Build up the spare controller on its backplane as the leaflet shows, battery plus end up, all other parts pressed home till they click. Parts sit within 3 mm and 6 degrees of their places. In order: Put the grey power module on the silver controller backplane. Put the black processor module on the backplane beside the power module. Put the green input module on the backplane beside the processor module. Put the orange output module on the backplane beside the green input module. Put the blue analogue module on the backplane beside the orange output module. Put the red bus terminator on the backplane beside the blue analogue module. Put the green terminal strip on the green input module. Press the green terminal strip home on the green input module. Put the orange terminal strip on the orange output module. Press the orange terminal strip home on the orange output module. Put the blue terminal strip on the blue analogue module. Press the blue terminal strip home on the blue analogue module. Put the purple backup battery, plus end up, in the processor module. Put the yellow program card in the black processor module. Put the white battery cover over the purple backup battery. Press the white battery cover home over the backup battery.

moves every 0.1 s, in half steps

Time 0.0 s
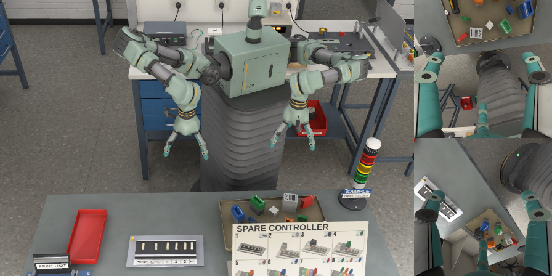C540 R486749535500600500590500543142t500418647i571541647m429541647e435669580 L580741541500600500410500457142t500582647i571459647m429459647e636690583

R501496503 L501498503
B500499498
R501498504 B501497491
R499498504 B502493482
B503490473
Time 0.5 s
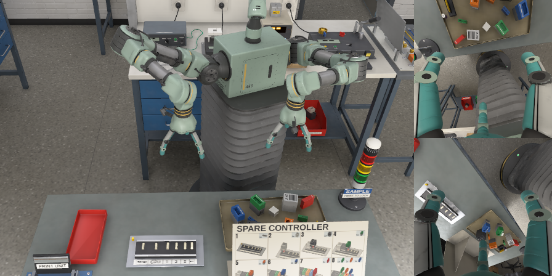C540 R481749537500600500592500540142t500418647i571541647m429541647e432669582 L576741539500600500408500460142t500582647i571459647m429459647e633690580

B504487465
B505483456
B505480448
B505478440
B506475434
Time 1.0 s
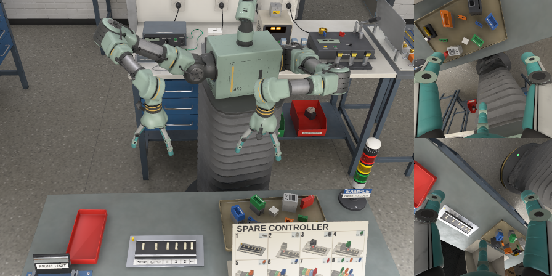C540 R453749544500600500597500522142t500418647i571541647m429541647e415669596 L547741529500600500403500477142t500582647i571459647m429459647e613690561

B507473428
L501496504 B507471424
B507470420
B507468417
B507468415
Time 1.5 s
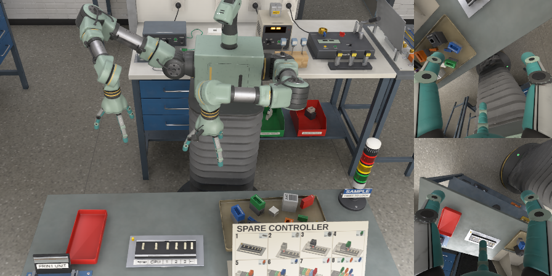C540 R414749566500600500600500494142t500418647i571541647m429541647e393669626 L500741525500600500400500506142t500582647i571459647m429459647e574689538

B507467414
B508467413
B508468414
B507469417
B507470420
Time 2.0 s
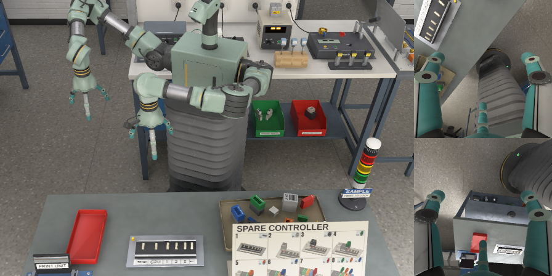C540 R381749601500600500593500464142t500418647i571541647m429541647e379669665 L450741536500600500407500536142t500582647i571459647m429459647e525689526

B507471424
B506473429
B506475435
B506478441
B505481448
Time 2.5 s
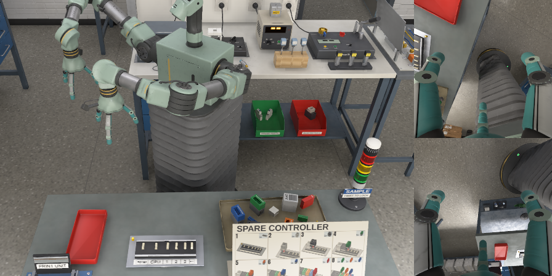C540 R363749634500600500582500443142t500418647i571541647m429541647e377669698 L415741555500600500418500557142t500582647i571459647m429459647e483689527

B504484456
B503487465
B503490474
B502493483
B501497492
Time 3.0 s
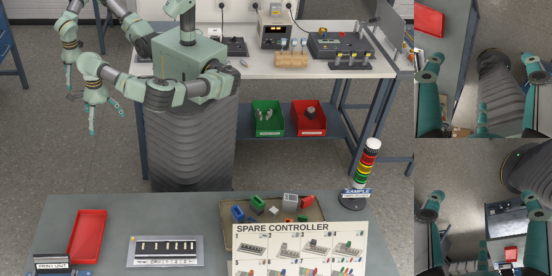C540 R359749650500600500576500435142t500418647i571541647m429541647e378669713 L402741566500600500424500565142t500582647i571459647m429459647e464689531

hold
hold
hold
hold
hold
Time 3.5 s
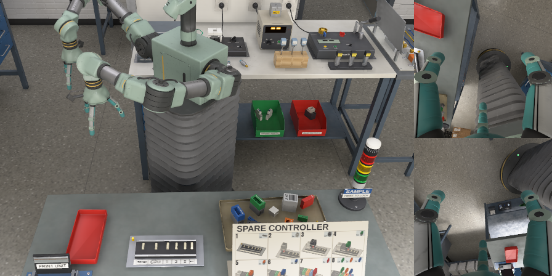C540 R359749649500600500576500435142t500418647i571541647m429541647e378669714 L402741565500600500424500565142t500582647i571459647m429459647e464690532

L510488495500498500500t500493500i494503500m506503500
L525472481500494500500t500488500i489506500m511506500
L556444451500488500500t500488500i490506500m510506500
L585424426500482500500t500491500i491506500m509506500
L609428403500474500500t500494500i497502500m503502500
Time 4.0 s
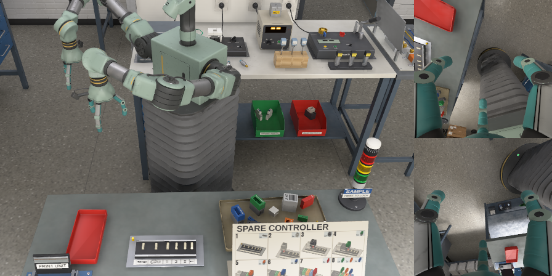C540 R359749649500600500576500435142t500418647i571541647m429541647e378669714 L412731556500600500419500558120t500568647i559466647m441466647e473684527

L620446394500472500500t500495500i496502500m504502500
L624472389500470500500t500503501i496502501m504502501
L625488387500470500500t500492502i480511501m520511501e633508446
L625496387500470500500t500499500i499501500m501501500e634516455
L627498387501470498500t500488500i487507500m513507500e635516466
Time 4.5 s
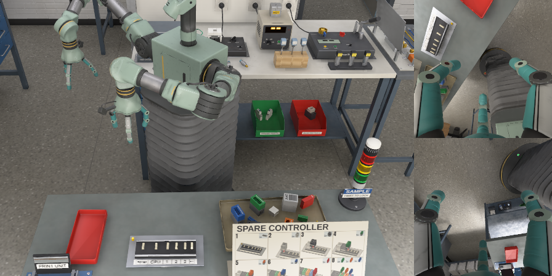C540 R359749649500600500576500435142t500418647i571541647m429541647e378669714 L440727530499600500407499538100t500562648i548472648m452472648e504682514

L627498387499470497500t500502498i509495498m491495498
L627498387499470497500
L626498389498470499500i509495499m491495499
L626496389500470500500
L625498387500470500500
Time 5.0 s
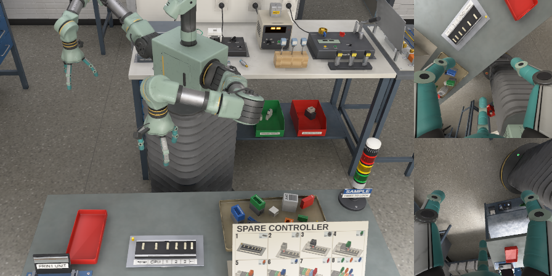C540 R359749649500600500576500435142t500418647i571541647m429541647e378669714 L468727504500600501401499515111t500564647i555468647m445468647e534685511

L625498387500470500500
L625498387498470499500
L624498389499470497500
L624498389499470497500
L624498389499470497500
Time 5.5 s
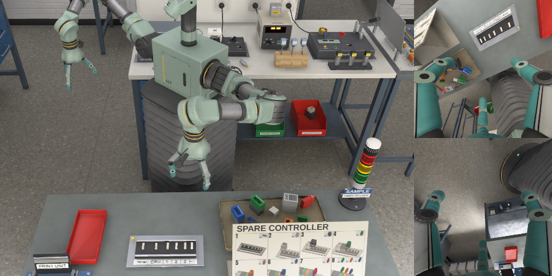C540 R359749649500600500576500435142t500418647i571541647m429541647e378669714 L496727478500600501400500491112t500564646i555468647m445468647e552687515

L624496389498470499500
L622496390498470499500
L616496394496472499500
L604496405497476497500
L575496432497482497500
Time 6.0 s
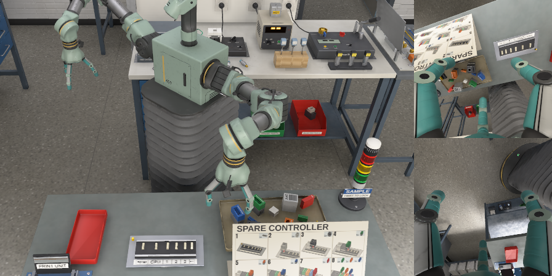C540 R359749649500600500576500435142t500418647i571541647m429541647e378669714 L522727454499600501405500470112t500564646i555468647m445468647e554687515

L544496460
L518494483498496499500
hold
L499496502
hold
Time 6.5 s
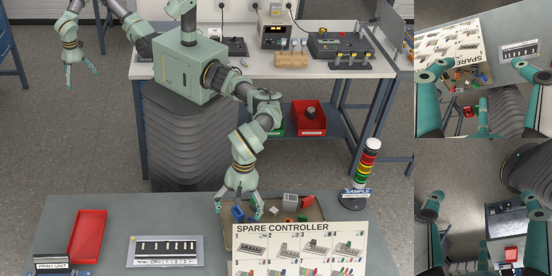C540 R359749649500600500576500435142t500418647i571541647m429541647e378669714 L526727451500600500406500467112t500564646i555468647m445468647e550686514

hold
hold
hold
L501496504
L501494504
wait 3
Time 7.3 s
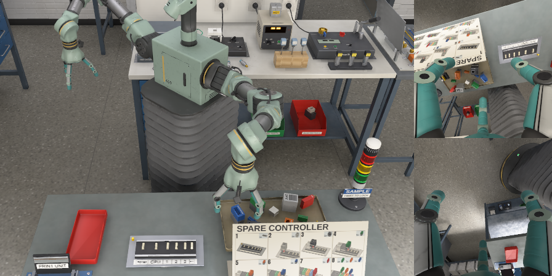C540 R359749649500600500576500435142t500418647i571541647m429541647e378669714 L526726451500600500406500467112t500564646i555468647m445468647e550686514

L506488513t500493500i497502500m503502500
L517478524t500485500i490506500m510506500
L544476554i490506500m510506500
L569484585t500492500i490506500m510506500
L592496614500498500500i496502500m504502500
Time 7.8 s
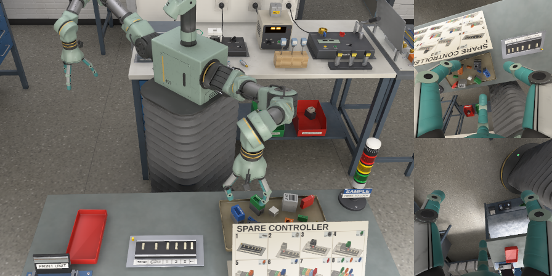C540 R359749649500600500576500435142t500418647i571541647m429541647e378669714 L534723461500600499406500467086t500550647i545474647m455474647e562686519

L599508622t500499500i496502500m504502500e633568562
L588528610t500497500i496502500m504502500e607588551
L567544587t500500499i491505499m509505499e578590540
L538540552t500489499i480512496m520512496e546560527
L515520526t500496500i496503500m504503500e519526512
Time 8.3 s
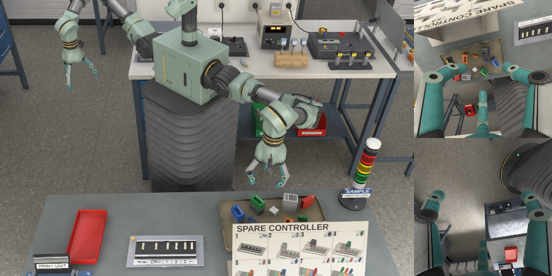C540 R359749649500600500576500435142t500418647i571541647m429541647e378669714 L550730480499600499406499466062t500544646i532482645m468482645e586704531

Lt500499501i504498501m496497501
Li510494502m490494502
hold
Lt500501500
hold
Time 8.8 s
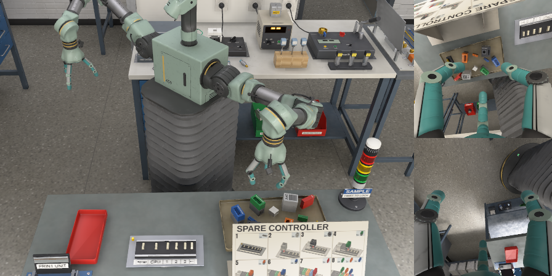C540 R359749649500600500576500435142t500418647i571541647m429541647e378669714 L550730481500600500406500466075t500546647i539477647m461477647e586704531

hold
hold
L503496503
hold
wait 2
L501506504
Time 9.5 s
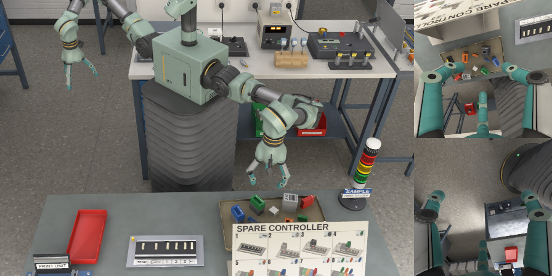C540 R359749649500600500576500435142t500418647i571541647m429541647e378669714 L550730481500600500406500466076t500546647i540477647m461477647e586704531

L501518504
L499546504
L495574503
L496600505
Re499500497 L499612510e520566517
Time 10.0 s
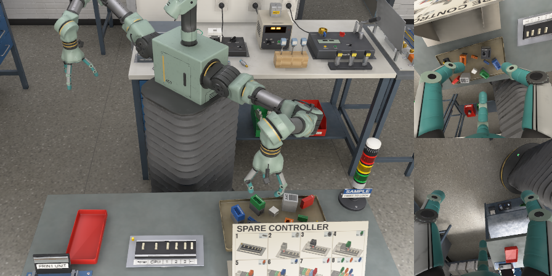C540 R359749649500600500576500435142t500418647i571541647m429541647e378669714 L549743481500600500406500466076t500546647i540477647m460477647e587713532

L506614521e527564528
L513616531e532558538
L525616546e538560550
L535600553e542550560
L548586566e548546574
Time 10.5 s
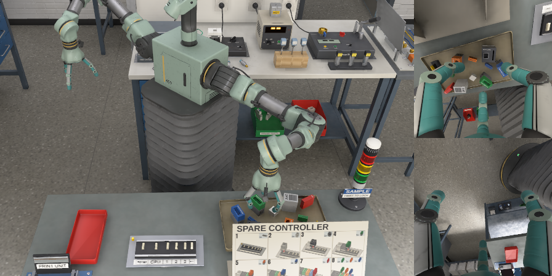C540 R359749649500600500576500435142t500418647i571541647m429541647e378669714 L553768488500600500406500466076t500546647i540477647m460477647e595727541

L555572577e550538586
L563558583e552534599
L570550588e547532603
L575542587e541532608
L577540588
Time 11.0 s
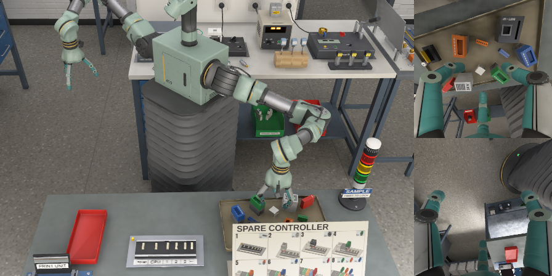C540 R359749649500600500576500435142t500418647i571541647m429541647e378669714 L567783506500600500406500466076t500546647i540477647m460477647e606735563

L577538586
L578540584
L574538578e519498605
L566538570e514488593
L547528549e509484564
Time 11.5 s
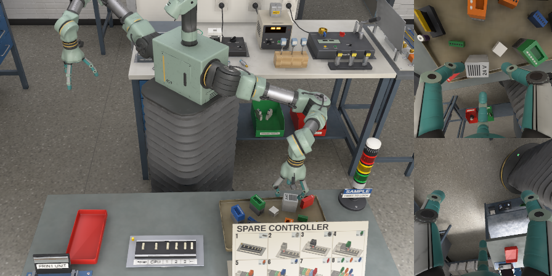C540 R359749649500600500576500435142t500418647i571541647m429541647e378669713 L584792524500600500406500466076t500546647i540477647m460477647e612737588

L528518530
hold
hold
hold
L502498501
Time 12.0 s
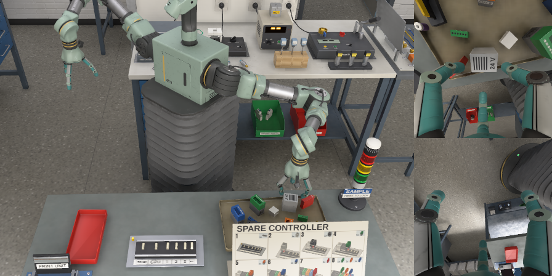C540 R359749649500600500576500435142t500418647i571541647m429541647e378669713 L587794527500600500406500466076t500546647i540477647m460477647e612736593

hold
L500498500500498500500
L496498499500496500500
L494502498
L496510499500496500500
L500522500e501498498
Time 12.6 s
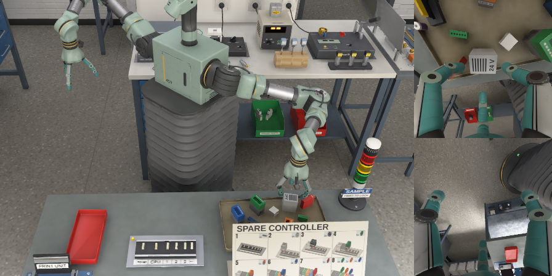C540 R359749649500600500576500435142t500418647i571541647m429541647e378669713 L587796527500600500407500464076t500546647i540477647m460477647e612737592

L502534501
L501536503t500498500i497502500m503502500
L499528502t500490499i488507498m512507498
L501516503t500495500i496503500m504503500
Lt500495500i496502500m504503500
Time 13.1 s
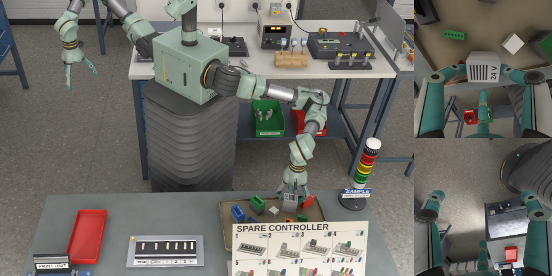C540 R359749649500600500576500435142t500418647i571541647m429541647e378669713 L587802527500600500407500463062t500540647i534481646m467481646e612738592

L501500503i499501500
Lt500490498i488507497m512507497
Lt500482495i478513492m522512492
Lt500477492i473516488m526515488
L501492503i477519489m518510491
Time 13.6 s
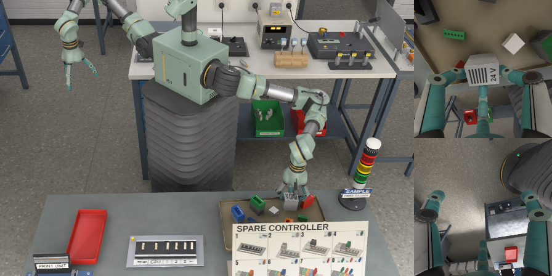C540 R359749649500600500576500435142t500418647i571541647m429541647e378669713 L587803527500600500407500463039t500536646i524477645m488493638e612738592

L499482502t500475492i479524489m511507495
L494458498i483527489m505503499
L485428495498496499500i483528489
L457408484498484499500t500477492i483529488m505502498e503468463
L417408469500470500500e495484425
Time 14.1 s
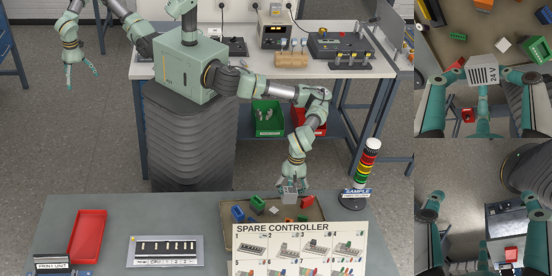C540 R359749649500600500576500435142t500418647i571541647m429541647e378669713 L582790525500600499409500458038t500536646i525477645m490494639e613733590

L381430453500458500500i483530488
L358460444500452500500
L349484441500448500500e453506346
L345494440499446502500i483531488m504501499e439502344
L346494438499446502500e429472343
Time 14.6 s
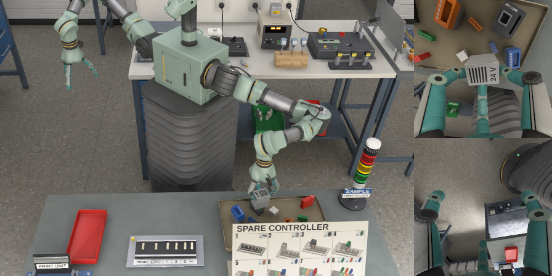C540 R359749649500600500576500435142t500418647i571541647m429541647e378669713 L549783512501600500432500427038t500536646i527479646m491494639e605733559

L347492440499446502500i482532487m503501499e417428345
L347494440499446502500e404402349
L344496442499444502500e384398358
L344498442499444502500e368414374
L343498441499444502500i481532485
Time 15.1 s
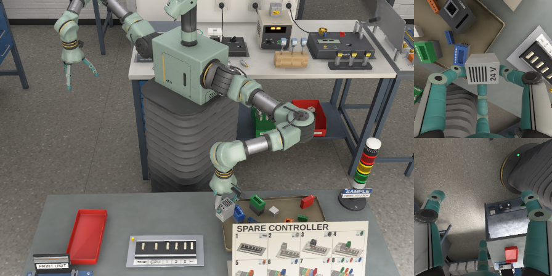C540 R359749649500600500576500435142t500418647i571541647m429541647e378669714 L515783498502600500468501405038t500536646i528479647m492493639e581714526

L343498441499446504500
L343498441499446504500
L344498442499446504500
L345498440497444501500m501501499
L345504440497444501500
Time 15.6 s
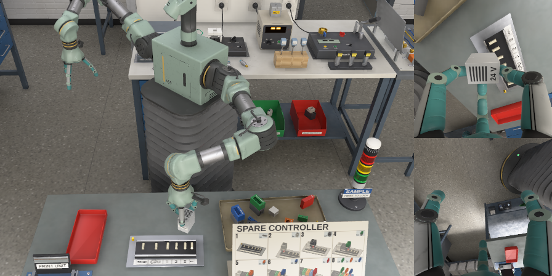C540 R359749649500600500576500435142t500418647i571541647m429541647e378669714 L479783484501600500510500401038t500536646i529480647m492494639e547707508

L343516439497446501500e326512473
L350534443499448502500
L360552446499450502500
L388556456499460502500
L426542470497474501500i479530485m500501500
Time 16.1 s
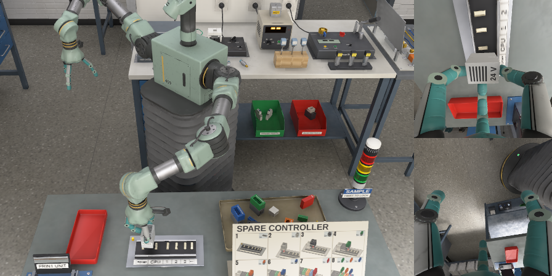C540 R359749649500600500576500435142t500418647i571541647m429541647e379669714 L447793472501600501546501411038t500536646i529480647m492494639e508714506

L466522483497486501500
hold
L503500499
hold
hold
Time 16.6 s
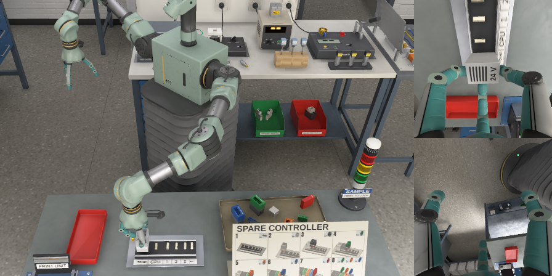C540 R359749649500600500576500435142t500418647i571541647m429541647e379669714 L444795471501600500549500413039t500536646i529480647m492494639e502717507

L502498501
hold
hold
L504498501
hold
hold
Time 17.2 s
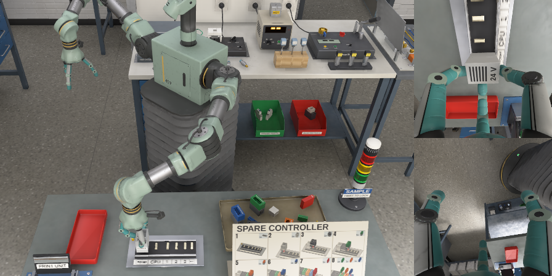C540 R359749649500600500576500435142t500418647i571541647m429541647e379669714 L444795470501600500549500413039t500536646i529480647m492494639e502718507

L502498501
L500500500m499502499
L500502500501500498500
L500502500
L502504501
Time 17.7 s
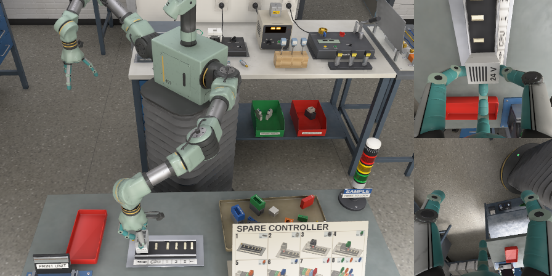C540 R359749649500600500576500435142t500418647i571541647m429541647e379669714 L444796470501600501549500413039t500536646i529480647m491495638e501718507

L502506501
L502508501m501499500
L501508503
L504510501
L504512501
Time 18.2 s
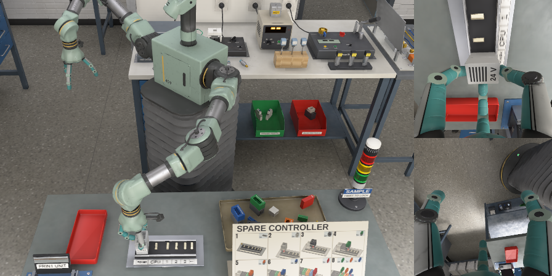C540 R359749650500600500576500435142t500418647i571541647m429541647e379669714 L444797470501600501550500413039t500536646i529480647m491495638e500719508

L504514501
L504518501
L504520499
L506522500
L506526500
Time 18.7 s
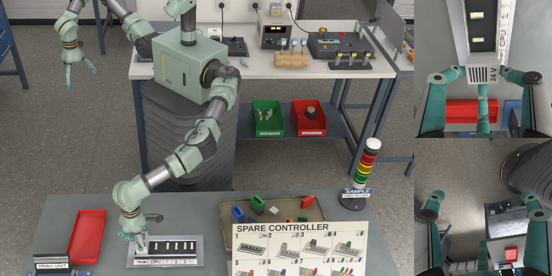C540 R359749650500600500576500435142t500418647i571541647m429541647e378669714 L444799470502600500550499413039t500536646i529480646m491494639e499721508

L506524502
L504524501i477527486m504503498
L504524501i472519488
L503500499500500500500
L502498501
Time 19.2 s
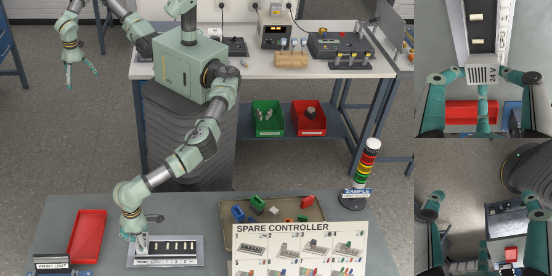C540 R359749650500600500576500435142t500418647i571541647m429541647e378669714 L444799470503600500549499413038t500535646i528478646m492495639e498721508

hold
L501500503501500503500
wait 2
L499500504t500482495i478517491
Lt500493498i491507498m501501499
Lt500501500i501500500m499500500
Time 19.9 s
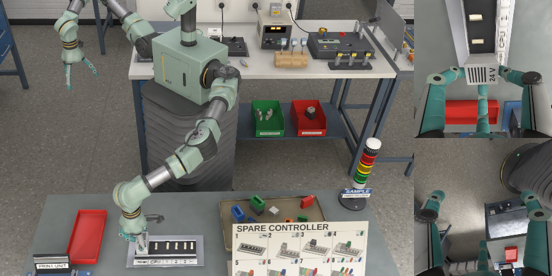C540 R359749649500600500576500435142t500418647i571541647m429541647e378669714 L444799470502600501549500413038t500535646i528477646m492494639e499721508

L501498504t500502500i502499500m498499500
Lt500503500i502499500m497498501
Lt500503500i503498500m496497501
L504496501t500510500i510497500m480488505
L504492501t500506500i505501500m481490505
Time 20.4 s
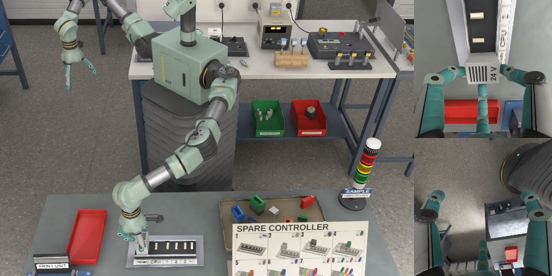C540 R359749649500600500576500435142t500418647i571541647m429541647e379669714 L444799470502600501549500413050t500541646i532475646m486491641e499720508

L504484501500502500500t500508500i508500500m477488505
L510472503500506500500t500502500i504502500m484492503
L530458505499524502500t500500501m489494502
L558448510501550504500
L596456514503582505500t500499500
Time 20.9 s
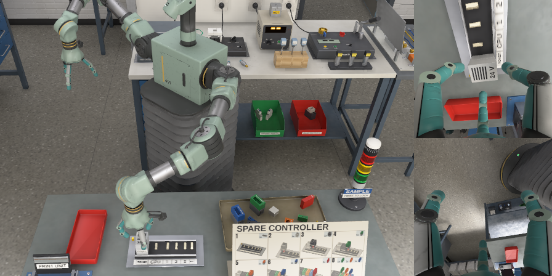C540 R359749649500600500576500435142t500418647i571541647m429541647e379669714 L448793471501600500537500407075t500546647i540477646m462478646e506715506

L627474518504608506500
L646492522504624506500
L650498523506630506500
L648498523507632504500
L648498523508632502500
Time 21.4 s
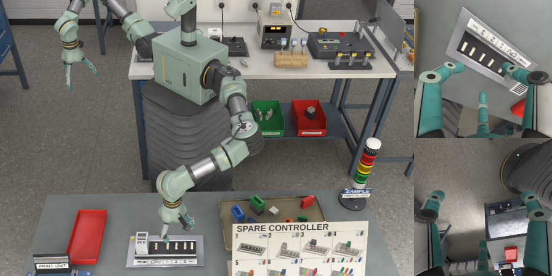C540 R359749649500600500576500435142t500418647i571541647m429541647e378669714 L479790475498600504448503415076t500546646i540477646m461477646e539710506

L648498524508634501500
L648498524509634499500
L646498524509634499500
L646498524509632497500
L646498524508632494500
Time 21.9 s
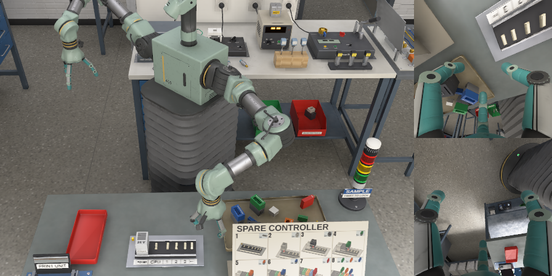C540 R359749649500600500576500435142t500418647i571541647m429541647e378669714 L512790480505599509400505503076t500546646i540477646m461477646e564710515

L646498524507632492500
L639498524505628491500
L631500523504622493500
L613506522502604492500
L593518517500584494500
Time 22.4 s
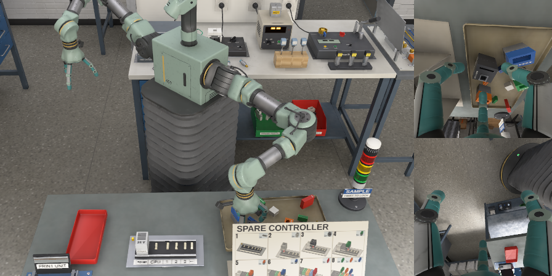C540 R359749649500600500576500435142t500418647i571541647m429541647e378669714 L543790485516599501446508584076t500546646i540477646m461477646e586717530

L560522511500554494500e535524534
L530522505501528496500e515506513
L508514502501510498500e501496498
Le499498496
hold
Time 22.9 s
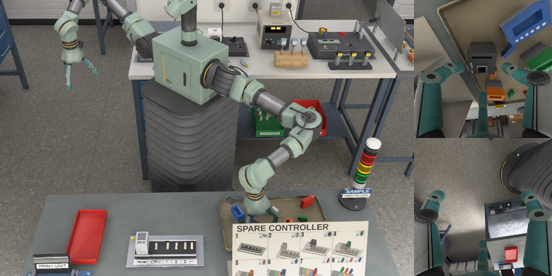C540 R359749649500600500576500435142t500418647i571541647m429541647e378669714 L551795486518598497468509594076t500546646i540477646m461477646e590720535

hold
hold
L502502501
L503508499499500502500
L503520499
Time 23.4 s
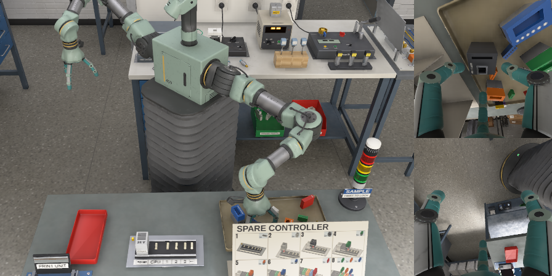C540 R359749649500600500576500435142t500418647i571541647m429541647e378669714 L551796486518598497468509594076t500546646i540477646m461477646e590720535

L502530501t500496500i497502500m503502500
L499528502t500494499i493504499m507504499
L499520502t500497500i497502500m503501500
Lt500496500i496502500m504502500
Lt500496501i497502501m503502501
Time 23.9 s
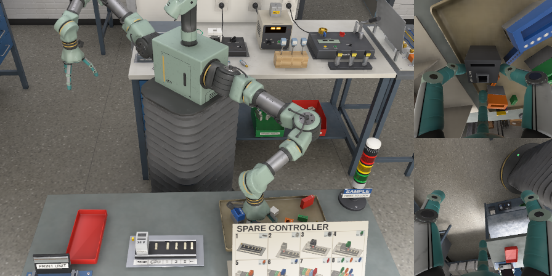C540 R359749649500600500576500435142t500418647i571541647m429541647e378669714 L551801486517598497468509594066t500542646i535479646m465480646e589720533

hold
Lt500496500i496502500m503502500
Lt500493498i490506497m509505497
L501498503t500484495i480512493m519511493
Lt500480494i476515490m522513491
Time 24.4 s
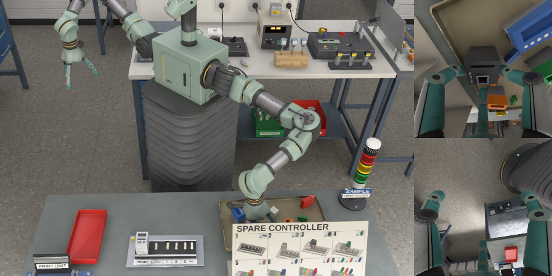C540 R359749649500600500576500435142t500418647i571541647m429541647e378669714 L551801486517598497468509594053t500537646i530479646m475486644e589720533

L501496503t500481494i478517491
L499486502t500481493i482521490
L494472500t500480493i483523490
L470452497500498500500m506503497
L442440492500496500500i483524490
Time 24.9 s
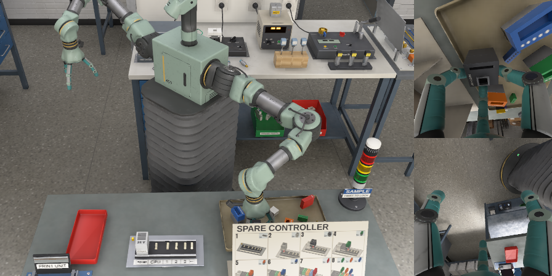C540 R359749649500600500576500435142t500418647i571541647m429541647e378669714 L550798485517599497468509594042t500536646i527478645m485492640e589720533

L401446483498494499500
L370466479500492500500i484525490e408468420
L348484476500492500500e380472409
L342494474500490500500i484526490m505502498
L340494474499490502500
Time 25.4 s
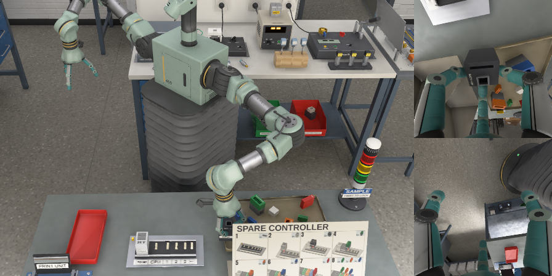C540 R359749649500600500576500435142t500418647i571541647m429541647e378669714 L521791480518598498462509592042t500536646i528479646m486492640e569713517

L342496474499490502500t500480493i484526489
L342496476499490502500
L342496476499490502500
L344496475499492502500i483527488m503501499
L350496475500492500500
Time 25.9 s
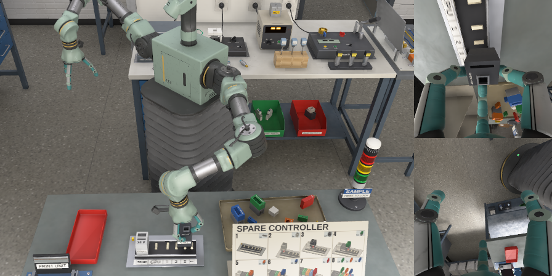C540 R359749649500600500576500435142t500418647i571541647m429541647e378669714 L485791474518598499455509589042t500536646i529480646m487492640e535713505

L374498480498494499500
L406504486497494501500
L447510494
L480514498m501501499
L498510499
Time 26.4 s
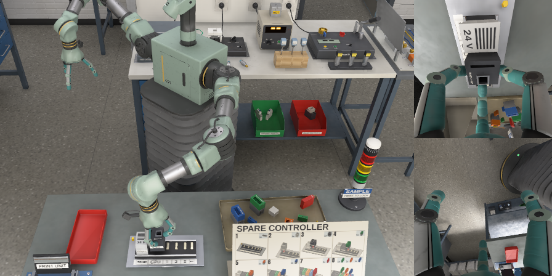C540 R359749649500600500576500435142t500418647i571541647m429541647e378669714 L465793471518598500451509587042t500537646i530481646m487492640e514716505

hold
Li483527488m501501500
hold
hold
L502498501501500503500
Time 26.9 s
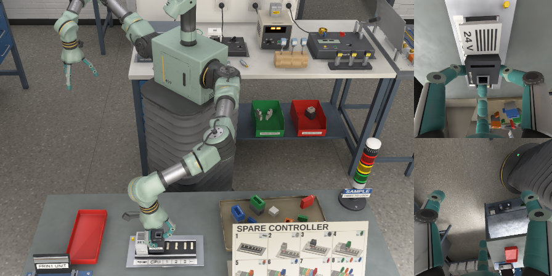C540 R359749649500600500576500435142t500418647i571541647m429541647e378669714 L465794471517598499452509587043t500537646i531481646m487492640e514716505

L500500500502500507500
L501502498501500509500
L500502500501500509500
L500502500500500506500m499501500
L499502502
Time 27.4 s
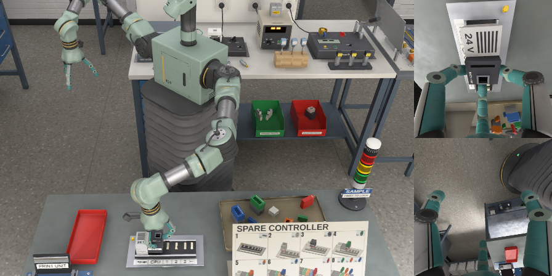C540 R359749649500600500576500435142t500418647i571541647m429541647e378669714 L464795470512599501451506587043t500537646i531482646m487492640e516718505

L502504501
L502504501i480524488m506503496
L502504501
L501506503i481526488m502500499
L501510503
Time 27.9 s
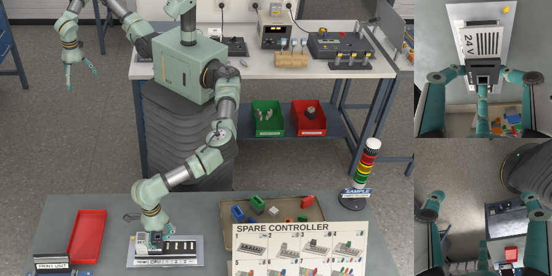C540 R359749649500600500576500435142t500418647i571541647m429541647e378669714 L464796470512599500451506587042t500537646i531481646m488493639e516718505

L502512501
L502514501
L502516501
L502520501
L502522501
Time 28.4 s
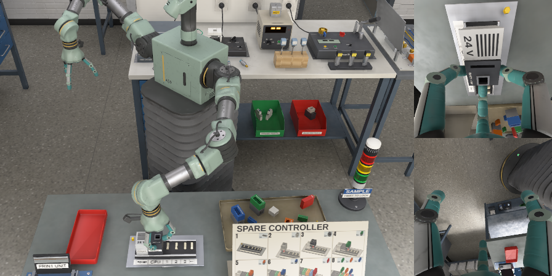C540 R359749650500600500576500435142t500418647i571541647m429541647e378669714 L464797470511599500451505587042t500537646i530481645m487492640e515719505

L504524501
L502522501
L504522501t500480494i477516490m505503498
L502522501
L503498499500500500500
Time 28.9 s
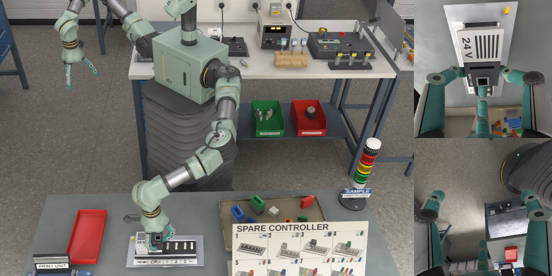C540 R359749650500600500576500435142t500418647i571541647m429541647e378669714 L464799471511599500451505587042t500535645i528478645m487492640e515720505

hold
hold
L504500499
hold
hold
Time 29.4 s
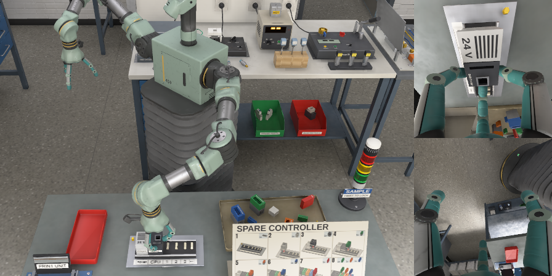C540 R359749650500600500576500435142t500418647i571541647m429541647e378669714 L464798471510599500452505588042t500536645i528478645m486492641e516720505

L504500499499498497500t500488497i487511495m504502498
Lt500498500i498502500m501500500
L504498499t500501500i501500500m499499500
Lt500503500i502499500m498499500
L504498499t500503500i502499500m497498500
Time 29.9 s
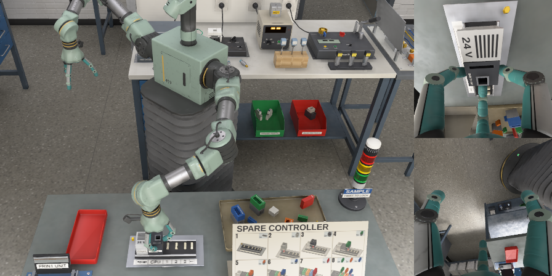C540 R359749649500600500576500435142t500418647i571541647m429541647e378669714 L464798470511599500451505587046t500538646i530477645m485491641e516720505

L504496499t500499500i499500500m499500500
L504484501t500506500i506498500m489494502
L504472501500498500500t500511501i508499501m481489505
L509462505500490500500t500512500i509500501m480488505
L520464511501476498500t500504501m485491504
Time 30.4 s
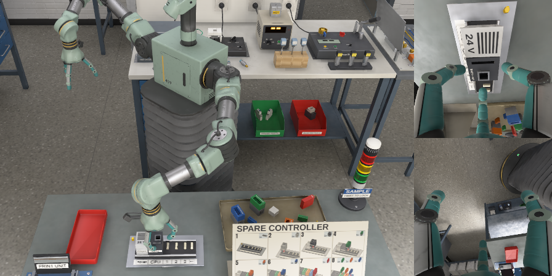C540 R359749649500600500576500435142t500418647i571541647m429541647e378669714 L464795470512599500450506586069t500549646i537476646m469482645e517717505

L545474523501446498500t500498500m491495501
L570486537501416498500i502500500
L594496547501388498500
L605498553503374499500t500499500
L609498554503366499500
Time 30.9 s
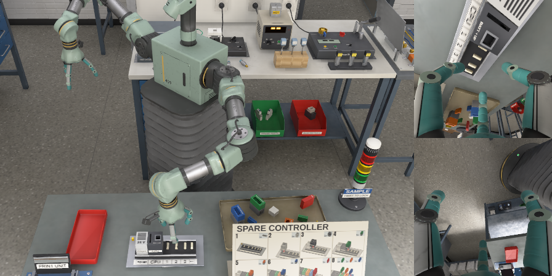C540 R359749649500600500576500435142t500418647i571541647m429541647e378669714 L480792478510599508407507537076t500547646i540477646m461477646e535717505

L610498556503366499500
L608498556503366499500
L610498556503366499500
L608498556504364499500
L609498558504364501500
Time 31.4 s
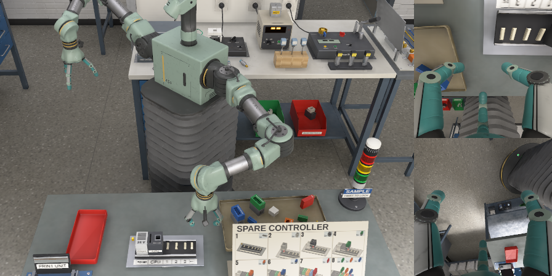C540 R359749649500600500576500435142t500418647i571541647m429541647e378669714 L504792491498599514422507438076t500546646i540477646m460477646e566720516

L609498558504366501500
L609498558504366501500
L607496558504366501500
L607498560501366503500e604476613
L607496560501366503500e595480623
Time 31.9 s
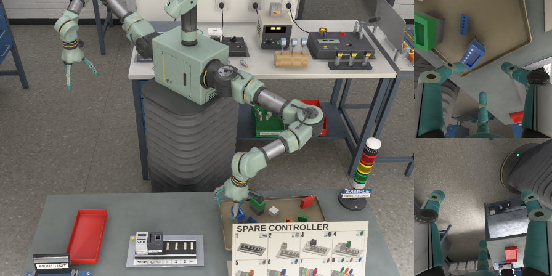C540 R359749649500600500576500435142t500418647i571541647m429541647e378669714 L528792503484599506515508402076t500546646i540477646m460477646e594716539

L604498561501366503500e583488628
L599500557501372503500e569492625
L588506552501386503500e552498611
L564514537499418502500
L538516520499450502500
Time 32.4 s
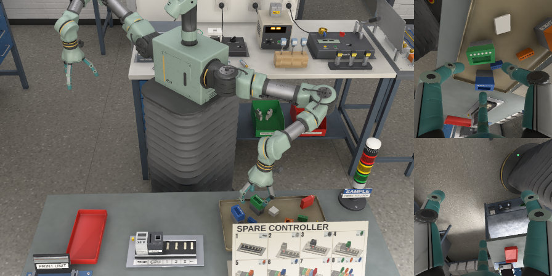C540 R359749649500600500576500435142t500418647i571541647m429541647e378669713 L549793515484598490588510453076t500546646i540477646m460477646e609715565

L516512509500478500500
hold
hold
hold
L501498503500500500500
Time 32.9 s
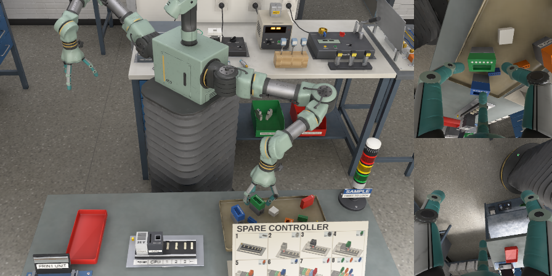C540 R359749649500600500576500435142t500418647i571541647m429541647e378669713 L551795516485598489592510462076t500546646i540477646m460477646e610715567

hold
L497504501501500498500
L494510500501502496500
L494522500
L496530501t500496500i497502500m503502500
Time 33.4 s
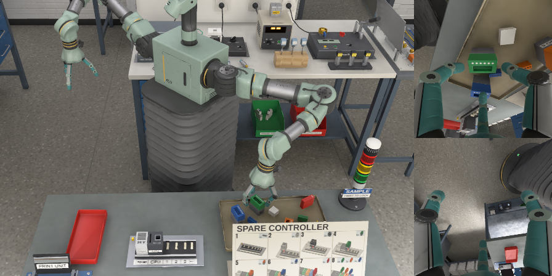C540 R359749649500600500576500435142t500418647i571541647m429541647e378669713 L551797516486599490592509461076t500546646i540477646m460477646e609715565

L499530502i496503500m504502500
L501520503t500490498i488507498m512507498
L501510503t500495500i496503500m504502500
Lt500496501i496502501m503502501
Lt500498500i497503500m503502500
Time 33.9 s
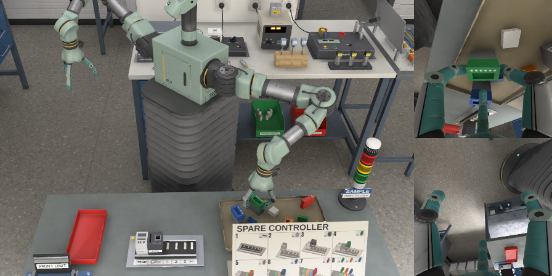C540 R359749649500600500576500435142t500418647i571541647m429541647e378669714 L550801516487599490592509461061t500539646i533480646m467481646e608716563

Lt500489497i485509496m514508496
Lt500480494i475515490m524514491
L499496502t500479493i474517489m523513490
L499488502t500476492i476521488m518510492
L501474503t500475492i481525489m509505496
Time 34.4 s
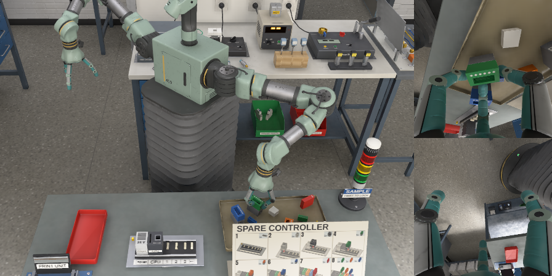C540 R359749649500600500576500435142t500418647i571541647m429541647e378669713 L550801516486599490592509461037t500536646i522476645m490495638e608716563

L501446503i484528489m504502499
L501418503t500476492i485529489e507490523
L501408503
L499418502i485531488
L499446502
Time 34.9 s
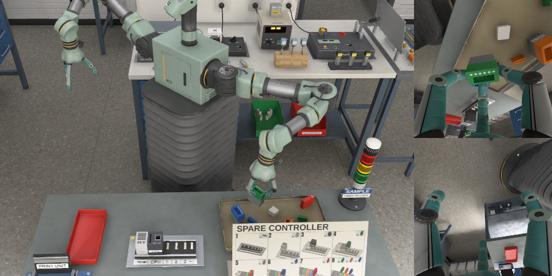C540 R359749649500600500576500435142t500418647i571541647m429541647e378669713 L550786516486599489592508461037t500536646i523477645m491495638e610713568

L500472500500502500500
L497490497500508500500i484532488m502501500
L490496493500518500500
L468498481500546500500i485532487m502500500
L447498468500578500500
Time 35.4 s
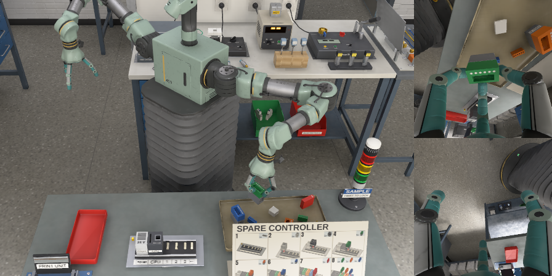C540 R359749649500600500576500435142t500418647i571541647m429541647e378669713 L548782514485599491587508451037t500536646i526479646m492494639e609712565

L426498455500608500500i483533486m501500499
L417498446500622500500
L411498444500630500500
L410496446499632502500
L410496448499634502500i480530486m503503498
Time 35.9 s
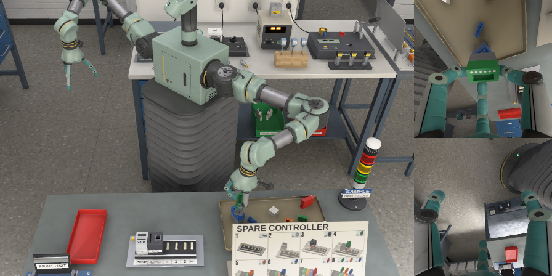C540 R359749649500600500576500435142t500418647i571541647m429541647e378669713 L530783503484599507513509401038t500536646i528480647m493494639e595714540

L410496448499634502500
L408498447498634499500i481531485m501500499e388532397
L408496447498632499500e379518404
L408496447498632499500
L408496447498634499500
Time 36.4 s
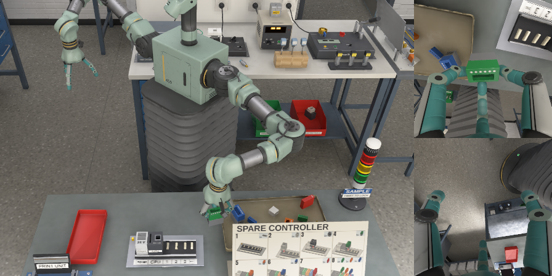C540 R359749649500600500576500435142t500418647i571541647m429541647e378669714 L509783491498598518421509439038t500536646i529480647m493494638e570720518

L407496449498634499500
L409496450499634502500i480531485m500500501
L409496450500634500500
L411496450500632500500
L413496451497628501500i480529486m503504498
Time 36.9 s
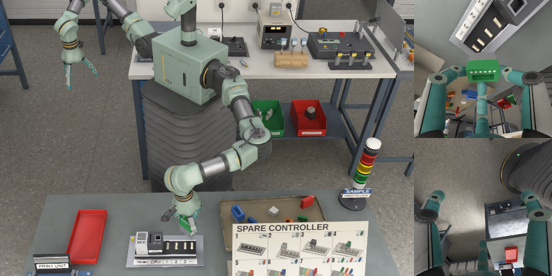C540 R359749649500600500576500435142t500418647i571541647m429541647e378669714 L488782478514598511408509538038t500536646i529480647m493494639e541717506

L422496456497618501500
L441496466497592501500i480531485m501500499
L462496480500562500500
L482496490500532500500
L495500496
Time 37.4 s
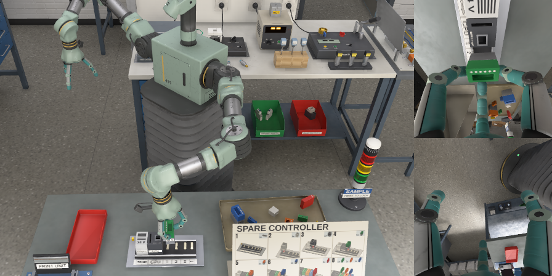C540 R359749649500600500576500435142t500418647i571541647m429541647e378669714 L475782471518598500450509586038t500536646i529480647m493494638e526714505

L502512501
L504528501
L501546503
L502554501
L501548503
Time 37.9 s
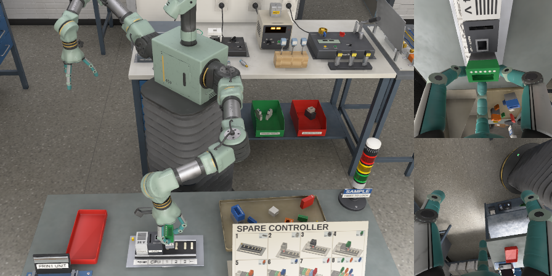C540 R359749649500600500576500435142t500418647i571541647m429541647e378669714 L476790471518598500451509587038t500536646i529480647m493494638e526718505

L501530503499500502500m500499500
L501512503
hold
Li480529486m503504498
hold
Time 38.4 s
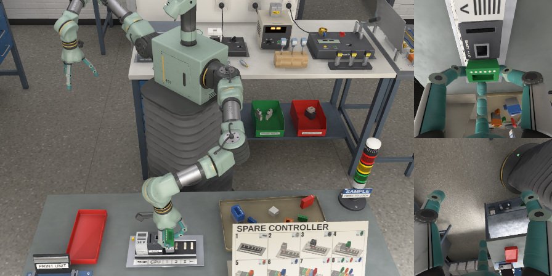C540 R359749649500600500576500435142t500418647i571541647m429541647e378669714 L476794471517598500451509587038t500536646i529480647m493494638e526720505

Li480531485m501501500
L500498500
L497498501499502502500
L493500502501504504500
L491500501500504506500
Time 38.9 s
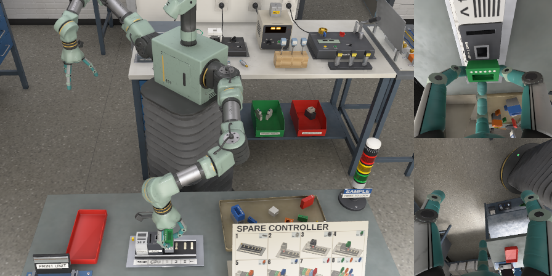C540 R359749649500600500576500435142t500418647i571541647m429541647e378669714 L475794471516599500452508587037t500536646i529480647m494494639e525720505

L494500500500504506500
L496502499
L497502501
L499506502m501499500
L499506502
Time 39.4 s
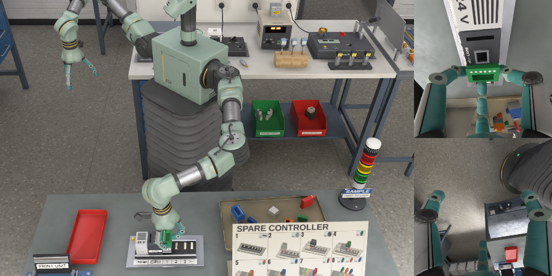C540 R359749649500600500576500435142t500418647i571541647m429541647e378669714 L473795470514599500453507588037t500536646i529480647m494494639e525721505

L501508503
L500510500
L502512501
L500514500
L502516501
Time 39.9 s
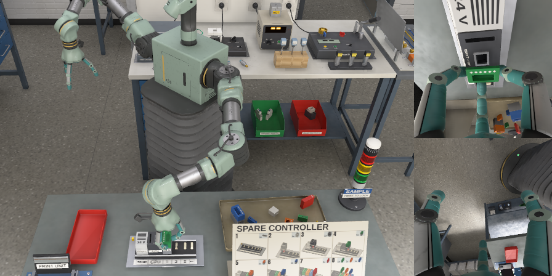C540 R359749650500600500576500435142t500418647i571541647m429541647e378669714 L473797471513599499453507588037t500536646i528480646m494494639e525722505

L502520501
L502522501
L502524501
L502526501i474520487m502504497
L502524501
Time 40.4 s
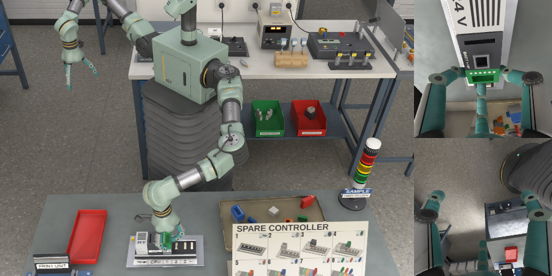C540 R359749650500600500576500435142t500418647i571541647m429541647e378669714 L473798471513599500453506588037t500535646i527478646m493493639e525724505

L502524501
L503498499500500500500
L505498497
hold
hold
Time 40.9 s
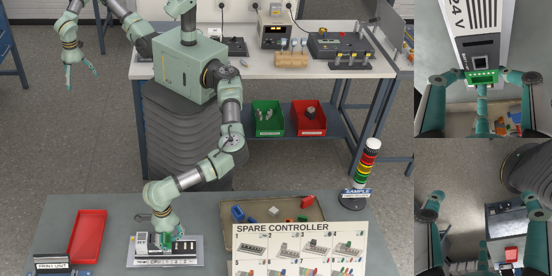C540 R359749649500600500576500435142t500418647i571541647m429541647e378669714 L473798471512599500455505589037t500534645i525476646m492493639e525723505

hold
hold
L505500497497496497500t500484495i482515492m503502498
Lt500495499i495505499m501501500
L505498497t500501500i501500500m499500500
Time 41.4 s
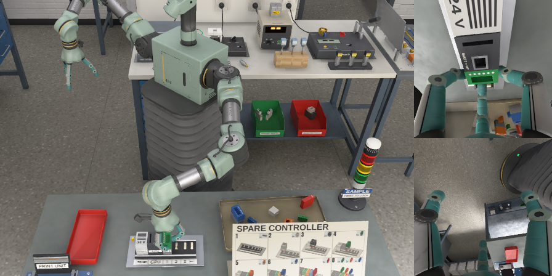C540 R359749650500600500576500435142t500418647i571541647m429541647e378669714 L473798471513599499455507589038t500535645i525476646m492493639e525723505

Lt500502500i502499500m498499500
Lt500503500i502499500m497498500
L504498499t500504500i503498500m494497501
L502496501t500512500i510499500m477488505
L502494501t500507501i505503501m481490506
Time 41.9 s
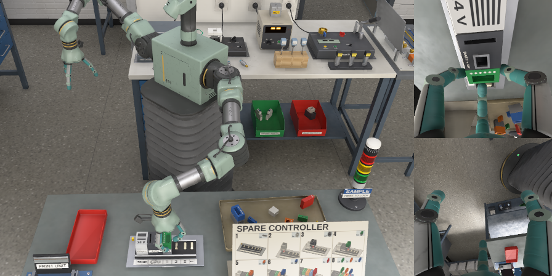C540 R359749649500600500576500435142t500418647i571541647m429541647e378669714 L473798470513599499454507588051t500542646i530474646m485490641e525723505

L501486503t500509501i509502501m478488506
L503476503t500501501i506502501m486493503
L511446504500492500500t500499500m490495501
L527416507502480501500i503500500
L565388513501448503500
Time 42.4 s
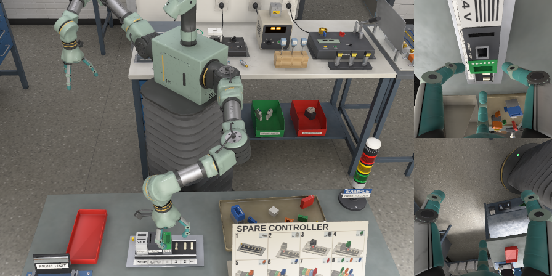C540 R359749649500600500576500435142t500418647i571541647m429541647e378669714 L475790471513599499450507586075t500547647i539477647m462478646e528718505

L605378521499418504500
L640390528498392506500
L657412534498378506500
L665448534499370504500
L665474534497368501500
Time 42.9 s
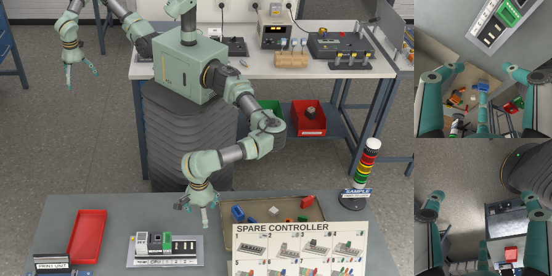C540 R359749649500600500576500435142t500418647i571541647m429541647e378669714 L504768477506600506403505523076t500547647i540476647m461477646e559711512

L664494534497368501500
L661502535496368501500
L663522536496368499500
L663544536494370498500
L663576536495370496500
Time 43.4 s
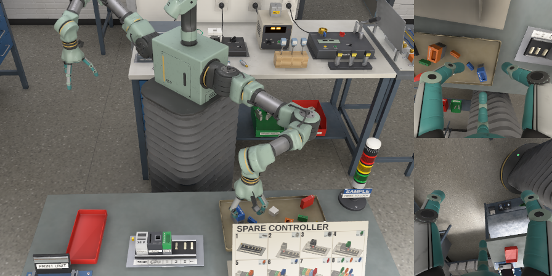C540 R359749649500600500576500435142t500418647i571541647m429541647e378669714 L540771484499600505431503428076t500547647i540476647m461477646e589716533

Re497502497 L658598536495370496500e581522602
L649606533497376497500e562526589
L633598530497390497500e546528574
L596572522499422497500
L558542515499452497500
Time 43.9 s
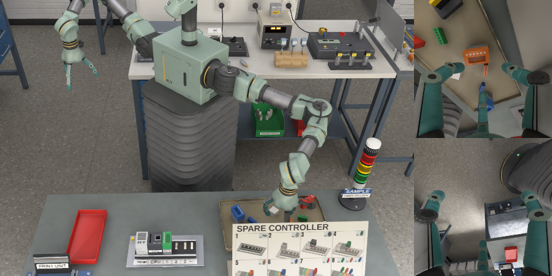C540 R359749649500600500576500435142t500418647i571541647m429541647e378669714 L572793491498600502513502401076t500547647i540476647m461477646e603721552

L525516508499478497500
hold
hold
hold
hold
hold
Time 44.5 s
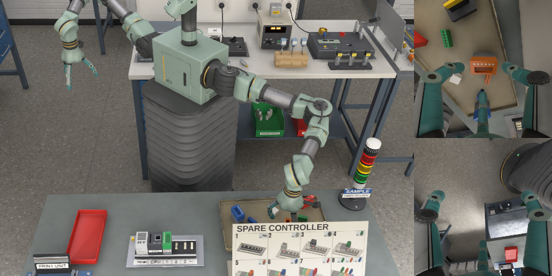C540 R359749649500600500576500435142t500418647i571541647m429541647e378669714 L576796491499600501523501403076t500547647i540476647m461477646e604722554

L495502503498502499500
L491508503
L491522503498502499500
L495530503498502499500t500496500i497503499m503502500
L499530502i495503499m504503500
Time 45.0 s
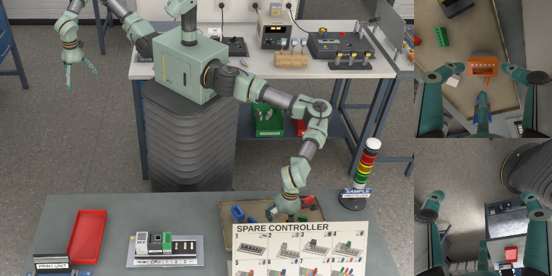C540 R359749649500600500576500435142t500418647i571541647m429541647e378669714 L574800491500600500521500402073t500545647i538478647m462478646e603722553

L501520503t500490498i488508497m512507498
Lt500495500i496502500m504502500
L499500502t500496501i497502501m504502501
L499498502t500497500i496503500m503502500
Lt500488497i484510495m515508496
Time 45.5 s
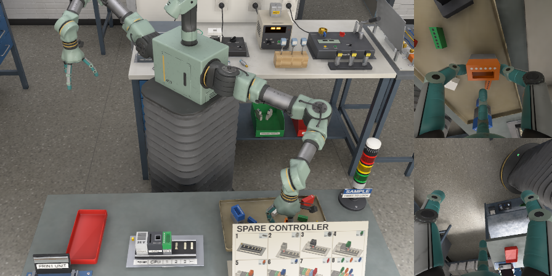C540 R359749649500600500576500435142t500418647i571541647m429541647e378669714 L574802492500600500521500402059t500539647i532481646m469482646e603723552

Lt500480494i475515490m524514490
Lt500479493i475516489m522513490
L499490502t500476492i476521488m517510492
L499476502t500475492i481526489m508505497
L492446499500508500500i485528490m503502500
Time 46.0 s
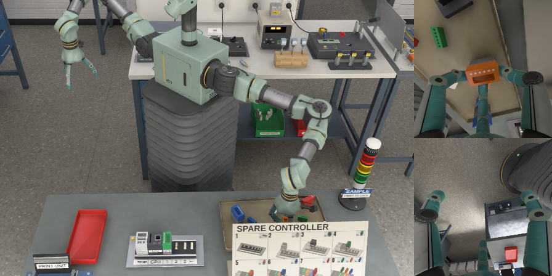C540 R359749649500600500576500435142t500418647i571541647m429541647e378669714 L574800491500600500521500402036t500536646i522476645m492495638e603722553

L478416497500520500500t500476492i485529489m503501500e500492500
L444390490500548500500i485531488
L411376482500578500500
L380378474500606500500
L364388471500622500500i485531488m502501499
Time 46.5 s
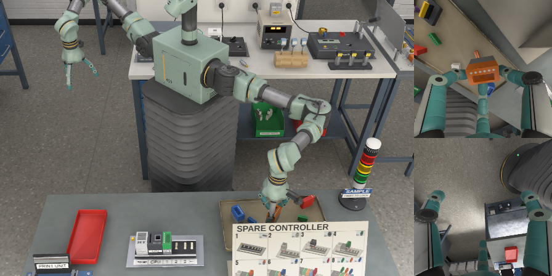C540 R359749649500600500576500435142t500418647i571541647m429541647e378669714 L557776487500600499469499405036t500536646i523477645m493495638e600718547

L357418469502628501500
L356448470500630500500i485533487m502500499
L356478470500630500500
L356496470500630500500
L357522469500630500500i484533487m500499500
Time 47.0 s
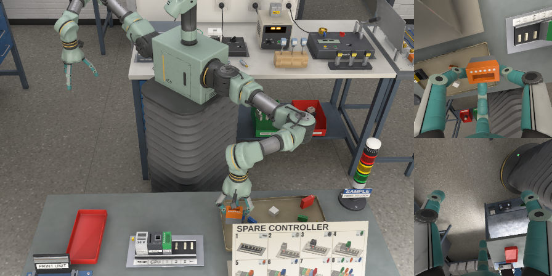C540 R359749649500600500576500435142t500418647i571541647m429541647e378669714 L524768480500600501403500477036t500536646i526479646m493495638e581715526

Re501500498 L357546469500630500500e388506424
L357578469500630500500e382514430
L359596469499630502500i482531486m502503498
L368604472499622502500
L384596475499608502500
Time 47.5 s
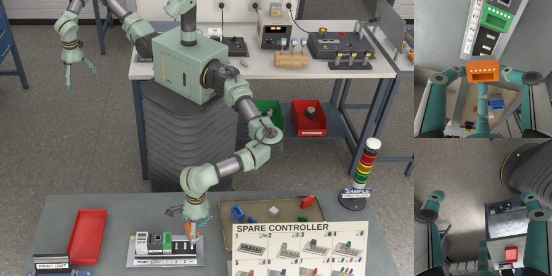C540 R359749649500600500576500435142t500418647i571541647m429541647e378669714 L492787473501600501428500569036t500536646i528480647m494496637e554719510

L415570483497578501500i481532485m500498501
L451540490497548501500
L480516496
Li481530486m501503499
L502498501499502502500
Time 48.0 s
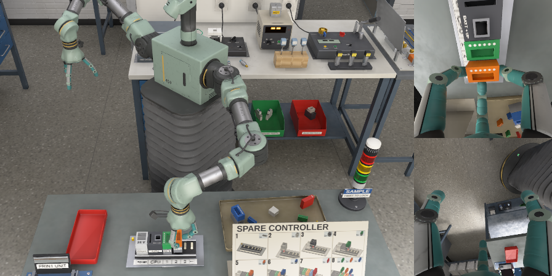C540 R359749649500600500576500435142t500418647i571541647m429541647e378669714 L483795471501600500451500587036t500536646i528480647m494495638e542723507

L504496501499500502500
Li481532485m500498501
L501498503
L497498503497502501500
L495498503497504503500i480530485m501502498
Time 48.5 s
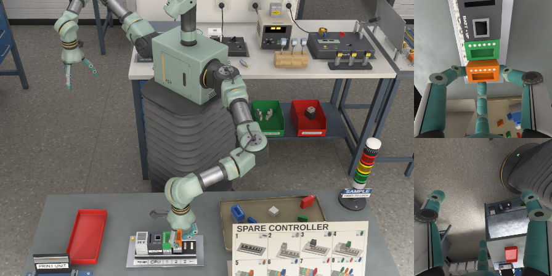C540 R359749649500600500576500435142t500418647i571541647m429541647e378669714 L483795471500600500452500587037t500536646i528480647m494494638e542724507

L493498502497506503500
L496500501497506503500
L496500501i480531485m499498501
L497500501
L499502502
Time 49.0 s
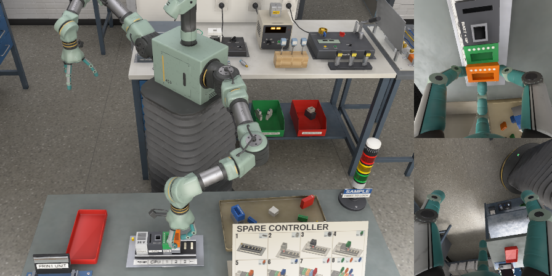C540 R359749649500600500576500435142t500418647i571541647m429541647e378669714 L481796471498600498454501589037t500536646i528480647m494495638e542724507

L499506502i480530486m501502499
L501510503
L499510502
L502510501
L502514501t499476492i481532485m500498501
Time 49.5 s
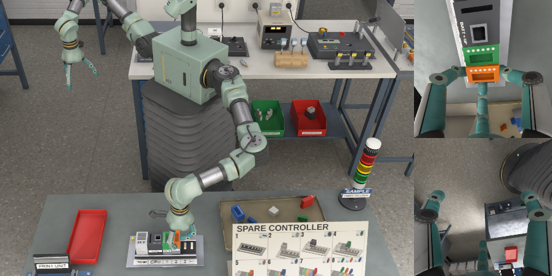C540 R359749650500600500576500435142t500418647i571541647m429541647e378669714 L481797471498600498454501589036t500536646i528480647m494496637e542725507

L502516501
L502520501
L502522501t499476492i481530486m501502499
L502524501
L504526501
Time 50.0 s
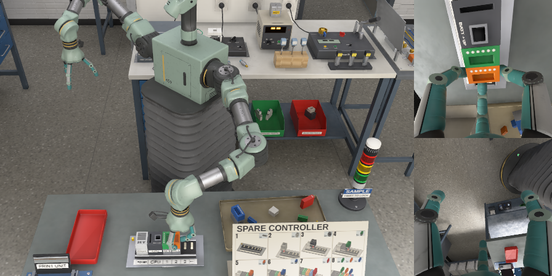C540 R359749650500600500576500435142t500418647i571541647m429541647e378669714 L481799471497600498454501589036t500537646i527480646m494495638e542726507

L504526501i475519487
hold
hold
L505498497501500498500
L505498497
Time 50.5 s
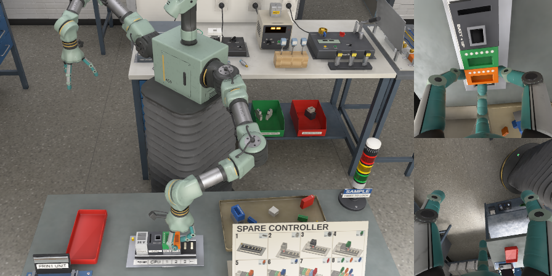C540 R359749650500600500576500435142t500418647i571541647m429541647e378669714 L481799471497600499456500590036t500535645i524476645m493494638e542726507

hold
hold
hold
hold
L506500500497496497500t500489497i487511496m501501499
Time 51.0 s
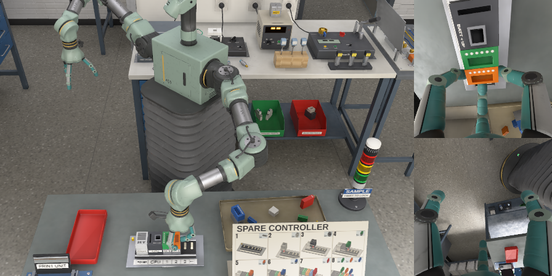C540 R359749650500600500576500435142t500418647i571541647m429541647e378669714 L481799471497600499456500590036t500535646i524476645m493495639e542726507

Lt500501500i499500500m500501500
L506498500t500502500i501499500m499499500
Lt500503500i502499499m497499500
Lt500503500i503499500m496498501
L502496501t500507500i508499500m486492504
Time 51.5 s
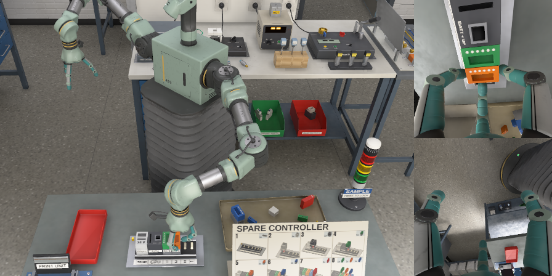C540 R359749649500600500576500435142t500418647i571541647m429541647e378669714 L481799471498600498454501589043t500539646i527474646m490493639e542726507

Lt500512501i511500501m476486507
Lt500510501i510502501m476486507
L501496503t500503501m481490504
L501492503t500498500i504502500m489494501
L505484504500492500500m494497500
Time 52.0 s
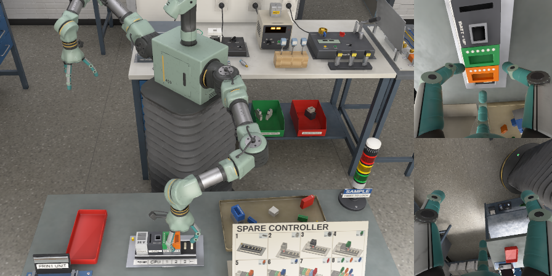C540 R359749649500600500576500435142t500418647i571541647m429541647e378669714 L481798471498600497454502589074t500547647i539477647m463478646e542725507

L512472508500478500500m496498500
L528460517500446500500i501500500
L541454528500414500500
L555466537502386501500
L561482540502372501500
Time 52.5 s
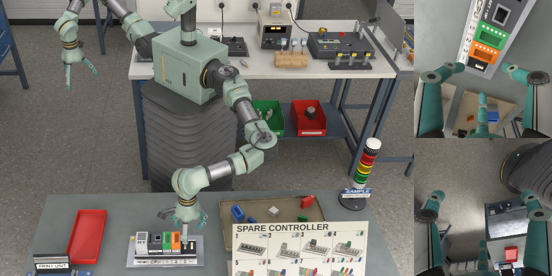C540 R359749649500600500576500435142t500418647i571541647m429541647e378669714 L489791476500600497413501550076t500547647i540477646m460477646e550723509

L564496542503366499500
L562498541503364499500
L564498542503364499500
L564498544502364501500
L564498544502364501500
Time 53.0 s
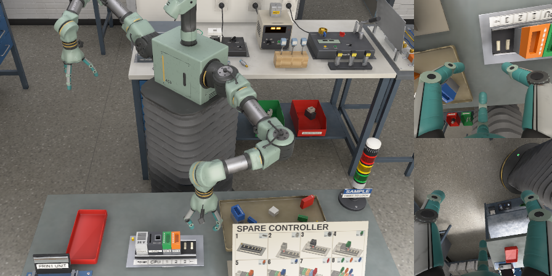C540 R359749649500600500576500435142t500418647i571541647m429541647e378669714 L503791485502600500414501449076t500547647i540477646m460477646e564724515

L564498544502364501500
L564498542502364501500
L564498542500364500500
L564498542500364500500
L564498544502364501500
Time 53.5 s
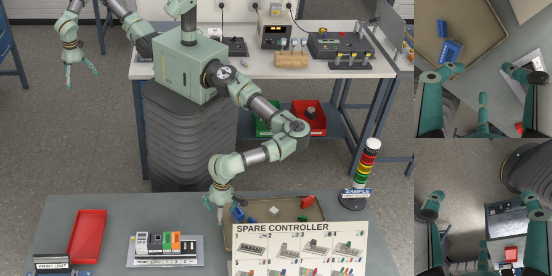C540 R359749649500600500576500435142t500418647i571541647m429541647e378669714 L518791494500600501504501400076t500547647i540477646m460477646e579722524

L562498541501364503500
L561498540499368502500
L552508536499388502500
L541518530500414500500
L524524518502448501500
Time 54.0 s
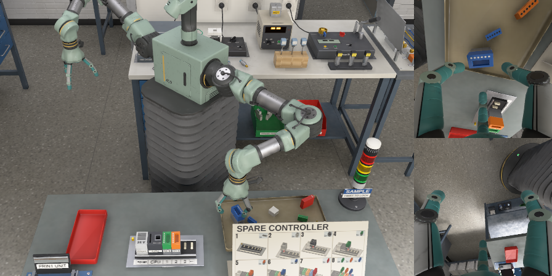C540 R359749649500600500576500435142t500418647i571541647m429541647e378669714 L529793502498600500579502439076t500547647i540477646m460477646e590716534

L510522507500474500500
L503514503
hold
hold
hold
L499502502501502498500
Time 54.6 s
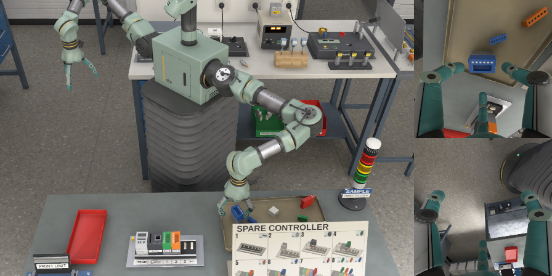C540 R359749649500600500576500435142t500418647i571541647m429541647e378669714 L530795503498600500583502444076t500547647i540477646m460477646e590716535

L497508503499504497500
L497522503
L499532504t500496500i497502500m503502500
L499532502i496503500m504503500
L499522502t500490498i488507498m512507498
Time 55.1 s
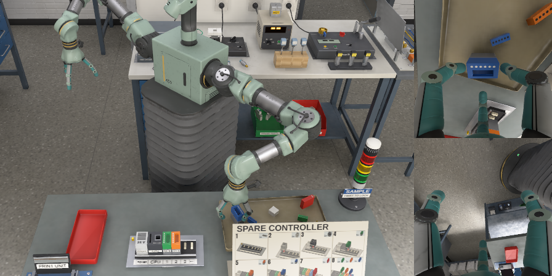C540 R359749649500600500576500435142t500418647i571541647m429541647e378669714 L530801503500600500582500443070t500543647i537479646m463479646e589718533

L499510502500500500500t500495500i496502500m504502500
Lt500495500i496502500m504502500
Lt500497500i496503500m503502500
Lt500488497i484510495m515509496
Lt500480494i475515490m524514491
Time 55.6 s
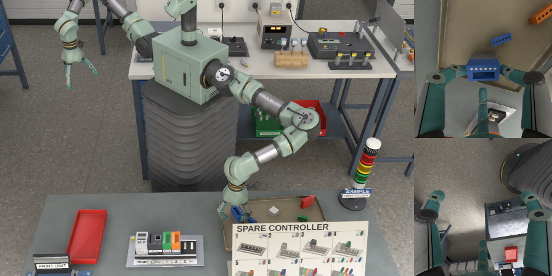C540 R359749649500600500576500435142t500418647i571541647m429541647e378669714 L529802503500600500582500443052t500538646i530480646m475486644e588718533

L502496501500502500500t500479493i475517489m523513490
L499486497500508500500t500476492i477521488m517510492
L494472494500522500500t500475492i482526489m508505497
L480452485500552500500i485528490m503501500
L468440477500584500500t500477492i485529489m502501500
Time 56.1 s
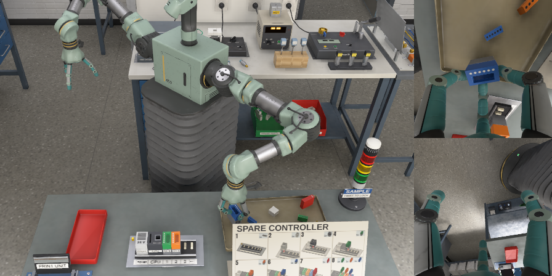C540 R359749649500600500576500435142t500418647i571541647m429541647e378669714 L527797501500600500568500427035t500536646i523476645m493495638e588718532

L458448468500610500500t500477492i485530489
L453468464500626500500
Re499498497 L452488461500632500500i485531488m502501499e452520459
L450496461500634500500
L452496459498634499500i485532487m501500499
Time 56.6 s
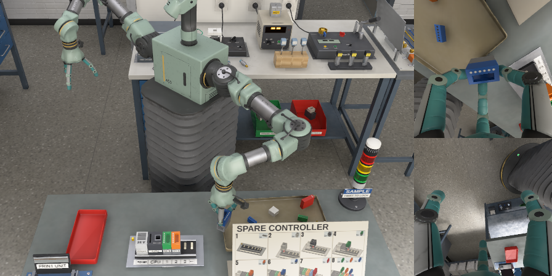C540 R359749649500600500576500435142t500418647i571541647m429541647e378668714 L516792492500600501477501403036t500536646i524478645m493495638e580722525

L452496461498636499500
L452496461498636499500i485533488m501500500
L450496461500634500500
L452498461500634500500i485533487m500499500
L452498461499634502500i483531487m501502499
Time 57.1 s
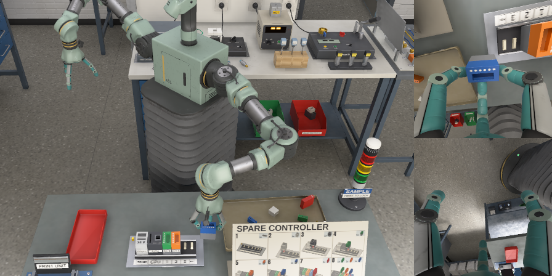C540 R359749649500600500576500435142t500418647i571541647m429541647e378668714 L505792483501600501404501472037t500536646i528480647m494495638e568725517

L452498461499636502500
L452496461499634502500
L452496461498634499500e438488472
L453496462498628499500
L460500468498610499500
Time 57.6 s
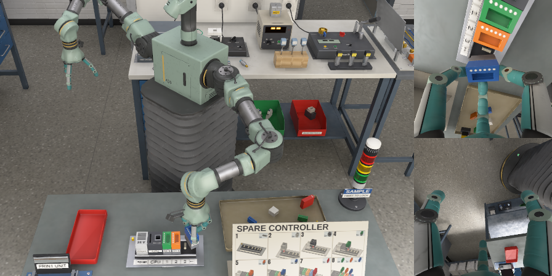C540 R359749649500600500576500435142t500418647i571541647m429541647e378668714 L494792474500600500426500568036t500536646i528480647m494497637e555723511

L470504476500584500500
L483510488499552502500
L493514496
L500510500497508501500
hold
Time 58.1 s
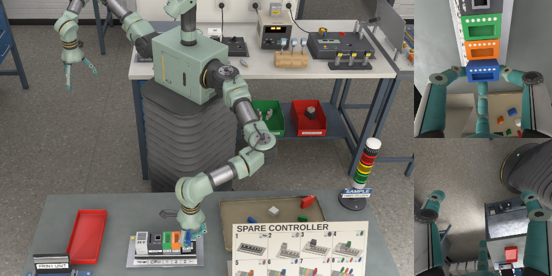C540 R359749649500600500576500435142t500418647i571541647m429541647e378668714 L491795471500600500451500587036t500536646i528480647m494497637e549724509

L501498503500500500500
hold
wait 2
L499498502500502500500
L496500501498506499500
L494500500497506501500
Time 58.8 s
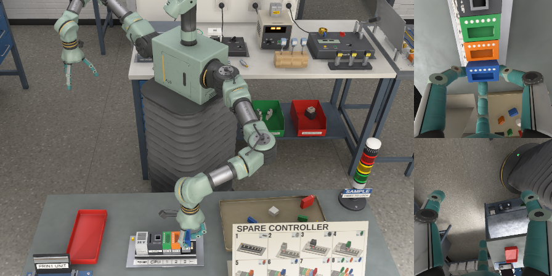C540 R359749649500600500576500435142t500418647i571541647m429541647e378668714 L490795471500600499452501588036t500536646i528480647m494497637e549724509

L494500500497506501500
L497500501
L499502502
L499504502
L499506502
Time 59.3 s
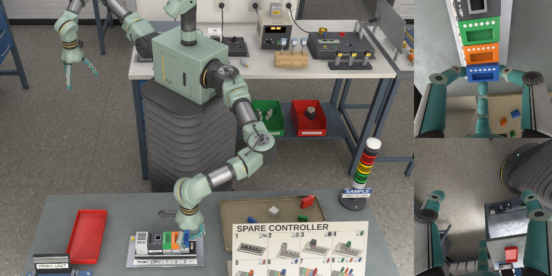C540 R359749649500600500576500435142t500418647i571541647m429541647e378668714 L489796471500600499454501589036t500536646i528480647m494497637e548724509

L499508502
L501510503
L501512503
L502514501
L502516501
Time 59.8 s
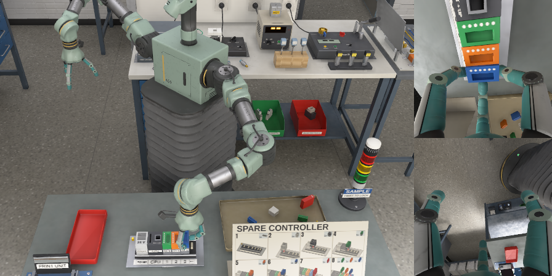C540 R359749650500600500576500435142t500418647i571541647m429541647e378668714 L489798471499600498454501589036t500536646i528479647m494497637e548725509

L502520501
L504522501t499476492i483531487
L504526501t499476492i483532486m501498500
L504526501t499476492i484530487m501500500
L504526501i474520487
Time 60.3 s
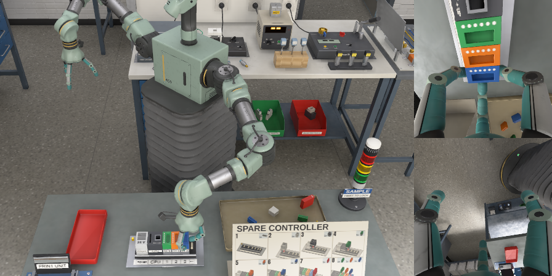C540 R359749650500600500576500435142t500418647i571541647m429541647e378668714 L489799471498600498454501589036t500536646i528479646m495496637e548726509

L503498499500500500500
L503498499501500498500
hold
hold
hold
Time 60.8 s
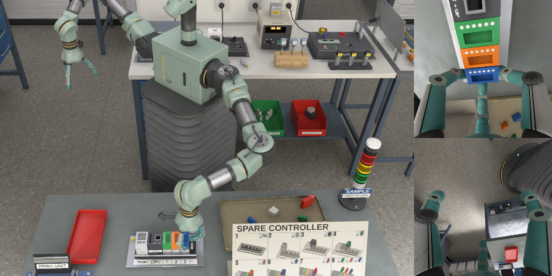C540 R359749649500600500576500435142t500418647i571541647m429541647e378668714 L489799471499600499455500589035t500535646i525477646m493495638e548726509

hold
L504500499499498497500t500483495i482517492
L504498499t500494498i494506498m501501499
Lt500501500i501500500m499500500
Lt500502500i502499500m498499500
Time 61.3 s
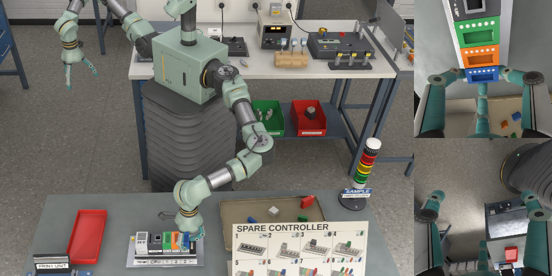C540 R359749649500600500576500435142t500418647i571541647m429541647e378668714 L489799471500600499455501589038t500537646i526476646m493495638e548726509

L502496501t500503500i502499500m497498501
L502496501t500503500i503498500m496497501
Lt500512500i511498500m478487506
L502494501t500506500i506503500m480489506
L503484503t500509501i509501501m475487506
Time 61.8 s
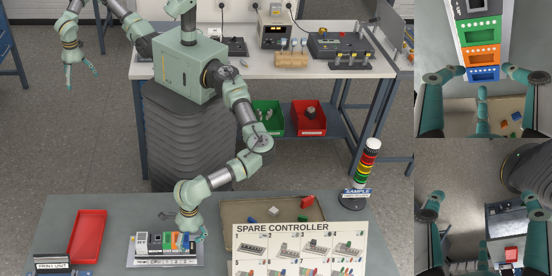C540 R359749649500600500576500435142t500418647i571541647m429541647e378668714 L489798471500600499454501589063t500546646i535476646m475485644e548726509

L508472507500496500500t500502500i505502500m484491503
L528462517500486500500t500499501m489494502
L555458530500470500500i503500500m494497501
L596470548500450500500i502500500
L625484563500434500500m498499500
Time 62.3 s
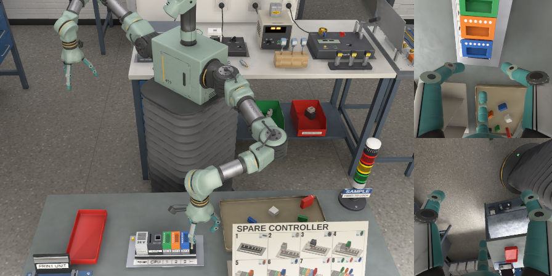C540 R359749649500600500576500435142t500418647i571541647m429541647e378668714 L501791477500600498436501577075t500546647i540477646m461478647e558722512

L642496573500424500500
L646498576502422501500
L646498576502422501500
L647498579502422501500
L645498578502420501500
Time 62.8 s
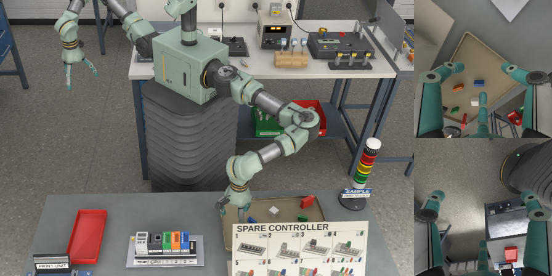C540 R359749649500600500576500435142t500418647i571541647m429541647e378668714 L534791494500600499404501526076t500546647i540477646m460477646e587718531

L647496579502420501500e595466617
L646496576503420499500e586468624
L648498577501422498500e574474629
L646498576501422498500e563478632
L648500577502422501500e553484635
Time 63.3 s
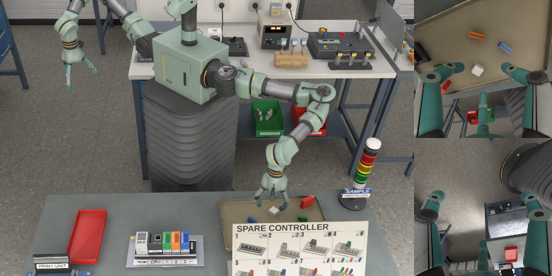C540 R359749649500600500576500435142t500418647i571541647m429541647e378668714 L567791511501600500406501465076t500546647i540477646m460477646e607711560

L646502576502420501500e542490636
L646508576500422500500e530496627
L636526573500426500500e519508609
L622538565500434500500e513518590
L588540547500452500500e506522554
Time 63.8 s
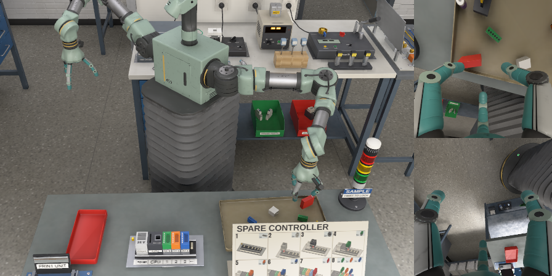C540 R359749649500600500576500435142t500418647i571541647m429541647e378668713 L598797527500600501441500419076t500546647i540477646m460477646e614711588

L554530528501472498500e503518530
L524514512501488498500
L509504505
hold
hold
hold
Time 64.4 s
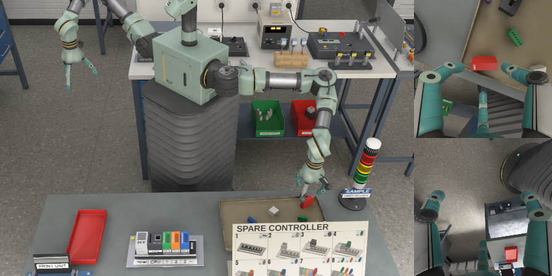C540 R359749649500600500576500435142t500418647i571541647m429541647e378669713 L603800529500600501449501414076t500546647i540477646m460477646e614713592

hold
L497502503497498501500
L492508504497496501500
L494522504
L497532503t500496500i497502500m504502500
L499532502500498500500i496503500
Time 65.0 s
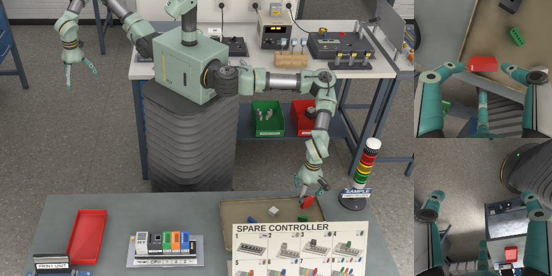C540 R359749649500600500576500435142t500418647i571541647m429541647e378669713 L602803530500600500450500413075t500545647i540477646m460477646e614716592

L500522500t500490498i488507498m512507498
L500510500t500494500i496502500m504502500
Lt500495500i496502500m504502500
Lt500496500i495504500m504502500
L501500503t500487496i483511495m515509495
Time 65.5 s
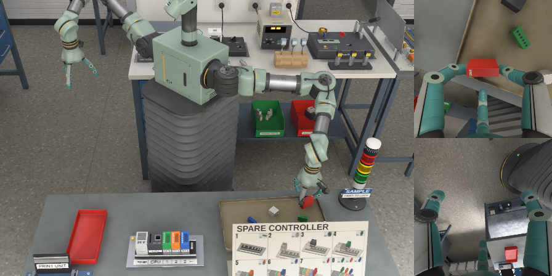C540 R359749649500600500576500435142t500418647i571541647m429541647e378669713 L601806529500600500451500413060t500538647i533480646m468482646e614717591

Lt500480493i474516490m524514490
L499498502t500479493i475517489m521512490
L490488497500506500500t500476492i476522488m516509493
L476474488500514500500t500476492i482526489m507504498
L443452469500534500500i485528490e498478468
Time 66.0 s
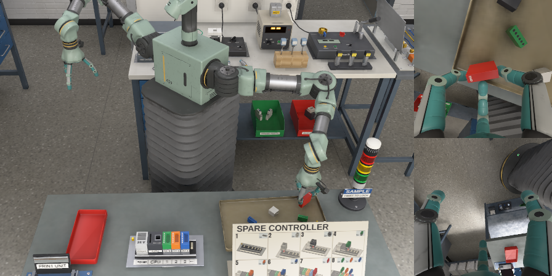C540 R359749649500600500576500435142t500418647i571541647m429541647e378669713 L600805529500600500448500415034t500535646i522475644m494496636e614716590

L409438450500552500500i486530489m500500501e493472437
L379448432500570500500e485478403
L365470425500578500500e477486381
L357490422499582502500i486531489e463504366
L358494420499582502500e454508363
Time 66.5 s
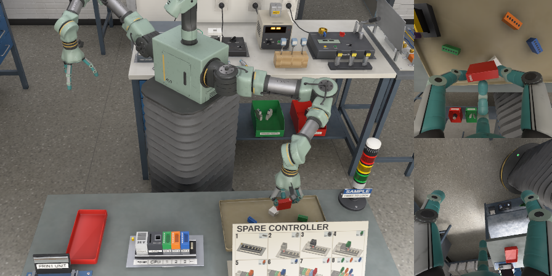C540 R359749649500600500576500435142t500418647i571541647m429541647e378668713 L574796514500600500412500452034t500535646i523476645m494496637e610712569

L357498422500584500500i487531489e442514361
L357494422500584500500e430516364
L357498422500584500500e419524367
L357498422499582502500i486531489
L357496422499582502500
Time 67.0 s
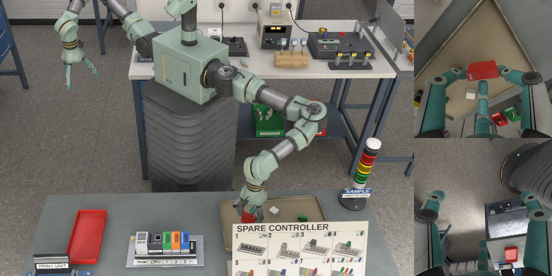C540 R359749649500600500576500435142t500418647i571541647m429541647e378668713 L541796496500600501401500516035t500535646i525477645m494496637e594717538

L357496422499582502500t499476492i487532489
L357496422497584501500
L359498423497582501500e372518408
L366500427498578499500e368508420
L380504434498570499500e372506434
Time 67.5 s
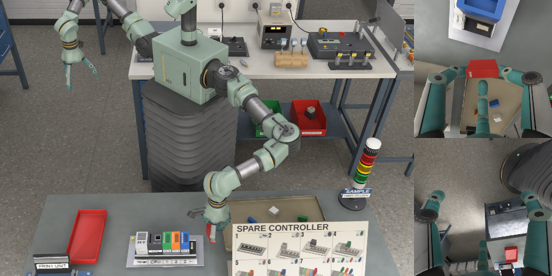C540 R359749649500600500576500435142t500418647i571541647m429541647e378668714 L509796478500600501431499572037t500536646i530480647m494496637e566722516

L414510453498552499500
L450514473499530502500
L480510491499514502500
hold
hold
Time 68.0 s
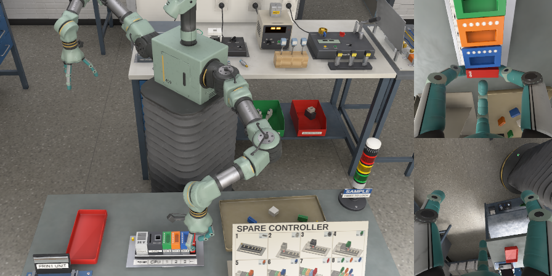C540 R359749649500600500576500435142t500418647i571541647m429541647e378668714 L497799471500600501451499587037t500536646i530480647m494496637e553723510

L502498501
hold
hold
L497498501497500497500
L495498503496498494500
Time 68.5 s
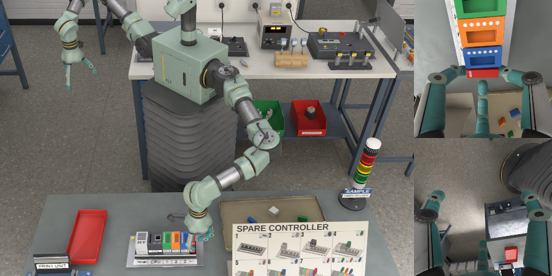C540 R359749649500600500576500435142t500418647i571541647m429541647e378668714 L497799471500600500451500587037t500536646i530480647m494496637e553723510

hold
L495498503497498495500
L497500501
L497502501499500497500
L501504503
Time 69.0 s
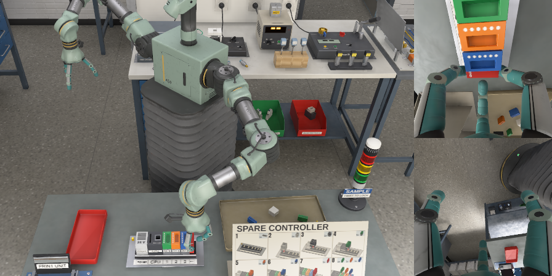C540 R359749649500600500576500435142t500418647i571541647m429541647e378668714 L496800471504600498450503587037t500536646i530480647m494496637e551723509

L501508503
L501510503
L499510502
L499508502
L500510500
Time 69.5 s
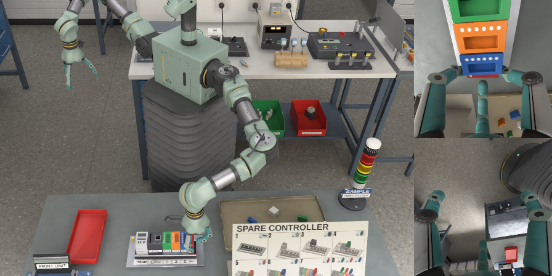C540 R359749649500600500576500435142t500418647i571541647m429541647e378668714 L496802471504600498450503587037t500536646i530480647m494496637e550724509

L500510500
L502512501
L502516501
L502520501
L502524501t499477492i482529487
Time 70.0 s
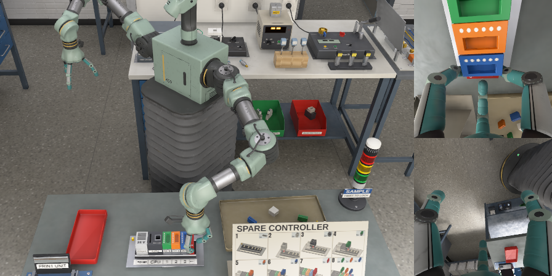C540 R359749650500600500576500435142t500418647i571541647m429541647e378668714 L495803471503600498450503587036t500536646i529480646m494496637e550725509

L502526501t500476492i473519487
L503500499500500500500
L503498497501500498500
hold
hold
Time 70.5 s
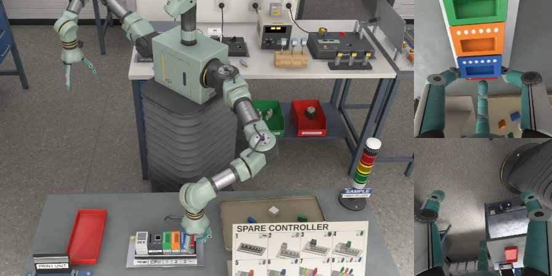C540 R359749649500600500576500435142t500418647i571541647m429541647e378668713 L495803472503600499451502587035t500534646i527476646m494496637e550725509

hold
hold
L503500497499496497500t500485495i481515493
Lt500495499i495505499
L503498497t500501500i501500500
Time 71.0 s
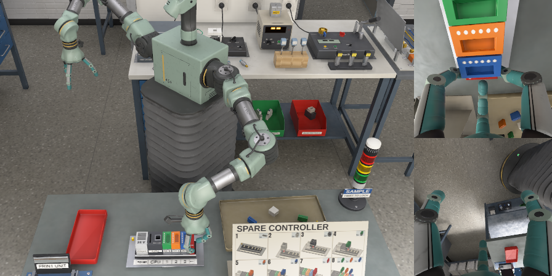C540 R359749650500600500576500435142t500418647i571541647m429541647e378668714 L495803472504600499451503587036t500534646i527476646m494496637e550725509

Lt500502500i502499500m498499500
L503498497t500503500i502498500m496498501
L503496499t500503500i504498500m494496502
Lt500511500i510498500m476486507
Lt500512500i509501500m474485508
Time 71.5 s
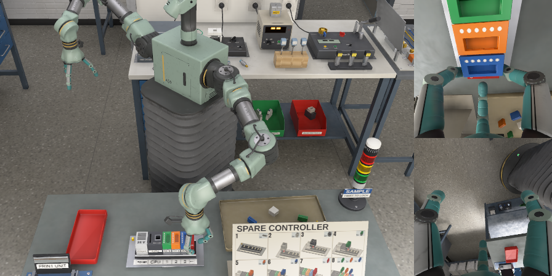C540 R359749649500600500576500435142t500418647i571541647m429541647e378668714 L495803471504600498450503587049t500541646i532474646m487492639e550725509

L501496503i506502500m476487506
L503494503t500501500i503503500m486492503
L509486505500492500500t500496500m493496501
L519474506500478500500i497503500m503502501
L544444514501446498500t500489501i492506501m504502501
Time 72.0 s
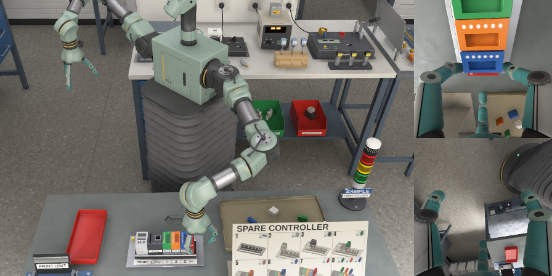C540 R359749649500600500576500435142t500418647i571541647m429541647e378668714 L497801472504600498446504584073t500546646i539477646m463479646e552724510

L569412522501416498500t500489500i495503500
L591384529501388496500t500495500i496503500m504502500
L603374533501374496500t500499500m501501500
L607378532503368497500t500495499i491505498m508505498
L607390532505366497500t500497500i497501500m501501500
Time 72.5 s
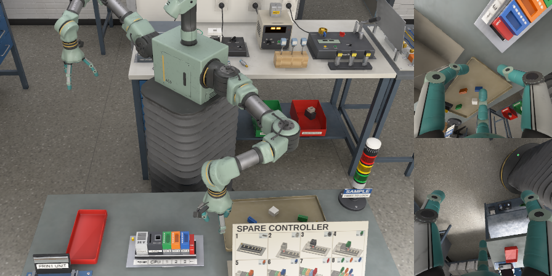C540 R359749649500600500576500435142t500418647i571541647m429541647e378668714 L516777477505600503402505517057t500537647i532482646m469482646e570716518

L607422532507366498500t500493499i492504498m508505498
L609454535507366498500t500501501i502499501m498499501
L609480535506366500500
L610492536506366500500
L609498535504366501500t500501500
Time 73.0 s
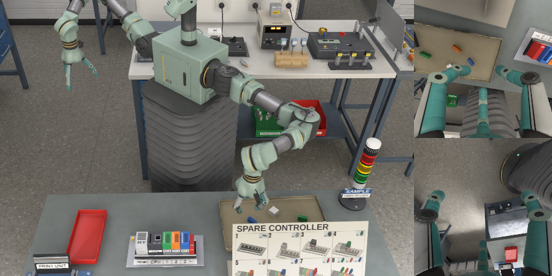C540 R359749649500600500576500435142t500418647i571541647m429541647e378668714 L540767485497599510437506423053t500535647i530483646m470483647e588715532

Re497502497 L609498535504366501500e572514584
L608496537503366503500e564524588
L608498537503366505500
L608504537501366504500
L608516537501366504500
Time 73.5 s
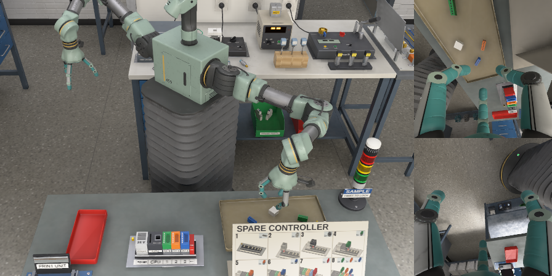C540 R359749649500600500576500435142t500418647i571541647m429541647e378668714 L565767492486599503536508407054t500535647i530483647m470483647e603720553

L608546537499366504500e539560601
L606580536499366504500e528580597
L603612538497366503500e515602597
L600630536497370503500e500610590
L584630531497390501500
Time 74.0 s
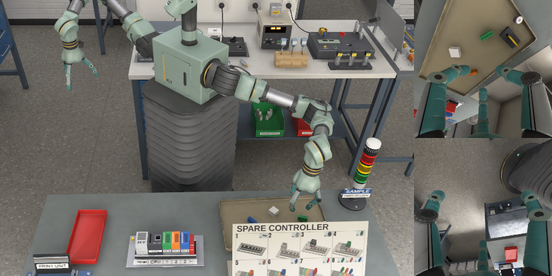C540 R359749649500600500576500435142t500418647i571541647m429541647e378669713 L589786500488598487598510485054t500535647i530483647m470483647e609739575

L564618523497416501500e487572553
L537584514498450499500e494534532
L518550508498476499500
L505520504
hold
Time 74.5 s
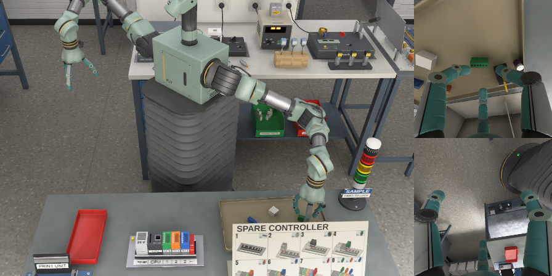C540 R359749649500600500576500435142t500418647i571541647m429541647e378668713 L598804502494598483596510524054t500535647i530483647m470483647e607748583

L499498502500500500500
hold
L501496503
hold
hold
hold
L501496503
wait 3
L492500504501502498500
L486504506
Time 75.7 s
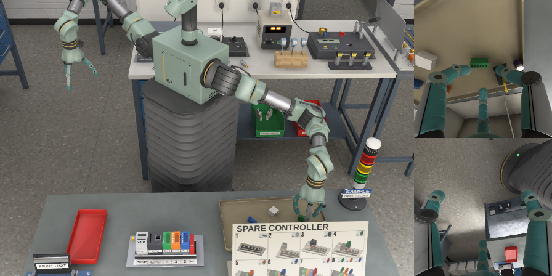C540 R359749649500600500576500435142t500418647i571541647m429541647e378668713 L598804503494598483597510524054t500535647i530483647m470483647e607748583

L486514506501502496500
L492524504t500496500i497502500m503501500e498504499
L499526502t500496499i495503499m505503499e499502497
L502518501t500497500i497501500m503501500
L501510503t500495500i496502500m504502500
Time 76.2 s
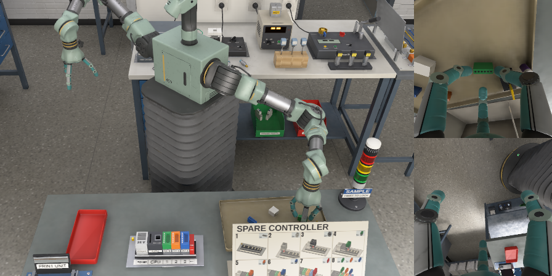C540 R359749649500600500576500435142t500418647i571541647m429541647e378668713 L596809503496599484597508523047t500532646i527485646m473485646e607749582

L501502503i497502500m504502500
Lt500495500i496502500
Lt500499500i499501500m501501500
Lt500495498i494504498m505503498
Lt500491496i489507495m510506495
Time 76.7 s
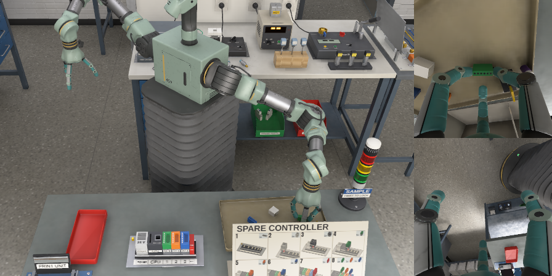C540 R359749649500600500576500435142t500418647i571541647m429541647e378668713 L596810503496599483597508523040t500528647i524485647m477487646e607749582

Lt500489495i486509493m513507494
L499496502t500490496i488510494
L499488502t500490497i490512495m506503498
L496476501499506502500t500490497i492513496
L477446495499526502500i492514496
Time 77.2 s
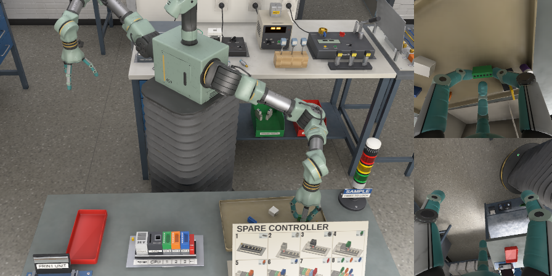C540 R359749649500600500576500435142t500418647i571541647m429541647e378668713 L595808503495599483597508522027t500526646i520484645m490494641e607748582

L453414489500550500500
L421386479500584500500e513422447
L395374473500608500500e505414426
L380368468500626500500e493410405
L374370466500630500500i492515494e479410390
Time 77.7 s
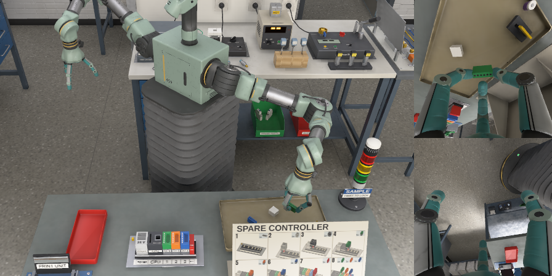C540 R359749649500600500576500435142t500418647i571541647m429541647e378668713 L577785498486599489591508459026t500526646i520484646m490494641e609732570

L373384465502632501500e464422383
L373404465502634501500e449440378
L372438467500634500500
L372466467499634502500
L372488467499632502500i492515495m499500501
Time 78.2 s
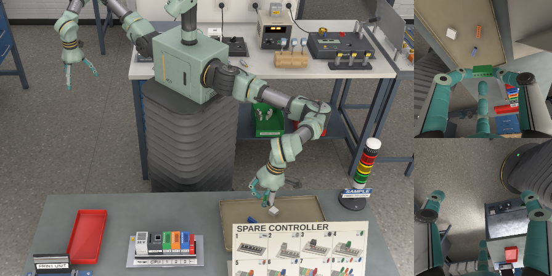C540 R359749649500600500576500435142t500418647i571541647m429541647e378668713 L548766491485599507510509401027t500526646i521485646m490494641e597717543

L372494467501632503500
L372498467500632500500
L372498467500632500500
L372498467497634501500
L373498470499634502500e370476422
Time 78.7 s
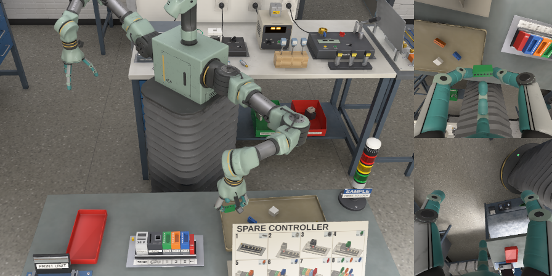C540 R359749649500600500576500435142t500418647i571541647m429541647e378668714 L519766483498598518420509441028t500527646i522485646m489494641e572714519

L373508470497634501500
L373524470498632499500
L371554469497632501500
L373578470500630500500i492515494
L383592473500624500500
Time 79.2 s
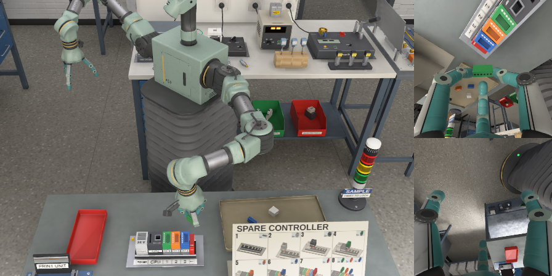C540 R359749649500600500576500435142t500418647i571541647m429541647e378668714 L490774475514598511409509540028t500527646i522486646m489494641e541711507

L396590477499612502500
L425568484499582502500
L457540490499550502500
L483516494497522501500
hold
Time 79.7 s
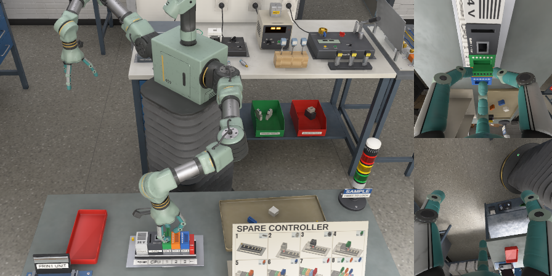C540 R359749649500600500576500435142t500418647i571541647m429541647e378668714 L474788471518598501447509584028t500527646i523486646m489494641e524716505

hold
L504498501499500502500
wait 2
L501496503
hold
L502498501
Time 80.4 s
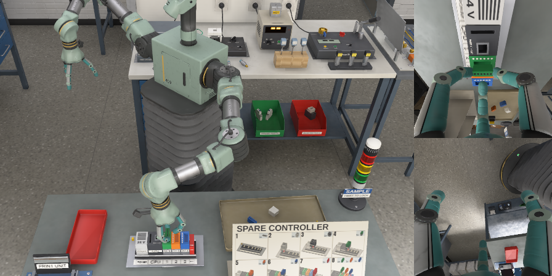C540 R359749649500600500576500435142t500418647i571541647m429541647e378668714 L474789471517598500447509584028t500527646i523486646m489494641e525716505

L502504501500498500500
L502508501
L501508503
L502506501
L502506501
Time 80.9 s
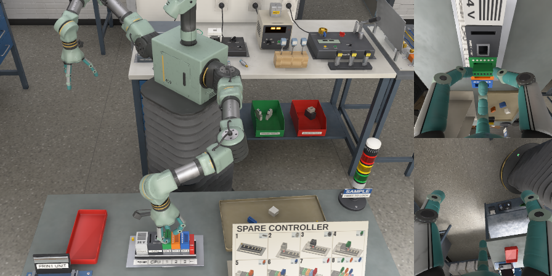C540 R359749649500600500576500435142t500418647i571541647m429541647e378668714 L474790471517598501446509584028t500527646i523486646m489494641e524717505

L502506501
L501508503
L501508503
hold
hold
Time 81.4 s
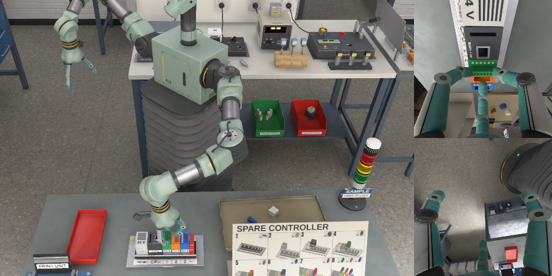C540 R359749649500600500576500435142t500418647i571541647m429541647e378668714 L474792471517598501446509584028t500527646i523486646m489494641e524719505

hold
Lt500495498i495507497
Lt500500499i499500500
Lt500502500i501499500m499499500
Lt500503500i502499500m497498500
Lt500503500i504499500m496498500
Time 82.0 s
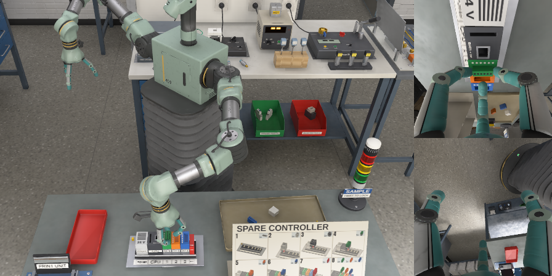C540 R359749649500600500576500435142t500418647i571541647m429541647e378668714 L474792471517598501446509584033t500529646i525484646m488493641e524719505

Lt500505500i505498500m490494502
Lm488493504
Lt500502500i502499500m488493504
Lm492495503
Li500501500m495497502
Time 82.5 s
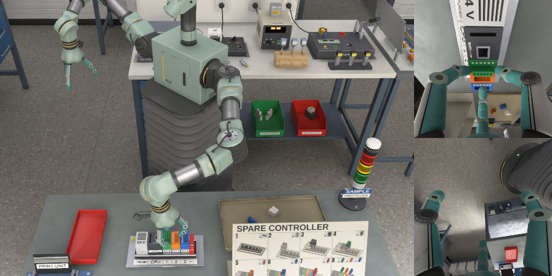C540 R359749649500600500576500435142t500418647i571541647m429541647e378668714 L474792471517598501446509584049t500533646i529483647m474485646e524719505

L502490501
L502480501m498499501
L502474501
L501476503
L501482503501500498500
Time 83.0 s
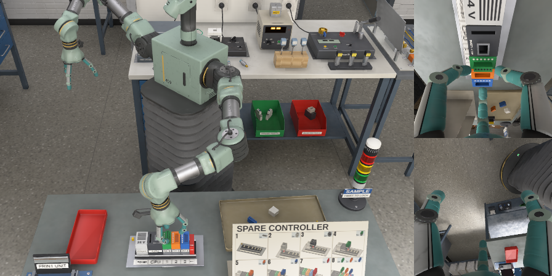C540 R359749649500600500576500435142t500418647i571541647m429541647e378668714 L474789471517598501446509584050t500533646i529484647m472484647e524717505

L499488502501500496500
Lt500493501i493504500m508505500
L497498501499500496500t500489501i490506500m511506500
L497500501500500494500t500489500i490506500m511506500
L497500501500500494500t500491500i492504500m504502500
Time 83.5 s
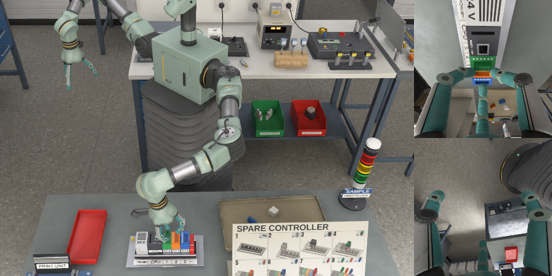C540 R359749649500600500576500435142t500418647i571541647m429541647e378668714 L473788471521598501447511584029t500523647i520489647m482489647e522716505

L499498502500500494500t500491497i490506496m511506495
L499498502499500496500t500497500i497501500m504502500
L497498501499500496500t500494497i492504496m509505496
L498498499501500496500t500486493i483510490m517510490
L498500499501500496500t500498499i498502499m502502499
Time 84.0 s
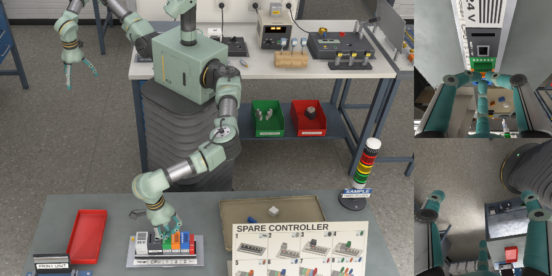C540 R359749649500600500576500435142t500418647i571541647m429541647e378668714 L473788471525597501447512584000t500510642i507496641m494497641e518715505

L500506500t500494498i492505496m508505496
L501510503t500508504i507495505m493495505
L501512503t500500501i498500500m502500500
L501510503t500506503i507495504m492495504
L501514503t500505503i506496503
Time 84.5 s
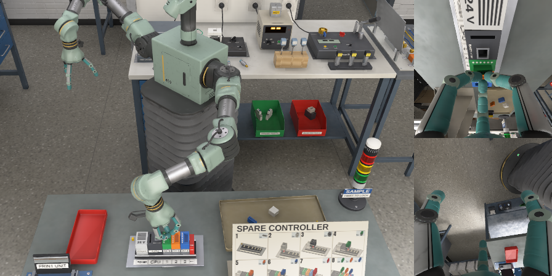C540 R359749650500600500576500435142t500418647i571541647m429541647e378668714 L472790471525597501447513584006t500511643i509495643m490494644e517716505

L502516501t500507504i507496504
Lt500508505i508496505
L503516499t500510506i510496505
Lt500512506i511496505
Lt500513506i512495505
Lt500515507i513495506
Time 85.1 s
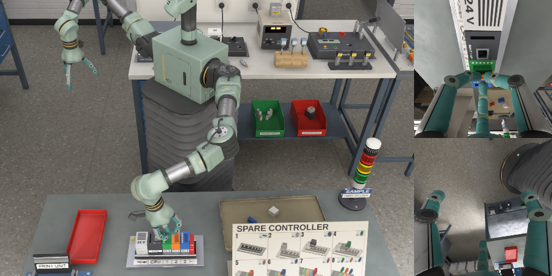C540 R359749650500600500576500435142t500418647i571541647m429541647e378668714 L472790471525597501447512584009t500510644i509494644m486492646e516717505

Lt500516506i514495506
Lt500518507i515494506
L508512501501500498500t500527506i523489506m493496501
L518504504501496498500t500539504i534483504m486492500
L544500512500486500500t500544502i539480502m484491500
L588502522500474500500t500539500i536481500
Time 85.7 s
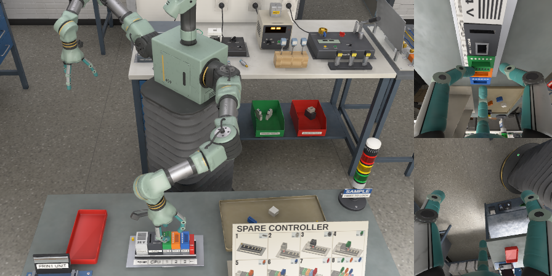C540 R358749650501600500576500435142t500418647i571541647m429541647e378668714 L475789472525597502443513581059t500549648i530486646m474485646e519716505

L627500528499462502500t500499499i531482500
L653500534501454503500t500484499i503496500
L659494541499450504500t500480500i485506500
L663496542499450504500t500489499i481509500
L660496543499450504500i486507500
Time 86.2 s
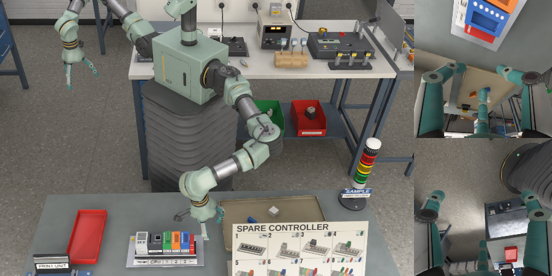C540 R359749649500600500576500435142t500418647i571541647m429541647e378668714 L510789480520597510418512556059t500536647i535480647m469482646e553716510

L659498541499450504500
L659500541499448502500
L659502541499448502500
L659514541497450501500
L659532543497452501500
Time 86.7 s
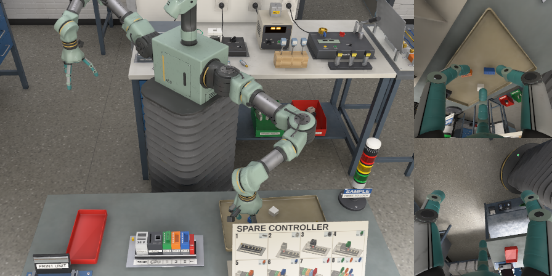C540 R359749649500600500576500435142t500418647i571541647m429541647e378668714 L546791489513598515402510519055t500535646i531482647m469482646e583718528

L643552538497456501500
L614566530497464501500
L575560520497476501500
L539544510498488499500
L515522505
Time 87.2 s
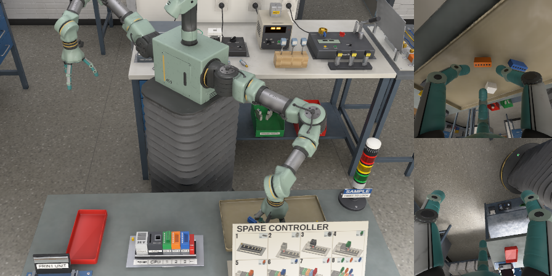C540 R359749649500600500576500435142t500418647i571541647m429541647e378668714 L566804494509598516400509497055t500535646i531482647m469482646e595718540

L503508503500498500500
hold
hold
L499496502
hold
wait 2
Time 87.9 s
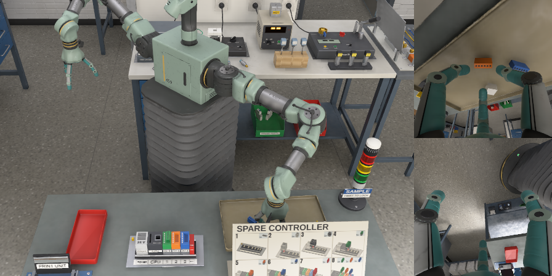C540 R359749649500600500576500435142t500418647i571541647m429541647e378668714 L566804494508598516400509496055t500535646i531482647m469482646e595718540

L497498501
hold
hold
hold
L501500503498500499500
L503504503
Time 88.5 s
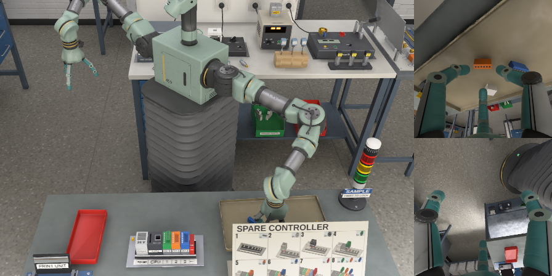C540 R359749649500600500576500435142t500418647i571541647m429541647e378668714 L565805494509598516400509496055t500535646i531482647m469482646e595718540

L503514505497500501500
L503524503t500496500i496502500m503502500
L501524503t500497499i496503499m504502499
L501518503t500497500i497502500m502501500
L499508502t500496500i496503500m504502500
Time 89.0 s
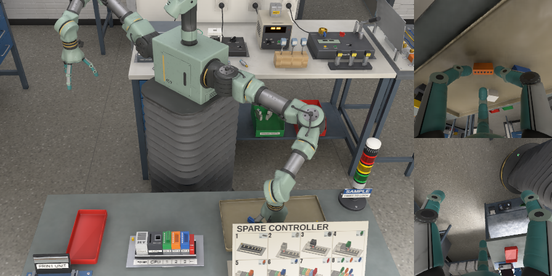C540 R359749649500600500576500435142t500418647i571541647m429541647e378668714 L566809494508599515400509496048t500532646i528484646m472484646e594719539

Li496502501
Lt500496500i496502500m504502500
Lt500496500i496502500m504502500
Lt500500501i498501499m501500500
Lt500496498i493505497m505503498
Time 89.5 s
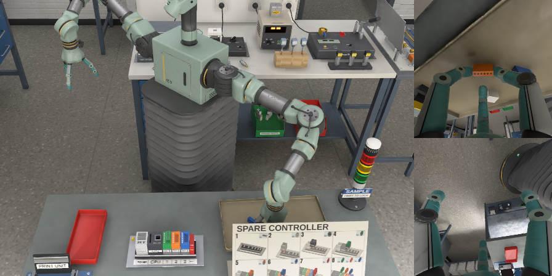C540 R359749649500600500576500435142t500418647i571541647m429541647e378668714 L566810494508599515400509496040t500529647i524485647m476486646e594719539

Lt500492497i488508495m509506496
L499496502t500488495i486510493m513508494
L499490502i488510494m510506496
L497476501t500488496i489512495
L492446499500502500500i491514495
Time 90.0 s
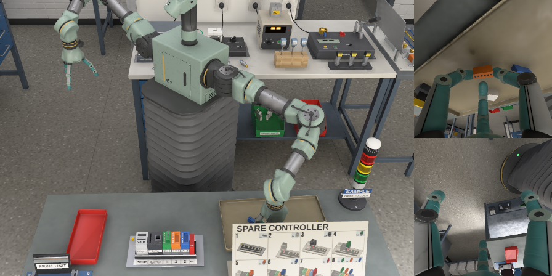C540 R359749649500600500576500435142t500418647i571541647m429541647e378668714 L566807494508599515400509496027t500527646i519484645m489494641e594719539

L478418495500508500500i492514495
L444398486500522500500i492515495
L405394476500534500500
L370416467501546498500
L353446461501552498500i492516494
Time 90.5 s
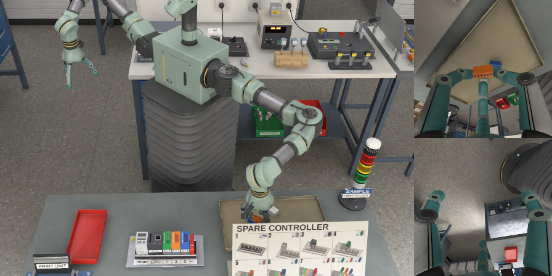C540 R359749649500600500576500435142t500418647i571541647m429541647e378668714 L548787489511599512402509519027t500527646i519485646m489494641e590717534

Re498502499 L345474460501556498500e394498405
L343488460500556500500
L345494460500556500500
L347496461500556500500
L347498461499556502500i492516494
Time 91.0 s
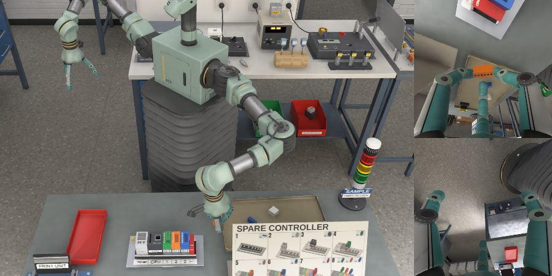C540 R359749649500600500576500435142t500418647i571541647m429541647e378669714 L512786479517598507420509559027t500527646i520485646m489494641e564717515

L347498461499556502500
L356502464499552502500
L372506467500546500500
L411510476497532501500
L447514487497520501500
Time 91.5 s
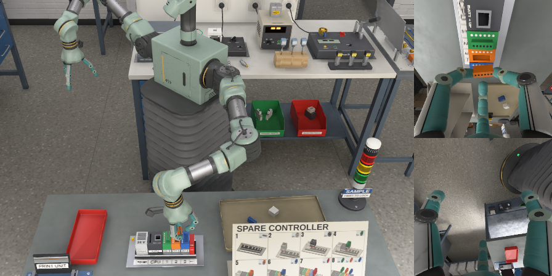C540 R359749649500600500576500435142t500418647i571541647m429541647e378669714 L483787472518598501445509583027t500527646i521486646m489494641e535717505

L480510496t499488496i493516495
hold
hold
hold
hold
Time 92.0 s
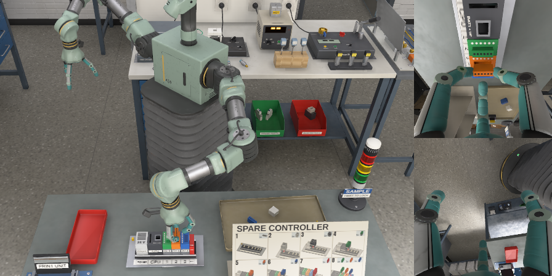C540 R359749649500600500576500435142t500418647i571541647m429541647e378669714 L482788471517599500447509584028t500528646i523487647m489494641e532717505

hold
hold
L504498501
L506498502
hold
hold
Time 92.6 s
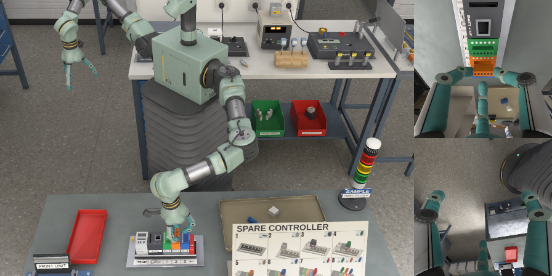C540 R359749649500600500576500435142t500418647i571541647m429541647e378669714 L482789471517599500447509584028t500528646i523487647m489494641e533718505

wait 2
L502500501500502500500
L502502501
L500504500
L500504500500502500500
L500504500
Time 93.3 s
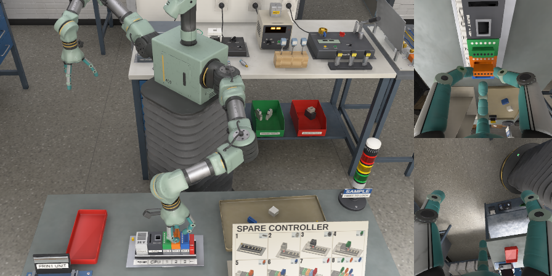C540 R359749649500600500576500435142t500418647i571541647m429541647e378669714 L482790471517599500448509585028t500528646i523487647m489494641e532718505

L502504501
L502504501
L501506503
L501508503
L501508503
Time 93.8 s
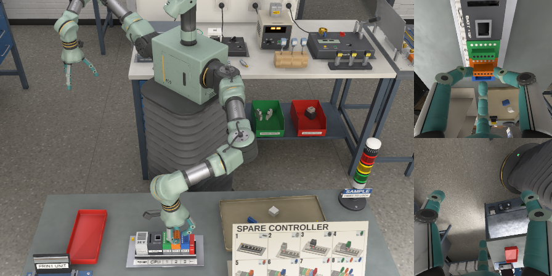C540 R359749649500600500576500435142t500418647i571541647m429541647e378669714 L482791471517599500448509585028t500528646i523487647m489494641e532719505

L502506501
hold
hold
Lt499491497i491509496
Lt500497499i497504499
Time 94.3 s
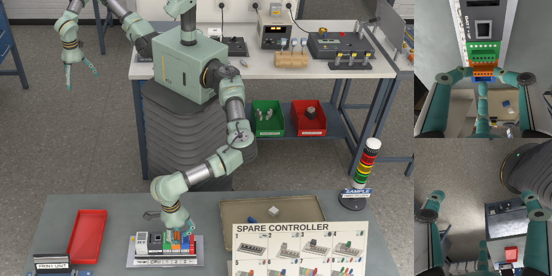C540 R359749649500600500576500435142t500418647i571541647m429541647e378669714 L482792471517599500448509585028t500528646i523487647m489494641e532719505

Lt500501500i501500500m499500500
Lt500502500i503500500m498499500
Lt500503500i503499500m497498501
Lt500504500i504499500m496497501
Lt500506500i506497499m489493503
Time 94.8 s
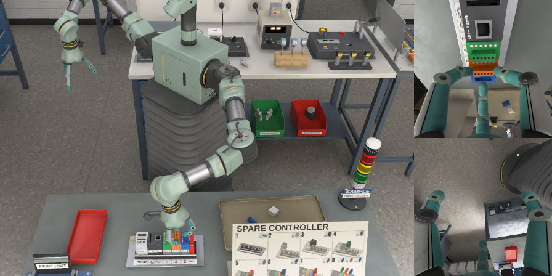C540 R359749649500600500576500435142t500418647i571541647m429541647e378669714 L482792471517599500448509585034t500531646i525486647m487493641e532720505

Lt500504500m488493504
Li505497499m488493504
Lt500498500i501499500
L501496503i499500500m495497502
L501486503
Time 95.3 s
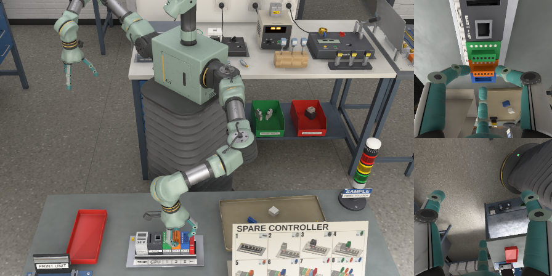C540 R359749649500600500576500435142t500418647i571541647m429541647e378669714 L482792471517598500449509585050t500534646i530483646m473484646e532720505

L501476503
L502472501
L501478503
L501486503501500498500
L499494502501500496500t500496500i497502500m504502500
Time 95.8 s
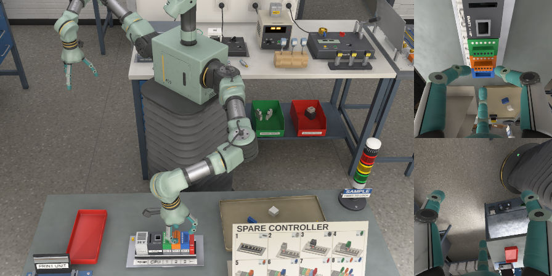C540 R359749649500600500576500435142t500418647i571541647m429541647e378669714 L482788471517598500449509585050t500533646i529483646m472484647e532717505

L497496501500500494500t500488500i490506500m510506500
L497498501500500494500m510506500
L497498503500500494500t500488500i490506500m511506500
L497498501t500495500m505503500
L497498501499500496500t500496500m504503500
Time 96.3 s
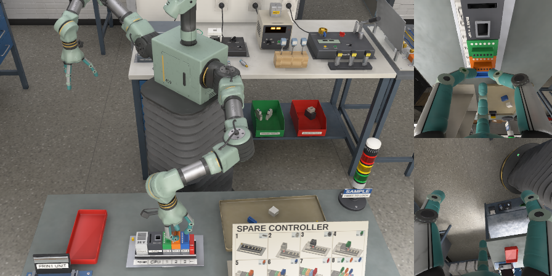C540 R359749649500600500576500435142t500418647i571541647m429541647e378669714 L481788471522598500449511585023t500519647i518490646m483490647e529717505

L497498501499500496500t500499500i499500500m501501500
L497498503500500494500t500495498i494503498m507504497
L497498501t500499500i498502500m501500500
L499502502499500496500t500496498i495503498m506503497
L502508501t500501501i500500501m498499501
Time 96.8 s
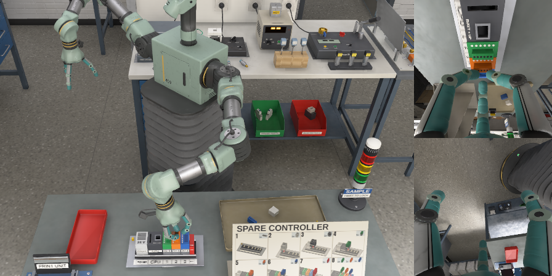C540 R359749649500600500576500435142t500418647i571541647m429541647e378669714 L480788471525597500449513585015t500516646i514492646m487493646e526716505

L501512503
L499512502
L500516500t500503502i502499502
L502520501t500504502
L503522499i504500502
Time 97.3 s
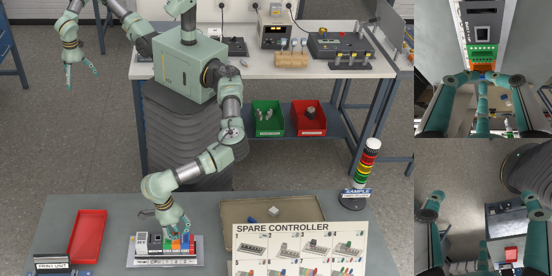C540 R359749650500600500576500435142t500418647i571541647m429541647e378669714 L480789471526597500449514585013t500513645i511492645m486492646e525717505

L504522499t500506503
Lt500507503i506500502
Lt500508504i507501503
L504520499t500509504i508501503
hold
Lt500510505i509501504
L506518500t500516505i514499504m496497500
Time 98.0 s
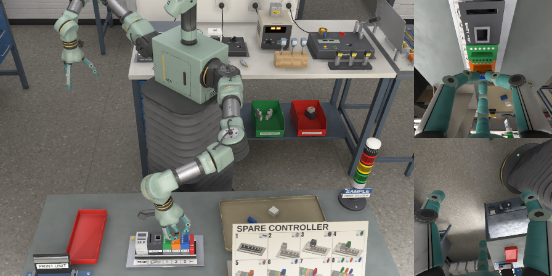C540 R359749650500600500576500435142t500418647i571541647m429541647e378669714 L480790471525597500449513585013t500513645i511491645m486492646e524717505

L515508505502498501500t500527504i524494503m489493500
L532498512502492501500t500537503i533489502m484491500
L567490532502480501500t500538502i534486502
L604486548499468502500t500515499i529486501
L639490564499458504500t500493499i522488500
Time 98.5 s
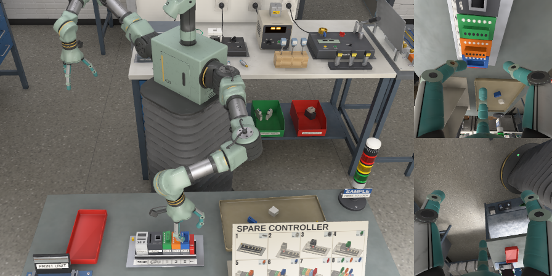C540 R358749649501600500576500435142t500418647i571541647m429541647e378669714 L492788477524597503438513578072t500549647i544480647m470483646e536716506

L655494573500454506500t500486499i500496500
L658498576500452506500i487503500
L656506576501452504500t500495500i483505501
L653528574501452504500t500498500i487504500
L651550574499452504500
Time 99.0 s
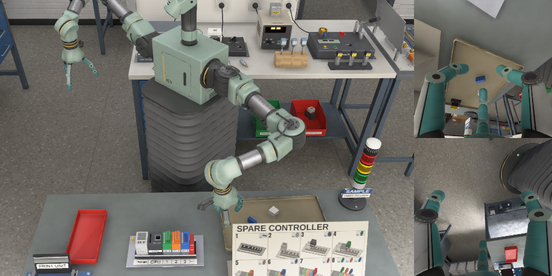C540 R359749649500600500576500435142t500418647i571541647m429541647e378669714 L527791494517598510414510550056t500536647i533482647m470483646e573718520

L646570570499454504500
L633574564499458502500
L598560548499470502500
L558536529499482502500
L525516514
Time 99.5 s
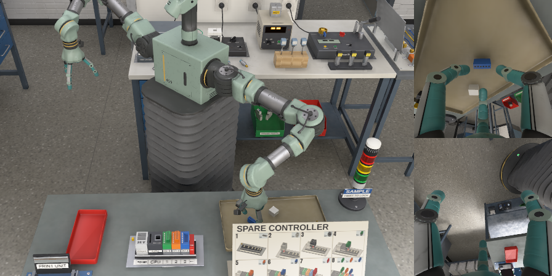C540 R359749649500600500576500435142t500418647i571541647m429541647e378669714 L550804505512598513404508526055t500536647i531482647m470483646e593718537

hold
hold
hold
hold
L501498503498500499500
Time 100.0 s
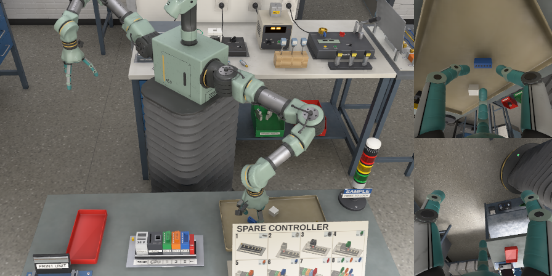C540 R359749649500600500576500435142t500418647i571541647m429541647e378669714 L551804505512598513404508526055t500536647i531482647m470483646e593718538

L499502502
L499514502
L499524502498500499500t500496500i497502500m503502500
L499526502t500497499i496503499m504502499
L499518502t500497500i498502500m503501500
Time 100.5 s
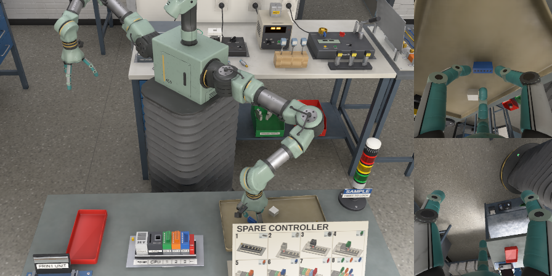C540 R359749649500600500576500435142t500418647i571541647m429541647e378669714 L550809505512598512404509526049t500533646i528484646m472484646e592718537

L501508503t500495500i496502500m504502500
Lt500496501
Lt500496500i496502500m504502500
Lt500496500i496502500m504502500
Lt500499500i499501500m501500500
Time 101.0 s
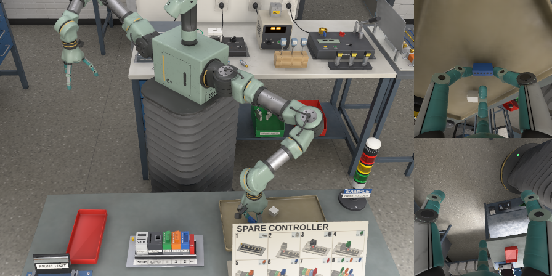C540 R359749649500600500576500435142t500418647i571541647m429541647e378669714 L550810505512599512404509526040t500528647i525485647m477486646e592718536

Lt500495498i494504498m505503498
Lt500491496i489507495m510506495
L500496500t500488495i486509493m512508494
L500490500t500490496i488510494
L492476498500502500500t500489497i489512495m505503498
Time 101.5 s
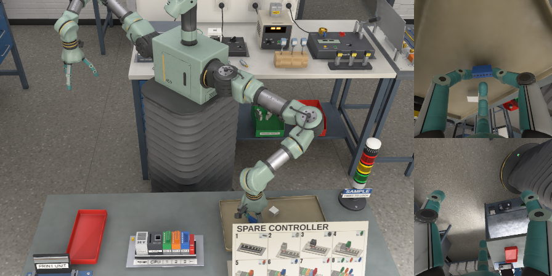C540 R359749649500600500576500435142t500418647i571541647m429541647e378669714 L550809505512599512404509526028t500526645i520483645m488494641e592718536

L471444486500510500500i492513496m502501500
L443412469500520500500
L405392448500534500500i492514495
L377394433500544500500
Re499500497 L358420425500550500500e386494402
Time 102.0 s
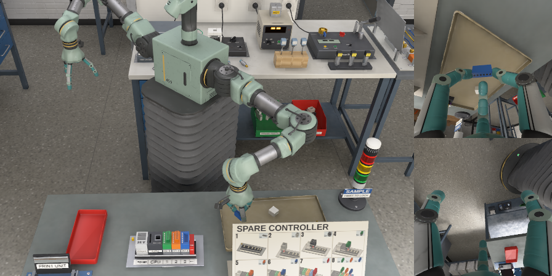C540 R359749649500600500576500435142t500418647i571541647m429541647e378669714 L532789495514599509412509547027t500525646i521484646m489494641e585718529

L353450421500552500500
L353476421501552498500i492515495
L357490422500552500500
L363500429498550499500
L378504435497544501500
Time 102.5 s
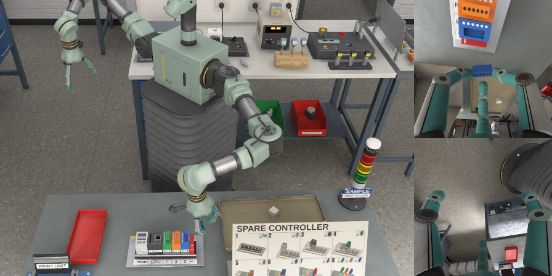C540 R359749649500600500576500435142t500418647i571541647m429541647e378669714 L500786477517598503437509577027t500526646i522484646m489494641e554717510

L412512455497532501500
L448516473499520502500
L478512489
L495504496
Li492515494
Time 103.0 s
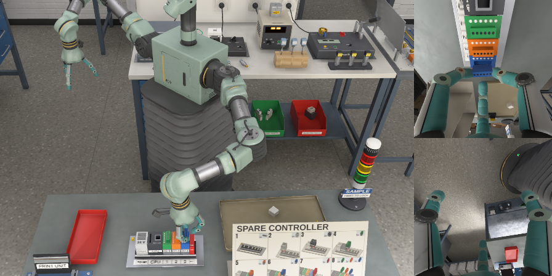C540 R359749649500600500576500435142t500418647i571541647m429541647e378669714 L490788471517599501447508584027t500526646i522485646m489494641e540718506

hold
hold
hold
L501500503
L501504503498498499500
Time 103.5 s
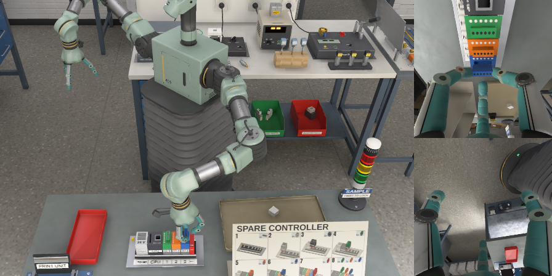C540 R359749649500600500576500435142t500418647i571541647m429541647e378669714 L490789471517599501447509584028t500526646i523485646m489494641e540718506

L501506503
L501506503
L501504503
L501504503
L501504503
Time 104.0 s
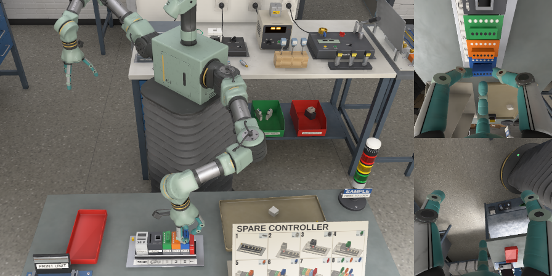C540 R359749649500600500576500435142t500418647i571541647m429541647e378669714 L490790472517598500446509584028t500526646i523485646m489494641e540719506

L501506503
L501508503
L501508503
L502506501
hold
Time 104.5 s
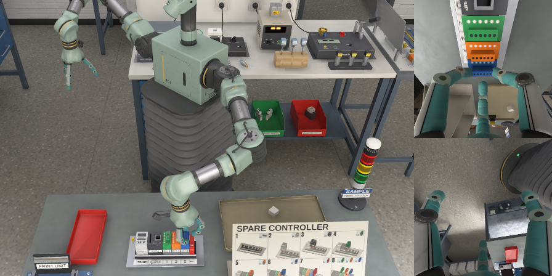C540 R359749649500600500576500435142t500418647i571541647m429541647e378669714 L490792472517598500446509584028t500526646i523485646m489494641e539720506

hold
hold
Lt500494498i495507498
Lt500501500i499500500
Lt500502500i501499500m499499500
Lt500503500i502499500m497498500
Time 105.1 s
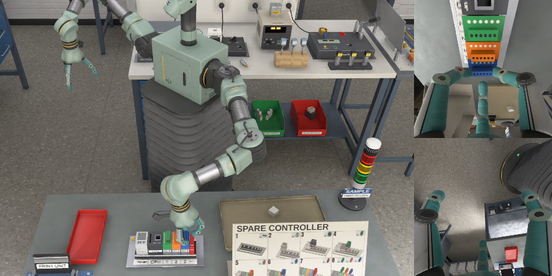C540 R359749649500600500576500435142t500418647i571541647m429541647e378669714 L490792471517599500446509584030t500528647i524484646m489494641e539720506

Lt500503500i504499500m496498501
L501498503t500505500i506498500m490494503
Lt500505500m488493504
Lt500505500i502500500m488493504
Lm491495503
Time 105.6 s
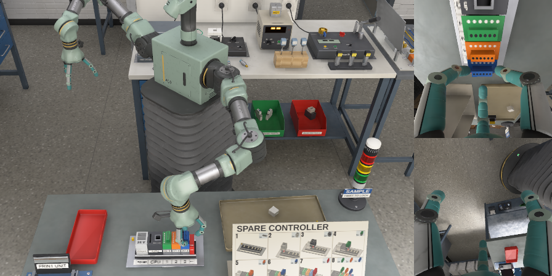C540 R359749649500600500576500435142t500418647i571541647m429541647e378669714 L490792472517598500446509584048t500534646i529482646m476486645e539720506

Lt500500501
L502492501t500499500m497498501
L502480501
L502472501
L501474503
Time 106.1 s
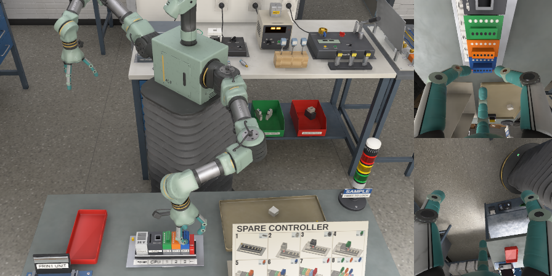C540 R359749649500600500576500435142t500418647i571541647m429541647e378669714 L490789471517598500446509584050t500533647i529483646m472484646e540718506

L501482503
L499490502501500498500
L497496501501500496500t500492500i494504500m507504500
L497498501502500494500t500488500i491506500m510506500
L497498501500500494500t500488500i491506500m510506500
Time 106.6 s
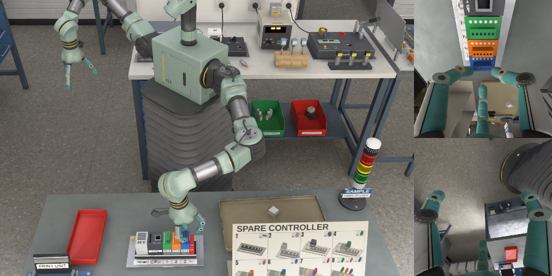C540 R359749649500600500576500435142t500418647i571541647m429541647e378669714 L489788472520598501447510584035t500525647i523487646m478487647e538717506

L498498499500500494500t500490500i490506500m509505500
L497498501500500494500t500495500i496502500m504502500
L497498501t500496500i496502500m504502500
L497498501499500496500t500498499i498501499m503502499
L498498499499500496500t500493497i491505496m510506496
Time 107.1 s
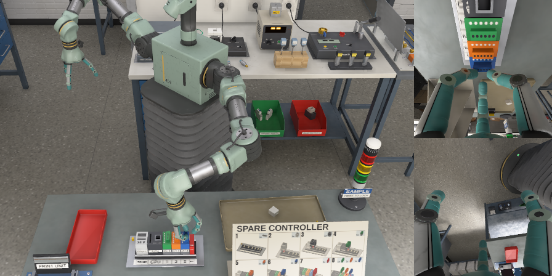C540 R359749649500600500576500435142t500418647i571541647m429541647e378669714 L489788471524597501447512584019t500516646i516491646m485492646e535717505

L497500501499500496500t500499499i498501499m502501499
L499504502t500495498i494504497m507504497
L499510502501500498500t500503502i502499502m496498502
L502512501t500499500i499501500m502501499
L500512500t500504502i503498502m495497502
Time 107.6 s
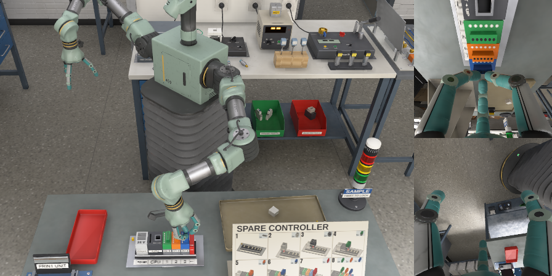C540 R359749650500600500576500435142t500418647i571541647m429541647e378669714 L488789471526597501447513584009t500512644i512493644m489494645e533717505

L502516501t500505503i503498503
L502518501t500506503i504498503
L502520501t500507503
Lt500508504i506498504
Lt500510504i507498504
Lt500511505i508498505
Lt500512505i509498504
Lt500513506i510498505
Li511497505
L510514501t500514506i512497505
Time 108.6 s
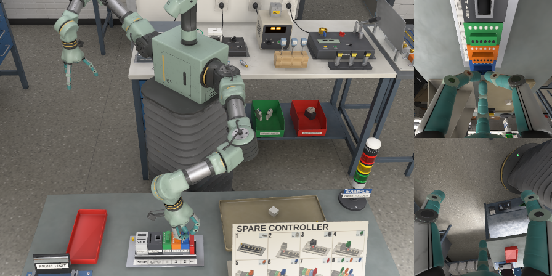C540 R359749650500600500576500435142t500418647i571541647m429541647e378669714 L487790471525597501447513584011t500512644i510493645m486492646e532718505

L520506504500498500500t500515506i513497505
L548500509501492503500t500516506i514496505
L588500520501486504500t500516505i513496505
L629502529501482504500t500513504i510494504
L655502535500478506500t500501500i501497501
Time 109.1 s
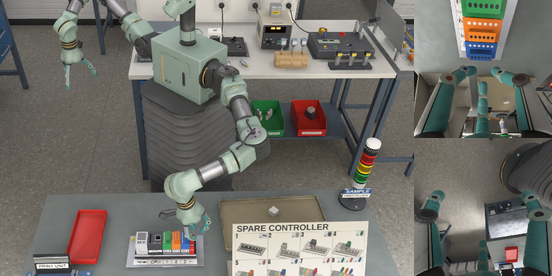C540 R358749649501600500576500435142t500418647i571541647m429541647e378669714 L500790474523597502441512580030t500528650i523490650m486492646e546717508

L660496537499476508500t500491497i493501497
L660496537499474510500t500489497i491502497
L658498536499474508500t500492497
L658496536498476508500i496502499
L658498536498476508500t500498499i498501499
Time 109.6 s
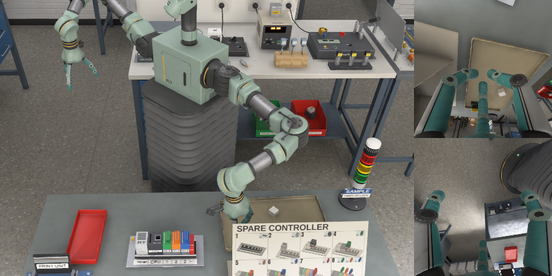C540 R359749649500600500576500435142t500418647i571541647m429541647e378669714 L536789482515599505426508567018t500517647i515491647m486492646e579718524

L660498537498476508500
L660498539498474508500
L660496539498476508500
L658496536496476507500e566502601
L658498536496476507500e559506599
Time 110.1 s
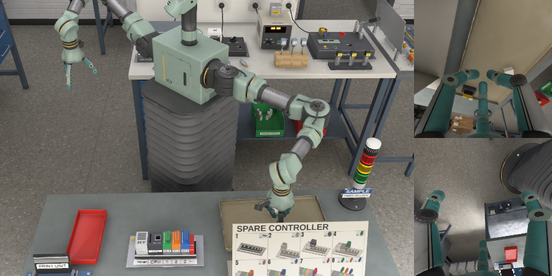C540 R359749649500600500576500435142t500418647i571541647m429541647e378669714 L572789490508600505414504551017t500516646i514492647m486492646e600717548

L658500536496474507500e547508589
L660502539496474507500e537504579
L652514536496476507500e527510566
L640534535494478506500e519518550
L613556528494484504500e510528528
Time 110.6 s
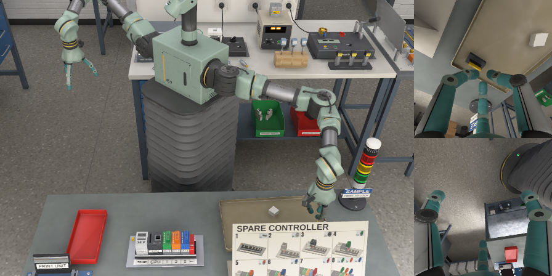C540 R359749649500600500576500435142t500418647i571541647m429541647e378669714 L607792497501600502406500534017t500516646i514492647m486492646e609720565

L575568520497488501500e501532509
L537560510498494499500
L513544504
L504522501
hold
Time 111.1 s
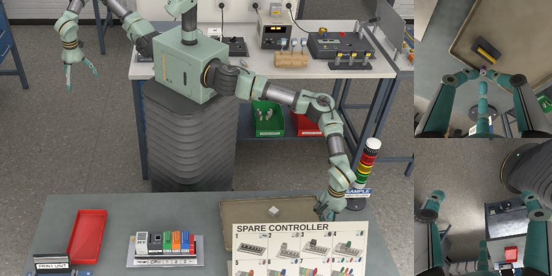C540 R359749649500600500576500435142t500418647i571541647m429541647e377668713 L617805499500600501404500529017t500516646i514492647m486492646e609725566

hold
hold
hold
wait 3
L497496503
hold
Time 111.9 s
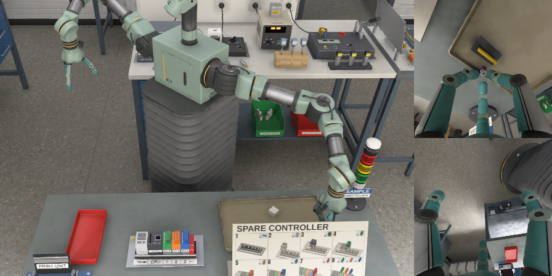C540 R359749649500600500576500435142t500418647i571541647m429541647e378668713 L617805499500600501404500529017t500516646i514492647m486492646e609725566

hold
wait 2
L501502504500498500500
L503508505497496501500
L503510505
L501510503
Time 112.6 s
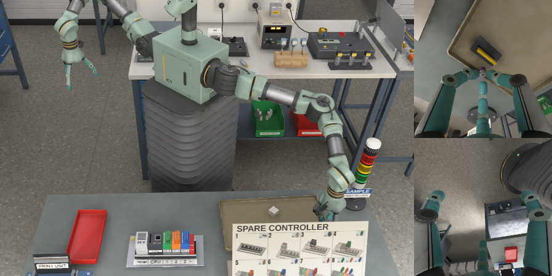C540 R359749649500600500576500435142t500418647i571541647m429541647e378668713 L617806500500600500404500527017t500516646i514492647m486492646e609726566

L499508502500498500500
L499508502
L499506502
hold
L501502503
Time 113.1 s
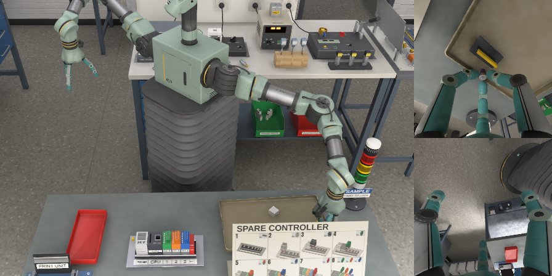C540 R359749649500600500576500435142t500418647i571541647m429541647e378668713 L617808500500600500404500526017t500516646i514492647m486492646e608727566

hold
L501502503
L499500502
L499502502
hold
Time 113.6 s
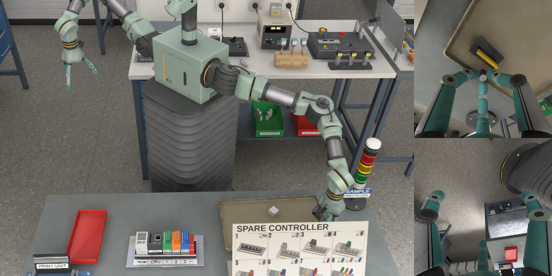C540 R359749649500600500576500435142t500418647i571541647m429541647e378668713 L617809500500600500404500526017t500516646i514492647m486492646e608727566

L499500502
L499496502m500500501
hold
L501498503
L501498503
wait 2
Lm499500500
Lt500496500i496502500m503502500
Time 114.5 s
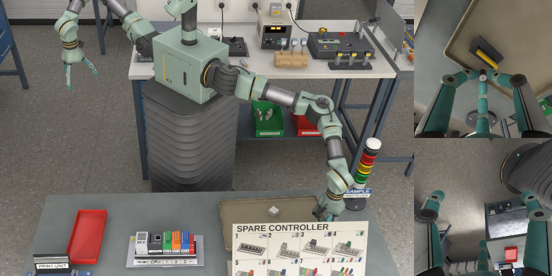C540 R359749649500600500576500435142t500418647i571541647m429541647e378668713 L617809500500600500404500526017t500516646i514492647m486492647e608727566

Lm504503500
Lt500495500i495503500
Lt500500499i498501499m501500499
Lt500497498i494503497m505503497
Lt500493496i490506494m509505494
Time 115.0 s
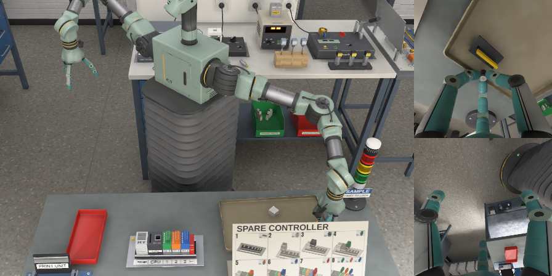C540 R359749649500600500576500435142t500418647i571541647m429541647e377668713 L617809500500600500404500526011t500514646i511493647m488493646e608727566

Lt500491496i489507493m511506494
L501494503
L501490503i490506494
hold
L499492504
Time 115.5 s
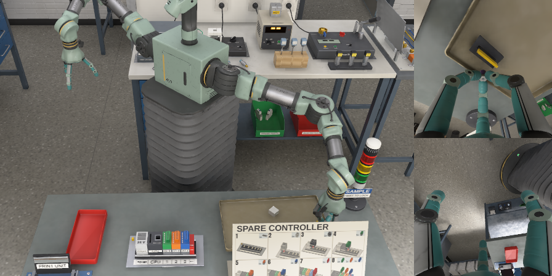C540 R359749649500600500576500435142t500418647i571541647m429541647e378668713 L617808500500600500404500526010t500513646i511494646m489494646e608726566

L494494506
L488494511
L483496513
L482498515
L486500510
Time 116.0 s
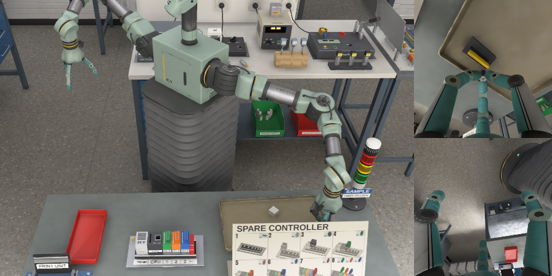C540 R359749649500600500576500435142t500418647i571541647m429541647e378668713 L614808502500600500404500526010t500513646i511494646m489494646e609726568

L494502506
L499504502
hold
hold
L499498502t500494497i492504496m507505496
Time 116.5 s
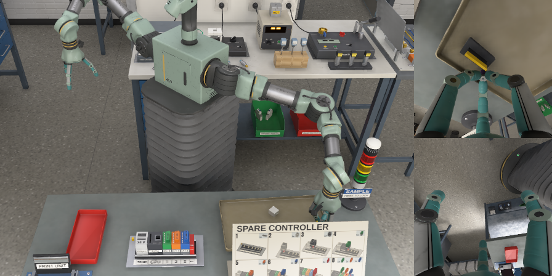C540 R359749649500600500576500435142t500418647i571541647m429541647e378668713 L613809502500600500404500526010t500513646i511494646m489494646e609726568

Lt500498499i497501499m503502499
Lt500501500i501500500m499500500
Lt500502500i502499500m498499500
Lt500503500i503499500m497498500
Lt500503500i503498500
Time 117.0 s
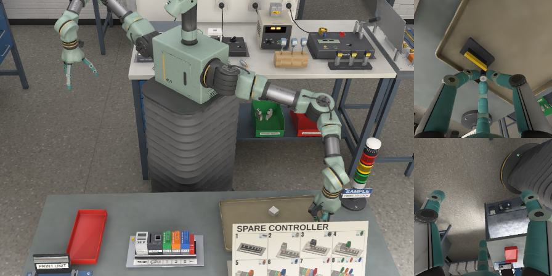C540 R359749649500600500576500435142t500418647i571541647m429541647e378668713 L613809502500600500404500526015t500516646i513493647m486493646e609726568

Li503498500
Lt500502500m498499500
Li502499500m499499500
Lt500501500m499499500
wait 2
L501500504500504500500t500498500i497502499m503501499
L501502504500506500500t500495498i493504497m507504497
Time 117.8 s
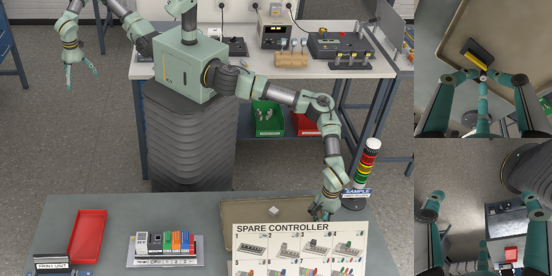C540 R359749649500600500576500435142t500418647i571541647m429541647e378668713 L613809502500600500404500527021t500518646i516491647m484491646e609726568

L501502504500506500500t500496500i496502500m504502500
Lt500497501i497502501
Lt500502501i501499501m498499501
Lt500498499i496502498m503502498
Lt500495496i492505494m508505495
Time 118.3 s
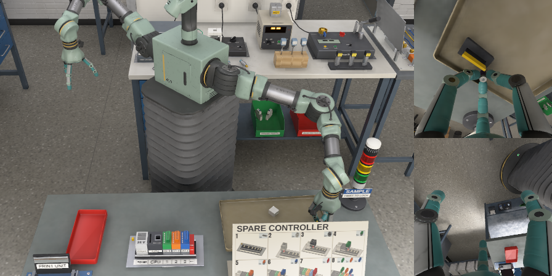C540 R359749649500600500576500435142t500418647i571541647m429541647e378668713 L613810502500600500404500529014t500515646i512493646m487493646e609726568

L499496502t500490495i488507493m512507493
L499488502t500491496m511506494
L499476502i490505495m510506495
L499446502e505480510
L494416500e507468511
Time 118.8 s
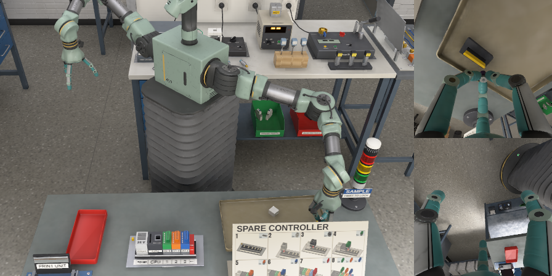C540 R359749649500600500576500435142t500418647i571541647m429541647e378668713 L613806502500600500404500529010t500513645i510494645m489494645e610725569

L472392497500498500500e506460513
L442386490500496500500
L401402481500494500500
L370432473500492500500
L348464470500490500500e480498445
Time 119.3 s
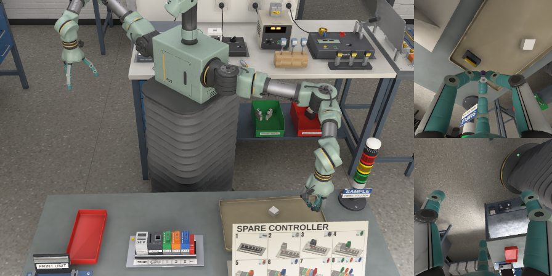C540 R359749649500600500576500435142t500418647i571541647m429541647e377668713 L598784499500600499403500526009t500513645i510494645m489494645e610716568

L342484468500490500500e473508428
L342494468500490500500e464510417
L342496468502490501500e454506407
L342496470500488500500e445504403
L342496470499488502500e436502399
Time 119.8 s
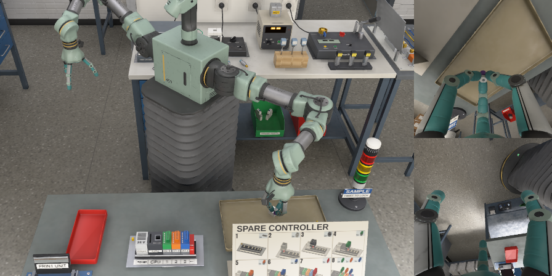C540 R359749649500600500576500435142t500418647i571541647m429541647e378668714 L562783491501600500402501518009t500513645i510494645m489494645e601717549

L342498468499490502500
L342498468499490502500
L342498468500490500500
L342496470500488500500
L342496468499490502500
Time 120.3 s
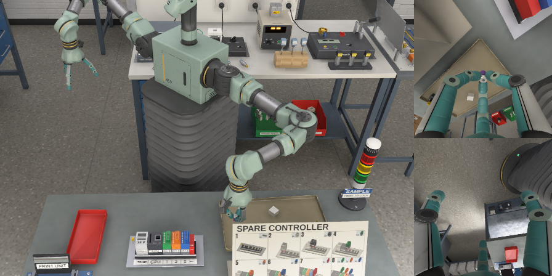C540 R359749649500600500576500435142t500418647i571541647m429541647e378668714 L526783484501600500400501510009t500513645i510494645m489494645e581716526

L342496468499490502500
L342498468499490502500e369494424
L342496470499490502500e358496431
L342496468497490501500e352498444
L346498469498490499500e348502455
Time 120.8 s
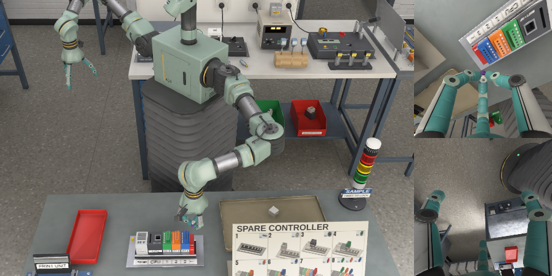C540 R359749649500600500576500435142t500418647i571541647m429541647e378668714 L489783476500600501400500502009t500513645i510494645m489494645e551715509

L354496472498490499500
L371498475499490502500i491506496m511507494
L409508483
L446520491497496501500
L480524498
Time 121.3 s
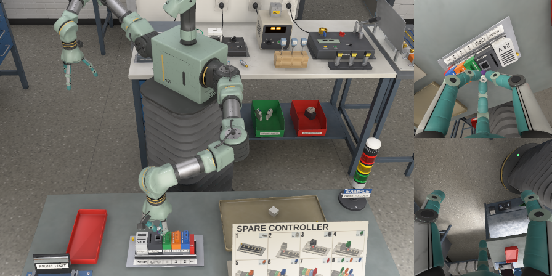C540 R359749649500600500576500435142t500418647i571541647m429541647e378668714 L463784471500600501400500495009t500514646i511494646m490494645e525717505

L496522499
L503512499
hold
hold
hold
hold
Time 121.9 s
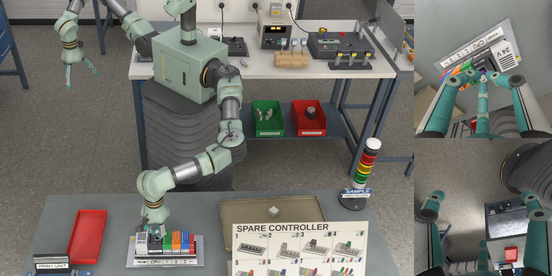C540 R359749649500600500576500435142t500418647i571541647m429541647e378668714 L462788471500600500400500495009t500514646i511494646m490494645e523719505

hold
L504498501
L506498500i490505494m510507494
hold
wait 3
L501500503
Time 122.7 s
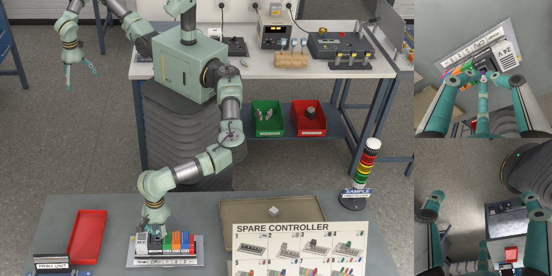C540 R359749649500600500576500435142t500418647i571541647m429541647e378668714 L463788470500600500400500495009t500514646i510494645m489494645e524719505

L499502502
L499504502
L500504500
L502504501
L502504501
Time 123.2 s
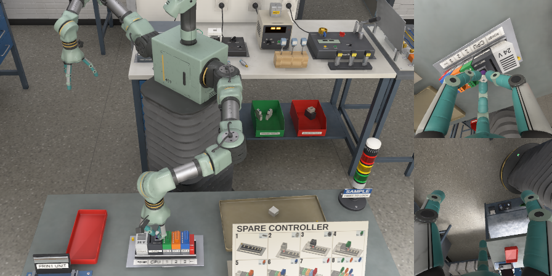C540 R359749649500600500576500435142t500418647i571541647m429541647e378668714 L462789470500600500400500495009t500514646i510494645m489494645e523719505

L501504503
L501504503
L501504503
L502506501
L502508501
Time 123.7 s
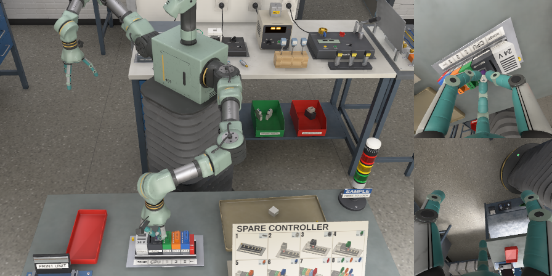C540 R359749649500600500576500435142t500418647i571541647m429541647e378668714 L462791470500600500400500495009t500514646i510494645m489494645e523720505

L503508503
L503508503
L502506501
L502504501
hold
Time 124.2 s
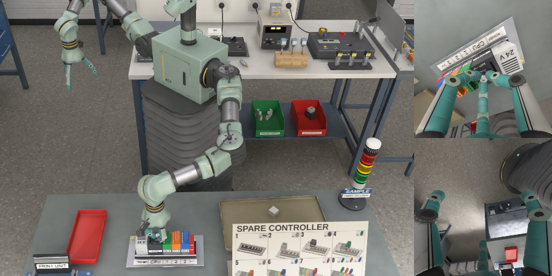C540 R359749649500600500576500435142t500418647i571541647m429541647e378668714 L462793470500600500400500495009t500514646i510494645m489494645e523721505

hold
Lt500496498i495503497m505503497
Lt500501500i499500500m500500501
Lt500502500i501499500m499499500
Li502499500m498499500
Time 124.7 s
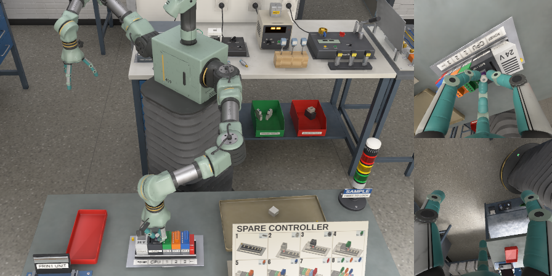C540 R359749649500600500576500435142t500418647i571541647m429541647e378668714 L462793471500600500400500495012t500516646i511494646m488494645e523721505

L502496501i501499500m499499500
L502486501t500501500i502499500m498499500
L508462502t500502500i503498500m497498500
L518430504i502499500m498499500
L546412508i503498500m497498500
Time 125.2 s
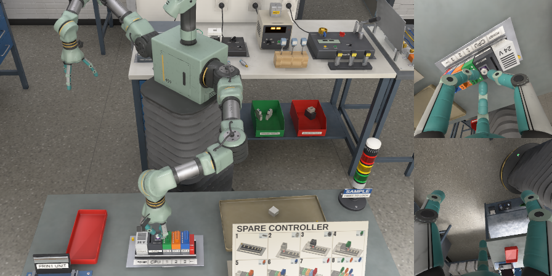C540 R359749649500600500576500435142t500418647i571541647m429541647e378668714 L464785471500600499400500495018t500518646i514492645m486492645e525718505

L584408514t500501500i503498501m498499501
L622430520502498501500t500501501m498499501
L648458524m499499501
L660482526t500501501m499499501
L662494527t500501500
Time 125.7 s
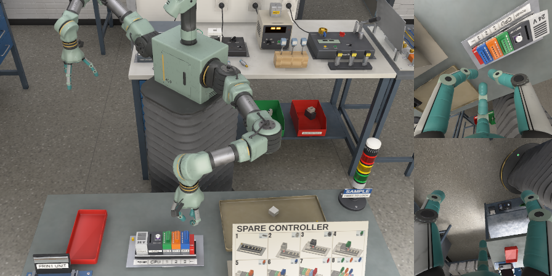C540 R359749649500600500576500435142t500418647i571541647m429541647e378668714 L493774475500600500400500494022t500519647i516490646m483490646e551711509

L662498527
L662498527501498498500
L662498527
L662496527
L662498527
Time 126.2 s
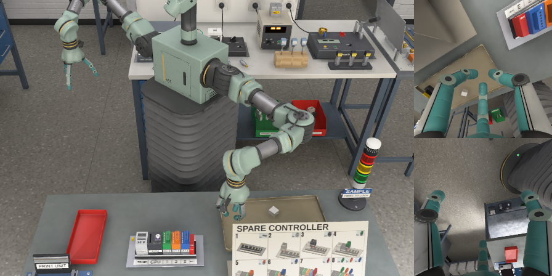C540 R359749649500600500576500435142t500418647i571541647m429541647e378668714 L530774481500600500400500493023t500520647i516490646m483490647e581714525

L662498527500498500500
L661498529
L661498529e569522587
L659508528e559522584
L660526526e550522581
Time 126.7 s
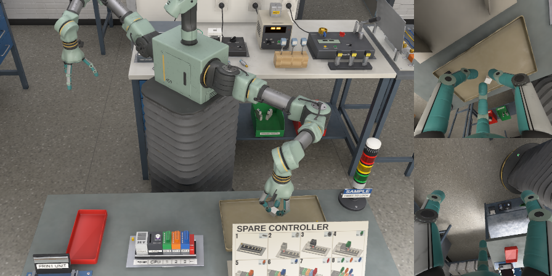C540 R359749649500600500576500435142t500418647i571541647m429541647e378668714 L566775487499600500400499492023t500520647i516490646m483490647e599719546

L662554527501498498500
L662580527
L655598527e523524552
L645600526500498500500e515528538
L617582521e507530523
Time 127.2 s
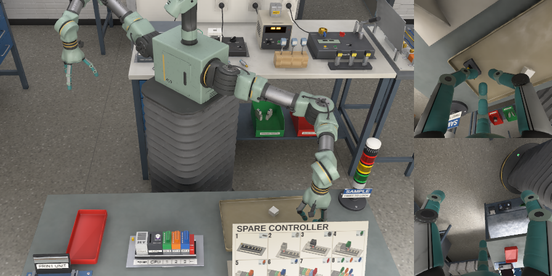C540 R359749649500600500576500435142t500418647i571541647m429541647e378668714 L601794492499600501400499491023t500520647i516490646m483490647e607724560

L577552514
L539524508
hold
hold
hold
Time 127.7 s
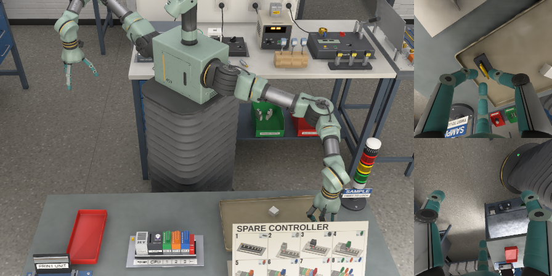C540 R359749649500600500576500435142t500418647i571541647m429541647e378668713 L609799493499600500400499491023t500520647i516490646m483490647e607727562

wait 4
L497498503
hold
hold
hold
L501500503
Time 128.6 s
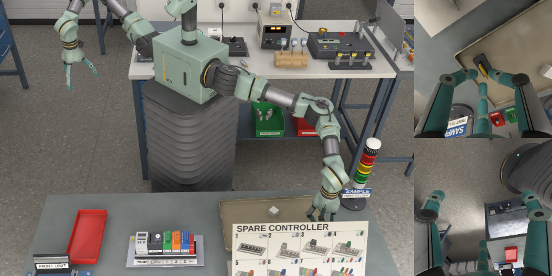C540 R359749649500600500576500435142t500418647i571541647m429541647e378668714 L608800493500600500400500491023t500520647i516490646m483490647e607727562

L501506503
L501516503
L501524503t500496500i497502501m504502500
L501524503t500495500
L499516502t500495500i496502500m505503500
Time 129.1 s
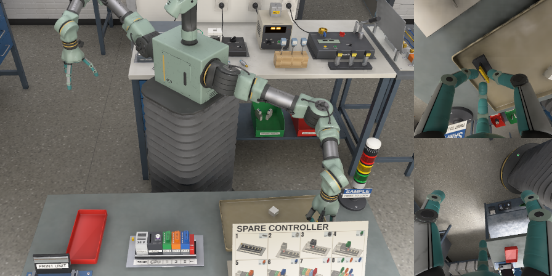C540 R359749649500600500576500435142t500418647i571541647m429541647e378668714 L609804493500600500400500491019t500517647i515491647m485491647e607728562

L499506502t500495500i495503500m505503500
L499500502498500499500t500495500i495503500m505503500
Lt500495500i495503500m505503500
Lt500495500i495503500m505503500
Lt500500499i494503499m501501499
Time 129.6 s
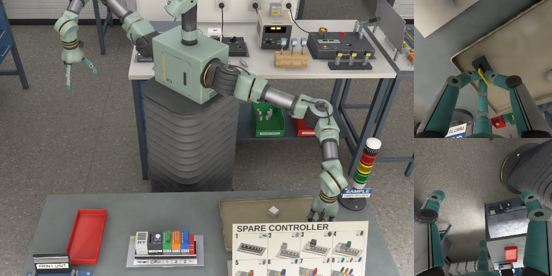C540 R359749649500600500576500435142t500418647i571541647m429541647e378668714 L608805493500600500400500491006t500511647i509494648m491494648e607728562

Lt500501499i494504499
Lt500493496i493505495m508505495
Lt500487494i490507492m513508492
Lt500483492i487509489m518511489
Lt500485493m516510490
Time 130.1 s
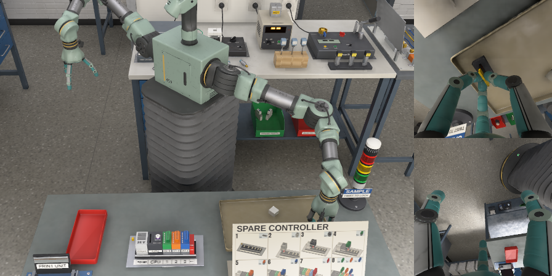C540 R359749649500600500576500435142t500418647i571541647m429541647e378668714 L608805493500600500400500491001t500510646i506495646m494495646e607728562

L499488502i487510490m515511490
L501476503t500487493m514511490
L501446503e504486506
L501418503e506474506
L499390502e508460509
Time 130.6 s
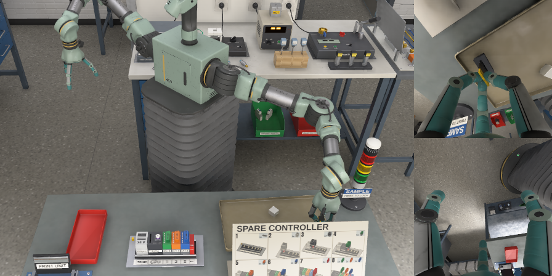C540 R359749649500600500576500435142t500418647i571541647m429541647e378668714 L609797493500600499400500491000t500510646i506495646m494495646e607726563

L499382502e506454502
L499394504i488511491m514512490e504460501
L499416502
L499450502
L499476502
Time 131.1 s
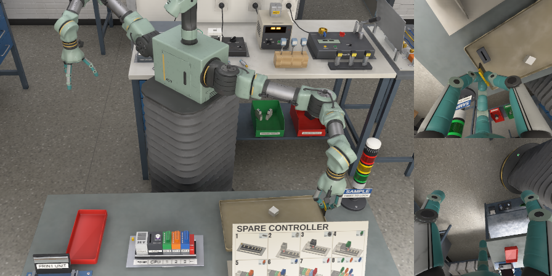C540 R359749649500600500576500435142t500418647i571541647m429541647e377668713 L608776493500600499400500491000t500510647i506496646m494496646e608718564

L491492501
L477496499
L442496492i488511491m513513490
L404496486500502500500
L368498480e482510458
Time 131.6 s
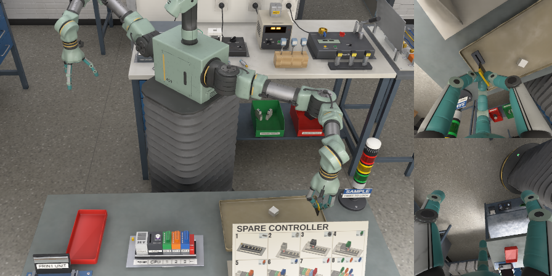C540 R359749649500600500576500435142t500418647i571541647m429541647e377668713 L600776492500600500400500491000t500510647i506496646m494496646e608717562

L349498479e475510446
L341498478e468512437
L341496478
L341496478500502500500
L340496480i489511492
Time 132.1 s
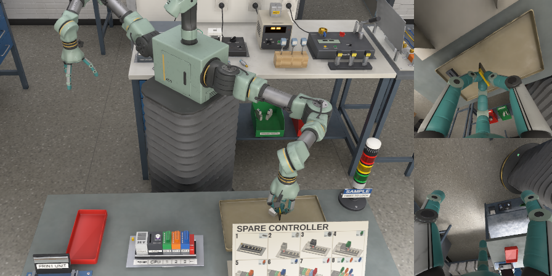C540 R359749649500600500576500435142t500418647i571541647m429541647e377668714 L564776486501600500400501492000t500510647i506496646m494496646e600718547

L339496478
L341496478499502502500m512513490
L341498478
L341498478
L341496478
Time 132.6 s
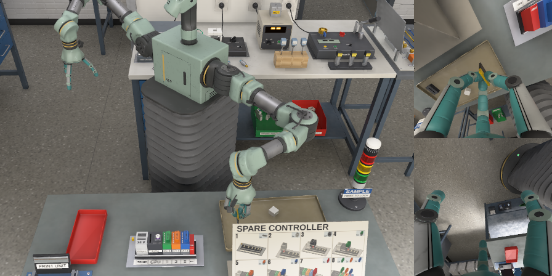C540 R359749649500600500576500435142t500418647i571541647m429541647e378668714 L528776481501600500400501493000t500511647i506497646m494497646e582715526

L341496478499502502500
L341496478i490510492m512514489
L339496478e362492432
L341496478e356488443
L343498479500502500500e351490454
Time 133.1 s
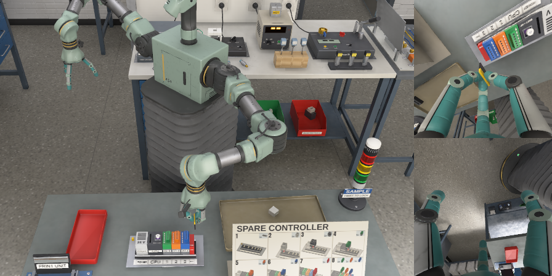C540 R359749649500600500576500435142t500418647i571541647m429541647e378668714 L491776475500600500400500494000t500511647i506497646m494497646e552712510

L344498477e343500464
L349494479t500485492i491510492e345500478
L373496482e365504488
L407498489497502501500e398504497
L447496494
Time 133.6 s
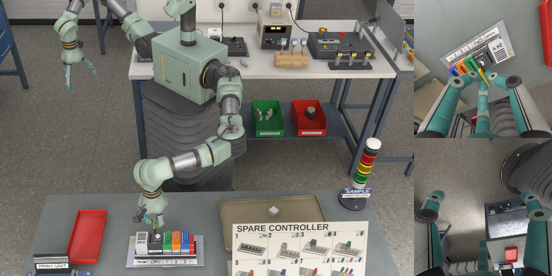C540 R359749649500600500576500435142t500418647i571541647m429541647e378668714 L459775471501600501400501495000t500511647i506497646m494497646e521712505

L478500497i492510493
L498506499
L502512501
L504530501
L502544501
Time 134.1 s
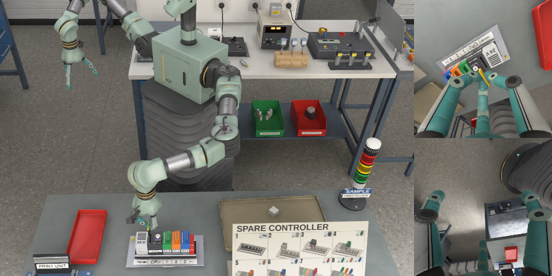C540 R359749649500600500576500435142t500418647i571541647m429541647e378668714 L456778470500600500400500496000t500511647i506497646m494497646e518714505

L502544501
L502530501
hold
L503502503i493510494m511514490
hold
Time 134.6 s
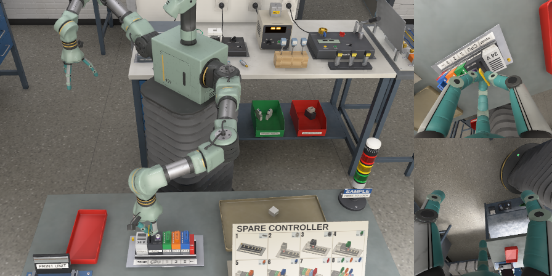C540 R359749649500600500576500435142t500418647i571541647m429541647e378668714 L456785470500600500400500496000t500511647i506497646m494497646e518717505

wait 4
L504498501
hold
hold
L504498501
L504500501499498504500
L504502501498498506500
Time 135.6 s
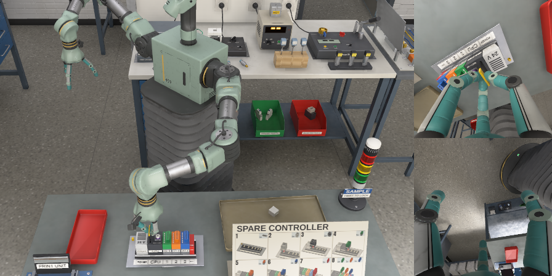C540 R359749649500600500576500435142t500418647i571541647m429541647e378668714 L457785470500600500400500496000t500511647i506497646m494497646e518718505

L506502502498498506500
L505502504498498506500
L503502503
hold
L502500501
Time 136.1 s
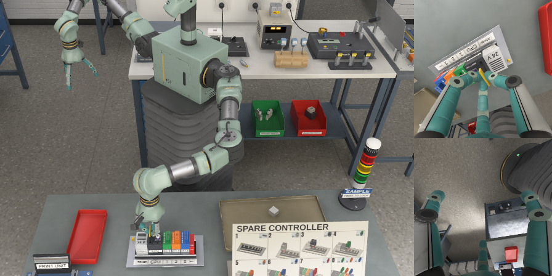C540 R359749649500600500576500435142t500418647i571541647m429541647e378668714 L457786470496600499400496494000t500511647i506497646m494497646e521719505

hold
L501500503
L502500501
L502502501
L502502501
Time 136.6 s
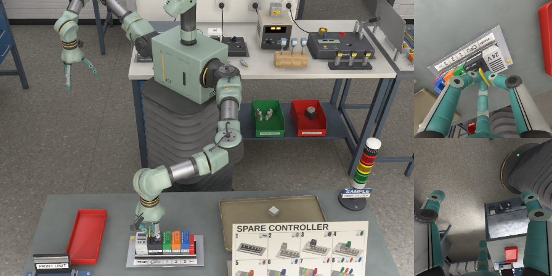C540 R359749649500600500576500435142t500418647i571541647m429541647e378668714 L457787470496600498400496494000t500511647i506497646m494497646e521719505

L503502503
L503504503
L504508501
L502510501
L502512501
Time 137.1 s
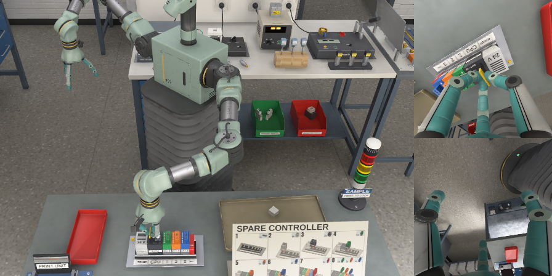C540 R359749649500600500576500435142t500418647i571541647m429541647e378668714 L457788470496600499400496494000t500511647i506497646m494497646e521720505

Lt500484491m510514490
L504504501
hold
hold
L502502501t500476484i484515487m518518483
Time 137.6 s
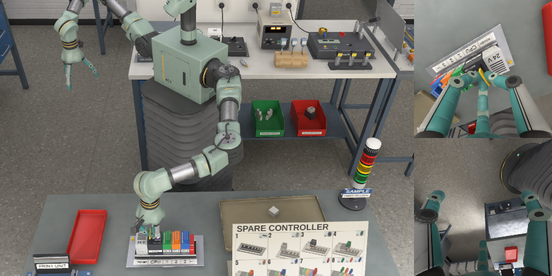C540 R359749649500600500576500435142t500418647i571541647m429541647e378668714 L457790471496600499400496494000t500511647i506497646m494497646e521721505

L501506503t500471480i479518481m523521477
L501510503i478518481m524521476
L501512503t500473482
L502512501i479518481
L502514501
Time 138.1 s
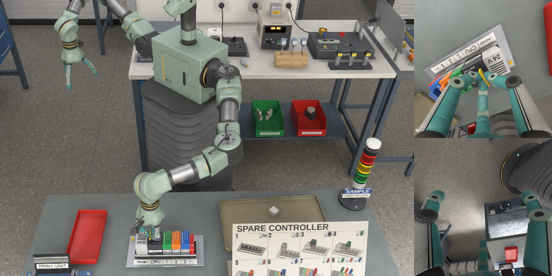C540 R359749650500600500576500435142t500418647i571541647m429541647e378668714 L457791471496600498400496494000t500510646i505497646m495497645e521722505

L502516501
L504518501
L504518501499500502500
L504518501
L503520503
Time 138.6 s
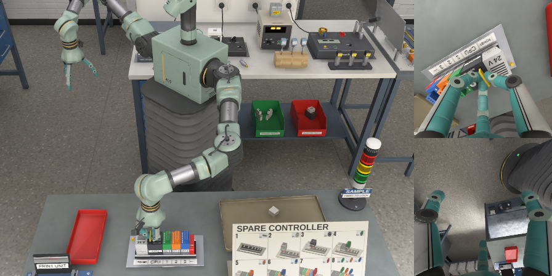C540 R359749650500600500576500435142t500418647i571541647m429541647e378668714 L457793471495600498400495494000t500510646i505497646m495497645e521723505

L504524501i480518482m523522477
L504526501
L501500498500500500500t500475484i472516475m528516476
L502500501501500498500
hold
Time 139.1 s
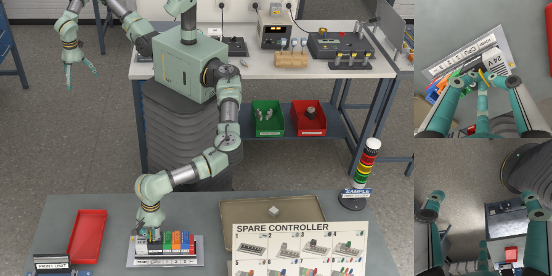C540 R359749650500600500576500435142t500418647i571541647m429541647e378668714 L457793470495600498400495494000t500510646i505496646m495496645e521723505

hold
hold
L504502501
L502498501
hold
hold
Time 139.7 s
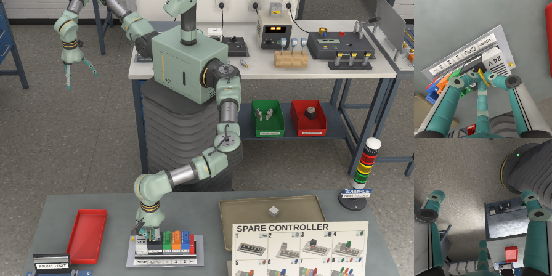C540 R359749649500600500576500435142t500418647i571541647m429541647e378668714 L457793470496600498400495494000t500509646i505496646m495496645e521723505

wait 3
Li473517475m527517475
Li474517475m526517475
hold
Lt500483490i483512485m517512485
Lt500496498i498503497m502503497
Lt500501500i504500500m496500500
Lt500502500i505499501m495499501
Lt500503500i506499501m494499501
Li504499500
Lt500502500m498499500
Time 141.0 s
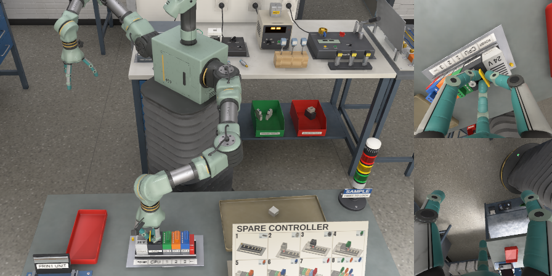C540 R359749649500600500576500435142t500418647i571541647m429541647e378668714 L457793470495600498400495494010t500513646i511494646m489494646e521723505

Li500499500
L501494503t500502500i504498500m497498500
L503486503t500502500i504498501
L507474504t500502500m496498501
L515456507503500499500
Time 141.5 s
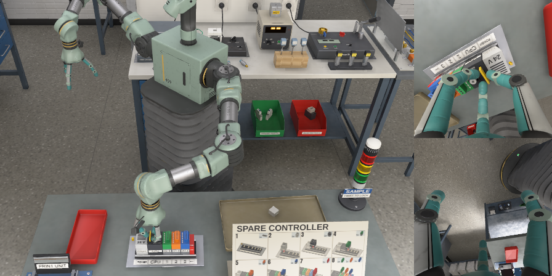C540 R359749649500600500576500435142t500418647i571541647m429541647e378668714 L457791471495600498400495494017t500516646i515492646m486492646e522722505

L532448512503502499500t500507500i505497500m494497500
L565458527505506497500t500514500i512493500m488493500
L602478541508508494500i511493500
L630492552511510493500
L645498557513512492500t500503500
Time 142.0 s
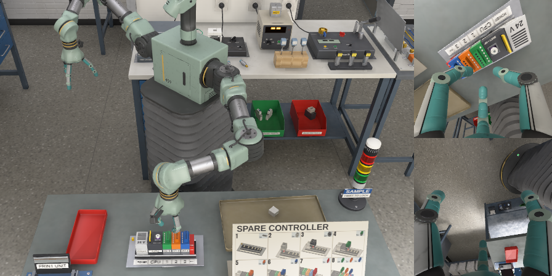C540 R359749649500600500576500435142t500418647i571541647m429541647e378668714 L476784478499600503400499499044t500530646i526485647m474485646e538717506

L651498559513514492500
L651498561513514492500
L651498561514512490500
L651498561514512490500
L651498561514512490500
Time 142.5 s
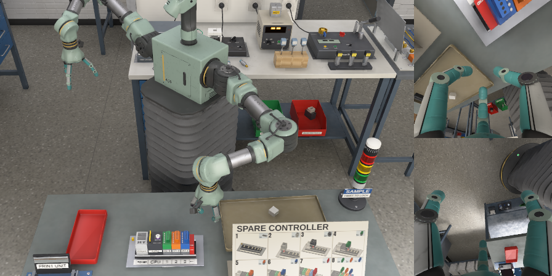C540 R359749649500600500576500435142t500418647i571541647m429541647e378668714 L511784492507599512401505509045t500530647i527485647m473485646e566716516

L650498563512512489500
L650498563512512489500
L651502561512512489500
L649510560512512489500
L649526560512514489500
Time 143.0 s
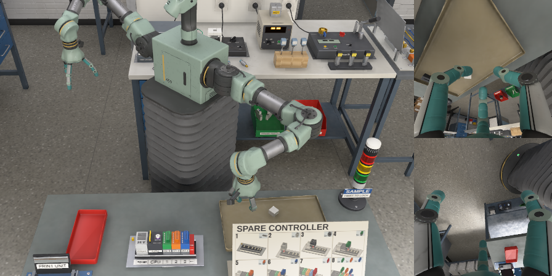C540 R359749649500600500576500435142t500418647i571541647m429541647e378668714 L545786506516597520403512520045t500530647i527485647m473485646e590717534

L646552562510514489500e567506587
L639574557510512489500e552506573
L612586549507510490500e535506553
L583580535504506493500e516508528
L546556519501504496500
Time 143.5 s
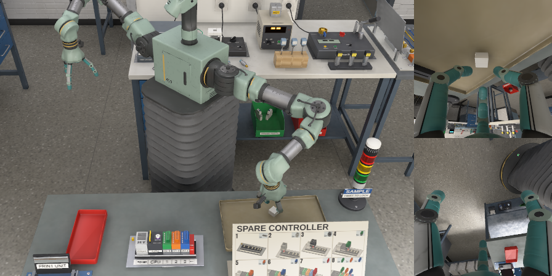C540 R359749649500600500576500435142t500418647i571541647m429541647e378668714 L571802517524594524406517528045t500530647i527485647m473485646e601718549

L520530509501502498500
L503510503
hold
hold
hold
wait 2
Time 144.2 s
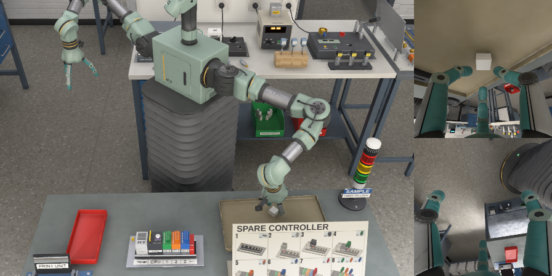C540 R359749649500600500576500435142t500418647i571541647m429541647e378668714 L573805517525594524406517529045t500530647i527485647m473485646e601719549

hold
hold
L499498502
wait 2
L498498499
L496502499499502502500
L496512499
L497522501t500497500i497502500m503502500
L499524502t500497499i497502499m503502499
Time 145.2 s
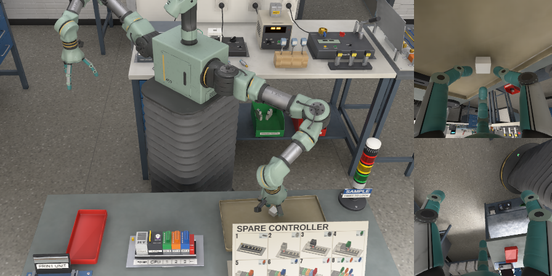C540 R359749649500600500576500435142t500418647i571541647m429541647e378668714 L572807517524594524406517530045t500530647i526485647m474485646e600719548

L499520502t500494498i492505497m508504497
Lt500496500i496502500m504502500
L501502503m502501501
Lt500503501i503498502m501500502
Lm503501501
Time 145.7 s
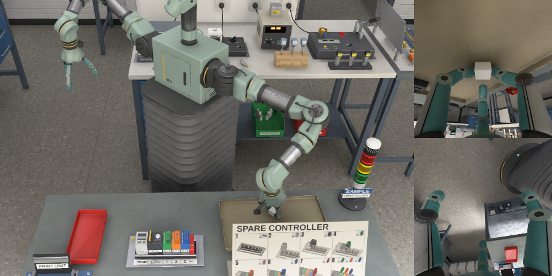C540 R359749649500600500576500435142t500418647i571541647m429541647e378668714 L572810517524594524406517530034t500525646i522487646m479488646e600719547

Lt500501500i500501500m501501500
Lt500494499i493504498m504503498
Lt500497500i497502500m502501500
Lt500496500i496502500
Lt500498499i498503499m502501499
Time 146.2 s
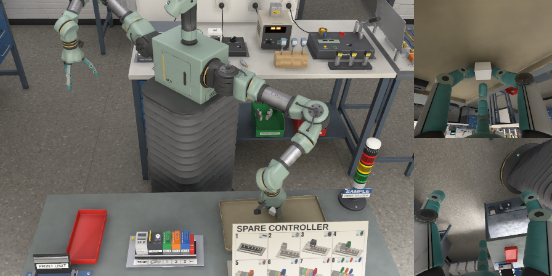C540 R359749649500600500576500435142t500418647i571541647m429541647e378668714 L572810517524594524406517530030t500525646i520488647m482489646e600719547

Lt500494497i491506495m508505496
Lt500490495i486509492m513508493
Lt500490496i488509494
L499490502t500490497i490510495m507504497
L494478498i491511495m504502498
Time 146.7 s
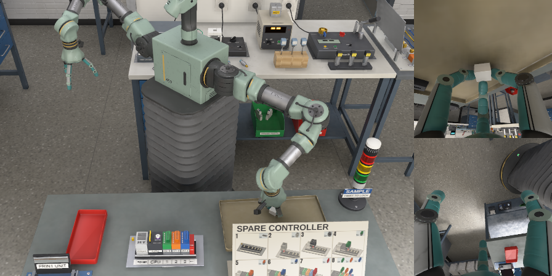C540 R359749649500600500576500435142t500418647i571541647m429541647e378668714 L572810517524594524406517530021t500523645i516487645m490495642e600719547

L474448490500506500500t500493498i496509497m500499501
L446418478500512500500
L407392464500518500500i496510497
L377386450500522500500t500492497i494511496m502502499
L357402441500528500500t500491496i492512495m504503497
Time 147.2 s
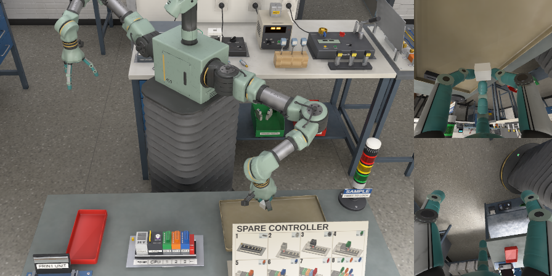C540 R359749649500600500576500435142t500418647i571541647m429541647e378668714 L558792511526594521409517538022t500523646i518488646m490494643e595717540

L349426439501530498500t500490496i490512494m505504497
Re500500500 L348458438501530498500m504502497e378492389
L349480439500528500500m503502498
L351492440500528500500i491512494
L353496440500528500500
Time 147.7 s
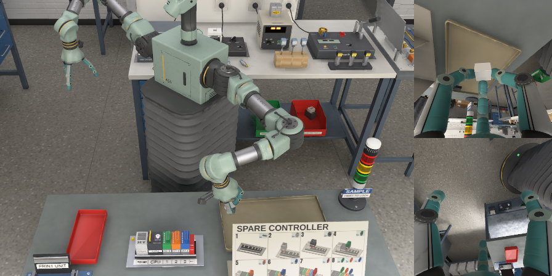C540 R359749649500600500576500435142t500418647i571541647m429541647e378668714 L524783496531594515420517558021t500523646i518489646m491495642e568716517

L351496440500530500500
L351498440499530502500
L351498440497530501500
L353498440497528501500i491513494m502501499
L355496441497528501500
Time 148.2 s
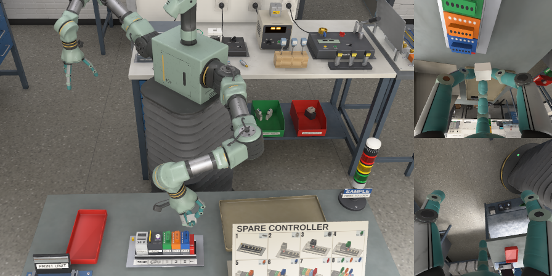C540 R359749649500600500576500435142t500418647i571541647m429541647e378668714 L490783482534594508436517575021t500523646i518489646m491495642e533714505

L361496443499528502500
L385500452497524501500
L415506464497518501500
L454512479497512501500
L480516489t500489496i491514494m502500500
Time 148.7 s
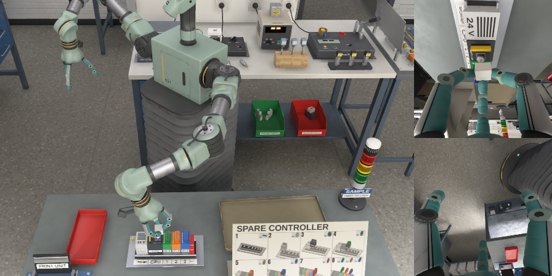C540 R359749649500600500576500435142t500418647i571541647m429541647e378668714 L465784471534594502449517584021t500523646i518489646m491495642e504715506

L499512497
hold
hold
hold
hold
hold
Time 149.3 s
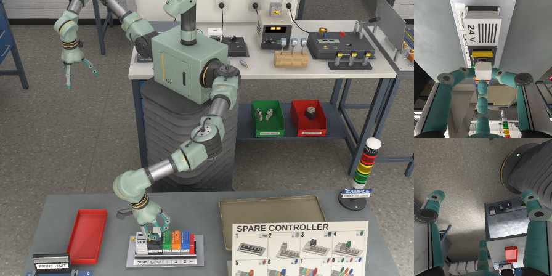C540 R359749649500600500576500435142t500418647i571541647m429541647e378668714 L464786471534594501450517585021t500523646i519490646m492494642e504716507

L504498501t500489495m500501500
L506498502
hold
hold
hold
L502498501501500498500
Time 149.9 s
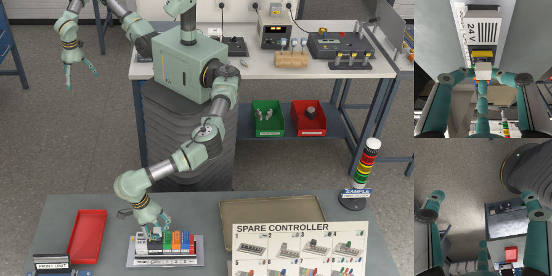C540 R359749649500600500576500435142t500418647i571541647m429541647e378668714 L465786471534594501450517585021t500523646i519490646m491495643e504716507

L501502498506500496500
L499504496511500491500
L498506493514500488500
L498508493515500486500
L499510496514500488500
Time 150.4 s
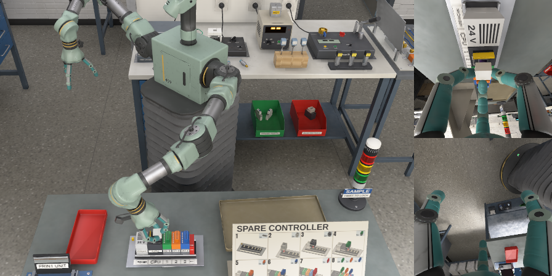C540 R359749649500600500576500435142t500418647i571541647m429541647e378668714 L464787470540591509451514586021t500523646i519490646m491495643e493718510

L501510498509500492500
L502508501m499500500
L503508503501500498500
L507506504
L508502507
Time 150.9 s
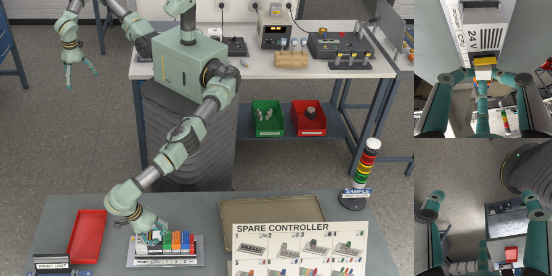C540 R359749649500600500576500435142t500418647i571541647m429541647e378668714 L464790469544589513451512586021t500523646i519490646m491494643e484723513

L508500507497500503500i490512493m504503497
L508500507494500506500
L510500507488500511500i490513493m502501499
L510500507487500513500m500499500
L508500507487500513500
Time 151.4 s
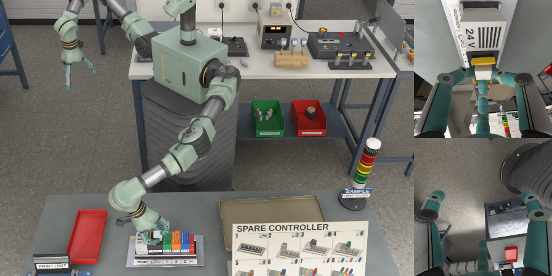C540 R359749649500600500576500435142t500418647i571541647m429541647e378668714 L465790470539592507450514586020t500523646i519490646m492496641e496720509

L505502504490500511500
hold
L504500501497500503500
hold
Lm499500501
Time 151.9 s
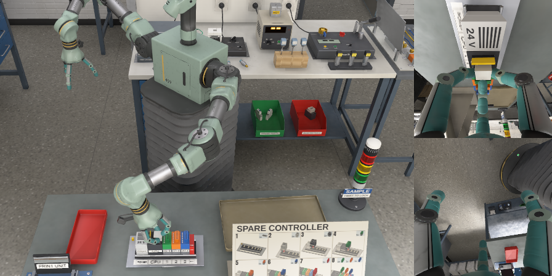C540 R359749649500600500576500435142t500418647i571541647m429541647e378668714 L465791470535594503450516585020t500523646i519490646m492495641e502719507

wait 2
Lt500494498i494507497
Lt500499500i499501500m501500500
Lt500501500i501499500m499499499
Lt500502500i502499500m498499500
Lt500503500i503499500m496498500
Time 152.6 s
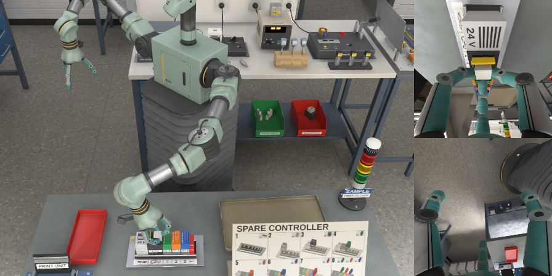C540 R359749649500600500576500435142t500418647i571541647m429541647e378668714 L465791470535594503450516585024t500525646i521488646m491495641e502719507

L502500501t500503500i503499500
hold
L501498503t500501500m492495502
Li501499500m490494503
Li501499500m490494504
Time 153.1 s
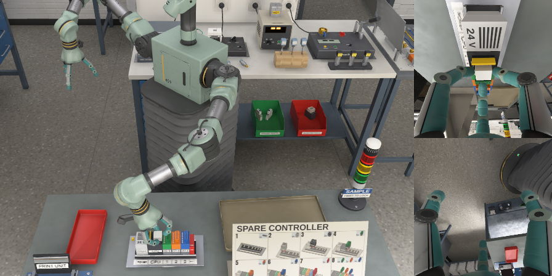C540 R359749649500600500576500435142t500418647i571541647m429541647e378668714 L465791470535594503450516585034t500528646i524487646m483490643e502719507

L504492501m493496503
L504482501m496498502
L502476501
L501476503
L501482503m499499500
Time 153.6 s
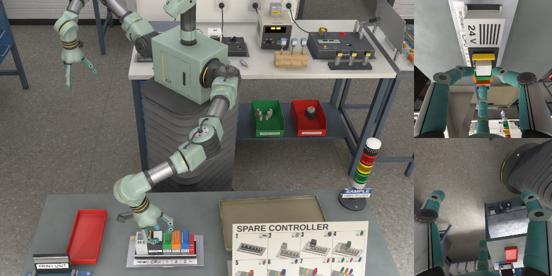C540 R359749649500600500576500435142t500418647i571541647m429541647e378668714 L465788470535594503450516585040t500528646i524486646m477486646e502717507

hold
L500494500t500493500i494503500m506504500
L499498502t500488500i490505500m510506500
L497498501t500488500i490505500m510506500
Lt500489500i490506500m510506500
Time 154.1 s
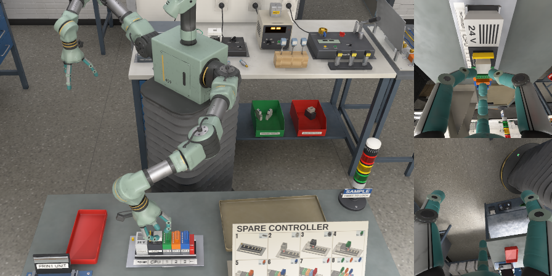C540 R359749649500600500576500435142t500418647i571541647m429541647e378668714 L464787470535594503450516585022t500518647i517490647m483490647e501717507

L499498502t500494497i491505496m509505496
L499498502t500498500i498501500m502501500
L499498504t500495498i494503497m506504497
L499498502t500487494i484509491m516509491
L499500502t500501500i499500500m501500500
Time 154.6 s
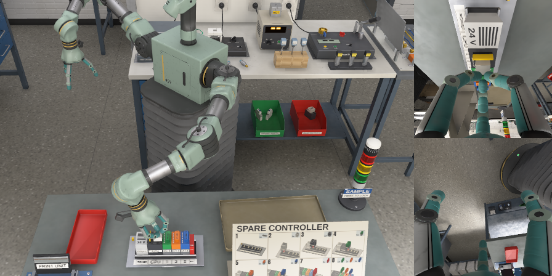C540 R359749649500600500576500435142t500418647i571541647m429541647e378668714 L463787470535594503450516585000t500509644i507496644m493496644e501717507

L499506502t500494497i492505495m508505495
L501510503t500504503i504497503m496497503
L501512503t500500501i499500500m501500500
L502510501t500502501i501499501m500499501
L500514500t500504503i503499502m497499502
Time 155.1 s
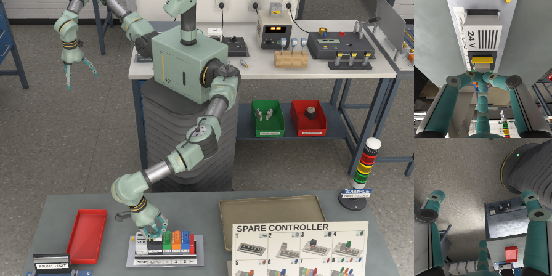C540 R359749650500600500576500435142t500418647i571541647m429541647e378668714 L463788471535594503450516585001t500508644i507495645m493495645e500718508

L500516500t500505504
L503518499t500506504i504499503
L504518499t500508504i505499503
Lt500510504i506499503
Lt500511505i507499504
Lt500512505i508499504
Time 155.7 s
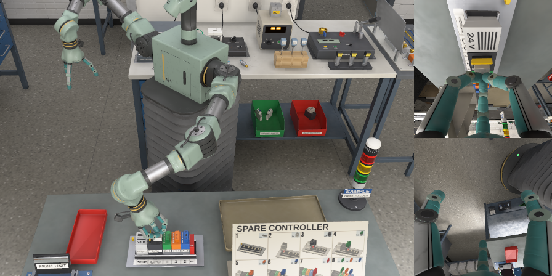C540 R359749650500600500576500435142t500418647i571541647m429541647e378668714 L462788471535594503449516585003t500507644i507495645m490495647e499718508

Lt500512505i509499504
L503518499t500513506
Lt500514506i510498505
Lt500515506i511498505
L503514499500500500500t500524506i519494505m493496500
L504508501t500535505i529488504m486492500
L506486506500500506500t500547502i540481501m480488500
L511452518500500519500t500552499i548475498m476486500e574478484
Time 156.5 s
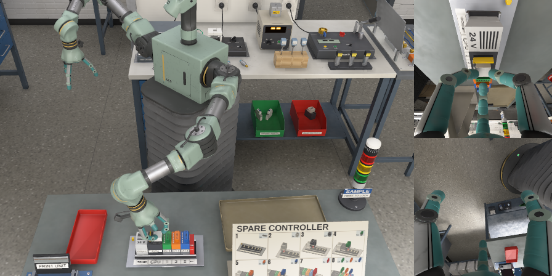C540 R359749649500600500576500435142t500418647i571541647m429541647e378668714 L462788471534594503449516585037t500533648i519489646m479488647e500717508

L521418528497500535500t500525497i545477495m482489500
L528388536495500549500t500498499i508494499
L529392539495500549500t500486501i489503501
L522418530498500537500t500487501i482507503
L511452518501500521500
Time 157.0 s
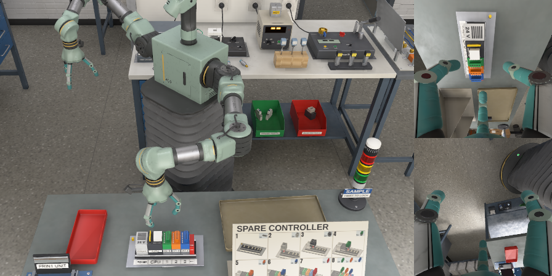C540 R359749650500600500576500435142t500418647i571541647m429541647e378668714 L466768477504600499447502585080t500548646i545475646m461478647e529711505

hold
L499498502i498502500
Li499501500
hold
hold
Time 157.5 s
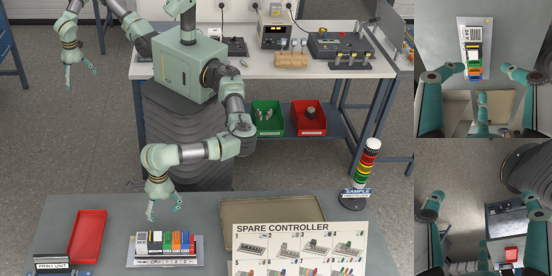C540 R359749649500600500576500435142t500418647i571541647m429541647e378668714 L466767478500600500447500585074t500545646i539477647m461478647e531710505

L504496501
hold
hold
hold
hold
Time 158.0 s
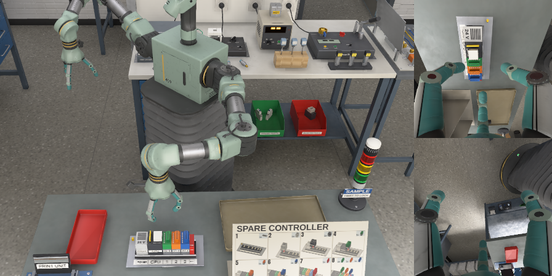C540 R359749649500600500576500435142t500418647i571541647m429541647e378668714 L466766478500600501447499585074t500545646i539477647m461478647e531710505

hold
hold
hold
hold
hold
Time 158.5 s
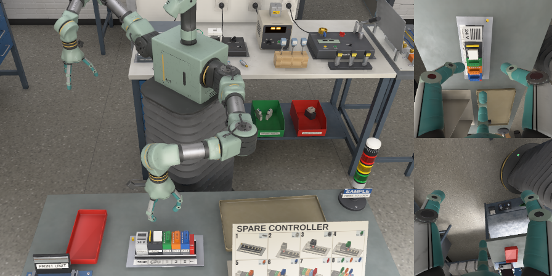C540 R359749649500600500576500435142t500418647i571541647m429541647e378668714 L466766478500600500447500585074t500545646i539477647m461478647e531710505

hold
hold
hold
hold
hold
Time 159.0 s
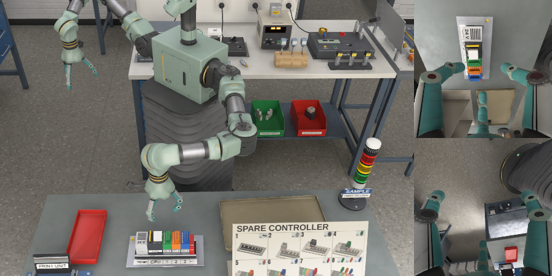C540 R359749649500600500576500435142t500418647i571541647m429541647e378668714 L466766478500600501447500585074t500545646i539477647m461478647e531710505

done
